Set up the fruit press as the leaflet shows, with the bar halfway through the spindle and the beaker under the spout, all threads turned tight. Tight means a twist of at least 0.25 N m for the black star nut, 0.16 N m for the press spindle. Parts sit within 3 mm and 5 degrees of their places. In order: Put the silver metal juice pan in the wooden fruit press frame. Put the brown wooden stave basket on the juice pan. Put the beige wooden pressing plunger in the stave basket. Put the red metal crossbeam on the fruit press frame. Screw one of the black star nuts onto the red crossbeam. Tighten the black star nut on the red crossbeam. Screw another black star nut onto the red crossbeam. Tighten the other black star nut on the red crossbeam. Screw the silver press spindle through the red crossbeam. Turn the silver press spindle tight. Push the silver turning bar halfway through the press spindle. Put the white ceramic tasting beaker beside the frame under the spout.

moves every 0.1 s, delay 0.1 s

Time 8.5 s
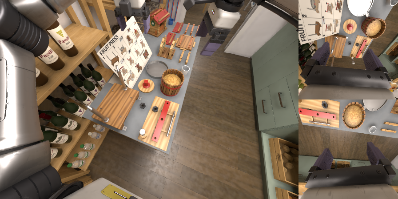C563 R551557335492600504504496600094e581521256 L486558359508600504595494470094e420531309

hold
L501496500
L503483497503501498500
L507460493507502495500
L510436487511503492500
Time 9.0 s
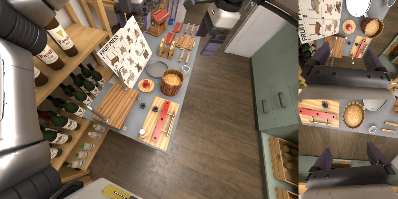C563 R551557335492600504504496600094e581521256 L487552358510599507595493469094e420530309

L512416478514505490500e499465482
L511403467517506489500e498459476
L509397456519506488500e497459472
L504400447519507488500e496462471
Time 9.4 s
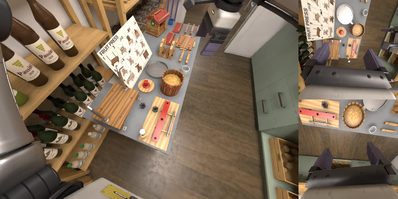C563 R551558335492600504504496600094e581521256 L492514347526592528590487459094e419516301

L500408443517507489500e495465470
L497424445515506491500e495470472
L496442453513505493500e495478476
L497463467509503495500
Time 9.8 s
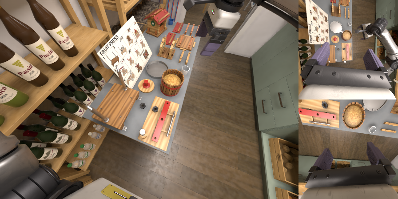C563 R551558335492600504504496600094e581521256 L492476322543578546584486447094e417500288

L498482484504502497500
L500494495
hold
L500501500
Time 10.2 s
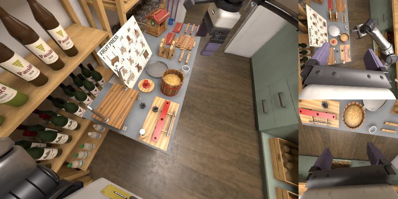C563 R551557335492600504504496600094e581521256 L491469316547573550582486444094e416496283

hold
B500500503
B502500513
B505500529
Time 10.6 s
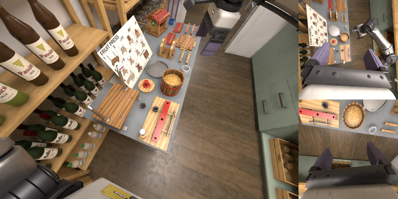C563 R551557335492600504504496600094e581521256 L491469316547573550582486444094e416497284

B507500544
B509499555
B510499563
B511499568
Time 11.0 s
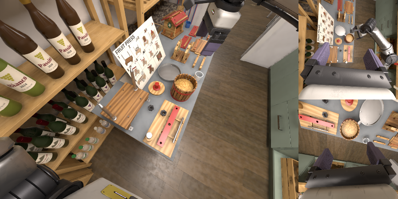C563 R551557335492600504504496600094e582521253 L491469316547573550582486444094e418497285

B510498568
B509497564
B508497557
B507498546
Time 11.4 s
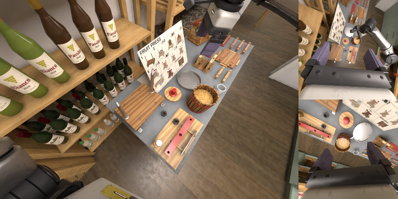C563 R551557335492600504504496600094e582521254 L491469316547573550582486444094e418497285

B505499532
B502499516
hold
hold
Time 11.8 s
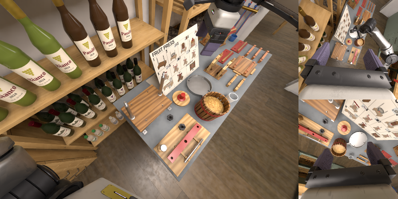C563 R551557335492600504504496600094e581521256 L491469316547573550582486444094e416497284

hold
hold
hold
R501502500500501500500
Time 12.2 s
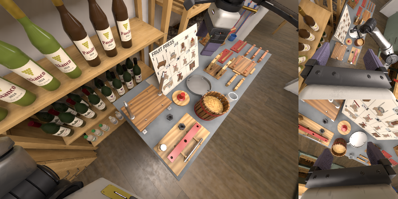C563 R551557335492600504504496600094e581521256 L491469316547573550582486444094e416497284

R503510501500504501500
R506521502501508501500
R510535504502513502500
R513547506502518503500
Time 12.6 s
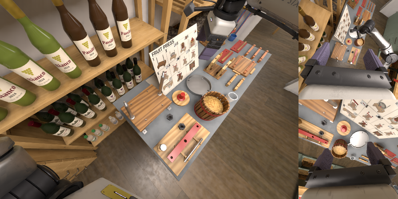C563 R553566336490599507517495598094e585524256 L491469316547573550582486444094e416497284

R516555506502521504500
R516556506502522504460e517521500
R517557506502522504460e513521502
R517557507502522505460e512523502
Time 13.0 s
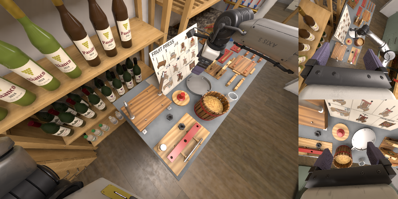C563 R560591339488598513548494587089e592534256 L491469316547573550582486444094e416497284

R517558507502523505460
R517557506501522505460
R515554506501520505460
R513547506502518505462
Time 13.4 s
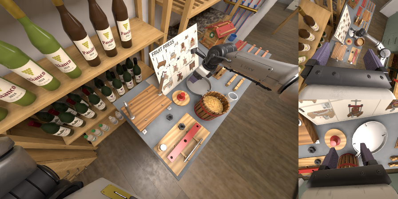C563 R567614341486597518572497569057e596544258 L491469316547573550582486444094e416497284

R511535504502514503500
R507522502501509502500
R503511501
R501503501500501500500
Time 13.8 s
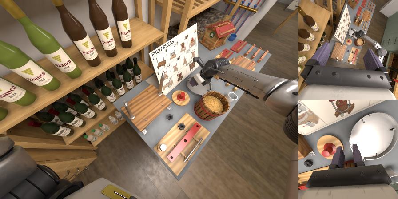C563 R571627343485596523584500555024e597553259 L491469316547573550582486444094e416497284

hold
hold
R500500500
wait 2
R500508500
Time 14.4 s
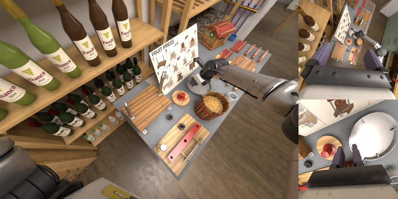C563 R571628343485596523584500554024e597553259 L491469316547573550582486444094e416497284

R501517500
R501525499501501500500
R501529499
R501528499
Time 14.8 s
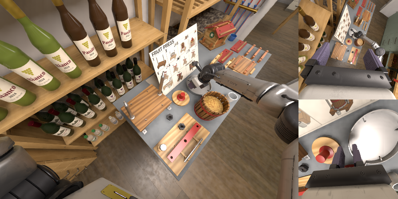C563 R571636343485596524584500554024e597557260 L491469316547573550582486444094e416497284

R501525500
R500520501e495512504
R500515500e496508503
R500507500e498504502
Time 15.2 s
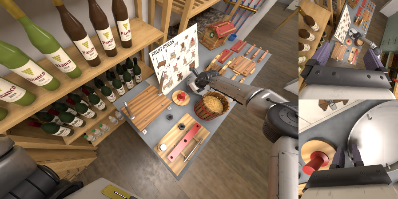C563 R571646343485596524584500554024e596564261 L491469316547573550582486444094e416497284

Re500501500
R500500500
R500500500500500500476
hold
hold
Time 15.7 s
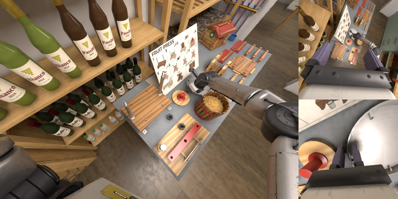C563 R571647343485596524584500554024e595565261 L491469316547573550582486444094e416496284

hold
hold
hold
hold
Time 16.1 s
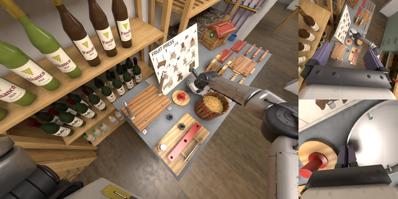C563 R571647343485596524584500554006e595565261 L491469316547573550582486444094e416496284

hold
R500490500
R500478500500500500500
R502464501
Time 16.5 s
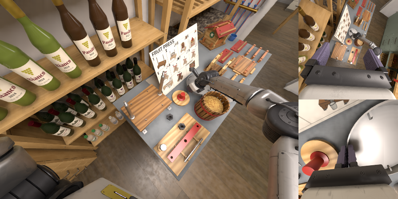C563 R571643343485596523584500554006e596563261 L491469316547573550582486444094e416496284

R502453501
R501447500
R500445500e503466492
R500446501e500467492
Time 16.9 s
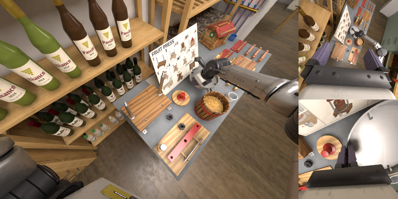C563 R572624343485596524584500554006e598553258 L491469316547573550582486444094e416496284

R500446501e499471493
R500446500e499473492
R500445501e496473493
R500445501
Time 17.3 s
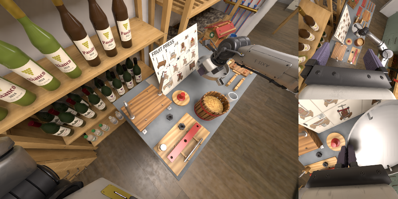C563 R572600343485596523584500554006e598540255 L491469316547573550582486444094e416497284

R500446501
R500446500
R498448499
R488457493500497499500
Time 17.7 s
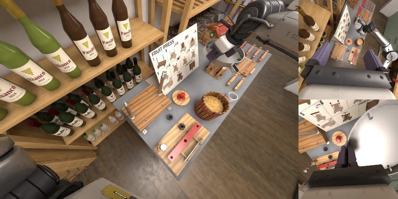C563 R571576343485596523584501554006e596530252 L491469316547573550582486444094e416497284

R476471485500495499500
R465487477500493499500e499480488
R458500473500491499500e501484488
R455505471500490500500e500486491
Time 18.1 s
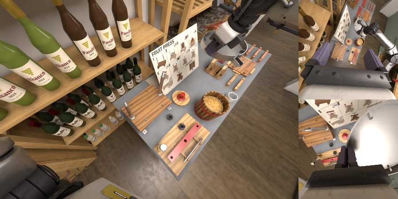C563 R559566335484596522579500561006e594521248 L491469316547573550582486444094e416496284

R454505471500490500500e497487493
R455504471500490500500e495489495
R455505470500490500500e492490498
R454505470500490499500
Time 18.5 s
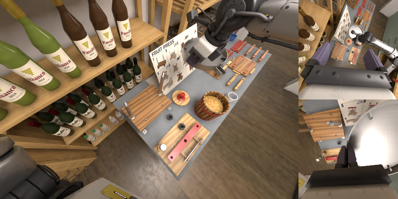C563 R539568322480596519569500572006e593516245 L491469316547573550582486444094e416497284

R454505471500490499500
R454505471500490500500
R455504471500490500500
R455504471501490500500e481490504
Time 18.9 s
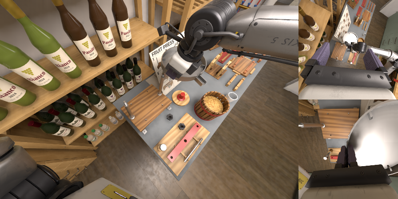C563 R519571309478596515558500582006e588512246 L491469316547573550582486444094e416497284

R454505471501490500500e478490504
R454504471501490501500e476491505
R456506472500491501500
R462514476500492500500
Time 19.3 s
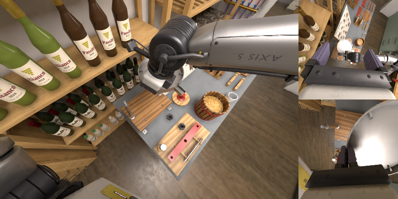C563 R499573295475596512544500590006e579508248 L491469316547573550582486444094e416497284

R471525481501494500500
R484535489501496500500
R495542497
R500545500e489512513
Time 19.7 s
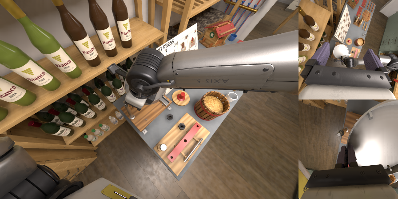C563 R488586288475596510537500593006e570509253 L491469316547573550582486444094e416497284

R501545500e488512512
R501544500e487513512
R501544501e485514513
R501543501e483514513
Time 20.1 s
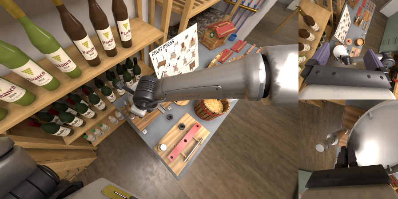C563 R488609288474596510537501593006e563518261 L491469316547573550582486444094e416496284

R501541500e482514511
R500531500
R500520500
R501509501
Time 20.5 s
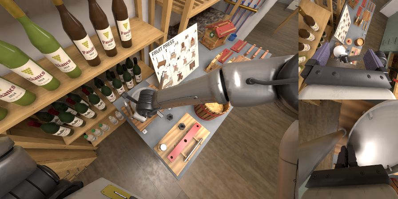C563 R488622288474596510537501593006e558523264 L491469316547573550582486444094e416496284

R501502501
hold
hold
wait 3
R499505501502500500500
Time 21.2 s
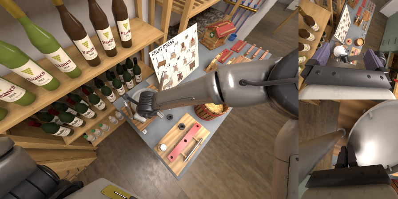C563 R488624288474596510537500593006e557524265 L491469316547573550582486444094e416496284

R499512502e497509505
R499514501501501500500e504517508
R500513501e507518507
R500510501e505515505
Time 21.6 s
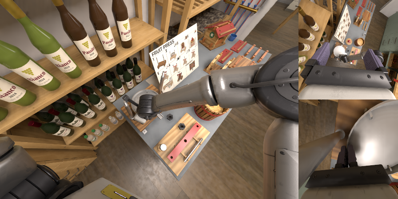C563 R488630289474596511538499593006e557529267 L491469316547573550582486444094e416497284

R500507500e504512504
R500504500e502505502
Re499500500
hold
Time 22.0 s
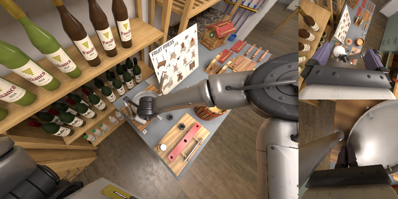C563 R488632289474596511538500593006e559534269 L491469316547573550582486444094e416497284

hold
hold
R500501501500500500518
hold
hold
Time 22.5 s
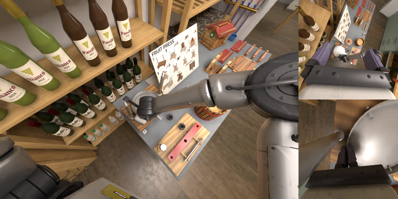C563 R488632289474596511538500593006e560534269 L491469316547573550582486444094e416496284

hold
hold
hold
hold
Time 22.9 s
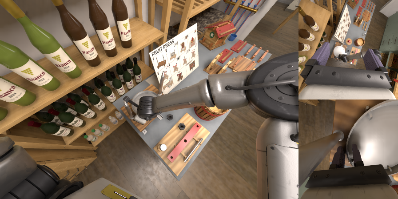C563 R488632289474596511538500593024e559534269 L491469316547573550582486444094e416496284

hold
R500490500
R501479500
R504472500500501500500
R508469501500503500500
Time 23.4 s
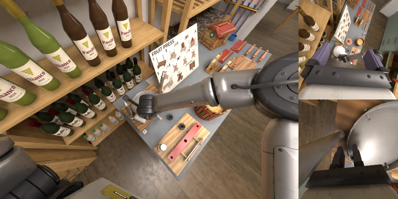C563 R488628289474596511538499593024e561531268 L491469316547573550582486444094e416496284

R519472502500508500500e517477485
R533478503500514499500
R547487505500519498500
R556495505500523498500
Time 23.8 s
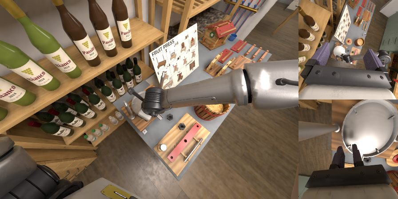C563 R497616290476596515549499587024e569522261 L491469316547573550582486444094e416496284

R559498505500524498500
R559498505500524498500e539499480
R560498506500525498500e555517480
R561498505500525498508e559526478
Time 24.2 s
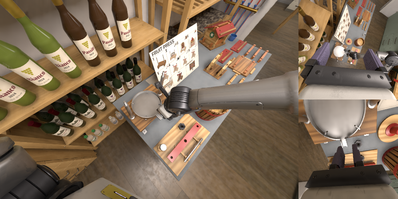C563 R522614292485597522577497564024e584517252 L491469316547573550582486444094e416496284

R560498505501524498500e553525474
R559499506503524499500e546523471
R559499506504525500500e541521469
R559497505504524500500e538524468
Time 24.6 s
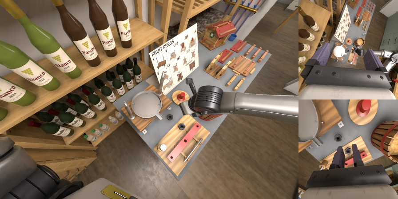C563 R549613295496596527595495531025e608528241 L491469316547573550582486444094e416497284

R560497506504524500500e533522468
R560498506505524501500
R560498506506524501500e524518469
R559498505506524500500e521518471
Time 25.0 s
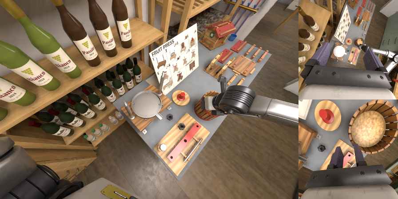C563 R579612298507594534599496489032e626539223 L491469316547573550582486444094e416496284

R555498504506522500500e514513477
R548497504505520501500e510506480
R537498504504515501500
R524499503502509500500
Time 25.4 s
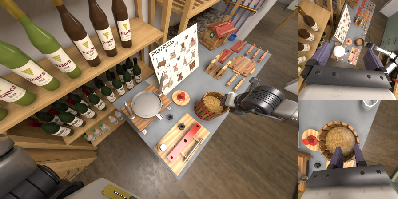C563 R602611300518591537591500458032e631543214 L491469316547573550582486444094e416497284

R510500501501504499500
R502500500
R500500500500500500500
hold
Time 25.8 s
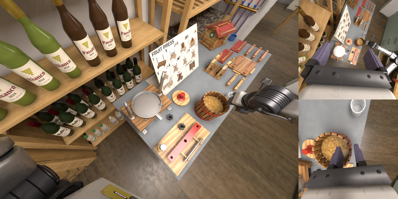C563 R606611300520591537588500453032e631544213 L491469316547573550582486444094e416496284

hold
hold
R500508499
R500518499500501500500
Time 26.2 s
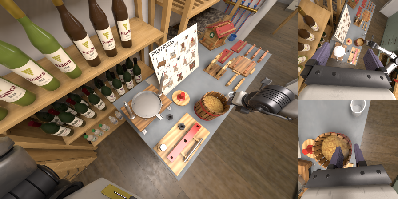C563 R606611300520591537588500453032e631544213 L491469316547573550582486444094e416496284

R500526499e503517503
R500528499501501500500e503520503
R501524499e502515502
R500517500e500509504
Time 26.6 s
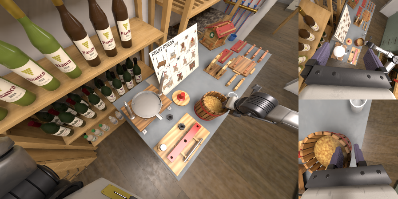C563 R606622300520591537587500451032e632550215 L491469316547573550582486444094e416496284

R500508500e499505504
Re500503501
hold
R500500500500500500468
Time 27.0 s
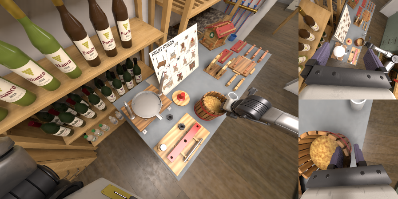C563 R606626300521590537587500451032e632553215 L491469316547573550582486444094e416497284

hold
hold
hold
hold
hold
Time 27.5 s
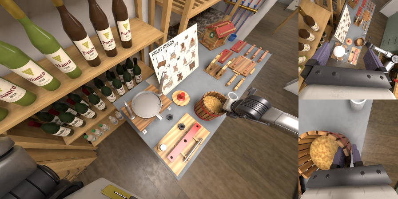C563 R606626300520590537587500451014e632553216 L491469316547573550582486444094e416497284

hold
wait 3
R501490500
R499480500
R485471500501497501500
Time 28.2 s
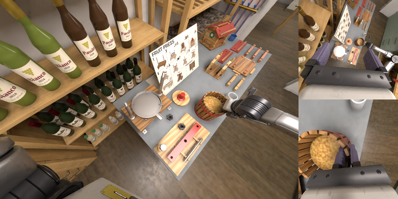C563 R607625299521591536587499451014e632553215 L491469316547573550582486444094e416497284

R469467499501493502500
R456469497501490502500e494484506
R450474496501489502500e492484510
R447476496501488503500e490484513
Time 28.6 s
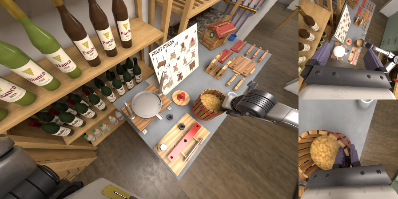C563 R592613298518591537592497461014e629545219 L491469316547573550582486444094e416497284

R447475495501488503500e488485515
R448475495501488502500e487484516
R448476495501488502500e484485519
R448477496501488503500e483484519
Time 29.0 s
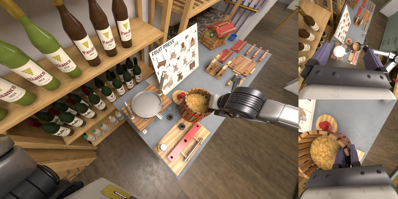C563 R572605295511591539597498477014e625539225 L491469316547573550582486444094e416496284

R448478497501489503500e480484521
R448481501501489502500e476486525
R449486506501489502500e473490528
R451492512501491502500e471494530
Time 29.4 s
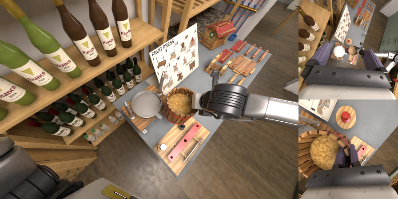C563 R549597294504591541600498494014e615533235 L491469316547573550582486444094e416496284

R455497517501493503500e469498530
R458501521500494503500e470503529
R461504524500494502500e470507528
R463506525501495502500e470509526
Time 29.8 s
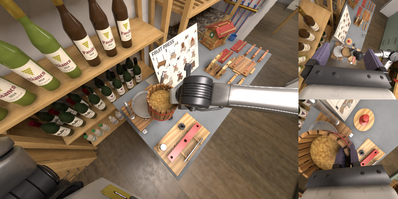C563 R527597302499591541600498507014e597532253 L491469316547573550582486444094e416496284

R465505524501496503500e473509522
R473503519500496503500e479508516
R483501513e487506510
R492499506e495504504
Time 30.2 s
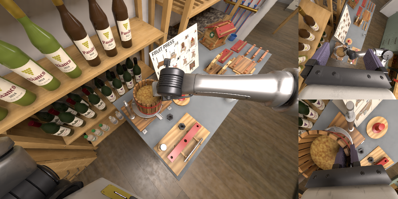C563 R513600311496591542599498513014e586535261 L491469316547573550582486444094e416496284

Re501501500
hold
R500496501500500503500
R500497501
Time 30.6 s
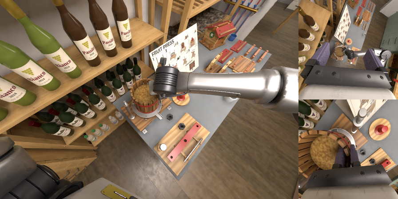C563 R512601312496591542599498513014e585535261 L491469316547573550582486444094e416497284

R500497500500500503500
R500497500
R500497500500500503500
hold
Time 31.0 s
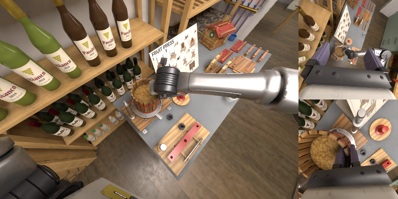C563 R512601312495591542599499513014e586536261 L491469316547573550582486444094e416497284

hold
R500504501499499503500
R500511501499499504500
R500514501
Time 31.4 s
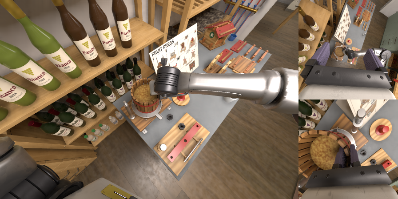C563 R512602312494591542599500514014e586537261 L491469316547573550582486444094e416497284

R500512500
R500510500
R500506499
R499502500e498499500
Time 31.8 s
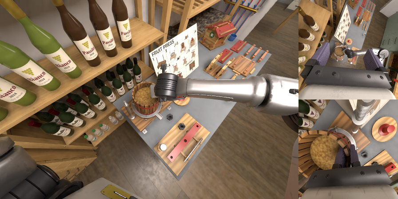C563 R512609313493591541599501514014e587542263 L491469316547573550582486444094e416497284

Re498498500
hold
hold
R500500500500500501518
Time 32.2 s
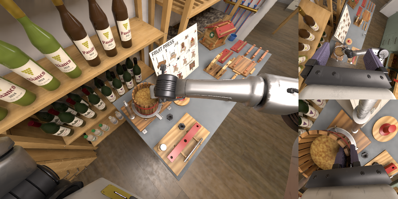C563 R512610313493591541599501514014e586540263 L491469316547573550582486444094e416496284

hold
hold
hold
hold
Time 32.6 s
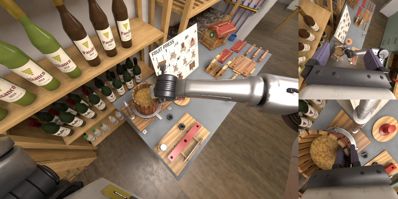C563 R512610313494591541599501514019e585540263 L491469316547573550582486444094e416497284

R500501500
hold
hold
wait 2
R500490500
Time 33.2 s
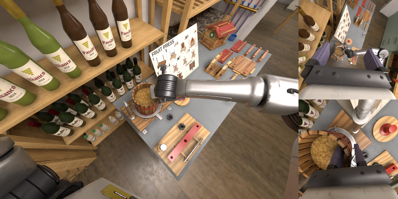C563 R512610313493591541599502514032e586541262 L491469316547573550582486444094e416497284

R501480500
R502472498
R506471494
R518479482
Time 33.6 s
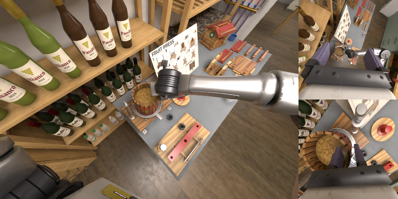C563 R512602312493591541599502514032e587537261 L491469316547573550582486444094e416497284

R531492474500501500500
R539508484500504499500
R540521503499507499500e523512488
R538529520499509500500e515517495
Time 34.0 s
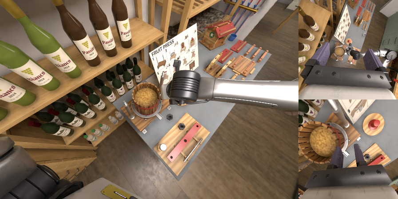C563 R524598305494591542599501511032e598534252 L491469316547573550582485444094e416497284

R537532530500511500520e509521501
R536533533500511499500e504523505
R535533533500511499500e502523506
R532530531501510499500e500521506
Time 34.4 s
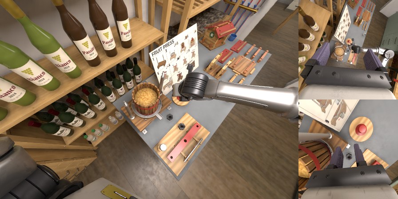C563 R541612316501591541600501496032e603543252 L491469316547573550582486444094e416497284

R529527528501509499500
R522520521501506499500
R513513513501504500500
R506506506
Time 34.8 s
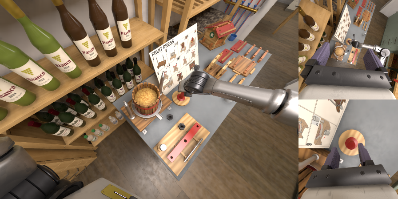C563 R553623328507591541599500483052e603551254 L491469316547573550582486444094e416496284

R502502502
hold
hold
hold
R499510500
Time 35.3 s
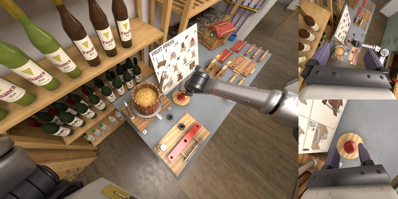C563 R555625329508591541598500481052e603553255 L491469316547573550582486444094e416496284

R499522500
R500530500500501500500
R500532500e495518506
R500528500e495514505
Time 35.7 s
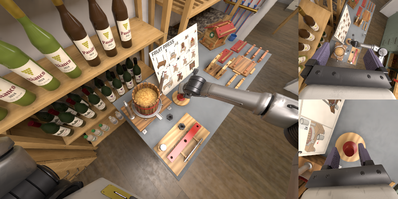C563 R555633330508591541598500481052e602558256 L491469316547573550582486444094e416496284

R500520500
R500510499
R500503499
hold
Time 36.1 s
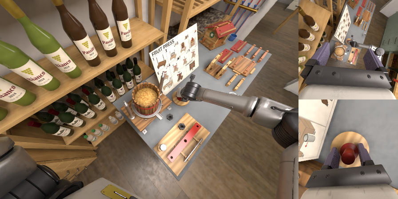C563 R555642329508591541598500481052e601563257 L491469316547573550582486444094e416496284

R500500500500500499460
R500500500500500499460
R500500500500500500460
hold
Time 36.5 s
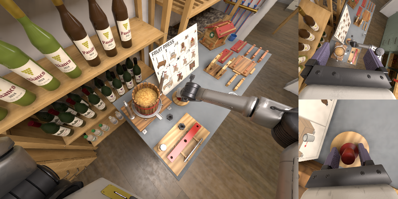C563 R555642329509591541598499481052e601563257 L491469316547573550582486444094e416496284

R500499500500500500460
R500500500500500500467
hold
hold
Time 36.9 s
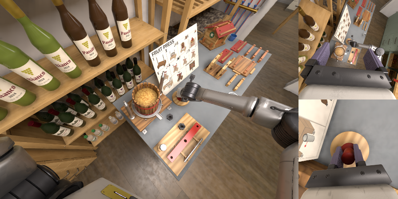C563 R555642329509591541598500480029e601563257 L491469316547573550582486444094e416496284

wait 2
R500489500
R499478500
R498469499
R496465495500499500500
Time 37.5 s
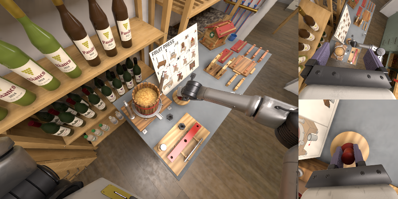C563 R555636329509591541598499481029e602559256 L491469316547573550582486444094e416496284

R492462488500497500500e505473492
R487462482500496500500e505472491
R481461475500495500500e505474490
R477461470499494500500e503473490
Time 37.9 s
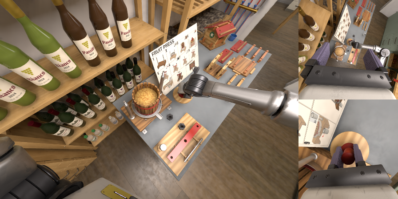C563 R551622324507591542599499484029e604550253 L491469316547573550582486444094e416496284

R476462467499494500500e501472490
R475461466500494500500e499472490
R475462467500493500500e499472489
R475462468499493500500
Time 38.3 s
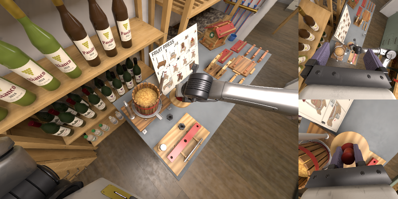C563 R539603308503591542600499495029e605535248 L491469316547573550582486444094e416497284

R472462470499494501500
R468465474500494501500
R462476488500494500500
R456486503500494500500e467488519
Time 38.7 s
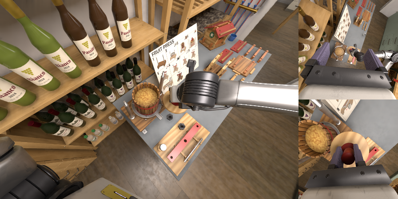C563 R529589297499591542600500503029e602527246 L491469316547573550582486444094e416497284

R456497515500495500500e462495524
R459504522500497500500e462503526
R461508525500497500500e463509525
R464508524e465510522
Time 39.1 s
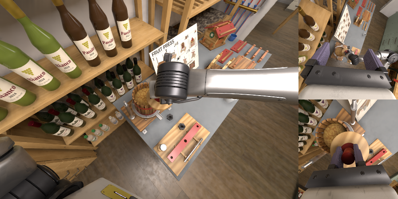C563 R510587302497591541599499510029e586525256 L491469316547573550582486444094e416497284

R472507519501498501500e473508516
R481505514
R491503507
hold
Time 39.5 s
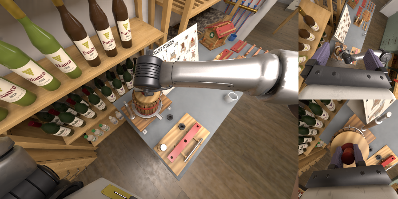C563 R497590310495591542599500513029e573529263 L491469316547573550582486444094e416497284

R500499500
hold
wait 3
R500505501
R500511501
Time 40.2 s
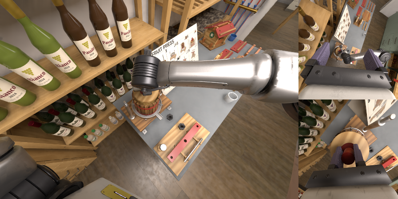C563 R497590310495591542599500513029e573529263 L491469316547573550582486444094e416497284

R500515500
R500516499
R500516500
R500515500
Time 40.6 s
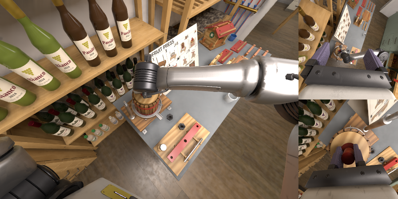C563 R497597311495591542599500513029e573533265 L491469316547573550582486444094e416497284

R500514500
R500512500
R500509500
R500506500
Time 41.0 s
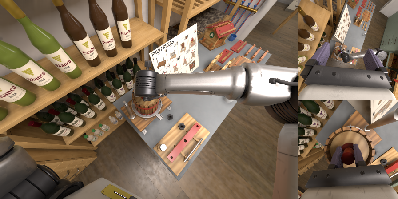C563 R497604311495591542599500513029e573536267 L491469316547573550582486444094e416497284

R500503500
hold
hold
R500501500500500500523
hold
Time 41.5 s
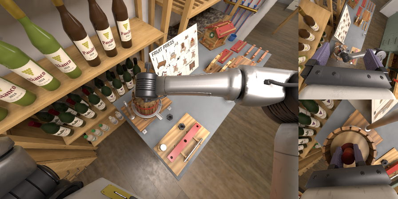C563 R497605311495591542599500513029e573537267 L491469316547573550582486444094e416497284

hold
hold
hold
hold
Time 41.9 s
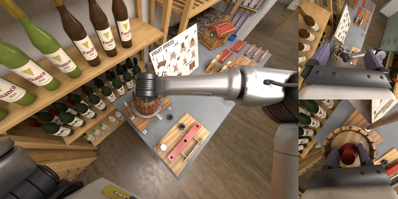C563 R497605311495591542599500513052e573537267 L491469316547573550582486444094e416497284

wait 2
R500490500
R501480499
R505475496e505482491
R510475489
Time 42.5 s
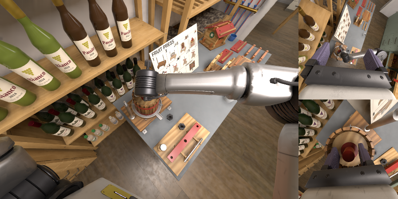C563 R497601310495591542599500513052e573535266 L491469316547573550582486444094e416497284

R523484476
R534495464
R540500459
R540503459499502500500e539494473
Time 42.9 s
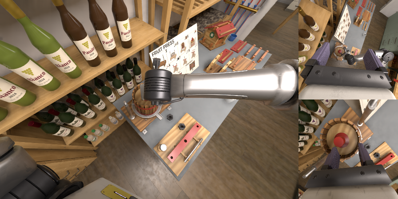C563 R506593301495590542599500513052e584528258 L491469316547573550582486444094e416497284

R540511461497509501500e535498475
R541519462496516501500e531506480
R541527465494524502500e527512485
R539533469493530503500e523517489
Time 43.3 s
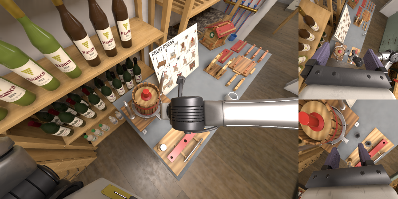C563 R524597283499592540600501501052e600528248 L491469316547573550582486444094e416496284

R538536470493532502500e521520491
R538536470494533501500e521522491
R535533473495531500500e518522492
R531529476496527500500e516522491
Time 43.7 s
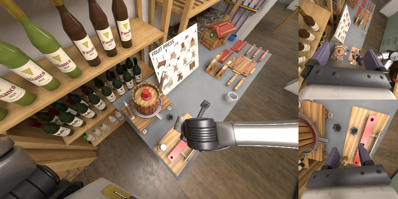C563 R541612270511595529589503455052e610536243 L491469316547573550582486444094e416496284

R523522482497520500500e514517491
R514514489498513499500
R507507495499507499500
hold
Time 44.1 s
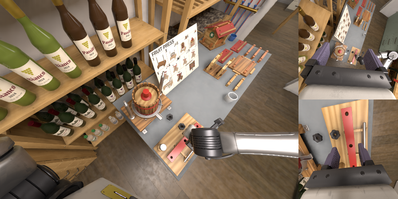C563 R552622262519596519570500429052e616544240 L491469316547573550582486444094e416497284

hold
hold
hold
R500509499
R500519499
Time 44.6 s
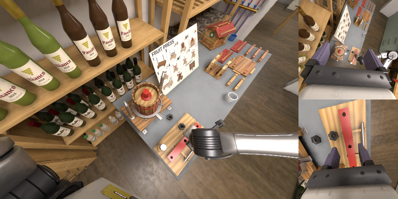C563 R552623262520596519569500427052e616544240 L491469316547573550582486444094e416497284

R499528499
R499533499e495524511
R499532499e497523509
R500527500e501528503
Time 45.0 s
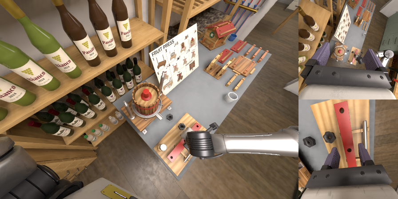C563 R552635261520596519569500427052e615553243 L491469316547573550582486444094e416496284

R500523500e504530499
R500517499e503524498
R500509500
hold
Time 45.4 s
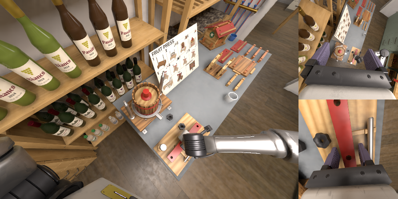C563 R552645261520596519569500427052e616565244 L491469316547573550582486444094e416496284

hold
R500500499500499500460
R500500499500499500460
R500500500500500500460
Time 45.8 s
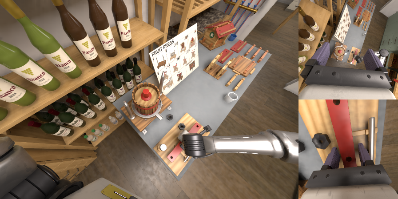C563 R552646261520596519569500428052e616565244 L491469316547573550582486444094e416497284

hold
hold
R500500500500500500460
R500500500500500500465
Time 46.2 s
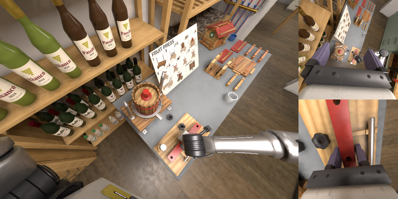C563 R552645261520596519569500428035e616565244 L491469316547573550582486444094e416497284

hold
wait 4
R500490500
R500480502
R501475514
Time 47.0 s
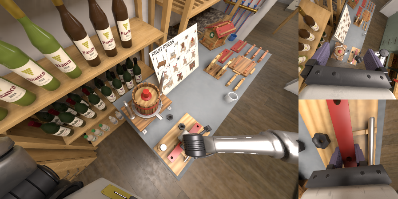C563 R552643261520596519569500428034e617563243 L491469316547573550582486444094e416496284

R501473528500499500500e497474501
R499473539e493473505
R496473544501499500500e489478508
R488470540e485480512
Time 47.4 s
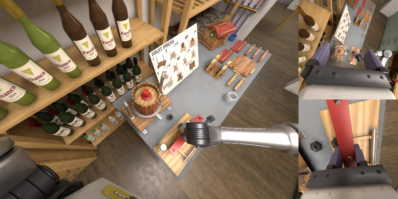C563 R552633272520596519570500429034e615555244 L491469316547573550582486444094e416497284

R478465532e479478516
R471462524e474477518
R467462519500501500500e474478517
R466461517e472478516
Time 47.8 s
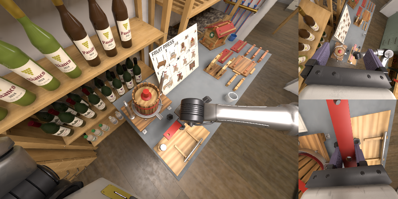C563 R544618286520596520570500429034e606545250 L491469316547573550582486444094e416496284

R467462517500501500500e471479514
R467462517e469479513
R467462517500501500500
R467461517
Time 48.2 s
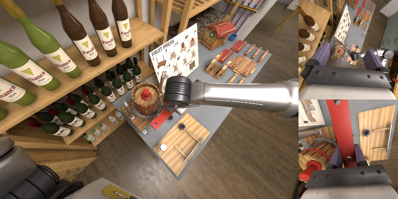C563 R529602294520596519569500428034e593536257 L491469316547573550582486444094e416496284

R466462518500501500500
R464466521
R463472524501501500500
R463483526
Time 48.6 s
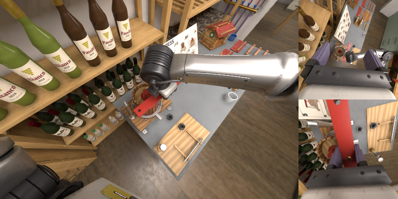C563 R511584303521596518568499427034e574528263 L491469316547573550582486444094e416497284

R466491525
R480496515500499500500
R494498505500498500500
R501499500
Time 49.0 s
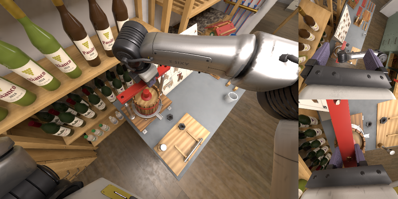C563 R500581311521596518568499427034e563529266 L491469316547573550582486444094e416497284

hold
hold
hold
hold
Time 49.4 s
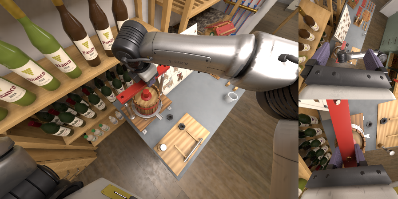C563 R500581311520596519569500427034e563529266 L491469316547573550582486444094e416497284

hold
hold
R500504500500499501500
R500510499
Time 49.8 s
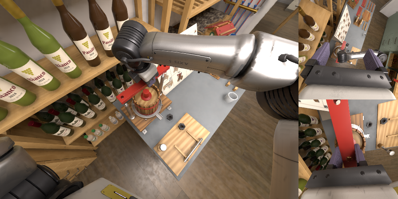C563 R500581311520596519569500428034e563529266 L491469316547573550582486444094e416497284

R500511499
R499509500
R499509500
R500509500
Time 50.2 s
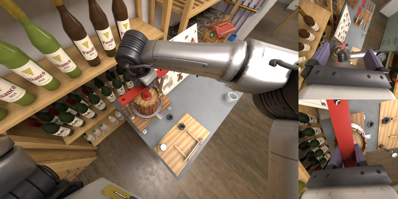C563 R500586311520596519569500428034e564531267 L491469316547573550582486444094e416497284

R500509500
R500509500
R500508500
R500508500
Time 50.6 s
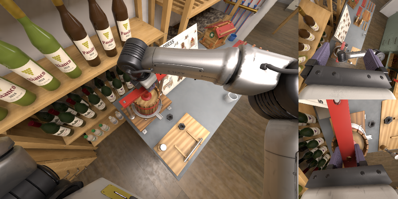C563 R500590311520596519569500428034e564533268 L491469316547573550582486444094e416497284

R500507500
R500506500
R500503500
hold
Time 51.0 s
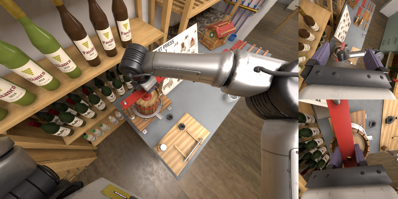C563 R500594311520596519569500428034e564535269 L491469316547573550582486444094e416497284

hold
R500500500500500500518
hold
hold
hold
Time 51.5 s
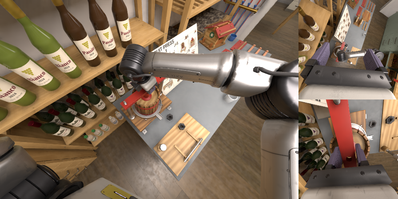C563 R500594311520596519569500428043e564535269 L491469316547573550582486444094e416497284

hold
hold
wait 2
R500491500
R501480499
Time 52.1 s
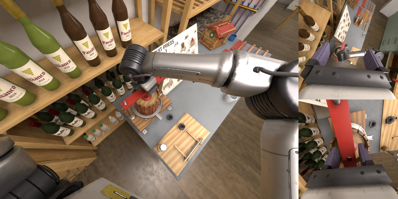C563 R500593311520596519569500428052e564535269 L491469316547573550582486444094e416497284

R505474496
R511476489
R524488476499498500500
R535503466498494500500
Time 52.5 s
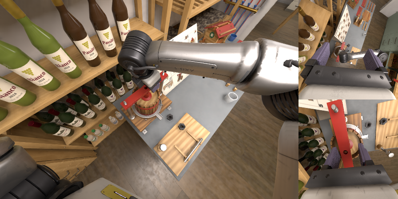C563 R505583305519596519570500429052e571529264 L491469316547573550582486444094e416497284

R539521467495486500500
R537535474493479500500e544519488
R534543480491474501500e540526489
R533545481491471501497
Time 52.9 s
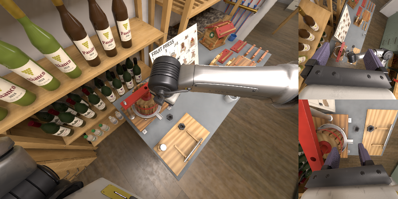C563 R520594294515598516585496448052e586533260 L491469316547573550582486444094e416497284

R533546482491470501500
R532545483492470501500
R532545483493471502500
R532545482493471503500
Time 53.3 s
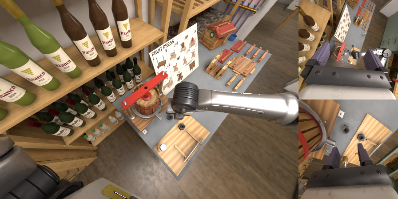C563 R534614287507599509599493492049e602547254 L491469316547573550582486444094e416496284

R530542483494473503500e526525479
R526537486495476503500e521520481
R519527490496482502500
R513517493497488501500
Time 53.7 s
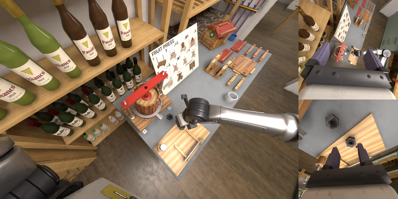C563 R547632280501600501595499531049e614559245 L491469316547573550582486444094e416496283

R506508497499494501500
hold
hold
hold
hold
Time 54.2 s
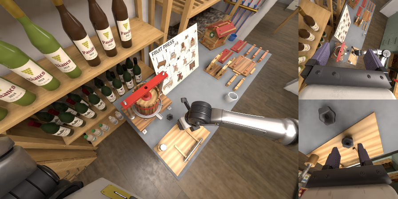C563 R549635278500600500592500538049e617562242 L491469316547573550582486444094e416496284

R500507500
R500516500
R499522500500499499500
R498524500
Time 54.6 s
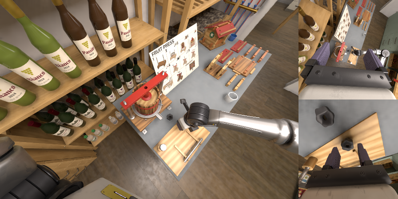C563 R549639279500600500592500538049e617564243 L491469316547573550582486444094e416496284

R499520500500500500500
R500515499
R500507500
hold
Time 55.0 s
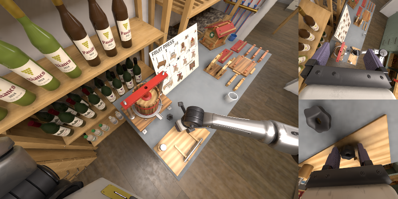C563 R548647278500600500592500539049e615570244 L491469316547573550582486444094e416496284

hold
R500500500500500500460
R500500500500500500460
R500500500500500500460
R500500500500500500460
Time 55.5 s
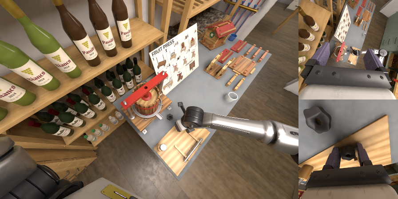C563 R548647279500600500592500539043e615570244 L491469316547573550582486444094e416496284

R500500500500500500490
R500500500500500500490
R500500500500500500490
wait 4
R500490500e502490499
R500479500500499500500
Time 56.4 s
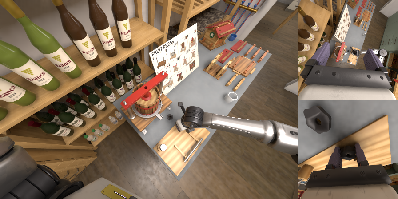C563 R548646278500600500592500539037e616568244 L491469316547573550582486444094e416496284

R499471503500495500500
R497467506500489500500
R495468510500478500500
R492471514499468500500
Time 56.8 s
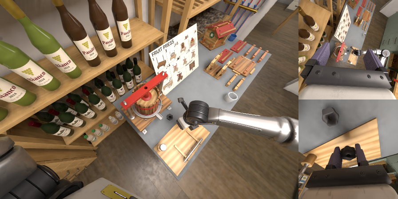C563 R547634280500600500586500550037e616562244 L491469316547573550582486444094e416497284

R491474516499464500500e488482510
R491475517500463500500
R491476517500462500500
R491476517500462500500
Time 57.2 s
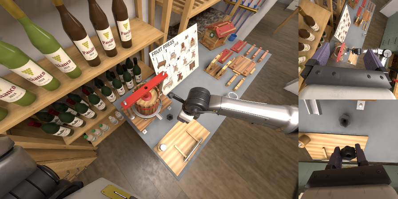C563 R544622287501600500547500588037e612554247 L491469316547573550582486444094e416497284

R491476518500462500500
R491476517500462500500
R490476517500462500500e488488508
R490476517500462500500
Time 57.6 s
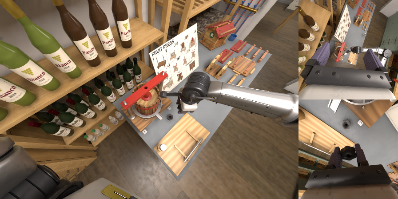C563 R540612295501600500490500600037e607550251 L491469316547573550582486444094e416497284

R491476517500462500500
R491477517500462501500
R491476517500461500500
R491476517500462500500
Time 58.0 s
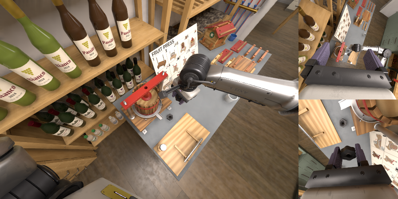C563 R535601303500600500437500577037e602547254 L491469316547573550582486444094e416496284

R491476517500462500500
R490476517500462500500
R490476517500462500500e483491509
R491476518500462500500
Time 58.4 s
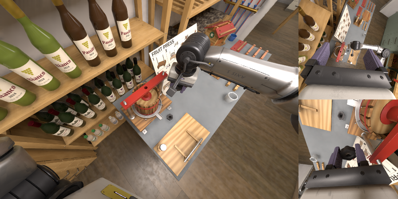C563 R531589311500600500403500523037e594544259 L491469316547573550582486444094e416497284

R489476519500462500500
R486478521500465500500
R482484524500473500500
R479490526501483500500
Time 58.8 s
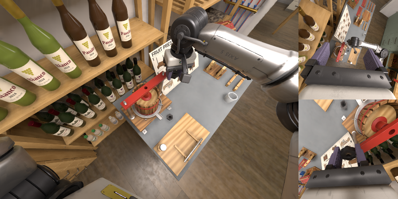C563 R526580319500600499403500476037e586542263 L491469316547573550582486444094e416497284

R480495522501491500500
R485498515
R493500508
R498501503
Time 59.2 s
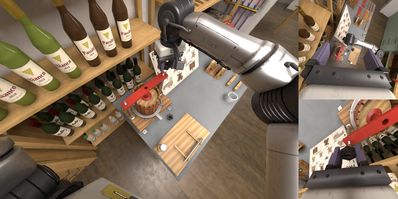C563 R518578327500600500406500465037e574542268 L491469316547573550582486444094e416497284

hold
hold
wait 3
R499504499
R499509498499500499500
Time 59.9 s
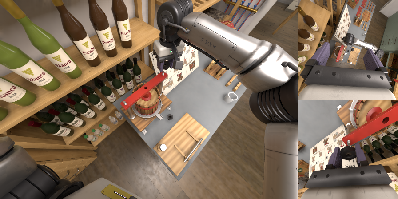C563 R518579328500600500406500465037e573543268 L491469316547573550582486444094e416497284

R499511498
R499509500
R500508500
R500508500
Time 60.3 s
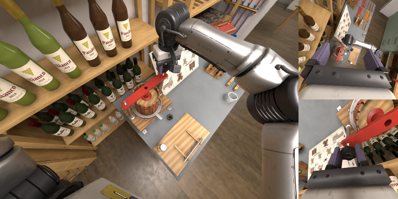C563 R517582327501600499406500465037e573544269 L491469316547573550582486444094e416497284

R501508500
R500508500
R500508500
R500507500
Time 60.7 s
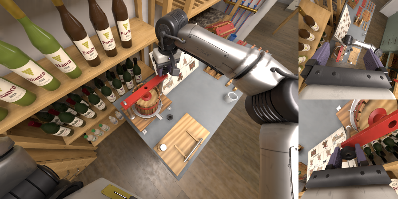C563 R517586327501600499406500465037e574546269 L491469316547573550582486444094e416497284

hold
R500502500500499500500
hold
R500502500500500500500
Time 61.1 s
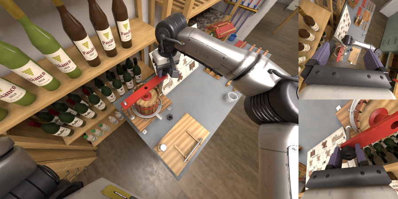C563 R517588327500600499407500464037e574547269 L491469316547573550582486444094e416497284

R500502500500504500500
R500502499500523500500
R501502499501544500500e501495499
R501502500501553500500
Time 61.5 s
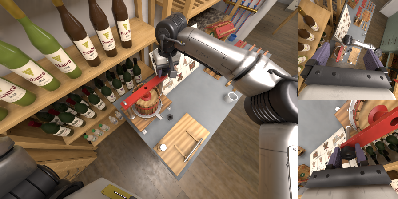C563 R517588327500600499402500478037e574547269 L491469316547573550582486444094e416497284

R501502500500554500500
R501502500500554500500
R501502500500555499500e498490498
R501502500500555499500
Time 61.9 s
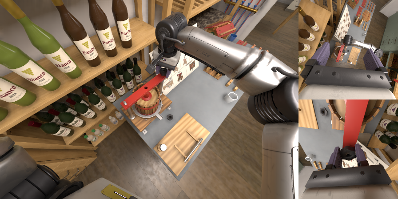C563 R517587327500600500417500555037e574544268 L491469316547573550582486444094e416497284

R501502500500555499500
R501502500500555499500
R501502500500555499500
R501502500500554499500
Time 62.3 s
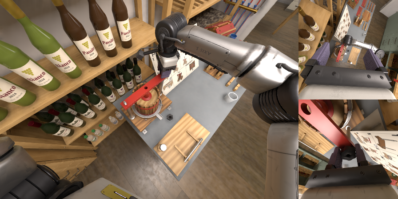C563 R517588327499600500485500599037e573541268 L491469316547573550582486444094e416497284

R501502500500554499500
R501502500500555499500
R502502500500555499500e496489498
R502502500500554499500
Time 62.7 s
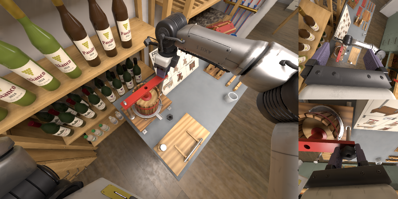C563 R517588328499600500570500572037e572536267 L491469316547573550582486444094e416497284

R502502500499554499500
R502502500499555499500
R502502500500555499500
R502502500500554499500e494488496
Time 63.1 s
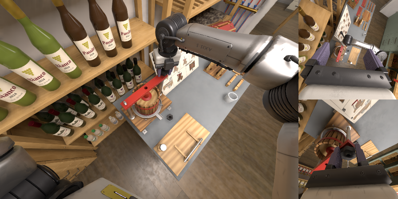C563 R517588328500600500600500508037e571533266 L491469316547573550582486444094e416497284

R502502499499554500500
R502502499500555500500
R502502499500555499500
R502502499499555500500
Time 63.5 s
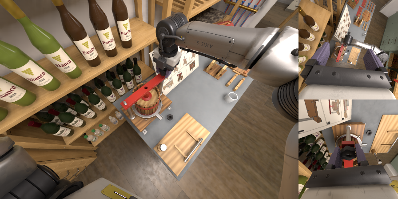C563 R518588328500600500574501432037e568528264 L491469316547573550582486444094e416497283

R502502499500554500500
R502502499500554499500e488486496
R502502499499551499510
R502502499499532499500
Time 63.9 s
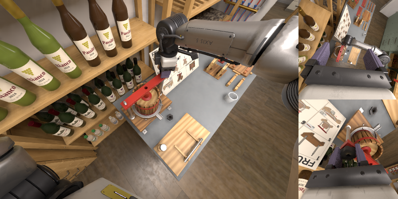C563 R518588327499600500501500400037e565523263 L491469316547573550582486444094e416497284

hold
hold
hold
R499499500500500500500
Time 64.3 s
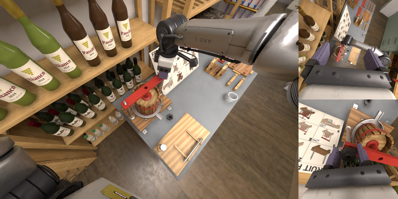C563 R518588327500600500473500404047e563521262 L491469316547573550582486444094e416496284

R499499500500496500500
R500500501500476500500
R500500501500454500500
R500500501500444501500
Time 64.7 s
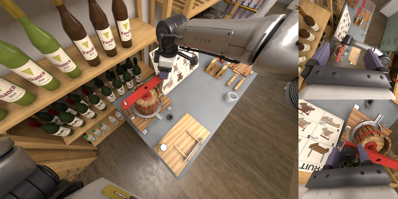C563 R518588327500600500488500401047e564522263 L491469316547573550582486444094e416496284

R500500500500442500500
R500501500500442500500
R499501501500442500500
R499500501500442500500e505510503
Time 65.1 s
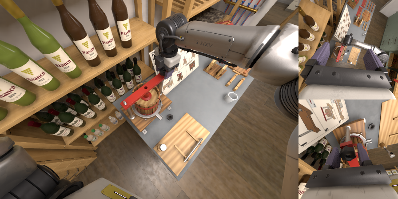C563 R518588327500600500569500427047e568528265 L491469316547573550582486444094e416496284

R499500500500442500500
R499500500500442500500
R499501499500442500500
R499500500500442500500
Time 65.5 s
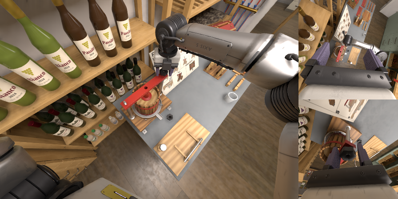C563 R518588328500600500600500508047e570533266 L491469316547573550582486444094e416497284

R500500500499442500500
R500500500499442500500
R500500499500442500500e503506501
R500501499500442501500
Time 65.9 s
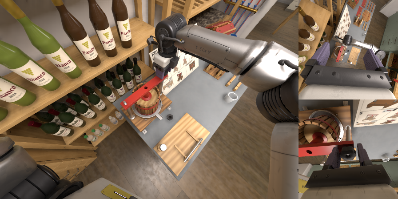C563 R517588328500600500547500588047e572539267 L491469316547573550582486444094e416497284

R500500499500442501500
R500500499500442500500
R500500499500442500500
R500500500500443500500
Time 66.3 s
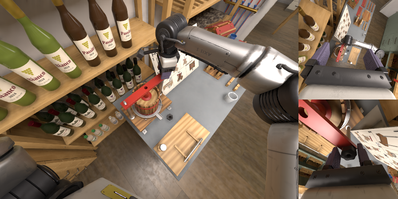C563 R517588327500600500471500596047e574542268 L491469316547573550582486444094e416497284

R500500500500442500500
R501501500500442500500e501504501
R501500500500442500500
R501500500500442500500
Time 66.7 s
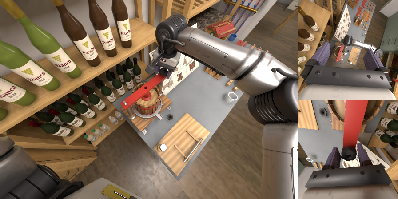C563 R517588327500600500408500538047e575545268 L491469316547573550582486444094e416497284

R501500500500446500460
R500500500500467500460
R500500500500489499460
hold
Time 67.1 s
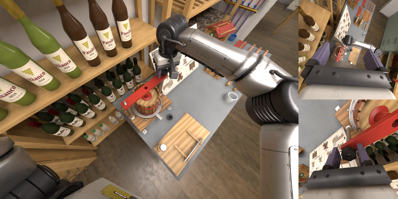C563 R518588327500600500406500467047e575547269 L491469316547573550582486444094e416497284

R500500500500500500500
hold
hold
R500500500500500500460
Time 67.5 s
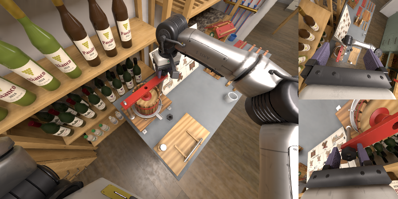C563 R518588327500600500406500466045e575547269 L491469316547573550582486444094e416497284

R501500501500500500462
hold
hold
hold
R501500501500525500500
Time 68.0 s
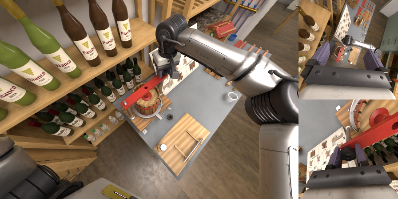C563 R518588327500600500406500465038e575547269 L491469316547573550582486444094e416497284

R500500500500550500500
R500500501500558500500
R501500501500559500500e499491498
R501500501500559500500
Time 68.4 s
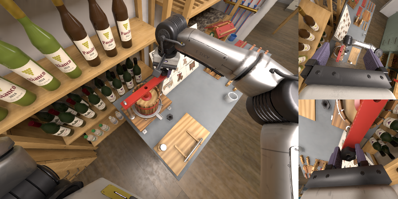C563 R517588327500600500406500534038e575546269 L491469316547573550582486444094e416497284

R501500501500559499500
R501500501500559499500
R502500501500559500500
R502500501500559499500
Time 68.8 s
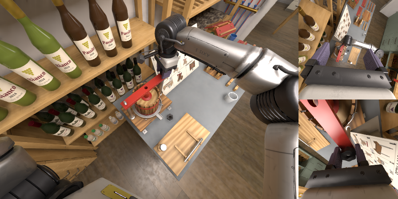C563 R517588327500600500467500594038e574543268 L491469316547573550582486444094e416497284

R502500500500559499500e497489498
R502500500500559499500
R502500500500559499500
R503500500500559499500
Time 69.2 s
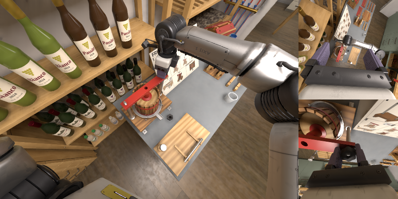C563 R517589328500600500562500579038e572538267 L491469316547573550582486444094e416497284

R503500499500559499500e496488497
R503500499500559499500
R502500499499559499500
R502500499499559499500
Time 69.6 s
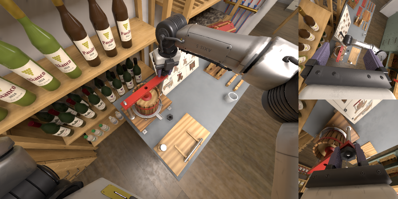C563 R517588328499600500599501512037e571535266 L491469316547573550582486444094e416497284

R502500499500558499500e494486496
R502500498500558499500
R501500498499559499500
R501500498499559499500
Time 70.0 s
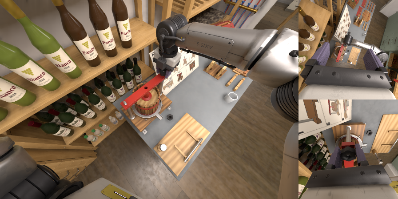C563 R518588328499600500572501431037e569529265 L491469316547573550582486444094e416497283

R501500499499558499500
R501500499499558499500
R501500499499555500510e487485496
R501500499499534500500
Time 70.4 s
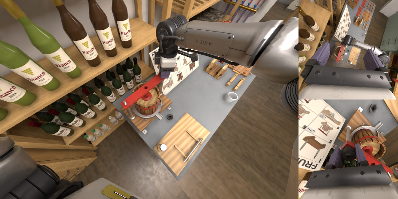C563 R518588327500600501492501400037e566524263 L491469316547573550582486444094e416497284

R501500500499511499500
hold
R499500500500496500500
R499500500500475500500
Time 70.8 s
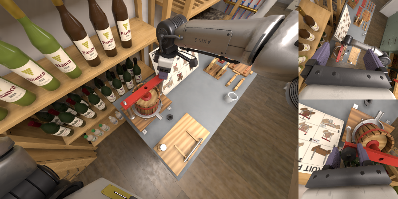C563 R518588327500600500473500404047e563521262 L491469316547573550582486444094e416497284

R500500500500453500500
R500500501500444500500
R500500501500442500500
R499501500499442500500
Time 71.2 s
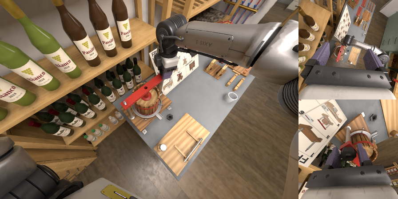C563 R518588328500600500541500409047e566525264 L491469316547573550582486444094e416497284

R499500500499442500500
R500500501500442501500
R500500500500442501500
R499501499500442500500
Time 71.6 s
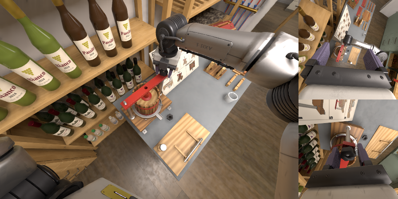C563 R518588328500600500597500475047e570532266 L491469316547573550582486444094e416497284

R499500500500442500500e503508502
R499500500500442500500
R499500500500442500500
R500501499500442500500
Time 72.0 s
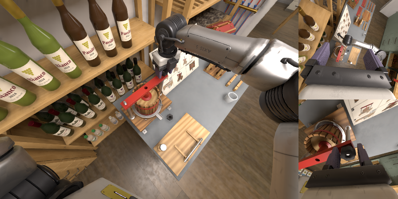C563 R517589328500600500573500568047e572537267 L491469316547573550582486444094e416497284

R500500499500442500500
R500500499500442500500
R500500500499442500500
R500500500499442500500e501506501
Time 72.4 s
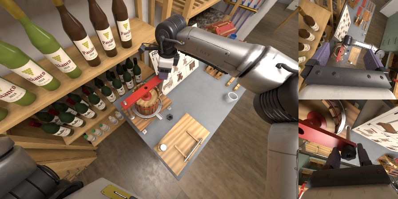C563 R517588327500600500505500600047e573541268 L491469316547573550582486444094e416497284

R500500499500442500500
R500500499500442501500
R500500500499442501500
R501500500500442500500
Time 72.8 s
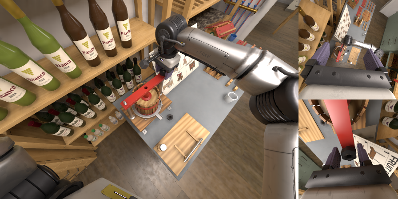C563 R517588327500600500425500566047e574544268 L491469316547573550582486444094e416497284

R501500500500442500500
R501501500500442500500
R500500500500446500460e500501500
R500500500500467500460
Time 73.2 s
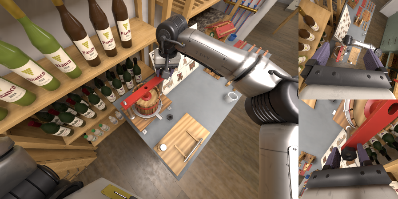C563 R518589327500600500401500484047e575547269 L491469316547573550582486444094e416497284

R500500500500489500460
hold
R500500500500500500460
hold
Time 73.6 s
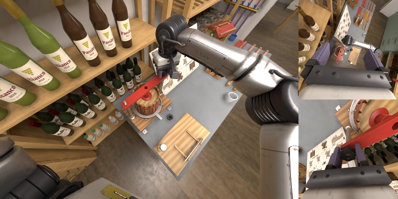C563 R518588327500600500406500465037e575547269 L491469316547573550582486444094e416496284

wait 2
R501500500500525500500
R500500500500550500500
R500500501500558499500
R501500501500558499500
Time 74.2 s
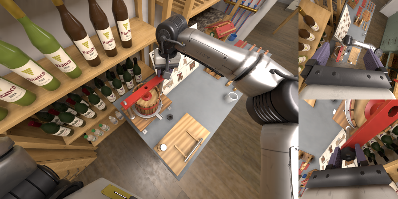C563 R517588327500600500400500502037e575546269 L491469316547573550582486444094e416496284

R501500501500559499500
R501500501500559499500
R501500501500558499500
R502500501500559499500e498490498
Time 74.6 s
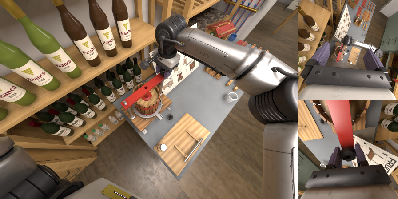C563 R517588327499600500438500578037e574544268 L491469316547573550582486444094e416496284

R502500500500559499500
R502500500500559499500
R502500500499559500500
R502500500499559500500
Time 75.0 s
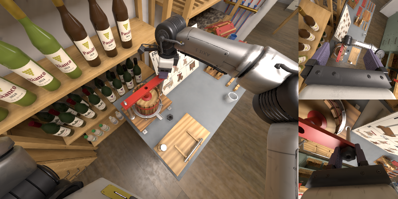C563 R517589327500600500522500598037e573541268 L491469316547573550582486444094e416497284

R502500500499559499500e495488497
R502500499499559499500
R502500499500559500500
R502500499500559500500
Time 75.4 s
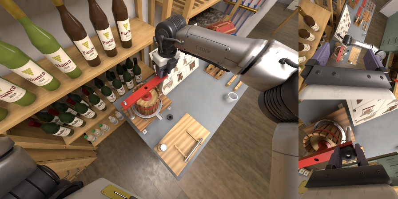C563 R517589328500600500590500544037e571536267 L491469316547573550582486444094e416497284

R502500499500559500500
R502500499500559500500
R502500499500559500500e493486497
R501500499500558500500
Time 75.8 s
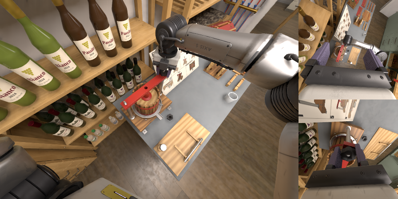C563 R518589328500600500591500458037e570532266 L491469316547573550582486444094e416497284

R501500499500558500500
R501500499500559500500
R501500499500559500500
R501500499500554500510
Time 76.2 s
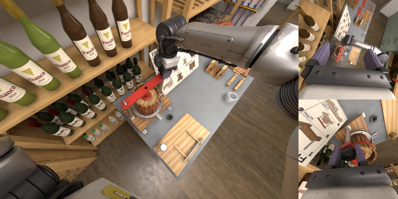C563 R518589328500600500524500403037e567526264 L491469316547573550582486444094e416497284

R501500499500534500500
hold
hold
hold
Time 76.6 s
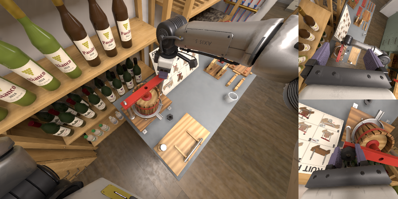C563 R518589327500600500472500404037e565523263 L491469316547573550582486444094e416497284

hold
R499500500500496500500
R499500501500475500500
R500500501500453500500
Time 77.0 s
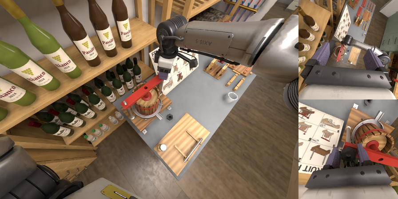C563 R518589327500600500475500403047e565523263 L491469316547573550582486444094e416497284

R500500501500444500500e507510503
R499500501500442500500
R499500500500442500500
R500500500500442500500
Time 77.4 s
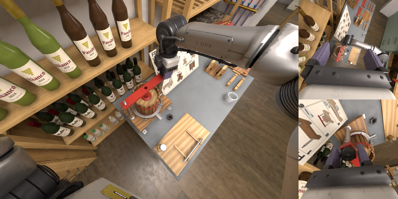C563 R518589328500600500551500414047e568528265 L491469316547573550582486444094e416497284

R500500500500442500500
R499500500500442500500
R499501500500442500500
R499501500500442500500
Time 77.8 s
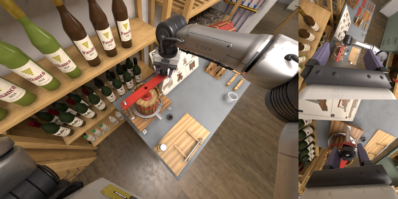C563 R518589328500600500599500486047e571533266 L491469316547573550582486444094e416497284

R499500500500442500500
R499500500500443500500e502507502
R500500499500442500500
R500500499499442500500
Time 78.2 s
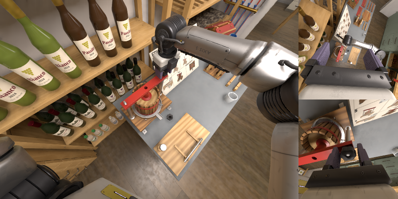C563 R517589328500600500574500568047e572538267 L491469316547573550582486444094e416497284

R500500499499443500500
R499500499500442500500
R500501499500442500500
R501500500500442500500
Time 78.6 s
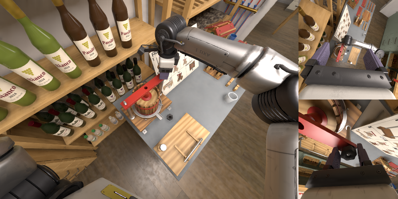C563 R517589327500600500483500598047e574543268 L491469316547573550582486444094e416497284

R500500500499442501500e501506501
R500500500499442500500
R501500500500442500500
R501500500500442500500
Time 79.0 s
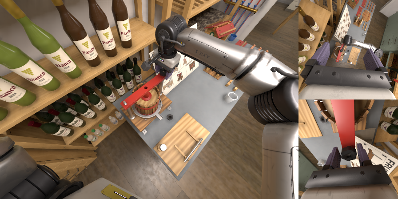C563 R517589327500600500419500558047e574545269 L491469316547573550582486444094e416497284

R501500500500442500500
R500500500500445500460
R500500500500466500460
R500500500500489500460
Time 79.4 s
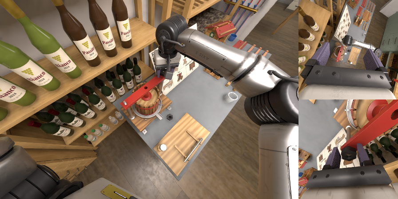C563 R518589327500600500403500475047e575548269 L491469316547573550582486444094e416497284

hold
hold
R500500500500500500460
hold
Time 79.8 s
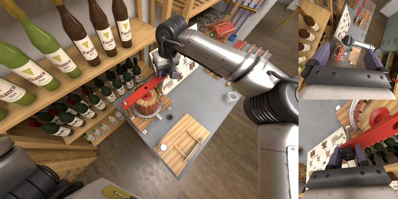C563 R518589327500600500406500466037e575548269 L491469316547573550582486444094e416497284

hold
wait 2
R501501500500525500500e500495499
R501501500500550500500
R501501500500558500500
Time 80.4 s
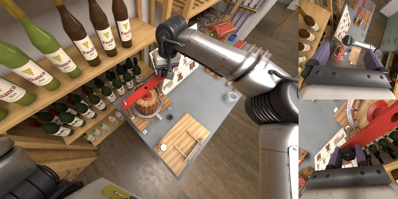C563 R517589327500600500400500491037e575547269 L491469316547573550582486444094e416497284

R501501500500558500500
R501501500500558500500
R501501500500559500500
R501501500500559500500e498490498
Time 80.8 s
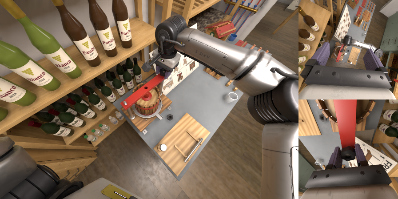C563 R517589327500600500438500578037e574544268 L491469316547573550582486444094e416497284

R501501500500559500500
R501501500500559500500
R502501500500559500500
R502501500500559500500
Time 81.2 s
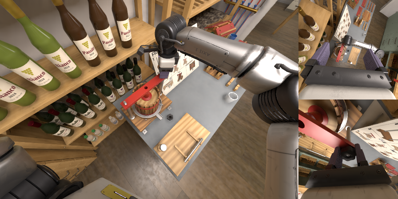C563 R517589327500600500511500599037e573541268 L491469316547573550582486444094e416496283

R502501500500558499500
R502501500500559499500
R502501500500559499500e496488497
R502501500500559499500
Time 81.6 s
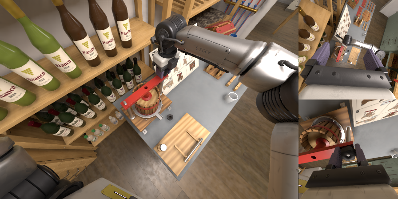C563 R517589328500600500584500554037e572538267 L491469316547573550582486444094e416496283

R502501499500559499500
R502501499500559499500
R502501499500558499500
R502501499500558499500e493486497
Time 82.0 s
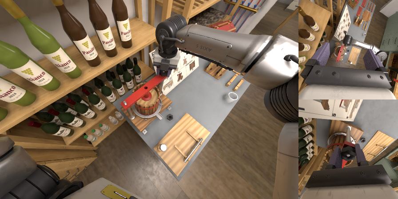C563 R518589328500600500591500458037e570532266 L491469316547573550582486444094e416496283

R502501499500559500500
R501501499499559500500
R501501499499559500500
R501501499500558500500
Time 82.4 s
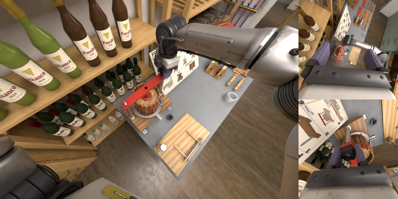C563 R518589328500600500535500406037e568528265 L491469316547573550582486444094e416497284

R501501499500554499510
R501501499500534500500
R501501500500512500500
hold
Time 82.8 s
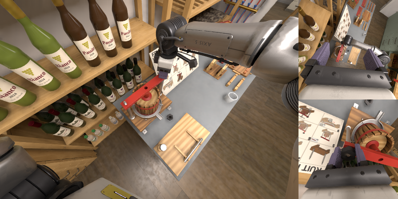C563 R518589327500600500473500404041e565523263 L491469316547573550582486444094e416497284

hold
hold
R500499500500496500500
R500499500500476500500
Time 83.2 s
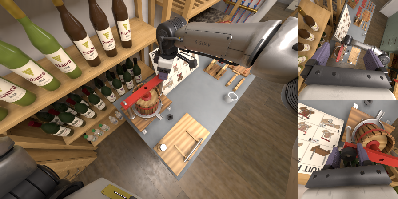C563 R518589327500600500473500404047e565523263 L491469316547573550582486444094e416497284

R500500500500454500500
R500501500499443500500
R499500501499442500500e505511503
R499500501500442500500
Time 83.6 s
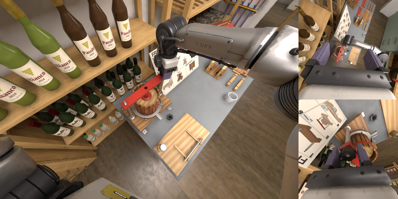C563 R518589327500600499541500409047e568528264 L491469316547573550582486444094e416497284

R499500500500442500500
R500501500500442500500
R499500500500442500500
R499500500500442501500
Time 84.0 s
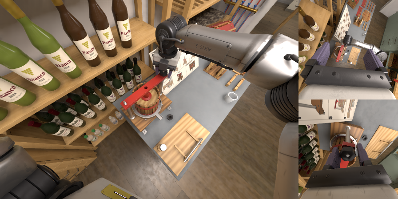C563 R518589328500600500597500475047e570532266 L491469316547573550582486444094e416497284

R499501500500442501500
R500500500500442500500
R500500500500442500500e502507502
R500500500500442500500
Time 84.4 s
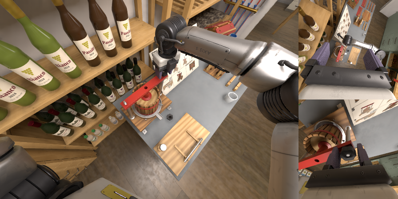C563 R517589328500600500580500559047e572538267 L491469316547573550582486444094e416497284

R499500499500442500500
R499500499500442500500
R500500499500442500500
R500501499499442500500
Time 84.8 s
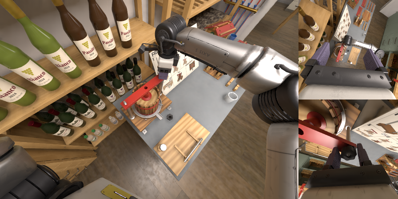C563 R517589327500600500505500600047e573541268 L491469316547573550582486444094e416497284

R501500500500442500500
R500500500500442500500e501505501
R501500499500442500500
R500500500500442500500
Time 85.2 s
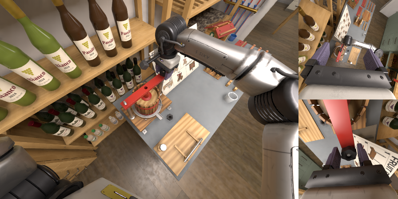C563 R517589327500600500425500566047e574545268 L491469316547573550582486444094e416497284

R501501500500442500500
R500500500499442500500
R501500500499447500460
R500500500500467500460
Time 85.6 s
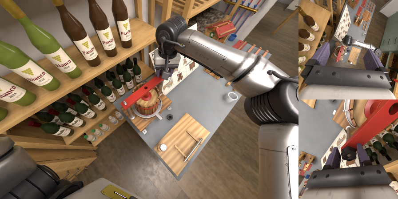C563 R518589327500600500401500485047e575548269 L491469316547573550582486444094e416497284

R501500500500488500460
hold
R500500500
R500500500500501500460
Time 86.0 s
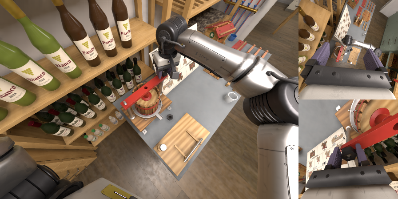C563 R518589327500600500406500465038e575549269 L491469316547573550582486444094e416497284

hold
hold
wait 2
R501500500500524500500
R500500500500549499500e498492499
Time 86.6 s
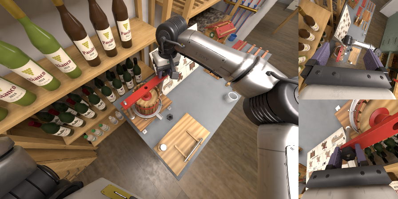C563 R518589327500600500406500466037e575549269 L491469316547573550582486444094e416497284

R500500501500557499500
R501500501500558499500
R501500501500558499500
R501500501500558499500
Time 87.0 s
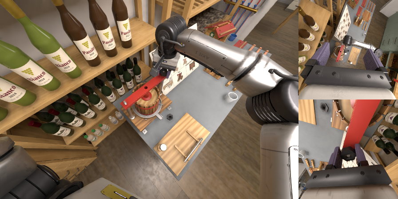C563 R517589327499600500415500553037e575545269 L491469316547573550582486444094e416497284

R501500501500558499500
R502500501500559499500e498490498
R502500501500559499500
R502500500500558499500
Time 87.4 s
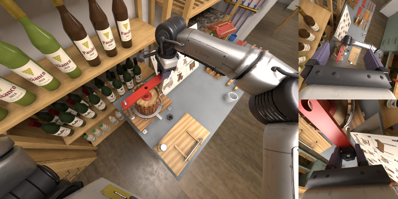C563 R517589327499600500487500599037e574542268 L491469316547573550582486444094e416497284

R502500500500558499500
R502500500499558499500
R502500500499558499500e495489498
R502500499499558499500
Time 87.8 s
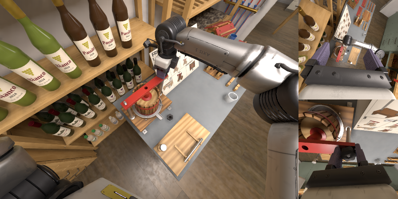C563 R517589328499600500560500580037e573540268 L491469316547573550582486444094e416497284

R502500499499558499500
R502500499499558500500
R502500499500558500500
R502500499500555500500e495487497
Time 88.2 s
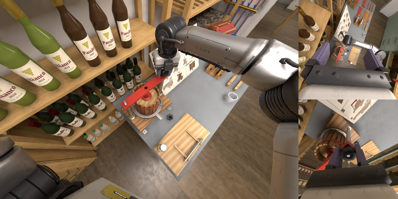C563 R517589328500600500600500505037e571535267 L491469316547573550582486444094e416497284

R501500499500540500500
R501500499500524500500
R501500499500518500500
R501500499500516500500
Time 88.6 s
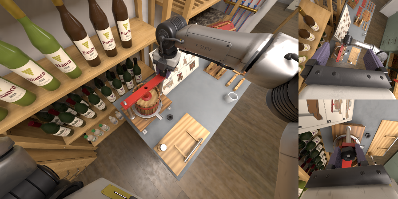C563 R518589328500600500583500444037e570531266 L491469316547573550582486444094e416497284

R501500499500511500500
hold
hold
R501501499499506500500
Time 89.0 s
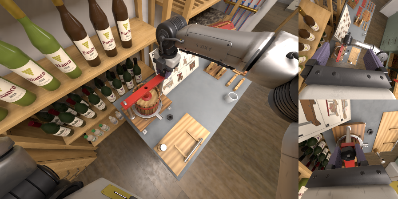C563 R518589328500600500576500435037e569531265 L491469316547573550582486444094e416497284

R501501499499510500500
R501501499500507499500
hold
hold
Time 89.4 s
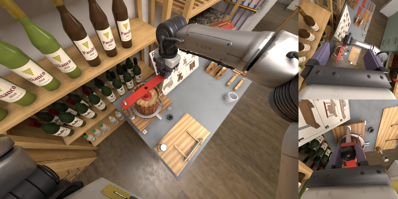C563 R518589328500600500571500429037e569530265 L491469316547573550582486444094e416497284

R501501499500502500514
hold
hold
hold
hold
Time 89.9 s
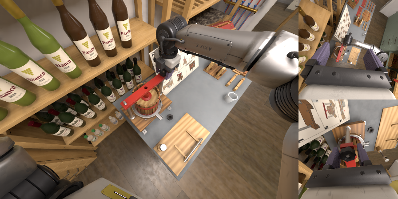C563 R518589328500600500570500428051e569530265 L491469316547573550582486444094e416497284

hold
hold
R499490500
R499479500500499500500
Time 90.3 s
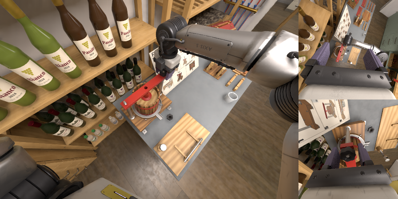C563 R518589328500600500569500428051e569530265 L491469316547573550582486444094e416497284

R501472499500496500500
R502473496500490500500
R504483490500478500500
R506496486499468500500
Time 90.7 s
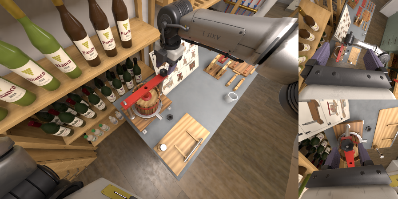C563 R518579327500600500575500434051e569526263 L491469316547573550582486444094e416497284

R508505484499462500500
R508509483500459500500
R508511482500458500500
R507511482500458500500
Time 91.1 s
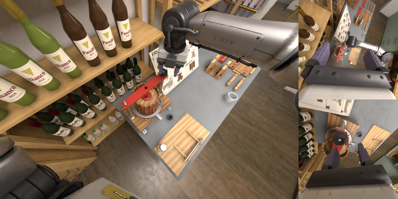C563 R521579320500600500599500483051e578527261 L491469316547573550582486444094e416497284

R507511482500458500500e518507495
R508511482499458500500
R508511483499459500500
R508510483500459500500
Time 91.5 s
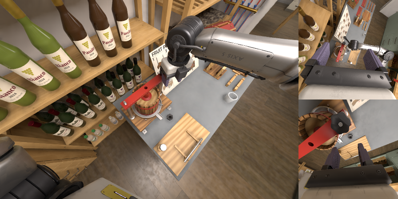C563 R525584312500600500589500546051e586531259 L491469316547573550582486444094e416497284

R508510482500458500500
R508511482499458500500
R508511483499458500500e515511494
R507513483500459500500e515510493
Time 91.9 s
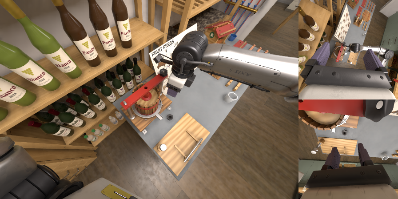C563 R528589304500600500543500590051e594537256 L491469316547573550582486444094e416497284

R507521483500459500500e515516495
R507530483499460500500e515521496
R506539486499467500500e512524498
R505546489500475500500
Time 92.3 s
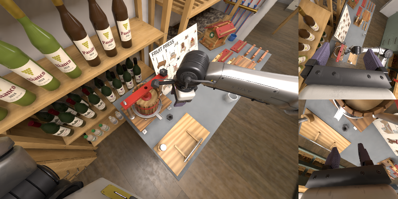C563 R532598297500600500482500598051e601544254 L491469316547573550582486444094e416496284

R503549493500484500500
R501549496500491500500
R501548498500496500500
R501544499
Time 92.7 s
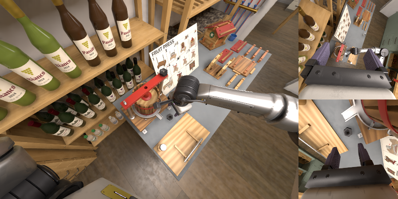C563 R533619293500600500456500590051e603556255 L491469316547573550582486444094e416496284

R500534500500500500500
R499522500
R500510500
hold
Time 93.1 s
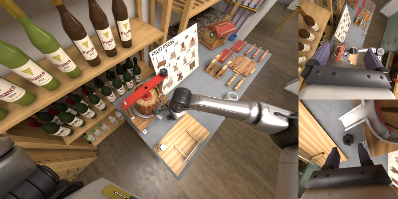C563 R533635293500600500455500589051e602566256 L491469316547573550582486444094e416496284

R501500500
R500500500
Re499497501
hold
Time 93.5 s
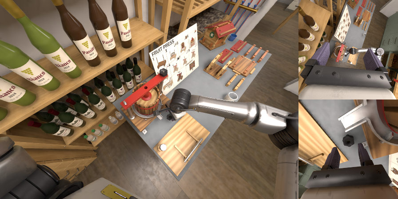C563 R533636293500600500455500589051e602566256 L491469316547573550582486444094e416496284

hold
hold
R500508500
R499517501
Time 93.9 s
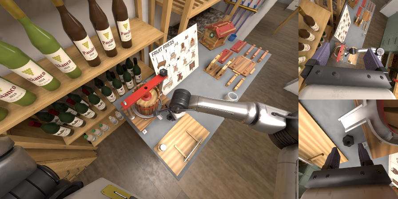C563 R533637293500600500455500589051e602567257 L491469316547573550582486444094e416497284

R498524501499500501500
R499526500
R500523500
R499517500
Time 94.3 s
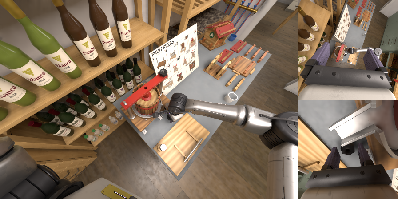C563 R533647293500600499455501589051e601572257 L491469316547573550582486444094e416497284

R499509500
hold
hold
R501499500500500500460
R500499500500500500460
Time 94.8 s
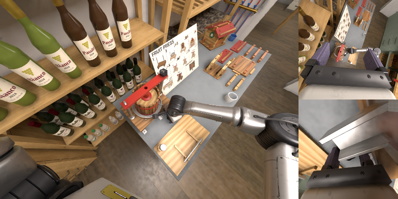C563 R533650293499600499455500589051e600575257 L491469316547573550582486444094e416497284

R500500500500500500460
hold
hold
R500500500500500500460
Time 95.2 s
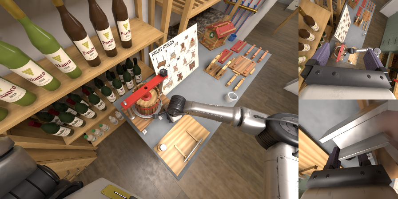C563 R533650293499600499455500589040e600575257 L491469316547573550582486444094e416497284

R500500500500500500490
R500500500500500500490
R500500500500500500490
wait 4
R500490500
R500479500
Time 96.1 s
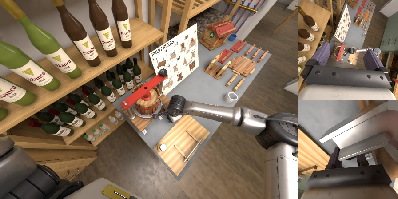C563 R533650293499600499455501589037e600575257 L491469316547573550582486444094e416497284

R500466500
R500456500e504471498 Le500500499
R500449500
R499447500500499500500
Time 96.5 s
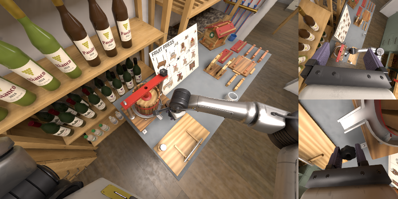C563 R533633293499600500455500589037e602566257 L491469316547573550582486444094e416496284

R496448499500495500500
R492450498500490500500
R486455497500484500500
R481462495500478500500
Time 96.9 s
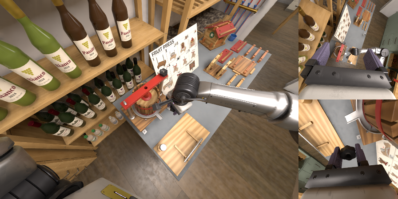C563 R529608292499600500442500581037e601551255 L491469316547573550582486444094e416496283

R476470493500471500500e483483508
R473476492500467500500e480486510
R471480492500465500500e479490511
R471483492500464500500
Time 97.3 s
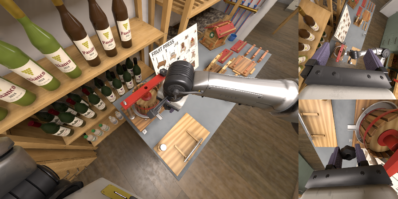C563 R519597289500600500414500551037e596545258 L491469316547573550582486444094e416496283

R471484492500464500500
R470484492500464500500
R470484492500465500500
R471484492500465500500
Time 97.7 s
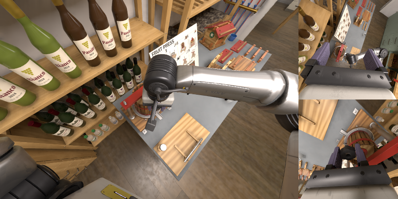C563 R506590286500600500400500498037e586543263 L491469316547573550582486444094e416496283

R471484492500464500500
R471484492500464500500e473495509
R468484495500465500500e471493508
R467485499500468500500
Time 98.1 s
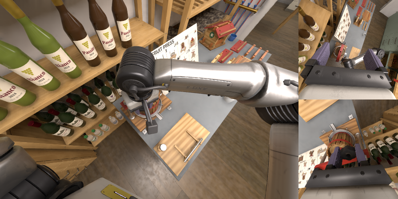C563 R493583282500600500416500446037e575541267 L491469316547573550582486444094e416496283

R468489507500477500500
R472494515500486500500
R479497517
R486499513500498500500
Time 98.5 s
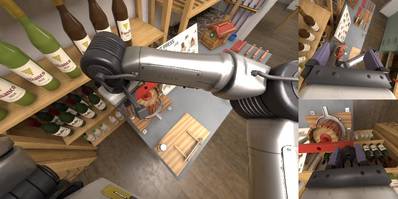C563 R480578286500600500437500423037e561540271 L491469316547573550582486444094e416496283

R493500507
hold
hold
hold
hold
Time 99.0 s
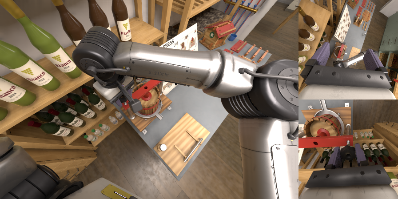C563 R477578289500600500437500422037e556541271 L491469316547573550582486444094e416496283

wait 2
R500506500
R499512500500501501500
R499512500
R500510500
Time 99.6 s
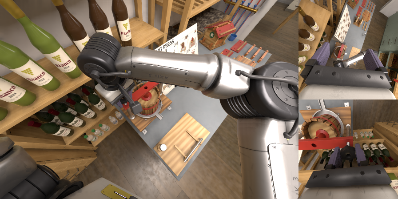C563 R477582289500600500437499423037e557543272 L491469316547573550582486444094e416496283

R500510500
R500510500
R500510500
R500509500
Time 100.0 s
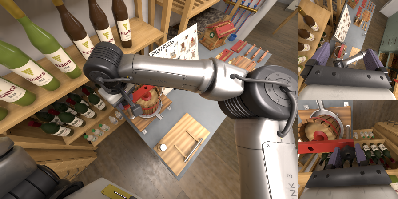C563 R477586289500600500437499423037e557545272 L491469316547573550582486444094e416496283

R501505500
R501502499
hold
hold
R502502499500524499500
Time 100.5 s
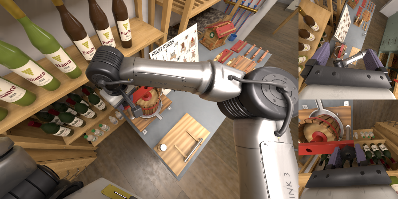C563 R477587289499600500437500423037e557546273 L491469316547573550582486444094e416496283

R502501499500548499500
R502501499500557500500e501487497
R502501499500558500500
R502501499499558499500
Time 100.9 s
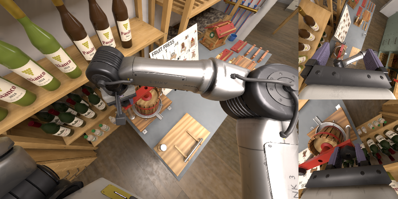C563 R477588289499600500402500480037e557541272 L491469316547573550582486444094e416497283

R502501499499558499500
R502501499500558500500e499484495
R502501499500558500500
R502501499499558500500
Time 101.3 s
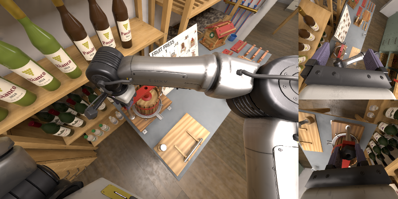C563 R477588289500600500416499553037e557537270 L491469316547573550582486444094e416497283

R502501499500558500500
R501501499500559499500e496482493
R501501499500558499500
R501501500500558500500
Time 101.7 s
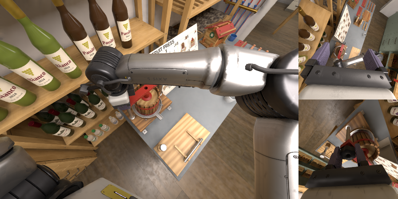C563 R477588289500600500499500600037e554528267 L491469316547573550582486444094e416496283

R502501500500558500500e494480491
R502501500500558499500
R502501500500558499500
R502501500500558500500
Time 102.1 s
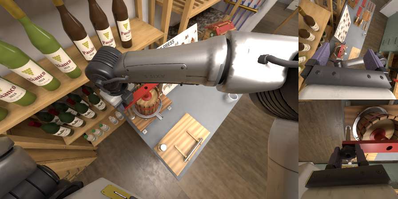C563 R477588289500600500569500573037e552522264 L491469316547573550582486444094e416496283

R502501500500558500500e488479488
R502501500499558500500
R502501500499558499500
R502501500500558499500
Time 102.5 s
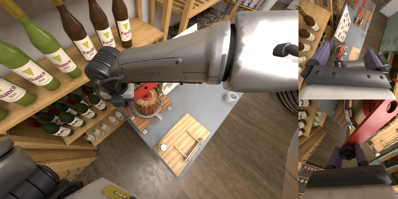C563 R477588289499600500600501494037e548513259 L491469316547573550582486444094e416496283

R502501500500558499500
R503501500500558499500
R503501500500555499510
R503501500500534499500
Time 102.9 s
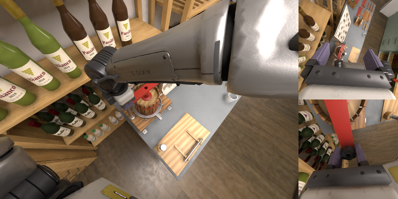C563 R477588289499600500550500414037e539503251 L491469316547573550582486444094e416496283

R503501500500512499500
hold
hold
hold
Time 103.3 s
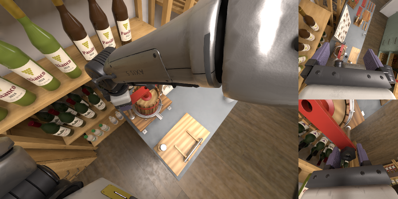C563 R477588289500600500532500405047e537502250 L491469316547573550582486444094e416496283

R499500500500496500500
R499500500500475500500
R500500500500453500500
R500500501500444500500
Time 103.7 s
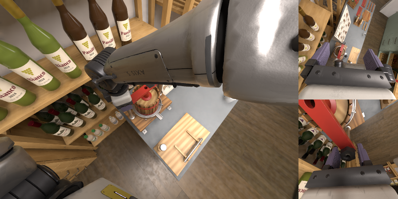C563 R477588289500600500547500412047e539503251 L491469316547573550582486444094e416496283

R500500500499442500500e517518515
R499500500499442500500
R499501500500442500500
R500500500500442501500
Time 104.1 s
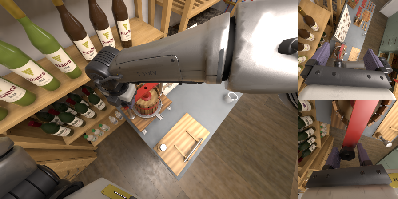C563 R477588289500600500600500491047e548514260 L491469316547573550582486444094e416496283

R500500499500442501500
R500500499500442500500
R499500500500442500500e507518509
R499501500500443500500
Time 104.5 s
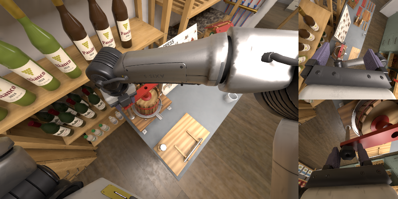C563 R477588289500600500577500564047e552521264 L491469316547573550582486444094e416496283

R500501499500442500500
R501500499500442500500
R500500500500442500500
R500500500499442500500e503516506
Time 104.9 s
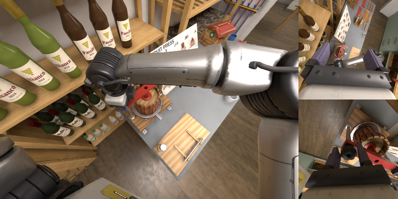C563 R477588289500600500489500599047e556532269 L491469316547573550582486444094e416496283

R500500500499442500500
R500500500500442500500
R500500500500442500500
R501500500500442500500e502511503
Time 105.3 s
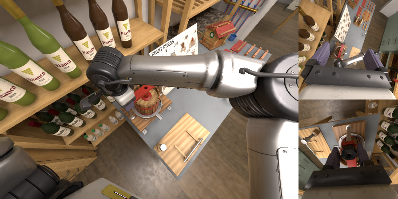C563 R477588289500600500422500562047e557537270 L491469316547573550582486444094e416496283

R501501500500442500500
R500500500500442500500
R500500500500442500500
R500500500500442500500
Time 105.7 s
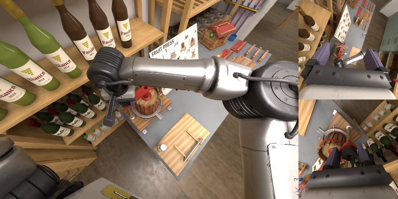C563 R477588289500600500402500479047e557542272 L491469316547573550582486444094e416496283

R500501501500446500460
R500500500500467500460
R500500500500489500460
hold
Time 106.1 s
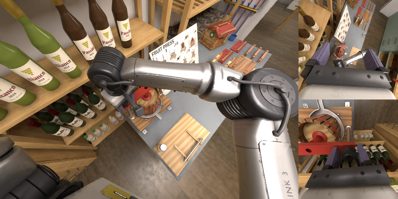C563 R477588289500600500441500419047e558547273 L491469316547573550582486444094e416496283

hold
hold
hold
R500500501500500500461
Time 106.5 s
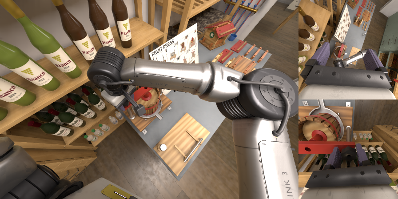C563 R477588289500600500443500418039e557547273 L491469316547573550582486444094e416496283

hold
hold
R501500501500525499500e500491498
R500500501500550499500
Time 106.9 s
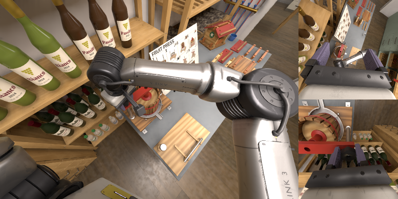C563 R477588289500600499439499421037e557547273 L491469316547573550582486444094e416496283

R501500501500558499500
R501500501501559499500
R501500501501559499500
R502500502500559499500
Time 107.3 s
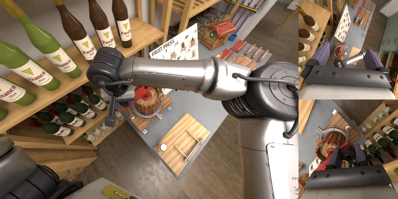C563 R477588288499600500400499496037e557542272 L491469316547573550582486444094e416496283

R502500502500559499500e499483495
R503500501500559499500
R503500501500559499500
R503500501500560499500
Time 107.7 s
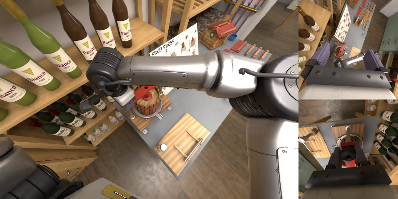C563 R476588288499600500434499575037e557536270 L491469316547573550582486444094e416496283

R504500501499559499500
R504500500499559499500e496481493
R504500500499559499500e495479492
R504500499499559499500
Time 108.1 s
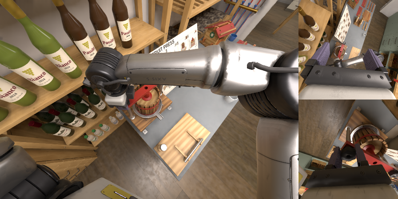C563 R476588289499600501527499596037e554527267 L491469316547573550582486444094e416497283

R504500499499559499500
R504500499499559499500
R504500498499560500500
R503500498499560500500e490478487
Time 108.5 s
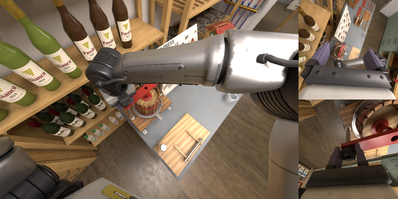C563 R476589289500600501587500549037e552521264 L491469316547573550582486444094e416497283

R503500498499559500500
R503500498499558500500
R502500498499558500500
R502500498500559500500
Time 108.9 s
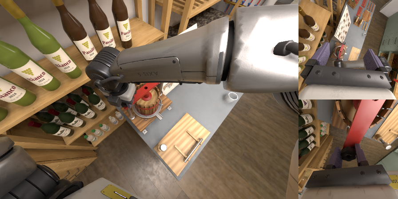C563 R477588289500600500593500463037e547512259 L491469316547573550582486444094e416496283

R502500498500560500500
R501500498499555500510
R501500499500534499500
R501500499500512499500
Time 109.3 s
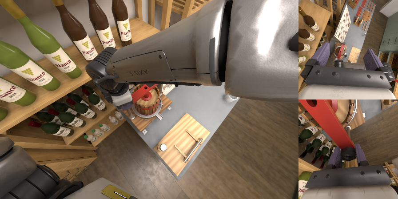C563 R477588289500600500537500407037e540504252 L491469316547573550582486444094e416496283

hold
hold
R500500500500500500500
hold
hold
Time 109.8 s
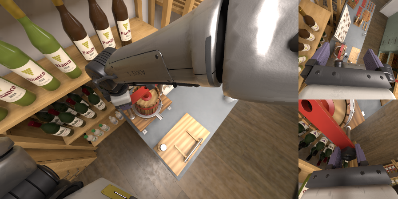C563 R477588289500600500532500405042e538503251 L491469316547573550582486444094e416496283

hold
hold
R500500500500496500500
R500500499500475500500
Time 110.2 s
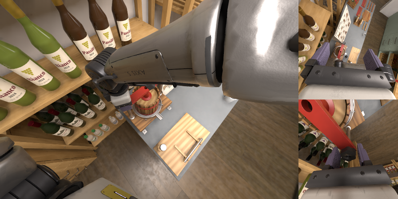C563 R477588289500600500533500406047e538503251 L491469316547573550582486444094e416496283

R500500500500453500500
R500501501500444500500
R500500500500442500500
R500500500500442500500e514518513
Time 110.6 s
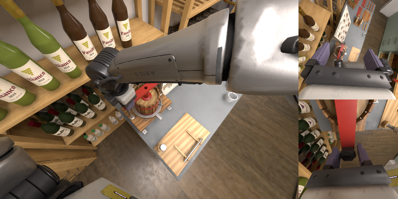C563 R477588289500600500586500449047e544509256 L491469316547573550582486444094e416496283

R500500500499443500500
R499500500499442500500
R499501500500442500500
R500501500500442500500
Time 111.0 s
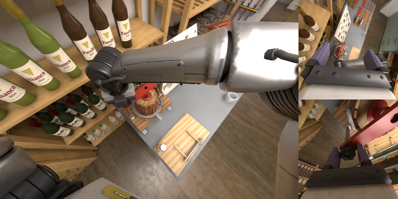C563 R477588289500600500594500535047e550518262 L491469316547573550582486444094e416496283

R500500499500442500500
R500500499500442500500e507517508
R500500500500442500500
R500500500499442500500
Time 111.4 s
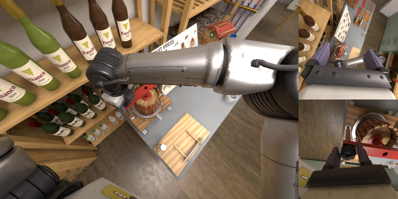C563 R477588289500600500522500598047e555528267 L491469316547573550582486444094e416496283

R500501500499442500500
R500501500500442501500e504514505
R500500499500442500500
R500499499500442500500
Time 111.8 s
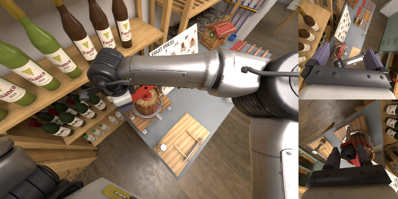C563 R477588289500600500438500578047e556535270 L491469316547573550582486444094e416496283

R500500500499442500500
R501500501500442500500
R501501500500442500500
R500501500500442500500
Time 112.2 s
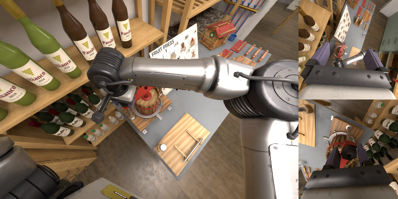C563 R477589289500600500400500501047e557542272 L491469316547573550582486444094e416496283

R499500500500442500500e500509502
R500500500500442500500
R500500500500447500460
R500500500500467500460
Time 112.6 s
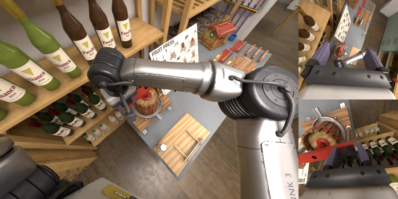C563 R477588289500600500434500424047e557547273 L491469316547573550582486444094e416496283

R500500501500489500460
hold
R500500500500500500460
R501500501500500499490
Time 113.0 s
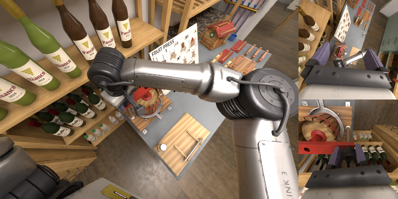C563 R477588289500600500443500418037e557547273 L491469316547573550582486444094e416496283

R501500501500500499490
R501500501500500500490
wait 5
R501500501500525499500
R501500500501550499500
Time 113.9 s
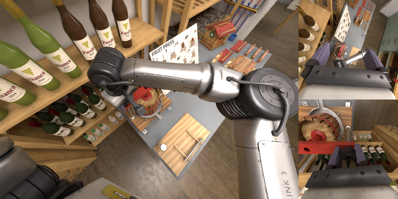C563 R477588289500600499431499427037e557547273 L491469316547573550582486444094e416496283

R501500501501559499500
R501500501500559499500e500484496
R501500501500559499500
R502500501500559499500
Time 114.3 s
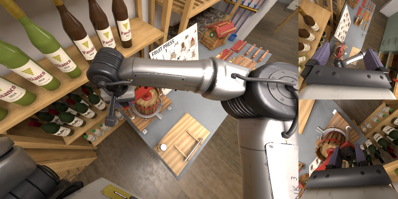C563 R477588288500600500400500496037e557543272 L491469316547573550582486444094e416496283

R502500501500559499500
R502500501500559499500
R503500501500560499500
R503500501500560499500
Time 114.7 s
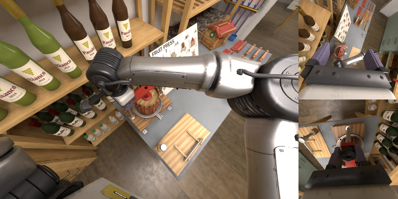C563 R476588289499600500443500582037e556536270 L491469316547573550582486444094e416496283

R503500500500559499500e496482494
R503500500500559499500
R503500500500559499500
R503500500500559499500
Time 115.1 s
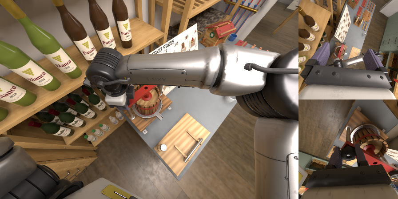C563 R476589289499600500517500599037e555530268 L491469316547573550582486444094e416496283

R503500499500559499500e494478490
R503500499500559499500
R503500499499559499500
R503500499499559499500
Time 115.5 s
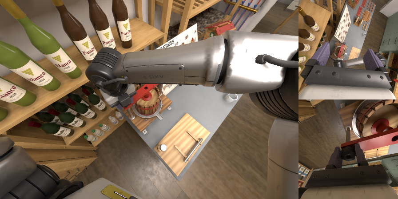C563 R477589289500600500592500539037e551520263 L491469316547573550582486444094e416496283

R503500498500560500500
R503500498500559500500e487477486
R502500498499559500500
R502500498499559500500
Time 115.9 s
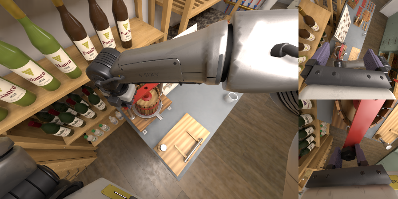C563 R477589289500600500593500463037e547513259 L491469316547573550582486444094e416496283

R502500498500559500500
R502500499500555500510
R501500499500535500500
R501500499500513500500
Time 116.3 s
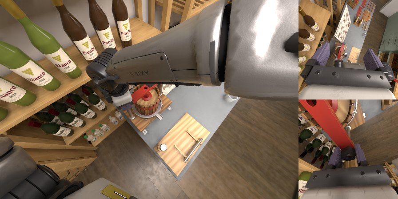C563 R477589289500600500537500407037e540505253 L491469316547573550582486444094e416496283

hold
R500500500500496500500
R500500500500475500500
R500500500500453500500
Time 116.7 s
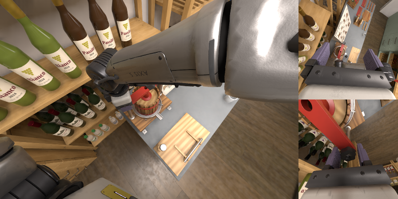C563 R477589289500600500547500412047e541505253 L491469316547573550582486444094e416496283

R499500501500444500500
R499500501500443500500
R499501500500442500500
R500500499500442500500e512519512
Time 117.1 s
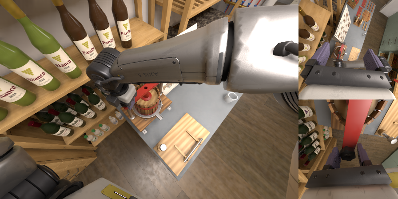C563 R477589289500600500598500480047e548514260 L491469316547573550582486444094e416496283

R500500499500442500500
R500500500500442500500
R500500500500442500500
R500500500500442500500
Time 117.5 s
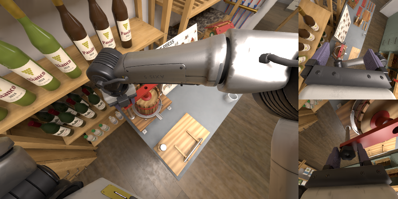C563 R477589289500600500577500563047e553523265 L491469316547573550582486444094e416496283

R500501499500442500500e505517508
R500501499500443500500
R500500500500443500500
R500500500499442500500
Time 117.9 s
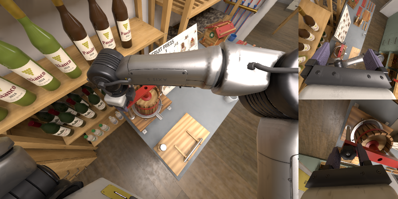C563 R477589289500600500511500599047e555529268 L491469316547573550582486444094e416496283

R500500500499441500500
R500500500500442500500e502513504
R500500500500442500500
R500500500500442500500
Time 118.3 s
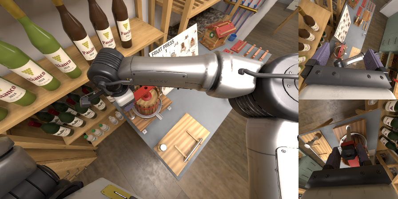C563 R477589289500600500430500571047e557536270 L491469316547573550582486444094e416496283

R500500500500442500500
R500500500500442500500
R500501500500442500500
R500501500500442500500e500508502
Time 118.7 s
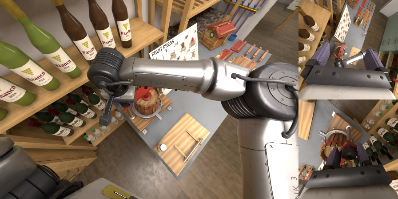C563 R477589289500600500401500490047e557543272 L491469316547573550582486444094e416496283

R501500500500442500500
R500500500500446500460
R500500500500467500460
R500500500500488500460
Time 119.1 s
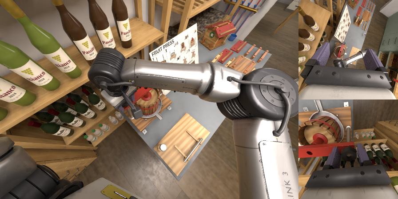C563 R477589289500600500439500421047e557547273 L491469316547573550582486444094e416496283

hold
R500500500500500500461
hold
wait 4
R500500501500525500500
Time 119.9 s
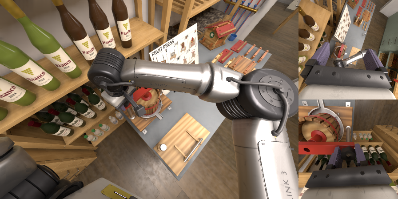C563 R477589289500600500443500418037e557548273 L491469316547573550582486444094e416496283

R500500501500550499500
R501500501500558499500
R501500501500559500500
R501500502500559500500e499487497
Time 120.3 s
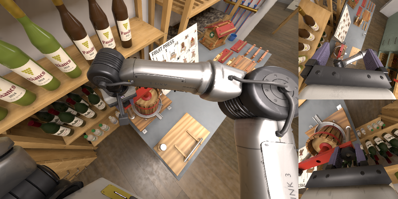C563 R477589288500600500407500463037e557545273 L491469316547573550582486444094e416496284

R502500502500559499500
R502500502500559499500
R502500502500559499500
R503500501500559499500e499484495
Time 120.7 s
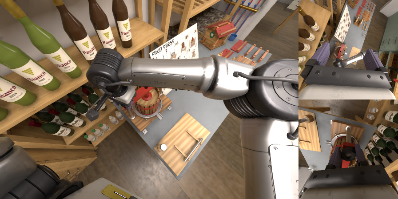C563 R477589288500600500413500549037e557539271 L491469316547573550582486444094e416496284

R503500501500559499500
R504500501500559499500
R504500500500559499500
R504500500500559499500e497480492
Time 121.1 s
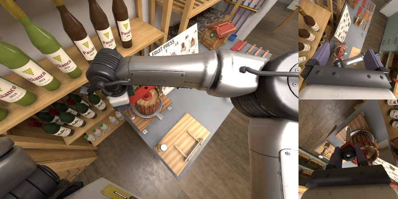C563 R476589289500600500484500599037e556533269 L491469316547573550582486444094e416496283

R504500500500559499500e496479491
R504500499500558499500e495480491
R504500499500559500500e494480491
R504500498500559500500e493480490
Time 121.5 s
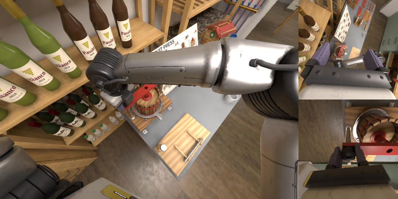C563 R476589289500600500567500575037e553525266 L491469316547573550582486444094e416496283

R503500498500558499500e492479489
R503500498500558499500
R503501498500559500500
R502500498500559500500
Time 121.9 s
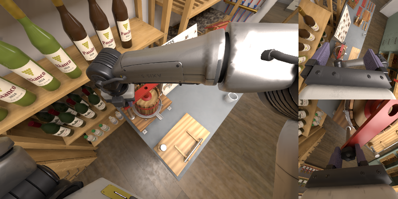C563 R477589289500600500600500496037e549517261 L491469316547573550582486444094e416496283

R502500498500558500500
R501500498500558500500e481478483
R501500498500555500510
R501500499500534500500
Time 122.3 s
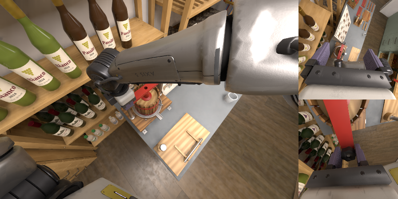C563 R477589289500600500559500420037e543508255 L491469316547573550582486444094e416496283

R500500499500512500500
hold
hold
hold
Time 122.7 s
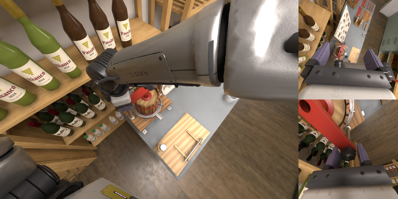C563 R477589289500600500532500405047e540504252 L491469316547573550582486444094e416496283

R500500500500495500500
R500500500500475500500
R500500500500453500500
R500500501500444500500
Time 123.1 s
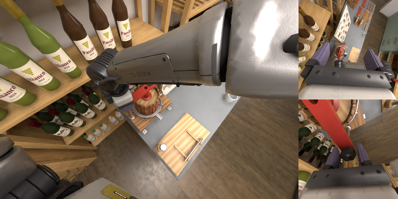C563 R477589289500600500556500417047e541506254 L491469316547573550582486444094e416496283

R500500501500442500500
R499501500500442500500
R500500499500442500500
R500500499500442500500
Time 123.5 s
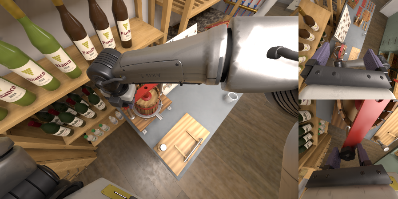C563 R477589289500600500600500490047e549515261 L491469316547573550582486444094e416496283

R500501500500442500500
R499501500500442500500e507518509
R499500500500442500500
R500500499500442500500
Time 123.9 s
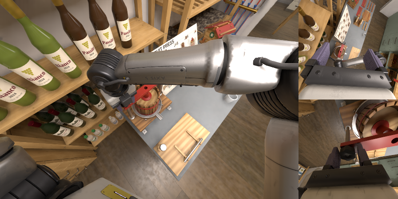C563 R477589289500600500570500572047e553524265 L491469316547573550582486444094e416496283

R500500499500443500500
R500500500500442500500
R500500500500442500500
R501500500500442500500e503512504
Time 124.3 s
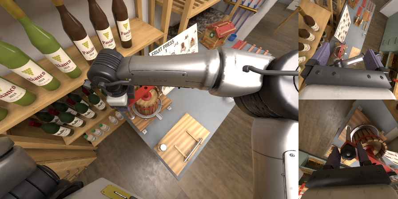C563 R477589289500600500477500597047e556534269 L491469316547573550582486444094e416496283

R501500500500442500500
R500500500500442499500
R500500500499442500500
R500501500499442500500
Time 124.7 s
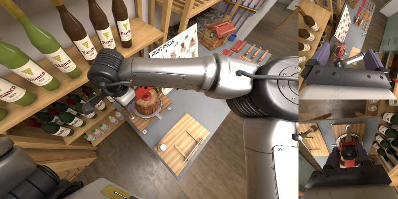C563 R477589289500600500416500554047e557538271 L491469316547573550582486444094e416496283

R500501500500442500500
R500500500500442500500
R500500500500442500500
R500500500500442500500e499508502
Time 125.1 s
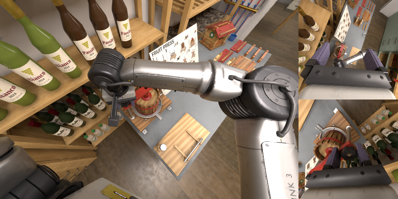C563 R477589289500600500405500468047e557545272 L491469316547573550582486444094e416496283

R500500500500446500460
R500500501500467500460
R500500500500488500460
hold
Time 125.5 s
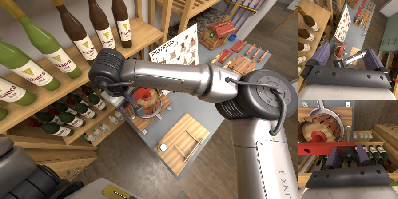C563 R477589289500600500442500418042e557548273 L491469316547573550582486444094e416496283

R501500501500501500462
hold
hold
hold
R501500501500525500500
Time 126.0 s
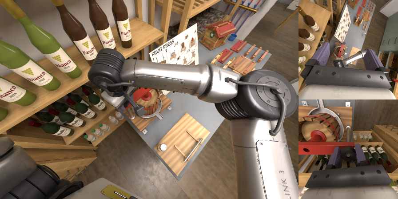C563 R477589289500600500442500418037e557548273 L491469316547573550582486444094e416496284

R501500500500549500500
R501500501500557500500
R501500501500558500500e500487497
R501500501500559500500
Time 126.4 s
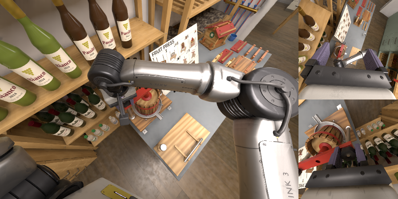C563 R477589288500600500404500473037e557544272 L491469316547573550582486444094e416496284

R502500501500559499500
R502500501500559499500
R502500501500559499500
R503500501500559499500e499484495
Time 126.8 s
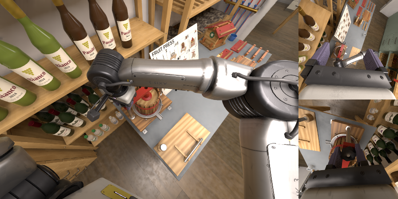C563 R477589288500600500412500548037e557540271 L491469316547573550582486444094e416496283

R503500501500559499500
R503500500500559499500
R503500500500559499500
R503500500500559499500e497481493
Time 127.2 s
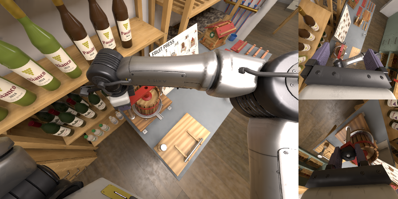C563 R476589289499600500481500598037e556534269 L491469316547573550582486444094e416496283

R503500500500558499500
R503500499500558499500
R503500499500559499500
R503500499500559499500e493479490
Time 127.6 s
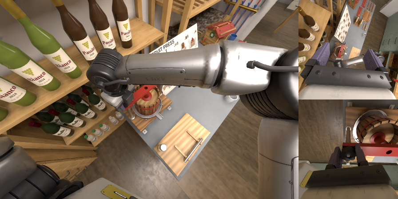C563 R476589289499600500564500577037e554527267 L491469316547573550582486444094e416496283

R503500499500555499500
R503500499499541499500
R502500498499526500500
R502500498500519500500
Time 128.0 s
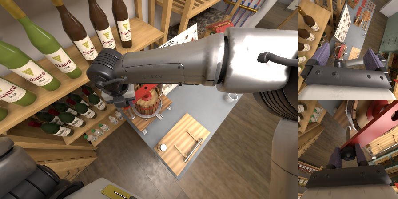C563 R477589289500600500599500511037e551519263 L491469316547573550582486444094e416496283

R502500498500516500500
R502500498500510500500
hold
hold
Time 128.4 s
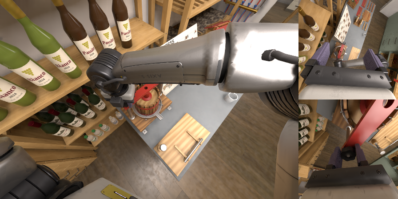C563 R477589289500600500600500491037e550517262 L491469316547573550582486444094e416496283

R502500498499502500514
hold
hold
hold
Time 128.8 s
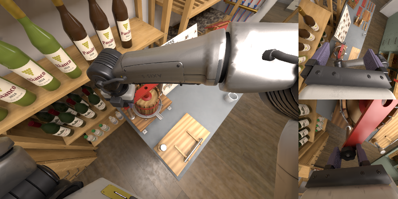C563 R477589289500600500599500490047e550517262 L491469316547573550582486444094e416496283

hold
hold
hold
R500491500
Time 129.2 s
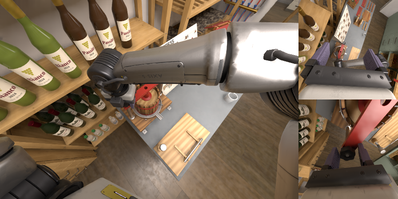C563 R477589289500600500599500489051e550517262 L491469316547573550582486444094e416496283

R500480500
R504474496
R510476490500499500500
R521491480500498499500
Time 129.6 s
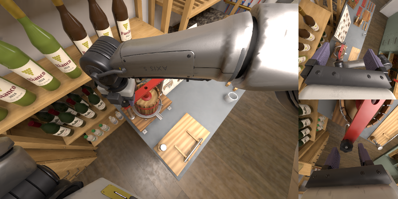C563 R478581288499600500599500489051e552514260 L491469316547573550582486444094e416496283

R531507470500498499500e530488486
R536518464500498500500e534491486
R537522463500497500500e534495487
R537524463499497500500e533498488
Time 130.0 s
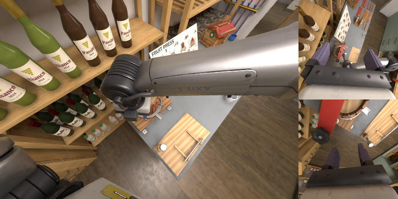C563 R492584274500600500600500492051e564509254 L491469316547573550582486444094e416496283

R537523463499497500500
R538523463500497500500
R536524464500497500500
R529526470
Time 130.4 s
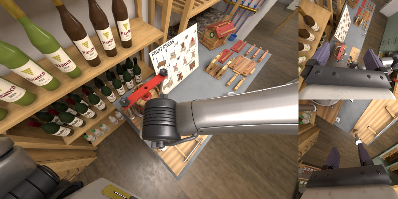C563 R509595258500600501600500497051e578508248 L491469316547573550582486444094e416496283

R521527479499498500500
R512524489
R504518496
R501510499500500499500
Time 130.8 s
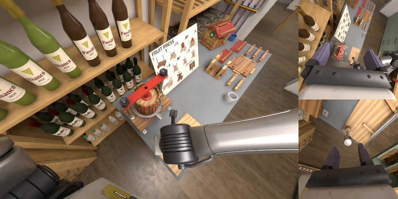C563 R517607250499600500600501499051e583513249 L491469316547573550582486444094e416496283

R500503499
hold
hold
hold
R499510501500503500500
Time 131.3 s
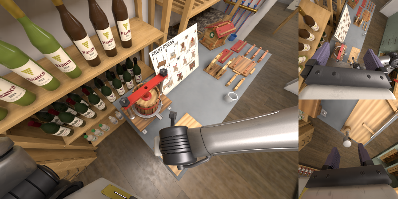C563 R517607250500600500600500499051e583513249 L491469316547573550582486444094e416496283

R498520501501506500500e488506512
R498524500501505500500e486510514
R499525500e489514515
R500523500500501500500e492515513
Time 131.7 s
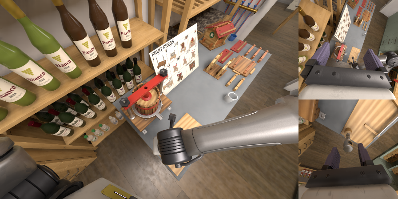C563 R516615250500600501600500494051e579516254 L491469316547573550582486444094e416496283

R500519500e494512511
R500510500e497507506
R500503500e499502502
hold
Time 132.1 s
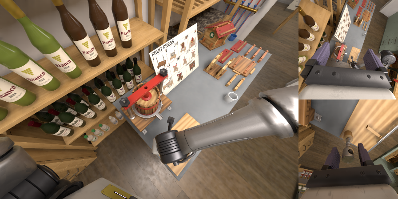C563 R516623250500600500600500493051e576521258 L491469316547573550582486444094e416496283

R500500500500500500460
R500500500500500500460
R500500500500500500460
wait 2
R500499500500500500460
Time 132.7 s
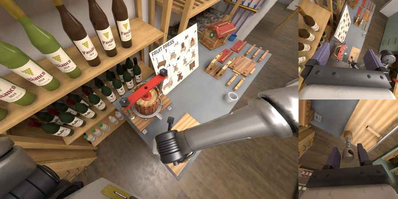C563 R516623250500600501600500493043e576521258 L491469316547573550582486444094e416496283

R500499500500500500466
R500500500
hold
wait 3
R500490500
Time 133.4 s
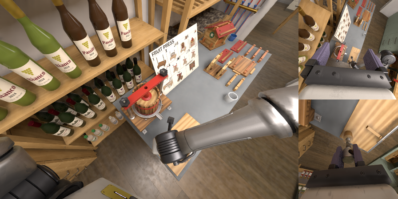C563 R516623250500600500600500493027e576521258 L491469316547573550582486444094e416496283

R500480500
R501472500
R500467501500499500500e511479480
R499466503500496500500e511480480
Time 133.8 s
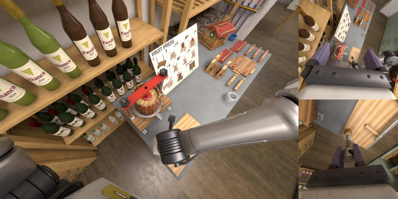C563 R516615250500600501600500493027e578516254 L491469316547573550582486444094e416496283

R499467505500491500500e513487483
R498472510499481500500e514496489
R497477516499471500500e512505496
R496480519500466500500e511509500
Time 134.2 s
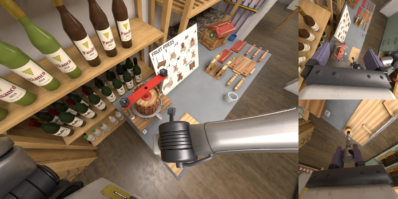C563 R516601252500600500600500509027e584510247 L491469316547573550582486444094e416496284

R496482520500464500500e509511503
R496483520500463501500e507511504
R496483519500464501500
R496483519500464500500
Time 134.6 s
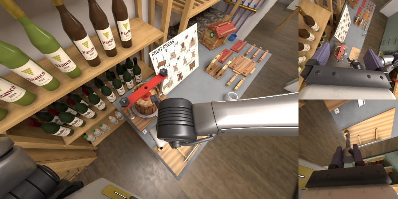C563 R514593261500600500581500559027e588515248 L491469316547573550582486444094e416496283

R496483520500463500500
R496483520500464500500
R496483519500464500500
R496483519500463500500e497507506
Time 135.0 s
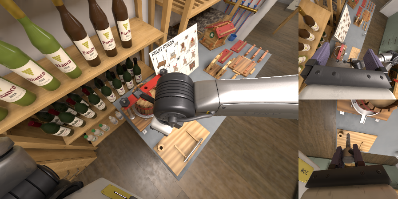C563 R512585270500600500538500593027e590520251 L491469316547573550582486444094e416496283

R496483519500464500500
R496483519500464500500
R495482519500464500500
R496482520500464500500
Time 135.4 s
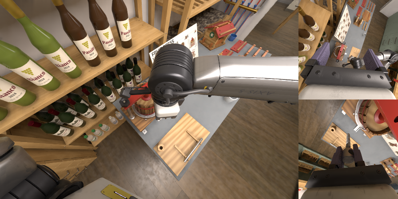C563 R511578278500600500483500598027e588524254 L491469316547573550582486444094e416496283

R496483520500463500500e493506507
R496483519500463500500e492505507
R496482519501464500500e491505508
R496483519500464500500e490505508
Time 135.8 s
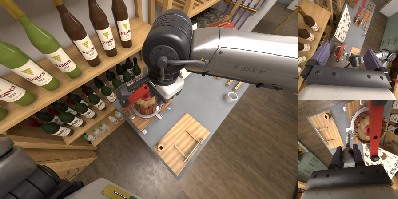C563 R509570287500600499433501574027e585527258 L491469316547573550582486444094e416496283

R496483520500464500500e488505508
R493483522500465500500e485504508
R490484524500467500500e480503510
R485489525500476500500e475502511
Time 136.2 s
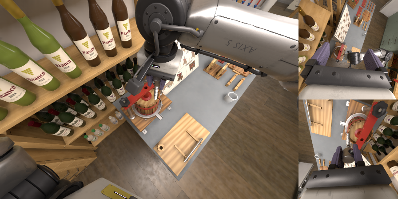C563 R506562296500600500404500528027e579529261 L491469316547573550582486444094e416496283

R481493526501485500500e472501510
R482497521501493500500
R487499514
R493500508500500500500
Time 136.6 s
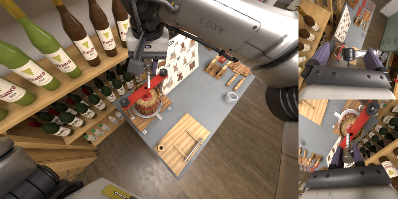C563 R499559306500600500400500503027e568530266 L491469316547573550582486444094e416496283

hold
hold
hold
hold
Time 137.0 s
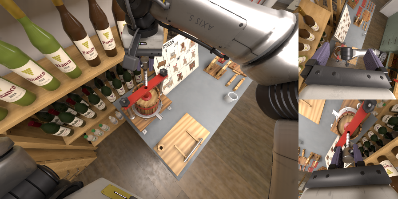C563 R497559308500600500400500503027e565531266 L491469316547573550582486444094e416496283

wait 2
R499503499
R498508499
R498509499
R499507500
R500506500
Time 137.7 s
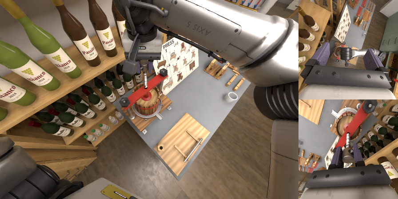C563 R497562308500600500400500503027e565532267 L491469316547573550582486444094e416496283

R500506500
hold
R499501499
hold
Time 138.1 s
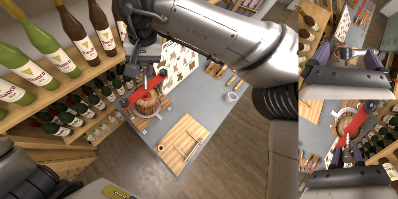C563 R497564308500600500400500503028e566533267 L491469316547573550582486444094e416496283

hold
R500501499500523500500
R500502499500547500500
R500502499500555500500
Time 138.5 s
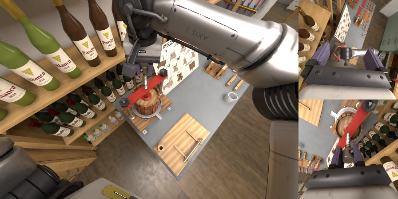C563 R497564308500600500404500527027e566532267 L491469316547573550582486444094e416496283

R500502499500555500500e500486494
R501502498500555499500
R501502498500555499500
R501502498500555499500
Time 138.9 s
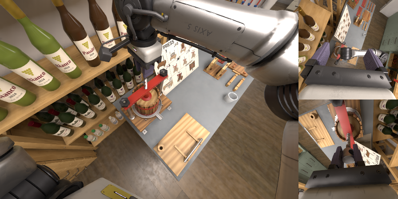C563 R497564308499600500447500585027e566527265 L491469316547573550582486444094e416497283

R501502498500556499500
R501502498500556499500e496484492
R501502498500555499500
R501502498500555499500
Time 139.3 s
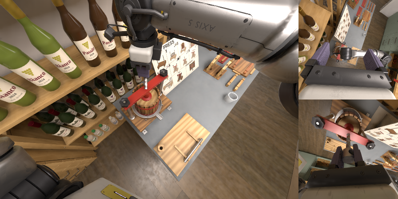C563 R497564308499600500529500596027e565521262 L491469316547573550582486444094e416497283

R501502497499556499500
R500502497499555499500e492483491
R500502497499555499500
R500502497499556499500
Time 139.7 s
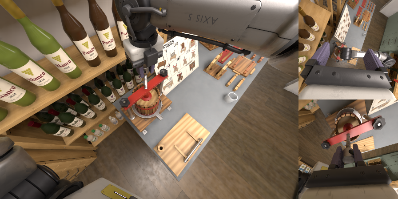C562 R497565308499600501591500542027e562515258 L491469316547573550582486444094e416496283

R500502497499555499500
R500502497499555500500e487482489
R500502497499555500500
R500502497499556500500
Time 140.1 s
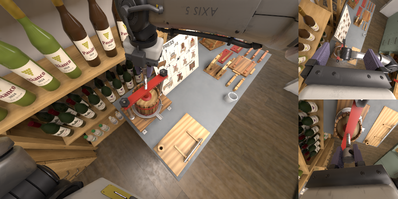C563 R497565308500600501591501460027e558508254 L491469316547573550582486444094e416496283

R500502498499556500500
R500502498499555500500
R500503498499551500510
R500502498499532500509
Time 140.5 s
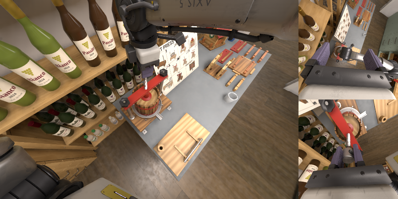C563 R497565308500600500520501402027e550500248 L491469316547573550582486444094e416497283

hold
hold
R500500500500496500500
R499500500500476500500
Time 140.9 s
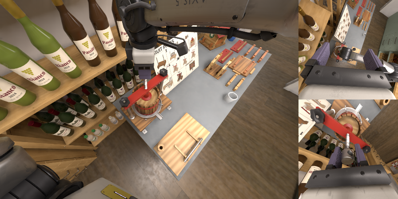C563 R497566308500600500502500400036e549499248 L491469316547573550582486444094e416496284

R499500500500453500500e512510509
R500500500500443500500
R500500500500442500500
R501500500500442500500
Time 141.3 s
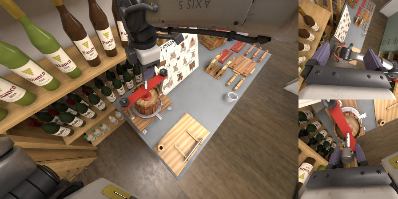C563 R497566308500600500558500418036e553503251 L491469316547573550582486444094e416496283

R500500500500442500500
R500501500500442500500
R500501500500442500500
R500500500500442500500e508515508
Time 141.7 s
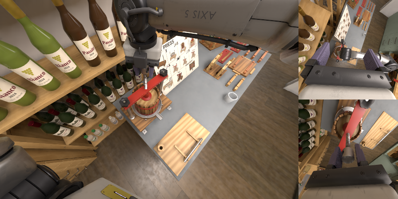C563 R497566308500600500600500493036e560511256 L491469316547573550582486444094e416496283

R500500500500442500500
R500500500499442500500
R500500500499442500500
R500500500500442500500
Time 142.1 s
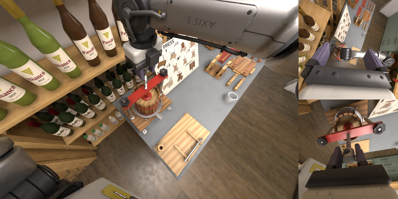C563 R497565308500600500559500580036e564520262 L491469316547573550582486444094e416496283

R500501500500443500500e505513506
R500501500500442500500
R500500500500442500500
R500500500499442500500
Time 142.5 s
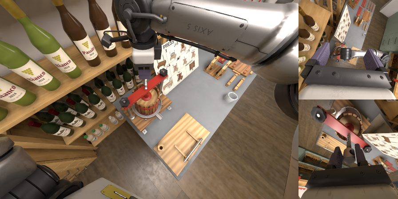C563 R497566308500600500475500597036e566527264 L491469316547573550582486444094e416496283

R500500500499442500500
R500501500500442500500e501511504
R500501500500442500500
R500500500500442500500
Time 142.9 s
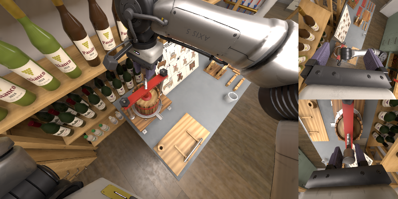C563 R497565308500600500414500551036e567531266 L491469316547573550582486444094e416496283

R500500500500442500500
R500500500499442500500
R499500500499446500464e498507503
R499500500500467500500
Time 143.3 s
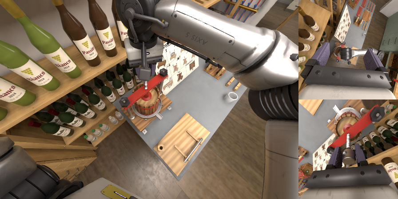C563 R497565308500600500406500466036e567537268 L491469316547573550582486444094e416496283

R500500500500489500500
hold
R500500500500500500500
hold
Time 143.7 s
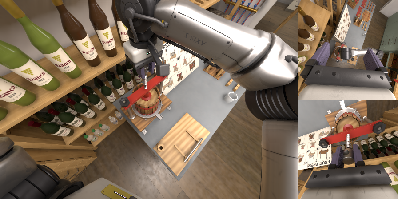C563 R497565308500600500420500440027e566537269 L491469316547573550582486444094e416496283

hold
hold
R499500500500525500500
R499500500500549500500
R500501500501558500500
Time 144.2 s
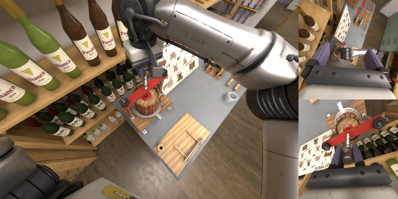C563 R497565308500600500407500462027e566537268 L491469316547573550582486444094e416496283

R500501500501559500500
R500501500500558499500
R501501500500558499500e500485494
R501501499500558499500
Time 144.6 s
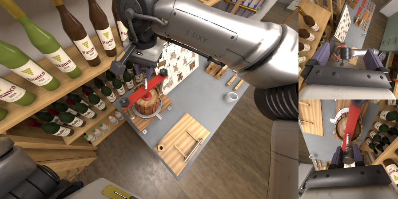C563 R497566308499600500412500548027e567533267 L491469316547573550582486444094e416496283

R501501499500559499500
R501501499500558499500
R502501499500558499500
R502501498500558499500e496482492
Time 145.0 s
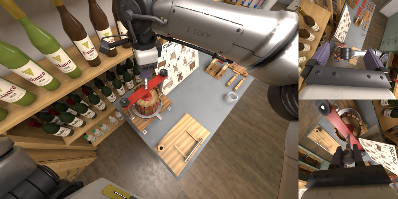C563 R497566308499600500482500598027e566527264 L491469316547573550582486444094e416496283

R502501498499558499500
R502501497499558499500
R501501497499558499500
R501501497499558499500
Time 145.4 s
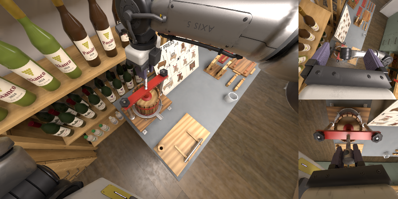C562 R497566308499600501565500576027e565520261 L491469316547573550582486444094e416496283

R501501497499558499500
R501501496499558499500e490481489
R500501496499558500500e488480488
R500501496499558500500e488482489
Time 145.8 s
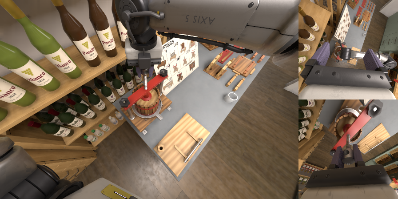C562 R497566308500600501600500497027e561513257 L491469316547573550582486444094e416496283

R500501496499558500500e487482489
R499501497499557500500
R499501497499557500500
R499501497499558500500
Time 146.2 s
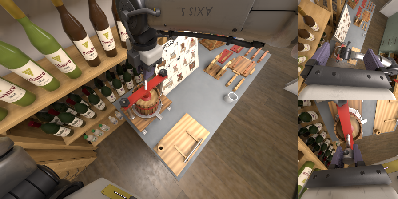C563 R497567308500600500552500414027e554504251 L491469316547573550582486444094e416496283

R499501497499554500510
R499500498500534500509
hold
hold
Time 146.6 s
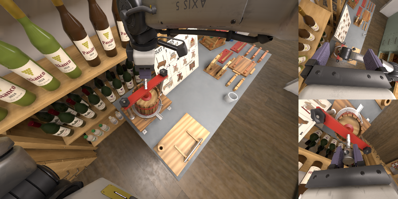C563 R497567308500600500501500400027e549500248 L491469316547573550582486444094e416496283

hold
hold
R500500500500496500500
R500500500499475500500
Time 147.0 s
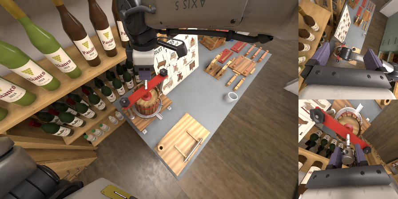C563 R497567308500600500503500400036e549500248 L491469316547573550582486444094e416496283

R500501500499453500500
R500500500500444500500
R500500500500442500500
R500500500500442500500e513514510
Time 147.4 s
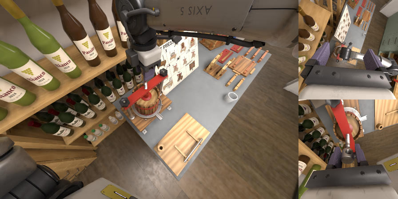C563 R497567308500600500566500425036e555505252 L491469316547573550582486444094e416496283

R499500500500442500500
R500500499500442500500
R500501500500442501500
R500500500500443501500
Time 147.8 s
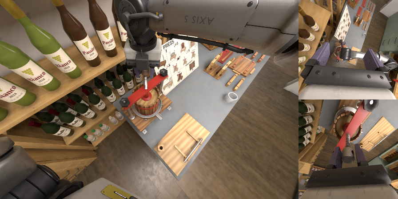C563 R497567308500600500600500504036e560512257 L491469316547573550582486444094e416497283

R500500500500442500500
R500500500500442500500e505514507
R500501500500442500500
R500500500500442500500
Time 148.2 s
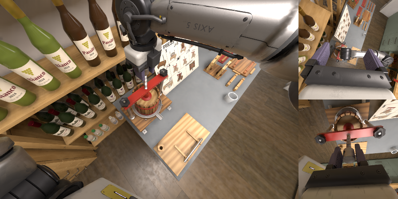C563 R497567308500600500560500580036e564519261 L491469316547573550582486444094e416496283

R500500500500442500500
R500500500500442500500
R500501500499442500500e501512506
R500501500499442500500
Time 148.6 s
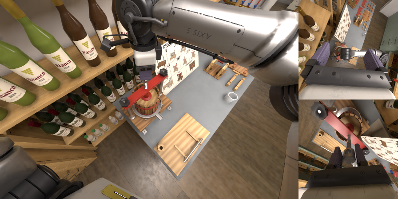C563 R497567308500600500475500597036e566526264 L491469316547573550582486444094e416496283

R500500500500442500500
R500500500500442500500
R500500500500442500500
R499500500500442500500
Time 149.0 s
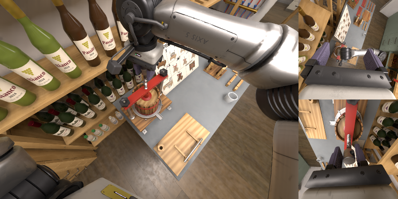C563 R497567308500600500409500542036e567532267 L491469316547573550582486444094e416496283

R499500500500442500500
R500500500500442500500e499508503
R500500500500446500464
R500500500500467500500
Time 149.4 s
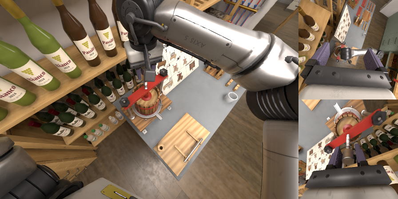C563 R497567308500600500410500457036e567537268 L491469316547573550582486444094e416496283

R500500500500489500500
hold
hold
hold
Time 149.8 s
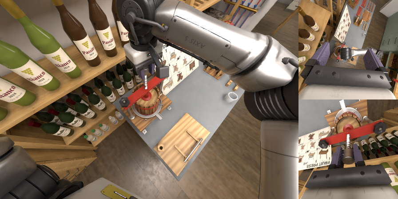C563 R497567308500600500420500440028e567538269 L491469316547573550582486444094e416496283

hold
hold
R499501500500524500500
R499501500500549500500
R499501500500558500500
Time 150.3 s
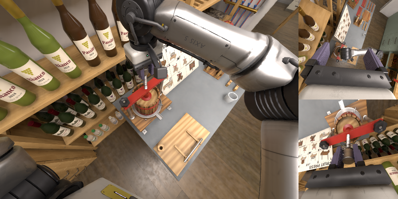C563 R497567308500600500412500452027e567538269 L491469316547573550582486444094e416496283

R500501500500558500500e500487496
R500501500500558500500
R501501500500558500500
R501501500500558500500
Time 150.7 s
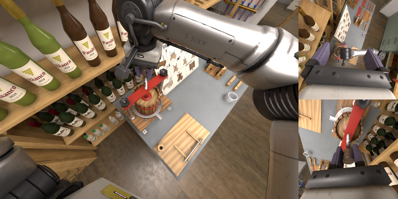C563 R497567308500600500407500538027e567533267 L491469316547573550582486444094e416497283

R501501499500558500500
R501501499500558500500e499485493
R502501499500559500500
R502501498500559499500
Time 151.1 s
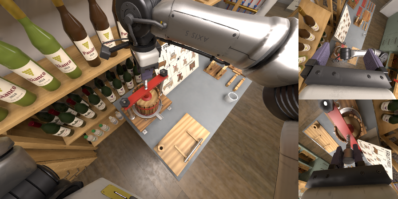C563 R497567308500600500471500596027e566528265 L491469316547573550582486444094e416497283

R502501498500558499500
R502501497500558499500e496483492
R502501497500558499500
R502501497500558499500
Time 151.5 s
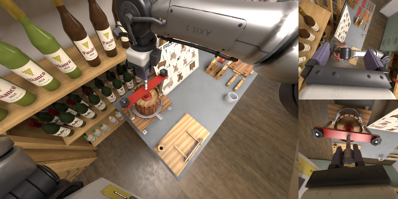C562 R497567308500600500565500576027e564520261 L491469316547573550582486444094e416496283

R501501496500558499500
R501501496500558499500e491481489
R500501496499558499500e489479488
R500501496499557500500
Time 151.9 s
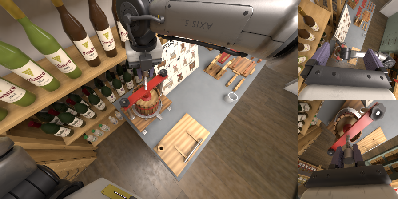C562 R497568308500600500600500508027e562514258 L491469316547573550582486444094e416496283

R500501496499557500500
R499501496499558499500
R499501497499558499500
R499501497500558499500
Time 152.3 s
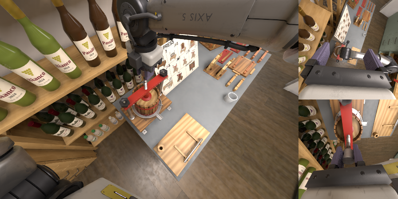C563 R497568308500600500569500428027e557507254 L491469316547573550582486444094e416497283

R499501497500553499510e480484487
R499501498500533500509
R498501498500512500500
hold
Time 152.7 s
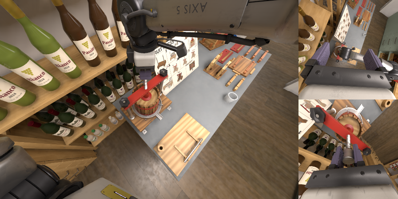C563 R497568308499600500502500400027e550501249 L491469316547573550582486444094e416496283

hold
R500500499500499499500
R501499500500495499500
R500499500500475500500
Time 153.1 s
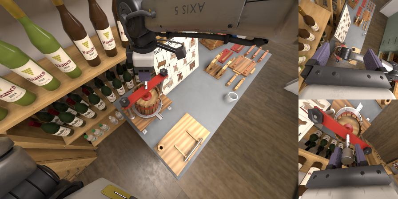C563 R497568308500600500502500400036e550501249 L491469316547573550582486444094e416496283

R500500500499453500500
R500501500499444500500
R500500500500442501500
R500500500500442501500
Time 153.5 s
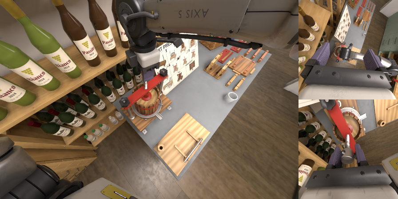C563 R497568308500600500557499418036e555506253 L491469316547573550582486444094e416496283

R500501500500442500500e511515510
R500501500500442500500
R500500500500442500500
R500500500500442500500
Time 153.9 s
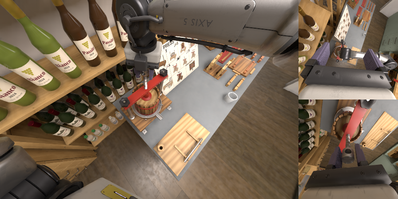C563 R497568308500600500600500493036e561513258 L491469316547573550582486444094e416496283

R500500500500442500500
R500500500500442500500e506515507
R500500500499442500500
R500500499499442500500
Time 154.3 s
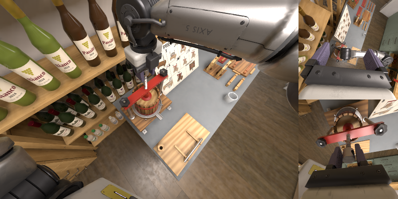C563 R497568308500600500568500573036e565520262 L491469316547573550582486444094e416496283

R500501500500442500500
R500501500500442500500e503513506
R500500500500442500500
R500500500499442500500
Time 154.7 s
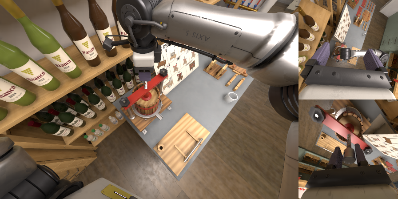C563 R497568308500600500486500599036e566527265 L491469316547573550582486444094e416496283

R500500500499442500500
R500500501500442500500
R500500501500442500500e500508503
R499500500499442500500
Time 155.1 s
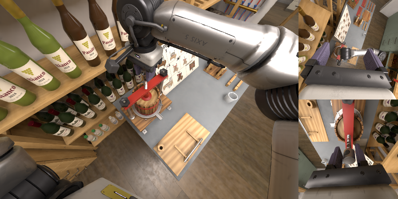C563 R497568308500600500414500552036e567534267 L491469316547573550582486444094e416496283

R499500500500442500500
R499500500500442501500
R500501500500446500464
R500501500500467500500
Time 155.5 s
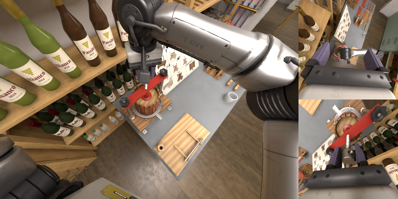C563 R497568308500600500406500466036e567538269 L491469316547573550582486444094e416496283

R500500500500489500500
hold
hold
hold
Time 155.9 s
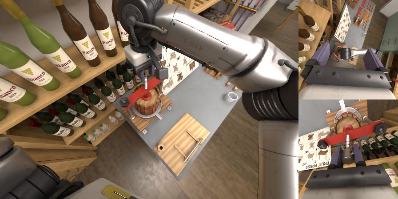C563 R497568308500600500420500440028e567540269 L491469316547573550582486444094e416496283

hold
hold
R499500499500524500500
R500500499500549500500
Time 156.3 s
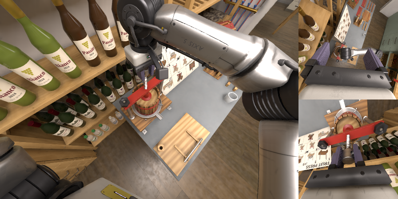C563 R497568308500600500417500444027e567540269 L491469316547573550582486444094e416496283

R500500499500558500500e500488496
R500500499500558500500
R500501499500559500500
R500501499500559500500
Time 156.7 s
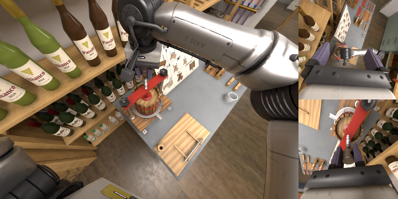C563 R497568308500600500408500538027e567534267 L491469316547573550582486444094e416496283

R501501499500558500500e499485495
R501501499500558500500
R501501499500558500500
R501501498500558500500
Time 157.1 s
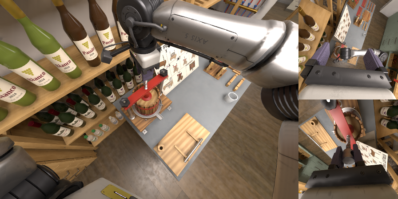C563 R497569308500600500461500592027e567530266 L491469316547573550582486444094e416496283

R501501498500558500500
R501501498500558500500
R501501498500558499500e496483492
R501501497500559499500
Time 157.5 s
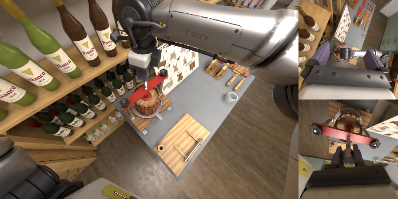C563 R497569308500600500546500589027e566525263 L491469316547573550582486444094e416496283

R501501497500559500500
R501501497500558500500e493481490
R501501497499558500500
R500501497499558500500
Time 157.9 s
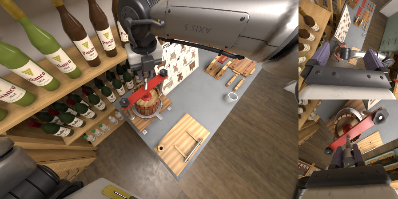C562 R497569308500600500598500519027e563517260 L491469316547573550582486444094e416496283

R500501497499558499500
R500501497499558500500
R500501497500558500500
R499501497500558499500e483480487
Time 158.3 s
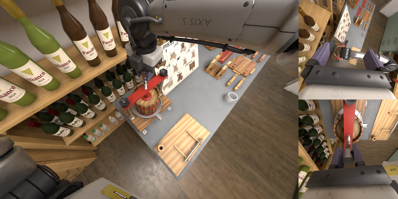C563 R497569308499600500569501428027e558508255 L491469316547573550582486444094e416496283

R499501497499558499500
R499500498499554500510
R499500498500533499509
R499500498500511499500
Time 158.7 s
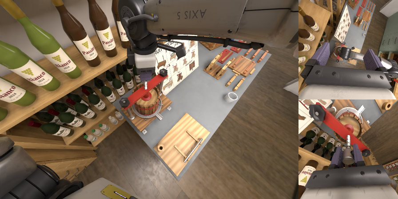C563 R497569308499600500506500400027e552503251 L491469316547573550582486444094e416496283

hold
hold
hold
R500500500500496500500
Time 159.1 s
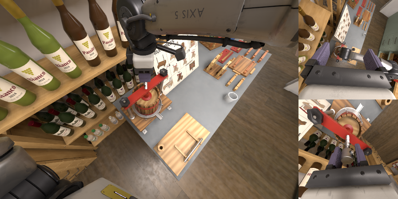C563 R497569308500600500502500400036e551502250 L491469316547573550582486444094e416496283

R500500500499476500500
R500500500499453500500
R501500500500443500500
R501500500500442500500e515515510
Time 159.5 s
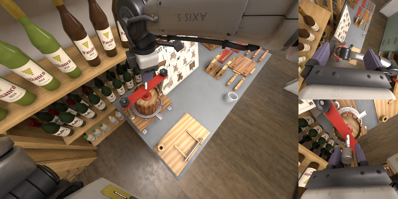C563 R497569308500600500548500412036e554505253 L491469316547573550582486444094e416496283

R500501500500442500500
R499500500500442501500
R500500500500442500500
R500500500500442500500
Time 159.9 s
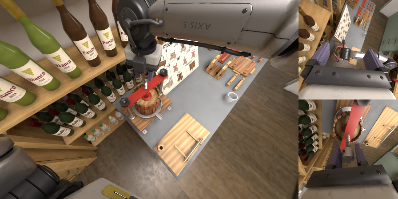C563 R497569308500600500598500482036e561512257 L491469316547573550582486444094e416496283

R500501500499442500500e508515507
R500501500500442500500
R500500500500443500500
R500500500499443500500
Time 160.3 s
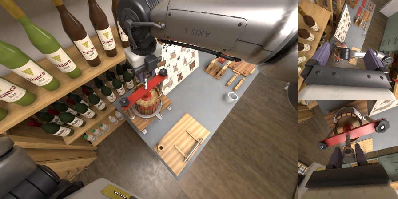C563 R497569308500600500576500565036e564520261 L491469316547573550582486444094e416496283

R500500500500442500500
R500500500500442500500
R500500500499442500500e503512505
R500500500499442500500
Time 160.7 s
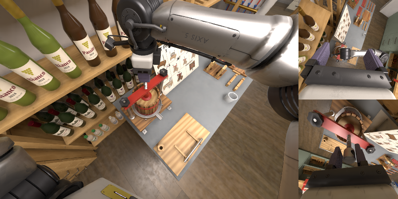C563 R497569308500600500497500600036e566527265 L491469316547573550582486444094e416496283

R500500500500442500500
R500501500500442501500
R500501500500442500500
R500500500500442500500
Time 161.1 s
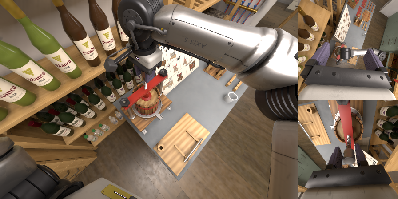C563 R497570308500600500421500561036e567533267 L491469316547573550582486444094e416497284

R500500500499442500500e499509503
R500500501500442500500
R499500501500442500500
R499500500500446500463
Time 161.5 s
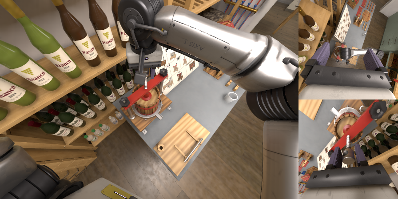C563 R497569308500600500403500476036e567538268 L491469316547573550582486444094e416496283

R500500500500467500500
R500500499500489500500
hold
R500500500500500500500
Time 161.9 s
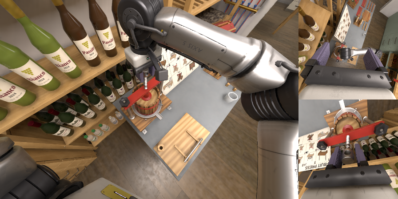C563 R497569308500600500420500440030e567540269 L491469316547573550582486444094e416496283

hold
hold
hold
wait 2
R499500500500525500500
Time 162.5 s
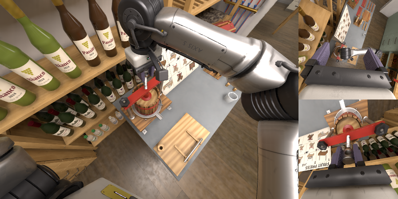C563 R497569308500600500420500440027e567540269 L491469316547573550582486444094e416496283

R499501499500549500500
R500501499500557500500e500489497
R500501500500558500500
R500501500500558500500
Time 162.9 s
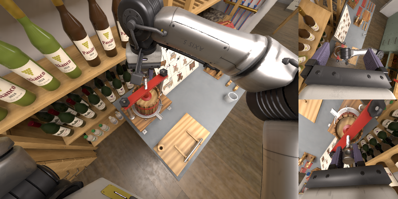C563 R497570308500600500401500516027e567537268 L491469316547573550582486444094e416496283

R501501500500559500500
R501501499500558500500e499485495
R501501499500558499500
R501501499500559499500
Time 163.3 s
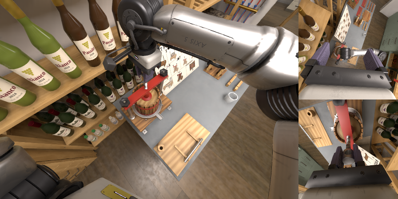C563 R497570308500600500441500581027e567533267 L491469316547573550582486444094e416496283

R502501498500559499500
R502501498500558499500
R502501498500558499500
R502501497500558499500e496482492
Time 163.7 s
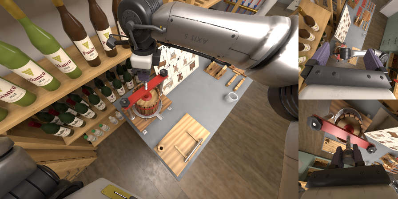C563 R497570308499600500537500593027e566526264 L491469316547573550582486444094e416496283

R501501497499558499500
R501501497499558499500
R501501497499558499500
R501501496499558499500
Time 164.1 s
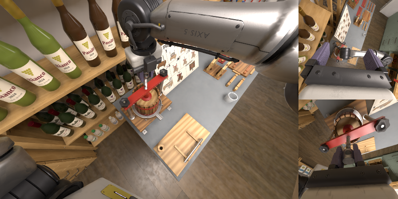C563 R497570308500600500595500530027e564519261 L491469316547573550582486444094e416496283

R500501496499558500500e490480489
R500501496499558500500e488479489
R500501496500558499500
R499501497500557499500
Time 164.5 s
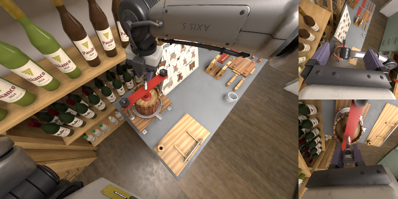C563 R497571308499600500589501454027e560513257 L491469316547573550582486444094e416497283

R499501497499558500500
R499501497499558500500
R499501497499554499510
R499500498499533499509
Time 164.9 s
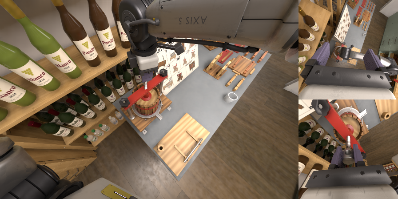C563 R497571308499600500521500402027e555505253 L491469316547573550582486444094e416497283

R499500498500511499500
hold
hold
hold
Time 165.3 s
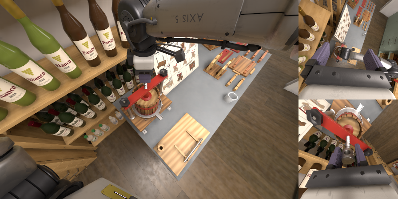C563 R497571308500600500501500400036e552503251 L491469316547573550582486444094e416496283

R500500500500496500500
R500500500500475500500
R500500500499453500500
R500500500499444500500
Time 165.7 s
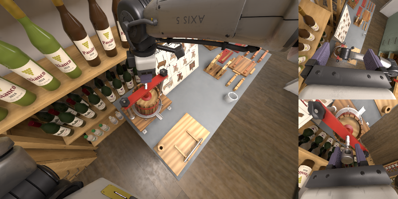C563 R497571308500600500528500404036e553504252 L491469316547573550582486444094e416496283

R500500500500442501500
R500501500500442501500e512515509
R500501500500442500500
R499500500500442500500
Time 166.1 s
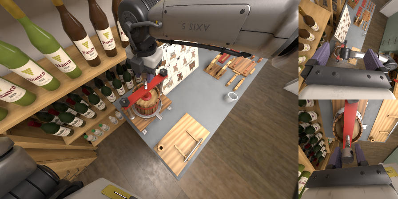C563 R497571308500600500592500460036e560511257 L491469316547573550582486444094e416496283

R500500500500442500500
R501500500500442500500
R500500500500442500500
R500500500500442500500
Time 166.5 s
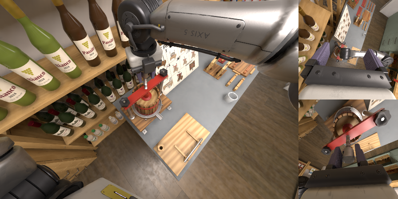C563 R497571308500600500588500547036e564519261 L491469316547573550582486444094e416496283

R500500500499442500500e505514506
R500501500499442500500
R500501500500442500500
R500500500500442500500
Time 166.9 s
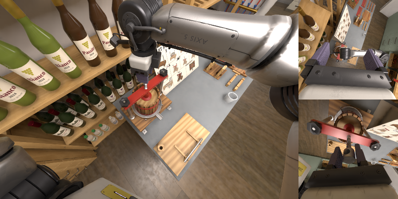C563 R497571308500600500519500598036e566526264 L491469316547573550582486444094e416496283

R500500500500442500500
R500500500499442500500e501511504
R500500500499442500500
R500500500500442500500
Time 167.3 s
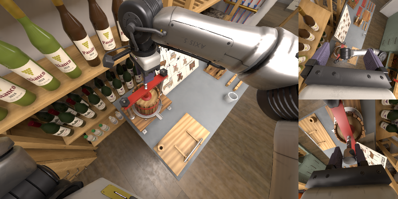C563 R497571308500600500436500577036e567532267 L491469316547573550582486444094e416496283

R500500500500442500500
R500500500500442500500
R499501500499442500500
R499500500499442500500e499509503
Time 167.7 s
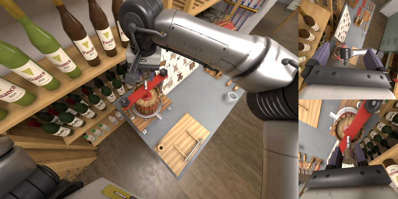C563 R497571308500600500401500488036e567539269 L491469316547573550582486444094e416496283

R500500501500446500464
R500500500500467500500
R500501500500488500500
R500500500
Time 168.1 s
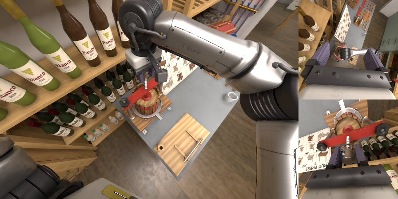C563 R497571308500600500420500439032e567541270 L491469316547573550582486444094e416496283

hold
hold
hold
hold
R499500499500525500500
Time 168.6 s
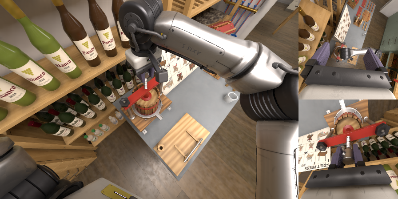C563 R497571308500600500420500439027e567542270 L491469316547573550582486444094e416496283

R499500499500550500500
R500500499500558500500e501488496
R500500499500558500500
R500500499500558500500
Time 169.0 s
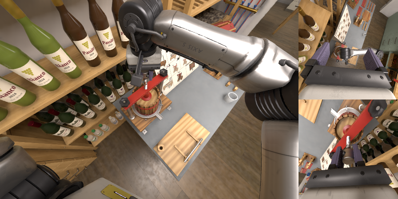C563 R497571308500600500400500506027e568539269 L491469316547573550582486444094e416496283

R500500499500558500500
R501500499500558500500
R501500499500559499500e499485494
R501500499500559499500
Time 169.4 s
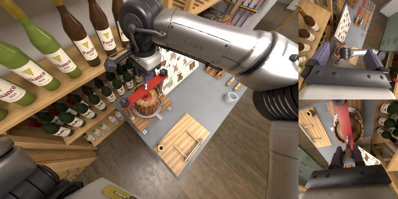C563 R497571308500600500441500581027e567534267 L491469316547573550582486444094e416496283

R501500498500558499500
R501500498500558499500
R502500498500558499500
R501500498500559499500e496482492
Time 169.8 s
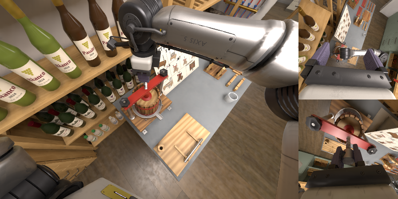C563 R497571308499600500526500597027e567528265 L491469316547573550582486444094e416496283

R501500497500558499500
R501500497500558499500
R501500497499558499500
R501500497499558499500e492481491
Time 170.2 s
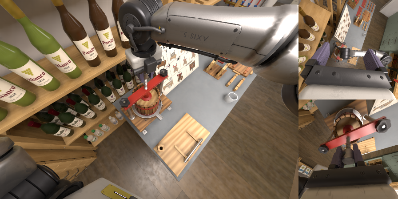C562 R497571308499600500591500540027e565522262 L491469316547573550582486444094e416496283

R500500497499558499500
R500500497499558499500
R500500497499558500500
R500500497499558500500
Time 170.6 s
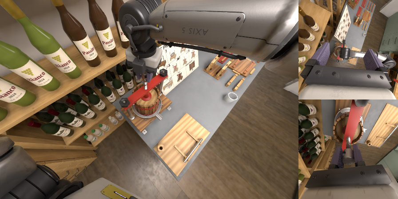C563 R497572308500600500583501445027e560512257 L491469316547573550582486444094e416496283

R499500497499558500500e484480488
R499500497499558500500
R499500498499554499510
R499500498499534499509
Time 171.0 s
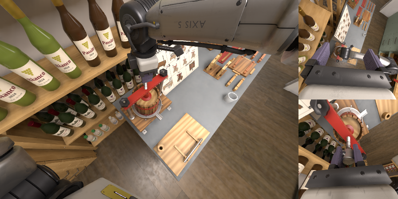C563 R497572308500600500522500402027e555506253 L491469316547573550582486444094e416496283

hold
hold
R500500500500497500500
R500500500500483500500
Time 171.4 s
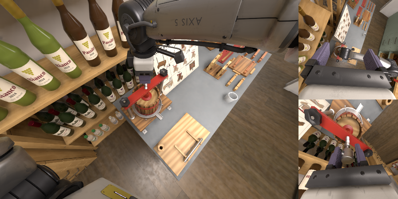C563 R497572308500600500502500400036e552504252 L491469316547573550582486444094e416496283

R500500500500468500500
R500500500500461500500
R501500500500462500464
R500500500500477500500
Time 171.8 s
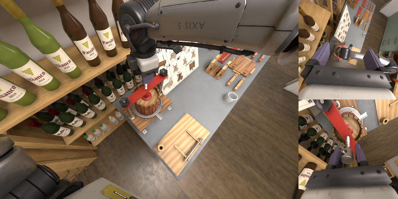C563 R497572308500600500548500412032e556507254 L491469316547573550582486444094e416496283

hold
hold
hold
hold
R500500498500507500500
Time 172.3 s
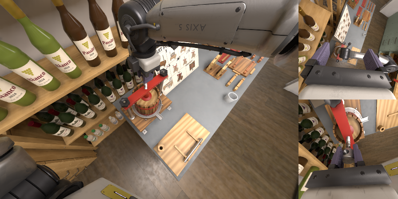C563 R497572308500600500559500419027e557509255 L491469316547573550582486444094e416496283

R500500498500514500500
R500500498500517500500
R501500499499519500500
R501500499500520500500
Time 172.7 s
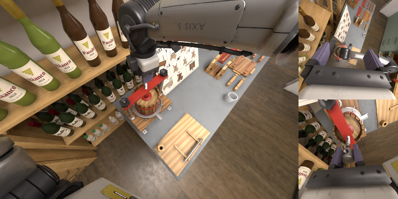C563 R497572308500600500542500409028e556508254 L491469316547573550582486444094e416496283

R502500499500518500500
R501500499500512500500
hold
hold
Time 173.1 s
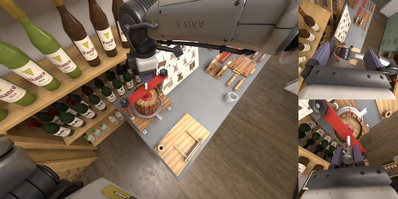C563 R497572308500600500528500404028e555506254 L491469316547573550582486444094e416496283

R502500499500502499512
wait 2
R502500499499502500500
hold
R500500500
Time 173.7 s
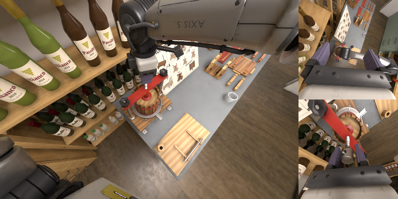C563 R497572308500600500527500404039e555506254 L491469316547573550582486444094e416496283

hold
hold
hold
R500490500
R501479501
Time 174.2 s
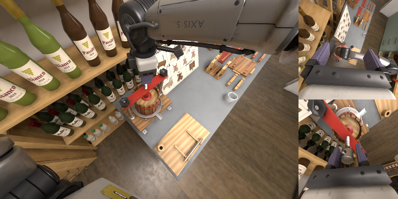C563 R497572308500600500526500403040e555506254 L491469316547573550582486444094e416496283

R508474507
R517475516
R528480527
R534490533
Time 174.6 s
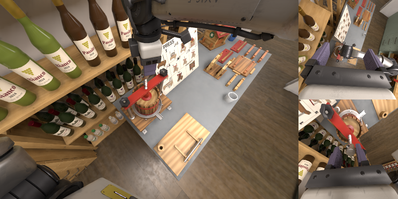C563 R501562311500600500526500403040e556505252 L491469316547573550582486444094e416496283

R526512524
R512532511
R503533503
R501523500
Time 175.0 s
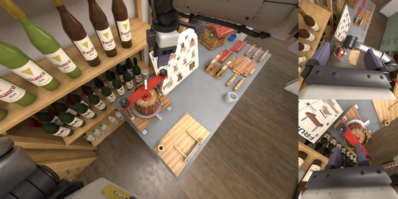C563 R511568321500600499526499403040e560512257 L491469316547573550582486444094e416496283

R501512500
hold
R499500500
hold
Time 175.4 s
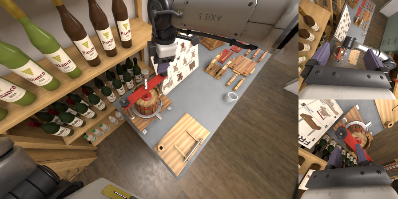C563 R512572322500600500526500403040e561513258 L491469316547573550582486444094e416496283

hold
hold
B504498500
B515493500
B529487500
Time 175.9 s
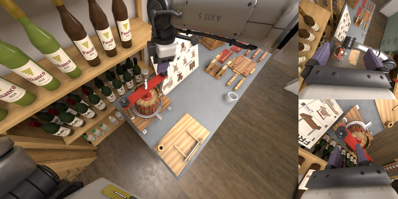C563 R511572321500600499526500403040e561513258 L491469316547573550582486444094e416496284

B537482500
B537482499
B529487499
B514493500
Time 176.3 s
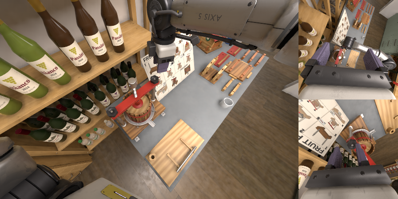C562 R512572322500600500526500403040e560513257 L491469316547573550582485444094e416497283

hold
hold
hold
hold
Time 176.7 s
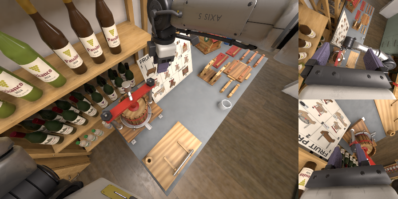C563 R511572321500600499526499403040e561513258 L491469316547573549582486444094e416496284

hold
hold
hold
hold
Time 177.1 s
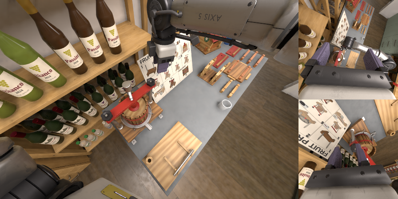C563 R511572322500600500526500403040e560513258 L491469316547573550582486444094e416496283

R502503495500493502500
R505507488501485504500
R509512481501477506500
R511515475501469508500
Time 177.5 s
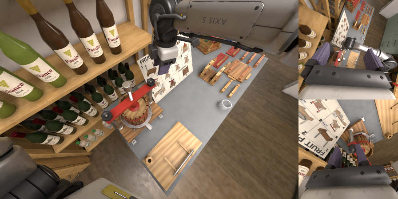C563 R512574319497600500537501407040e565513257 L491469316547573550582486444094e416496283

R513518471501463510500
R514519469501460511500
R514519468501459512500
R514519467501460511500
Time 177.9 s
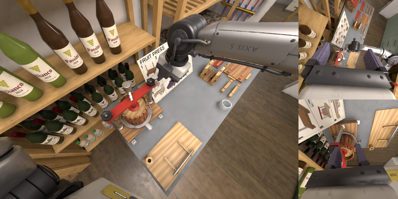C563 R519582305482598496583513446040e589523253 L491469316547573550582486444094e416496283

R514519466501460511500
R515519466502459511500
R515520467503459512500e531531489
R515520467504460512490e529530487
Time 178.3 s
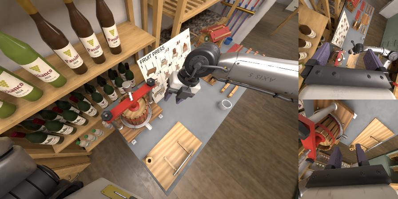C563 R524590292472595486596527496040e601534250 L491469316547573550582486444094e416496283

R515519467506461514500e529532484
R516519466507461516500
R515519467509463517500
R514519468511464519500
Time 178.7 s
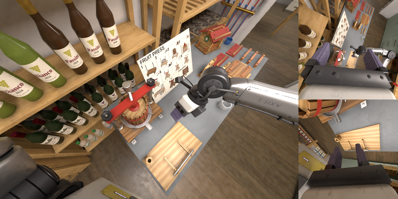C563 R531598277465590475573543553040e614548243 L491469316547573550582486444094e416496283

R514519468512465521500
R515519467513466522500e525534466
R515518467513466522500e520529467
R514518467513466522500
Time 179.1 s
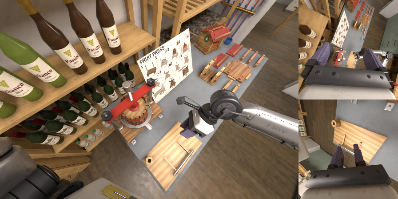C563 R538607263453582469520544588030e626564230 L491469316547573550582486444094e416497284

R514519467513466522500
R515518467513467521500
R514517470512469520500
R513515474510472517500
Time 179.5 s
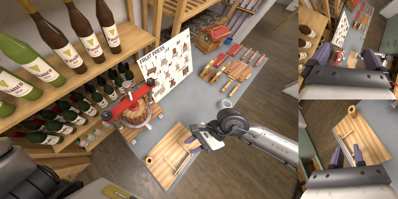C563 R545615246445572457455519587030e633578213 L491469316547573550582486444094e416496283

R510511481508479513500
R506506488505487508500
R503503494502494504500
hold
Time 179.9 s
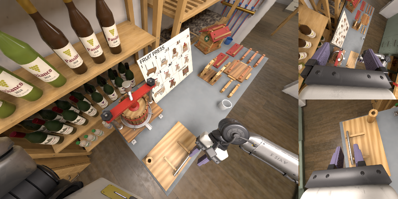C563 R549619239446567449432501574030e634582208 L491469316547573550582486444094e416496283

R500500500
hold
hold
R499509500e499500502
R499520499
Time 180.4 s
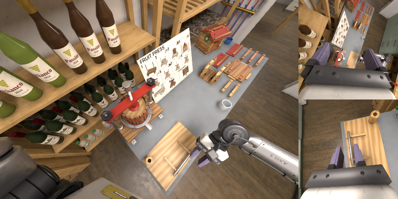C563 R549621239446567449431500573030e634582208 L491469316547573550582486444094e416496283

R499529499
R498533499
R498532499
R499528499
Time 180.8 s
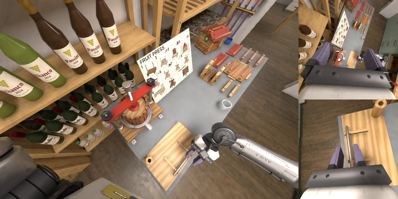C563 R548633238446567449431500573030e633587208 L491469316547573550582486444094e416496283

R500523500
R500517500
R500509500
hold
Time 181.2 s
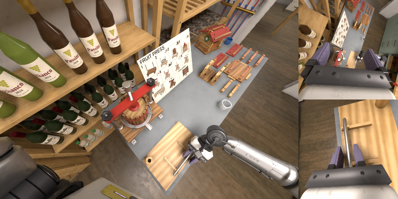C563 R548642238446567449431500573030e632592208 L491469316547573550582486444094e416496283

hold
R500500500500499500470
hold
hold
hold
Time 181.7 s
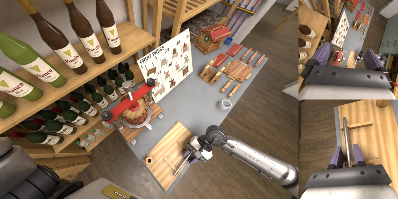C563 R548643238446567448431500572026e631593208 L491469316547573550582486444094e416496283

hold
hold
hold
hold
R500491501
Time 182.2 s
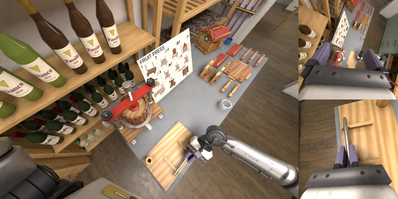C563 R548643238446567448431500572011e631593208 L491469316547573550582486444094e416496283

R499481503e502490503
R494474512e499487514
R489470523500500500500
R484468531
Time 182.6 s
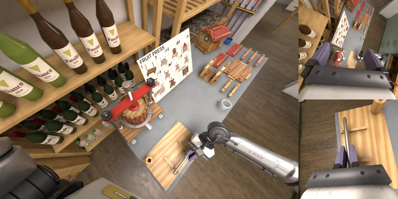C563 R545632243447567448431500572011e631588214 L491469316547573550582486444094e416496284

R481468535
R480469536
R480468537
R480468537500499500500
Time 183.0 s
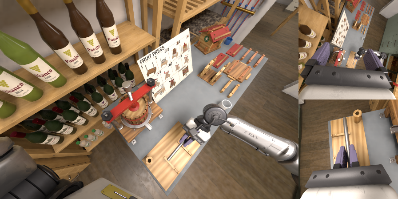C563 R538620257447567448431500572011e626585226 L491469316547573550582486444094e416496283

R481468536e479485535
R481469535e479483532
R481468536e477482531
R480468536e475483530
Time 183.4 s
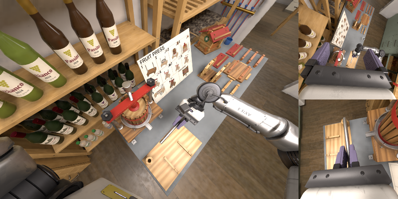C563 R529606273447567448430501571011e616579242 L491469316547573550582486444094e416496283

R480468536e473481529
R480469536
R481469536
R481468536500499501500
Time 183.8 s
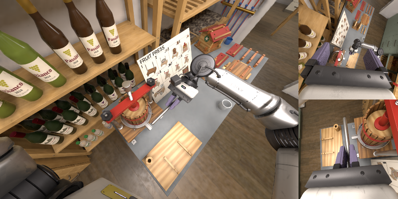C563 R521591289447567448430501571011e604570255 L491469316547573550582486444094e416496283

R480468536
R480469536
R481469536
R482470534
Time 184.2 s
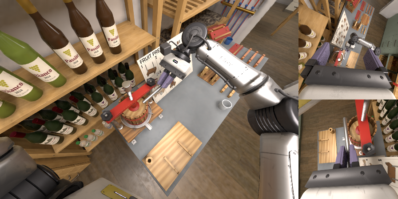C563 R512577305447566447429500570011e588562265 L491469316547573550582486444094e416496283

R483474530
R487481523
R492487515
R497494507
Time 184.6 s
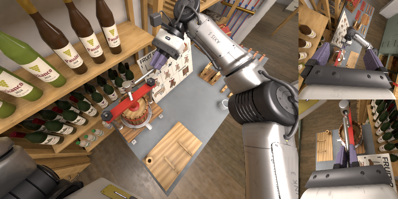C563 R505567317447566447429500570011e570554271 L491469316547573550582486444094e416496283

hold
hold
hold
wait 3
R497500496
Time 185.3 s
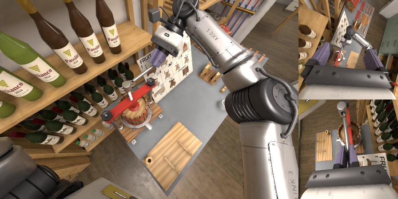C563 R505566318447567447429500571011e567553272 L491469316547573550582486444094e416496283

R494500492501499499500
R492499490
R492499491500500500500e505497498
R492499492
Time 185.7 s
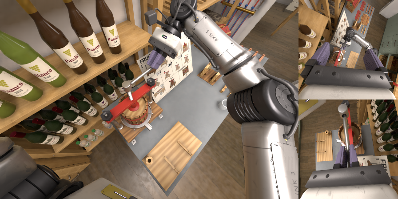C563 R503566315449568447429500570011e569553272 L491469316547573550582486444094e416496283

R492500491
R491500491
R491500491
R490500490
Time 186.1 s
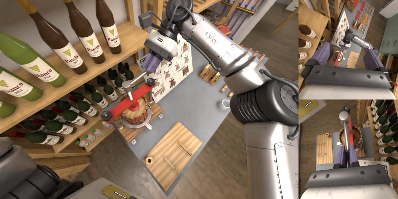C563 R499566311448567447429500570011e570553271 L491469316547573550582486444094e416496283

R488500489
R486500487
R486500485
R486500485
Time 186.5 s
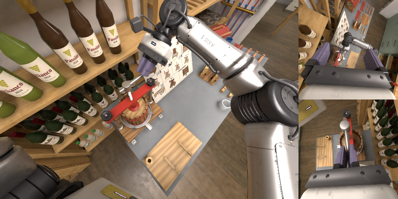C563 R494566306448567447429500570011e571553271 L491469316547573550582486444094e416496283

R486500486
R487500487
R489500489
R493500494
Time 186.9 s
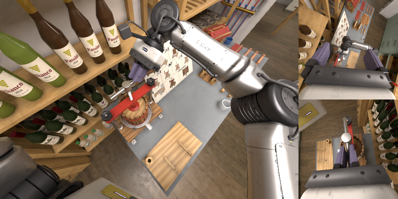C563 R488566300448567447429500570011e571553271 L491469316547573550582486444094e416496283

hold
hold
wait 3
R501500501
hold
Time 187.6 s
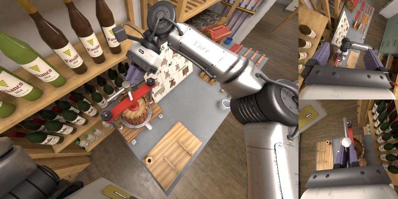C563 R486566298448567447429500570011e571553271 L491469316547573550582486444094e416496283

hold
hold
R500500500500500500519
hold
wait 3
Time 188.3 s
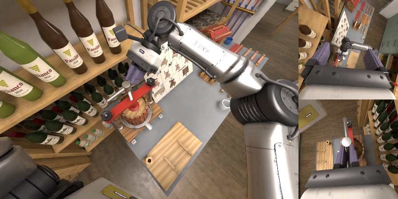C563 R486566298448567447429500570014e571554271 L491469316547573550582486444094e416496283

hold
hold
hold
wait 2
R500490500
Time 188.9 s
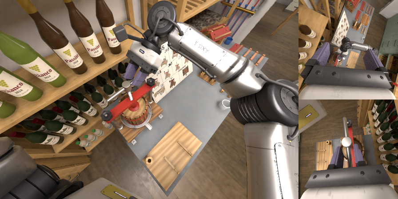C563 R486566298448567447429500570030e571554271 L491469316547573550582486444094e416496283

R501480500
R504475501500502498500e499480497
R510477502500506496500
R525492503499514491500
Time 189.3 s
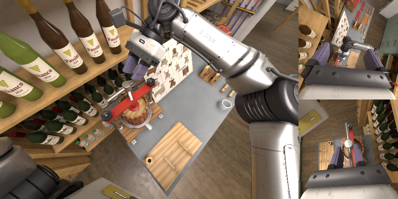C563 R488556299448569450432502573030e571546270 L491469316547573550582486444094e416496283

R539511505498522486500
R548521506498527484500
R551525506498529483500
R552527506498529482500e540488474
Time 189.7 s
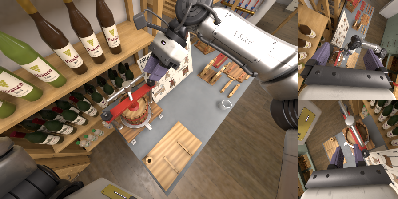C563 R505562301448578465461515591030e585544264 L491469316547573550582486444094e416496283

R552527506498529482500e534486474
R553527506498529482500e529488475
R553527505497528482500e524490477
R553526505498529483500e521491478
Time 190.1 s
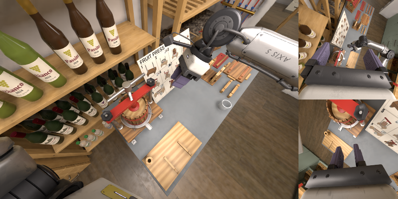C563 R531576304462591484516523596030e603538250 L491469316547573550582486444094e416497284

R553526505499529485540e519492479
R553526505500530487540e519496479
R552525506502530489540e519499479
R552526506504531491540e520501478
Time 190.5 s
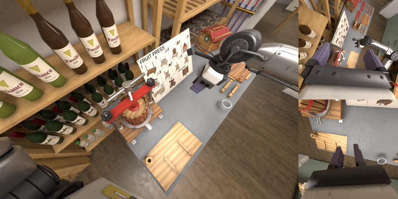C563 R552586306475597496556517581031e610536243 L491469316547573550582486444094e416496283

R552526506506531493540e520503477
R552525506508532495534e520506476
R552525506509532497500e520509475
R552525506510532498500e517507477
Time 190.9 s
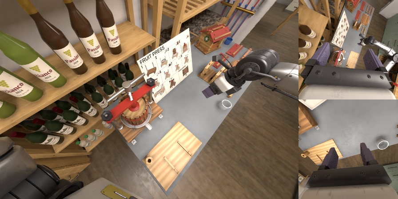C563 R578599309488598518591504541071e621539230 L491469316547573550582486444094e416496283

R552525506511532498500
R553525506511532498500
R553525505511533498500
R553524505511532498500
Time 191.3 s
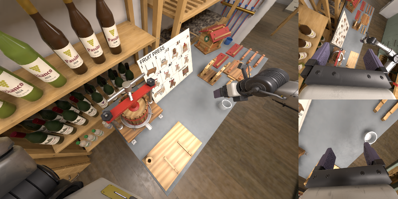C563 R598609311502594533600499499078e626542224 L491469316547573550582486444094e416496283

R551525505511531498500e510522490
R542527504509525498500e507524496
R529528502506518498500e503519501
R516524502503510499500
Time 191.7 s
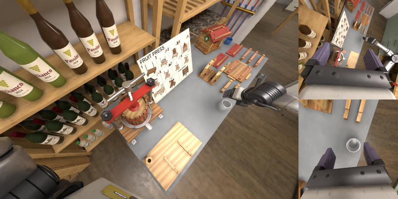C563 R619621313520588542591500458078e630550220 L491469316547573550582486444094e416496283

R506518501501504500500
R501510501
hold
hold
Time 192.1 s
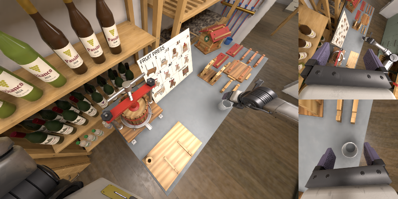C563 R621627313523588542588500452078e630555221 L491469316547573550582486444094e416496283

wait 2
R500511500
R500522500500500499500
R500530499
R500532500501500500500
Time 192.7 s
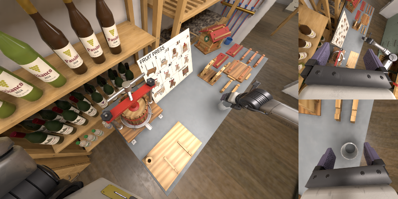C563 R621634314524588542588499452078e629559223 L491469316547573550582486444094e416496283

R500528500e497512508
R500521500
R501510500
R500504499
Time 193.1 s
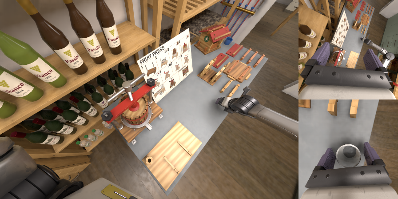C563 R621645313523587543588500452078e629564225 L491469316547573550582486444094e416497284

R500500500
R500500500500500500460
R500500500500500500460
R500500500500500500460
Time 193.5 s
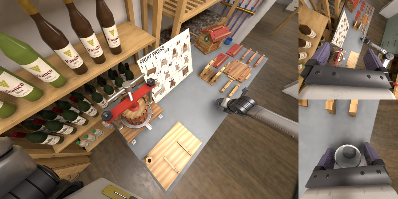C563 R621645313523587543588500452078e629564225 L491469316547573550582486444094e416497284

R500500500500500500460
R500500500500500500460
R500500500500500500460
R500500500500500500490
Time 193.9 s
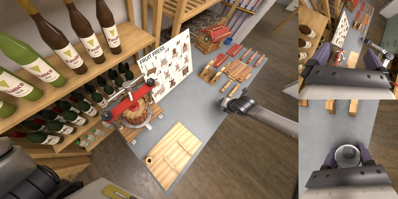C563 R621645313523587543588500452055e629564225 L491469316547573550582486444094e416497284

R500500500500500500490
R500500500500500500490
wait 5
R499491500
R495483498500499500500
R479486491499495500500
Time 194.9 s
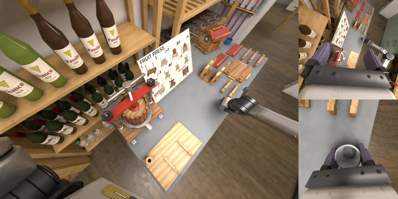C563 R621643313523587543588500452055e629563225 L491469316547573550582486444094e416497284

R462493484499491500500
R450497480498488500500e501494497
R447498479498487501500e499495501
R447498479498487501500e498496503
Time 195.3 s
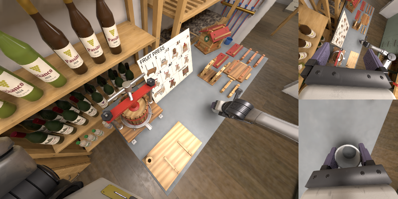C563 R603639306517588544594499466055e630560222 L491469316547573550582486444094e416496284

R447499478498487501500e496498507
R446499478499487501500e496499508
R446498479499487501500e494500512
R447499478499487500500e491502516
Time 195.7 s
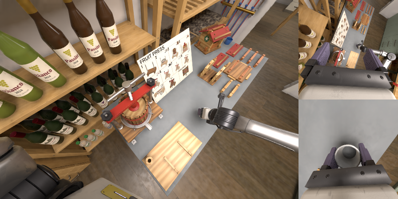C563 R580638296507589545599500485055e629558225 L491469316547573550582486444094e416496283

R447499479499487500500e490502519
R447499478500487501500e486504522
R446498479500487501500e485505524
R447499478500487501500e481506527
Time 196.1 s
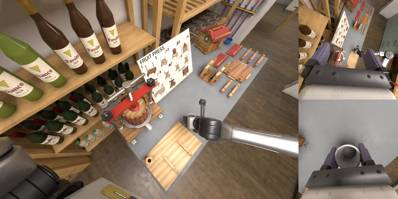C563 R556638286498589545600500505055e624560233 L491469316547573550582486444094e416496283

R447498478501487501500e478506529
R447498479502487501500e473510531
R447498478501487500500e469511533
R447498478501487500500e465509534
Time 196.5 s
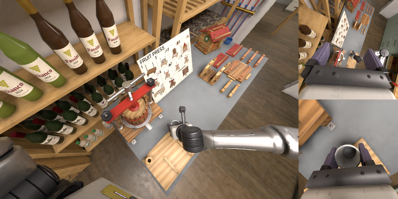C563 R530637275488588545596500527055e610564249 L491469316547573550582486444094e416497284

R448499479502488501500e462510533
R457506482501490501500
R468512486501492500500
R483516493500495500500
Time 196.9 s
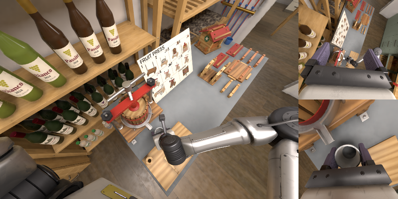C563 R512638268480587544591500540055e598568259 L491469316547573550582486444094e416496283

R494516497
R500510499
hold
hold
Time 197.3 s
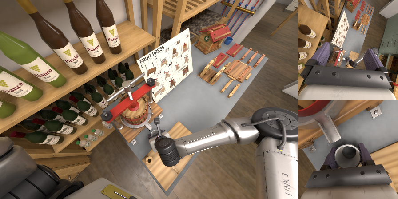C563 R509644267479587544590500543055e594575262 L491469316547573550582486444094e416496283

hold
hold
R495500505
R491500510e492499505
R489501512501500501500e488498506
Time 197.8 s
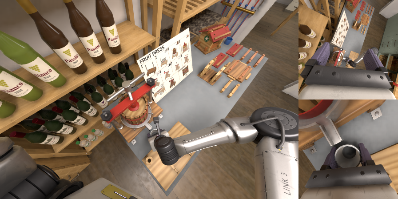C563 R508644268479588544590500543055e593575262 L491469316547573550582486444094e416496283

R490501512
R492502509
R494503506
R497502503
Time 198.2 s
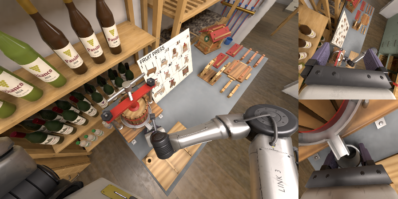C563 R504645272479587545590500543055e589575264 L491469316547573550582486444094e416496283

R499500501
hold
hold
R500500500500500500523
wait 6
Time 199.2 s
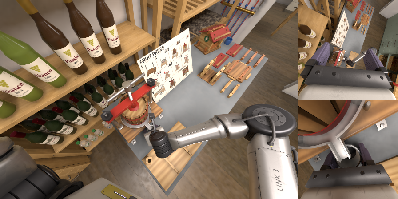C563 R503645273479587545590500543055e588575265 L491469316547573550582486444094e416496283

hold
hold
hold
hold
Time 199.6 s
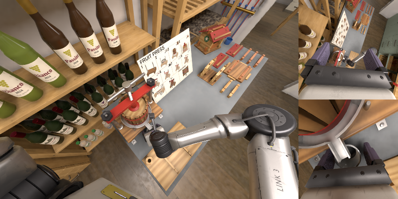C563 R503645273479587545590500543078e588575265 L491469316547573550582486444094e416496283

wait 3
R504494494
R508488488
R513484485
R516480485e515484492
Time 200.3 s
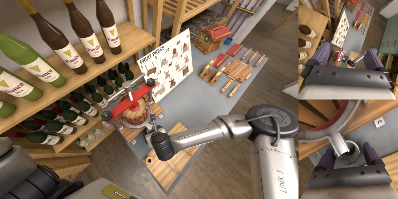C563 R505642270478587545590500543078e590574264 L491469316547573550582486444094e416496283

R520474492e519474489
R524470501e527466483
R530466510e531459475
R533462516e533455468
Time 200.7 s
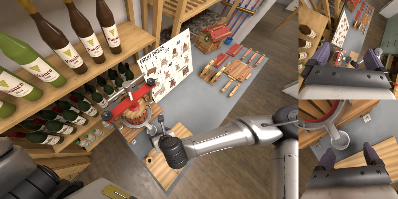C563 R514631267478587545590500543078e600564258 L491469316547573550582486444094e416496283

R534461518e533456462
R534461518e527460460
R533461518
R532463518
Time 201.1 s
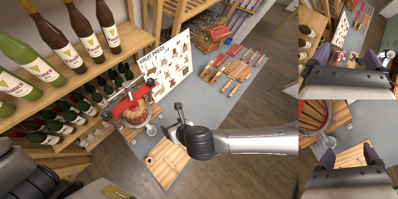C563 R530612275478587545590500543078e616541238 L491469316547573550582486444094e416496283

R526478514
R517495509
R508507505
R503511502e500505502
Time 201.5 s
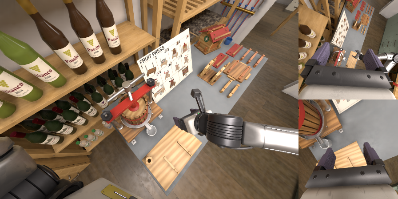C563 R540605280478587545590500543078e621538230 L491469316547573550582486444094e416497284

R501508500
R500503500
hold
hold
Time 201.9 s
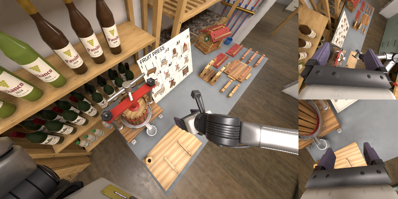C563 R541608281478587545590500543078e621539230 L491469316547573550582486444094e416496283

hold
hold
hold
hold
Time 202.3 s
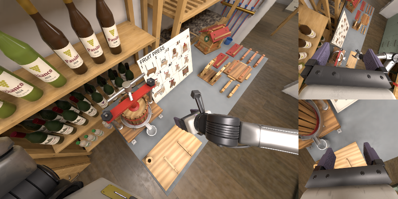C563 R540608281479587545590500543078e621540230 L491469316547573550582486444094e416496283

hold
hold
hold
hold
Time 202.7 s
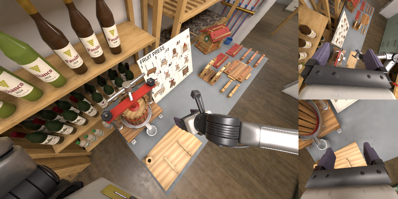C563 R540608281479587545590500543078e621539230 L491469316547573550582486444094e416496283

done
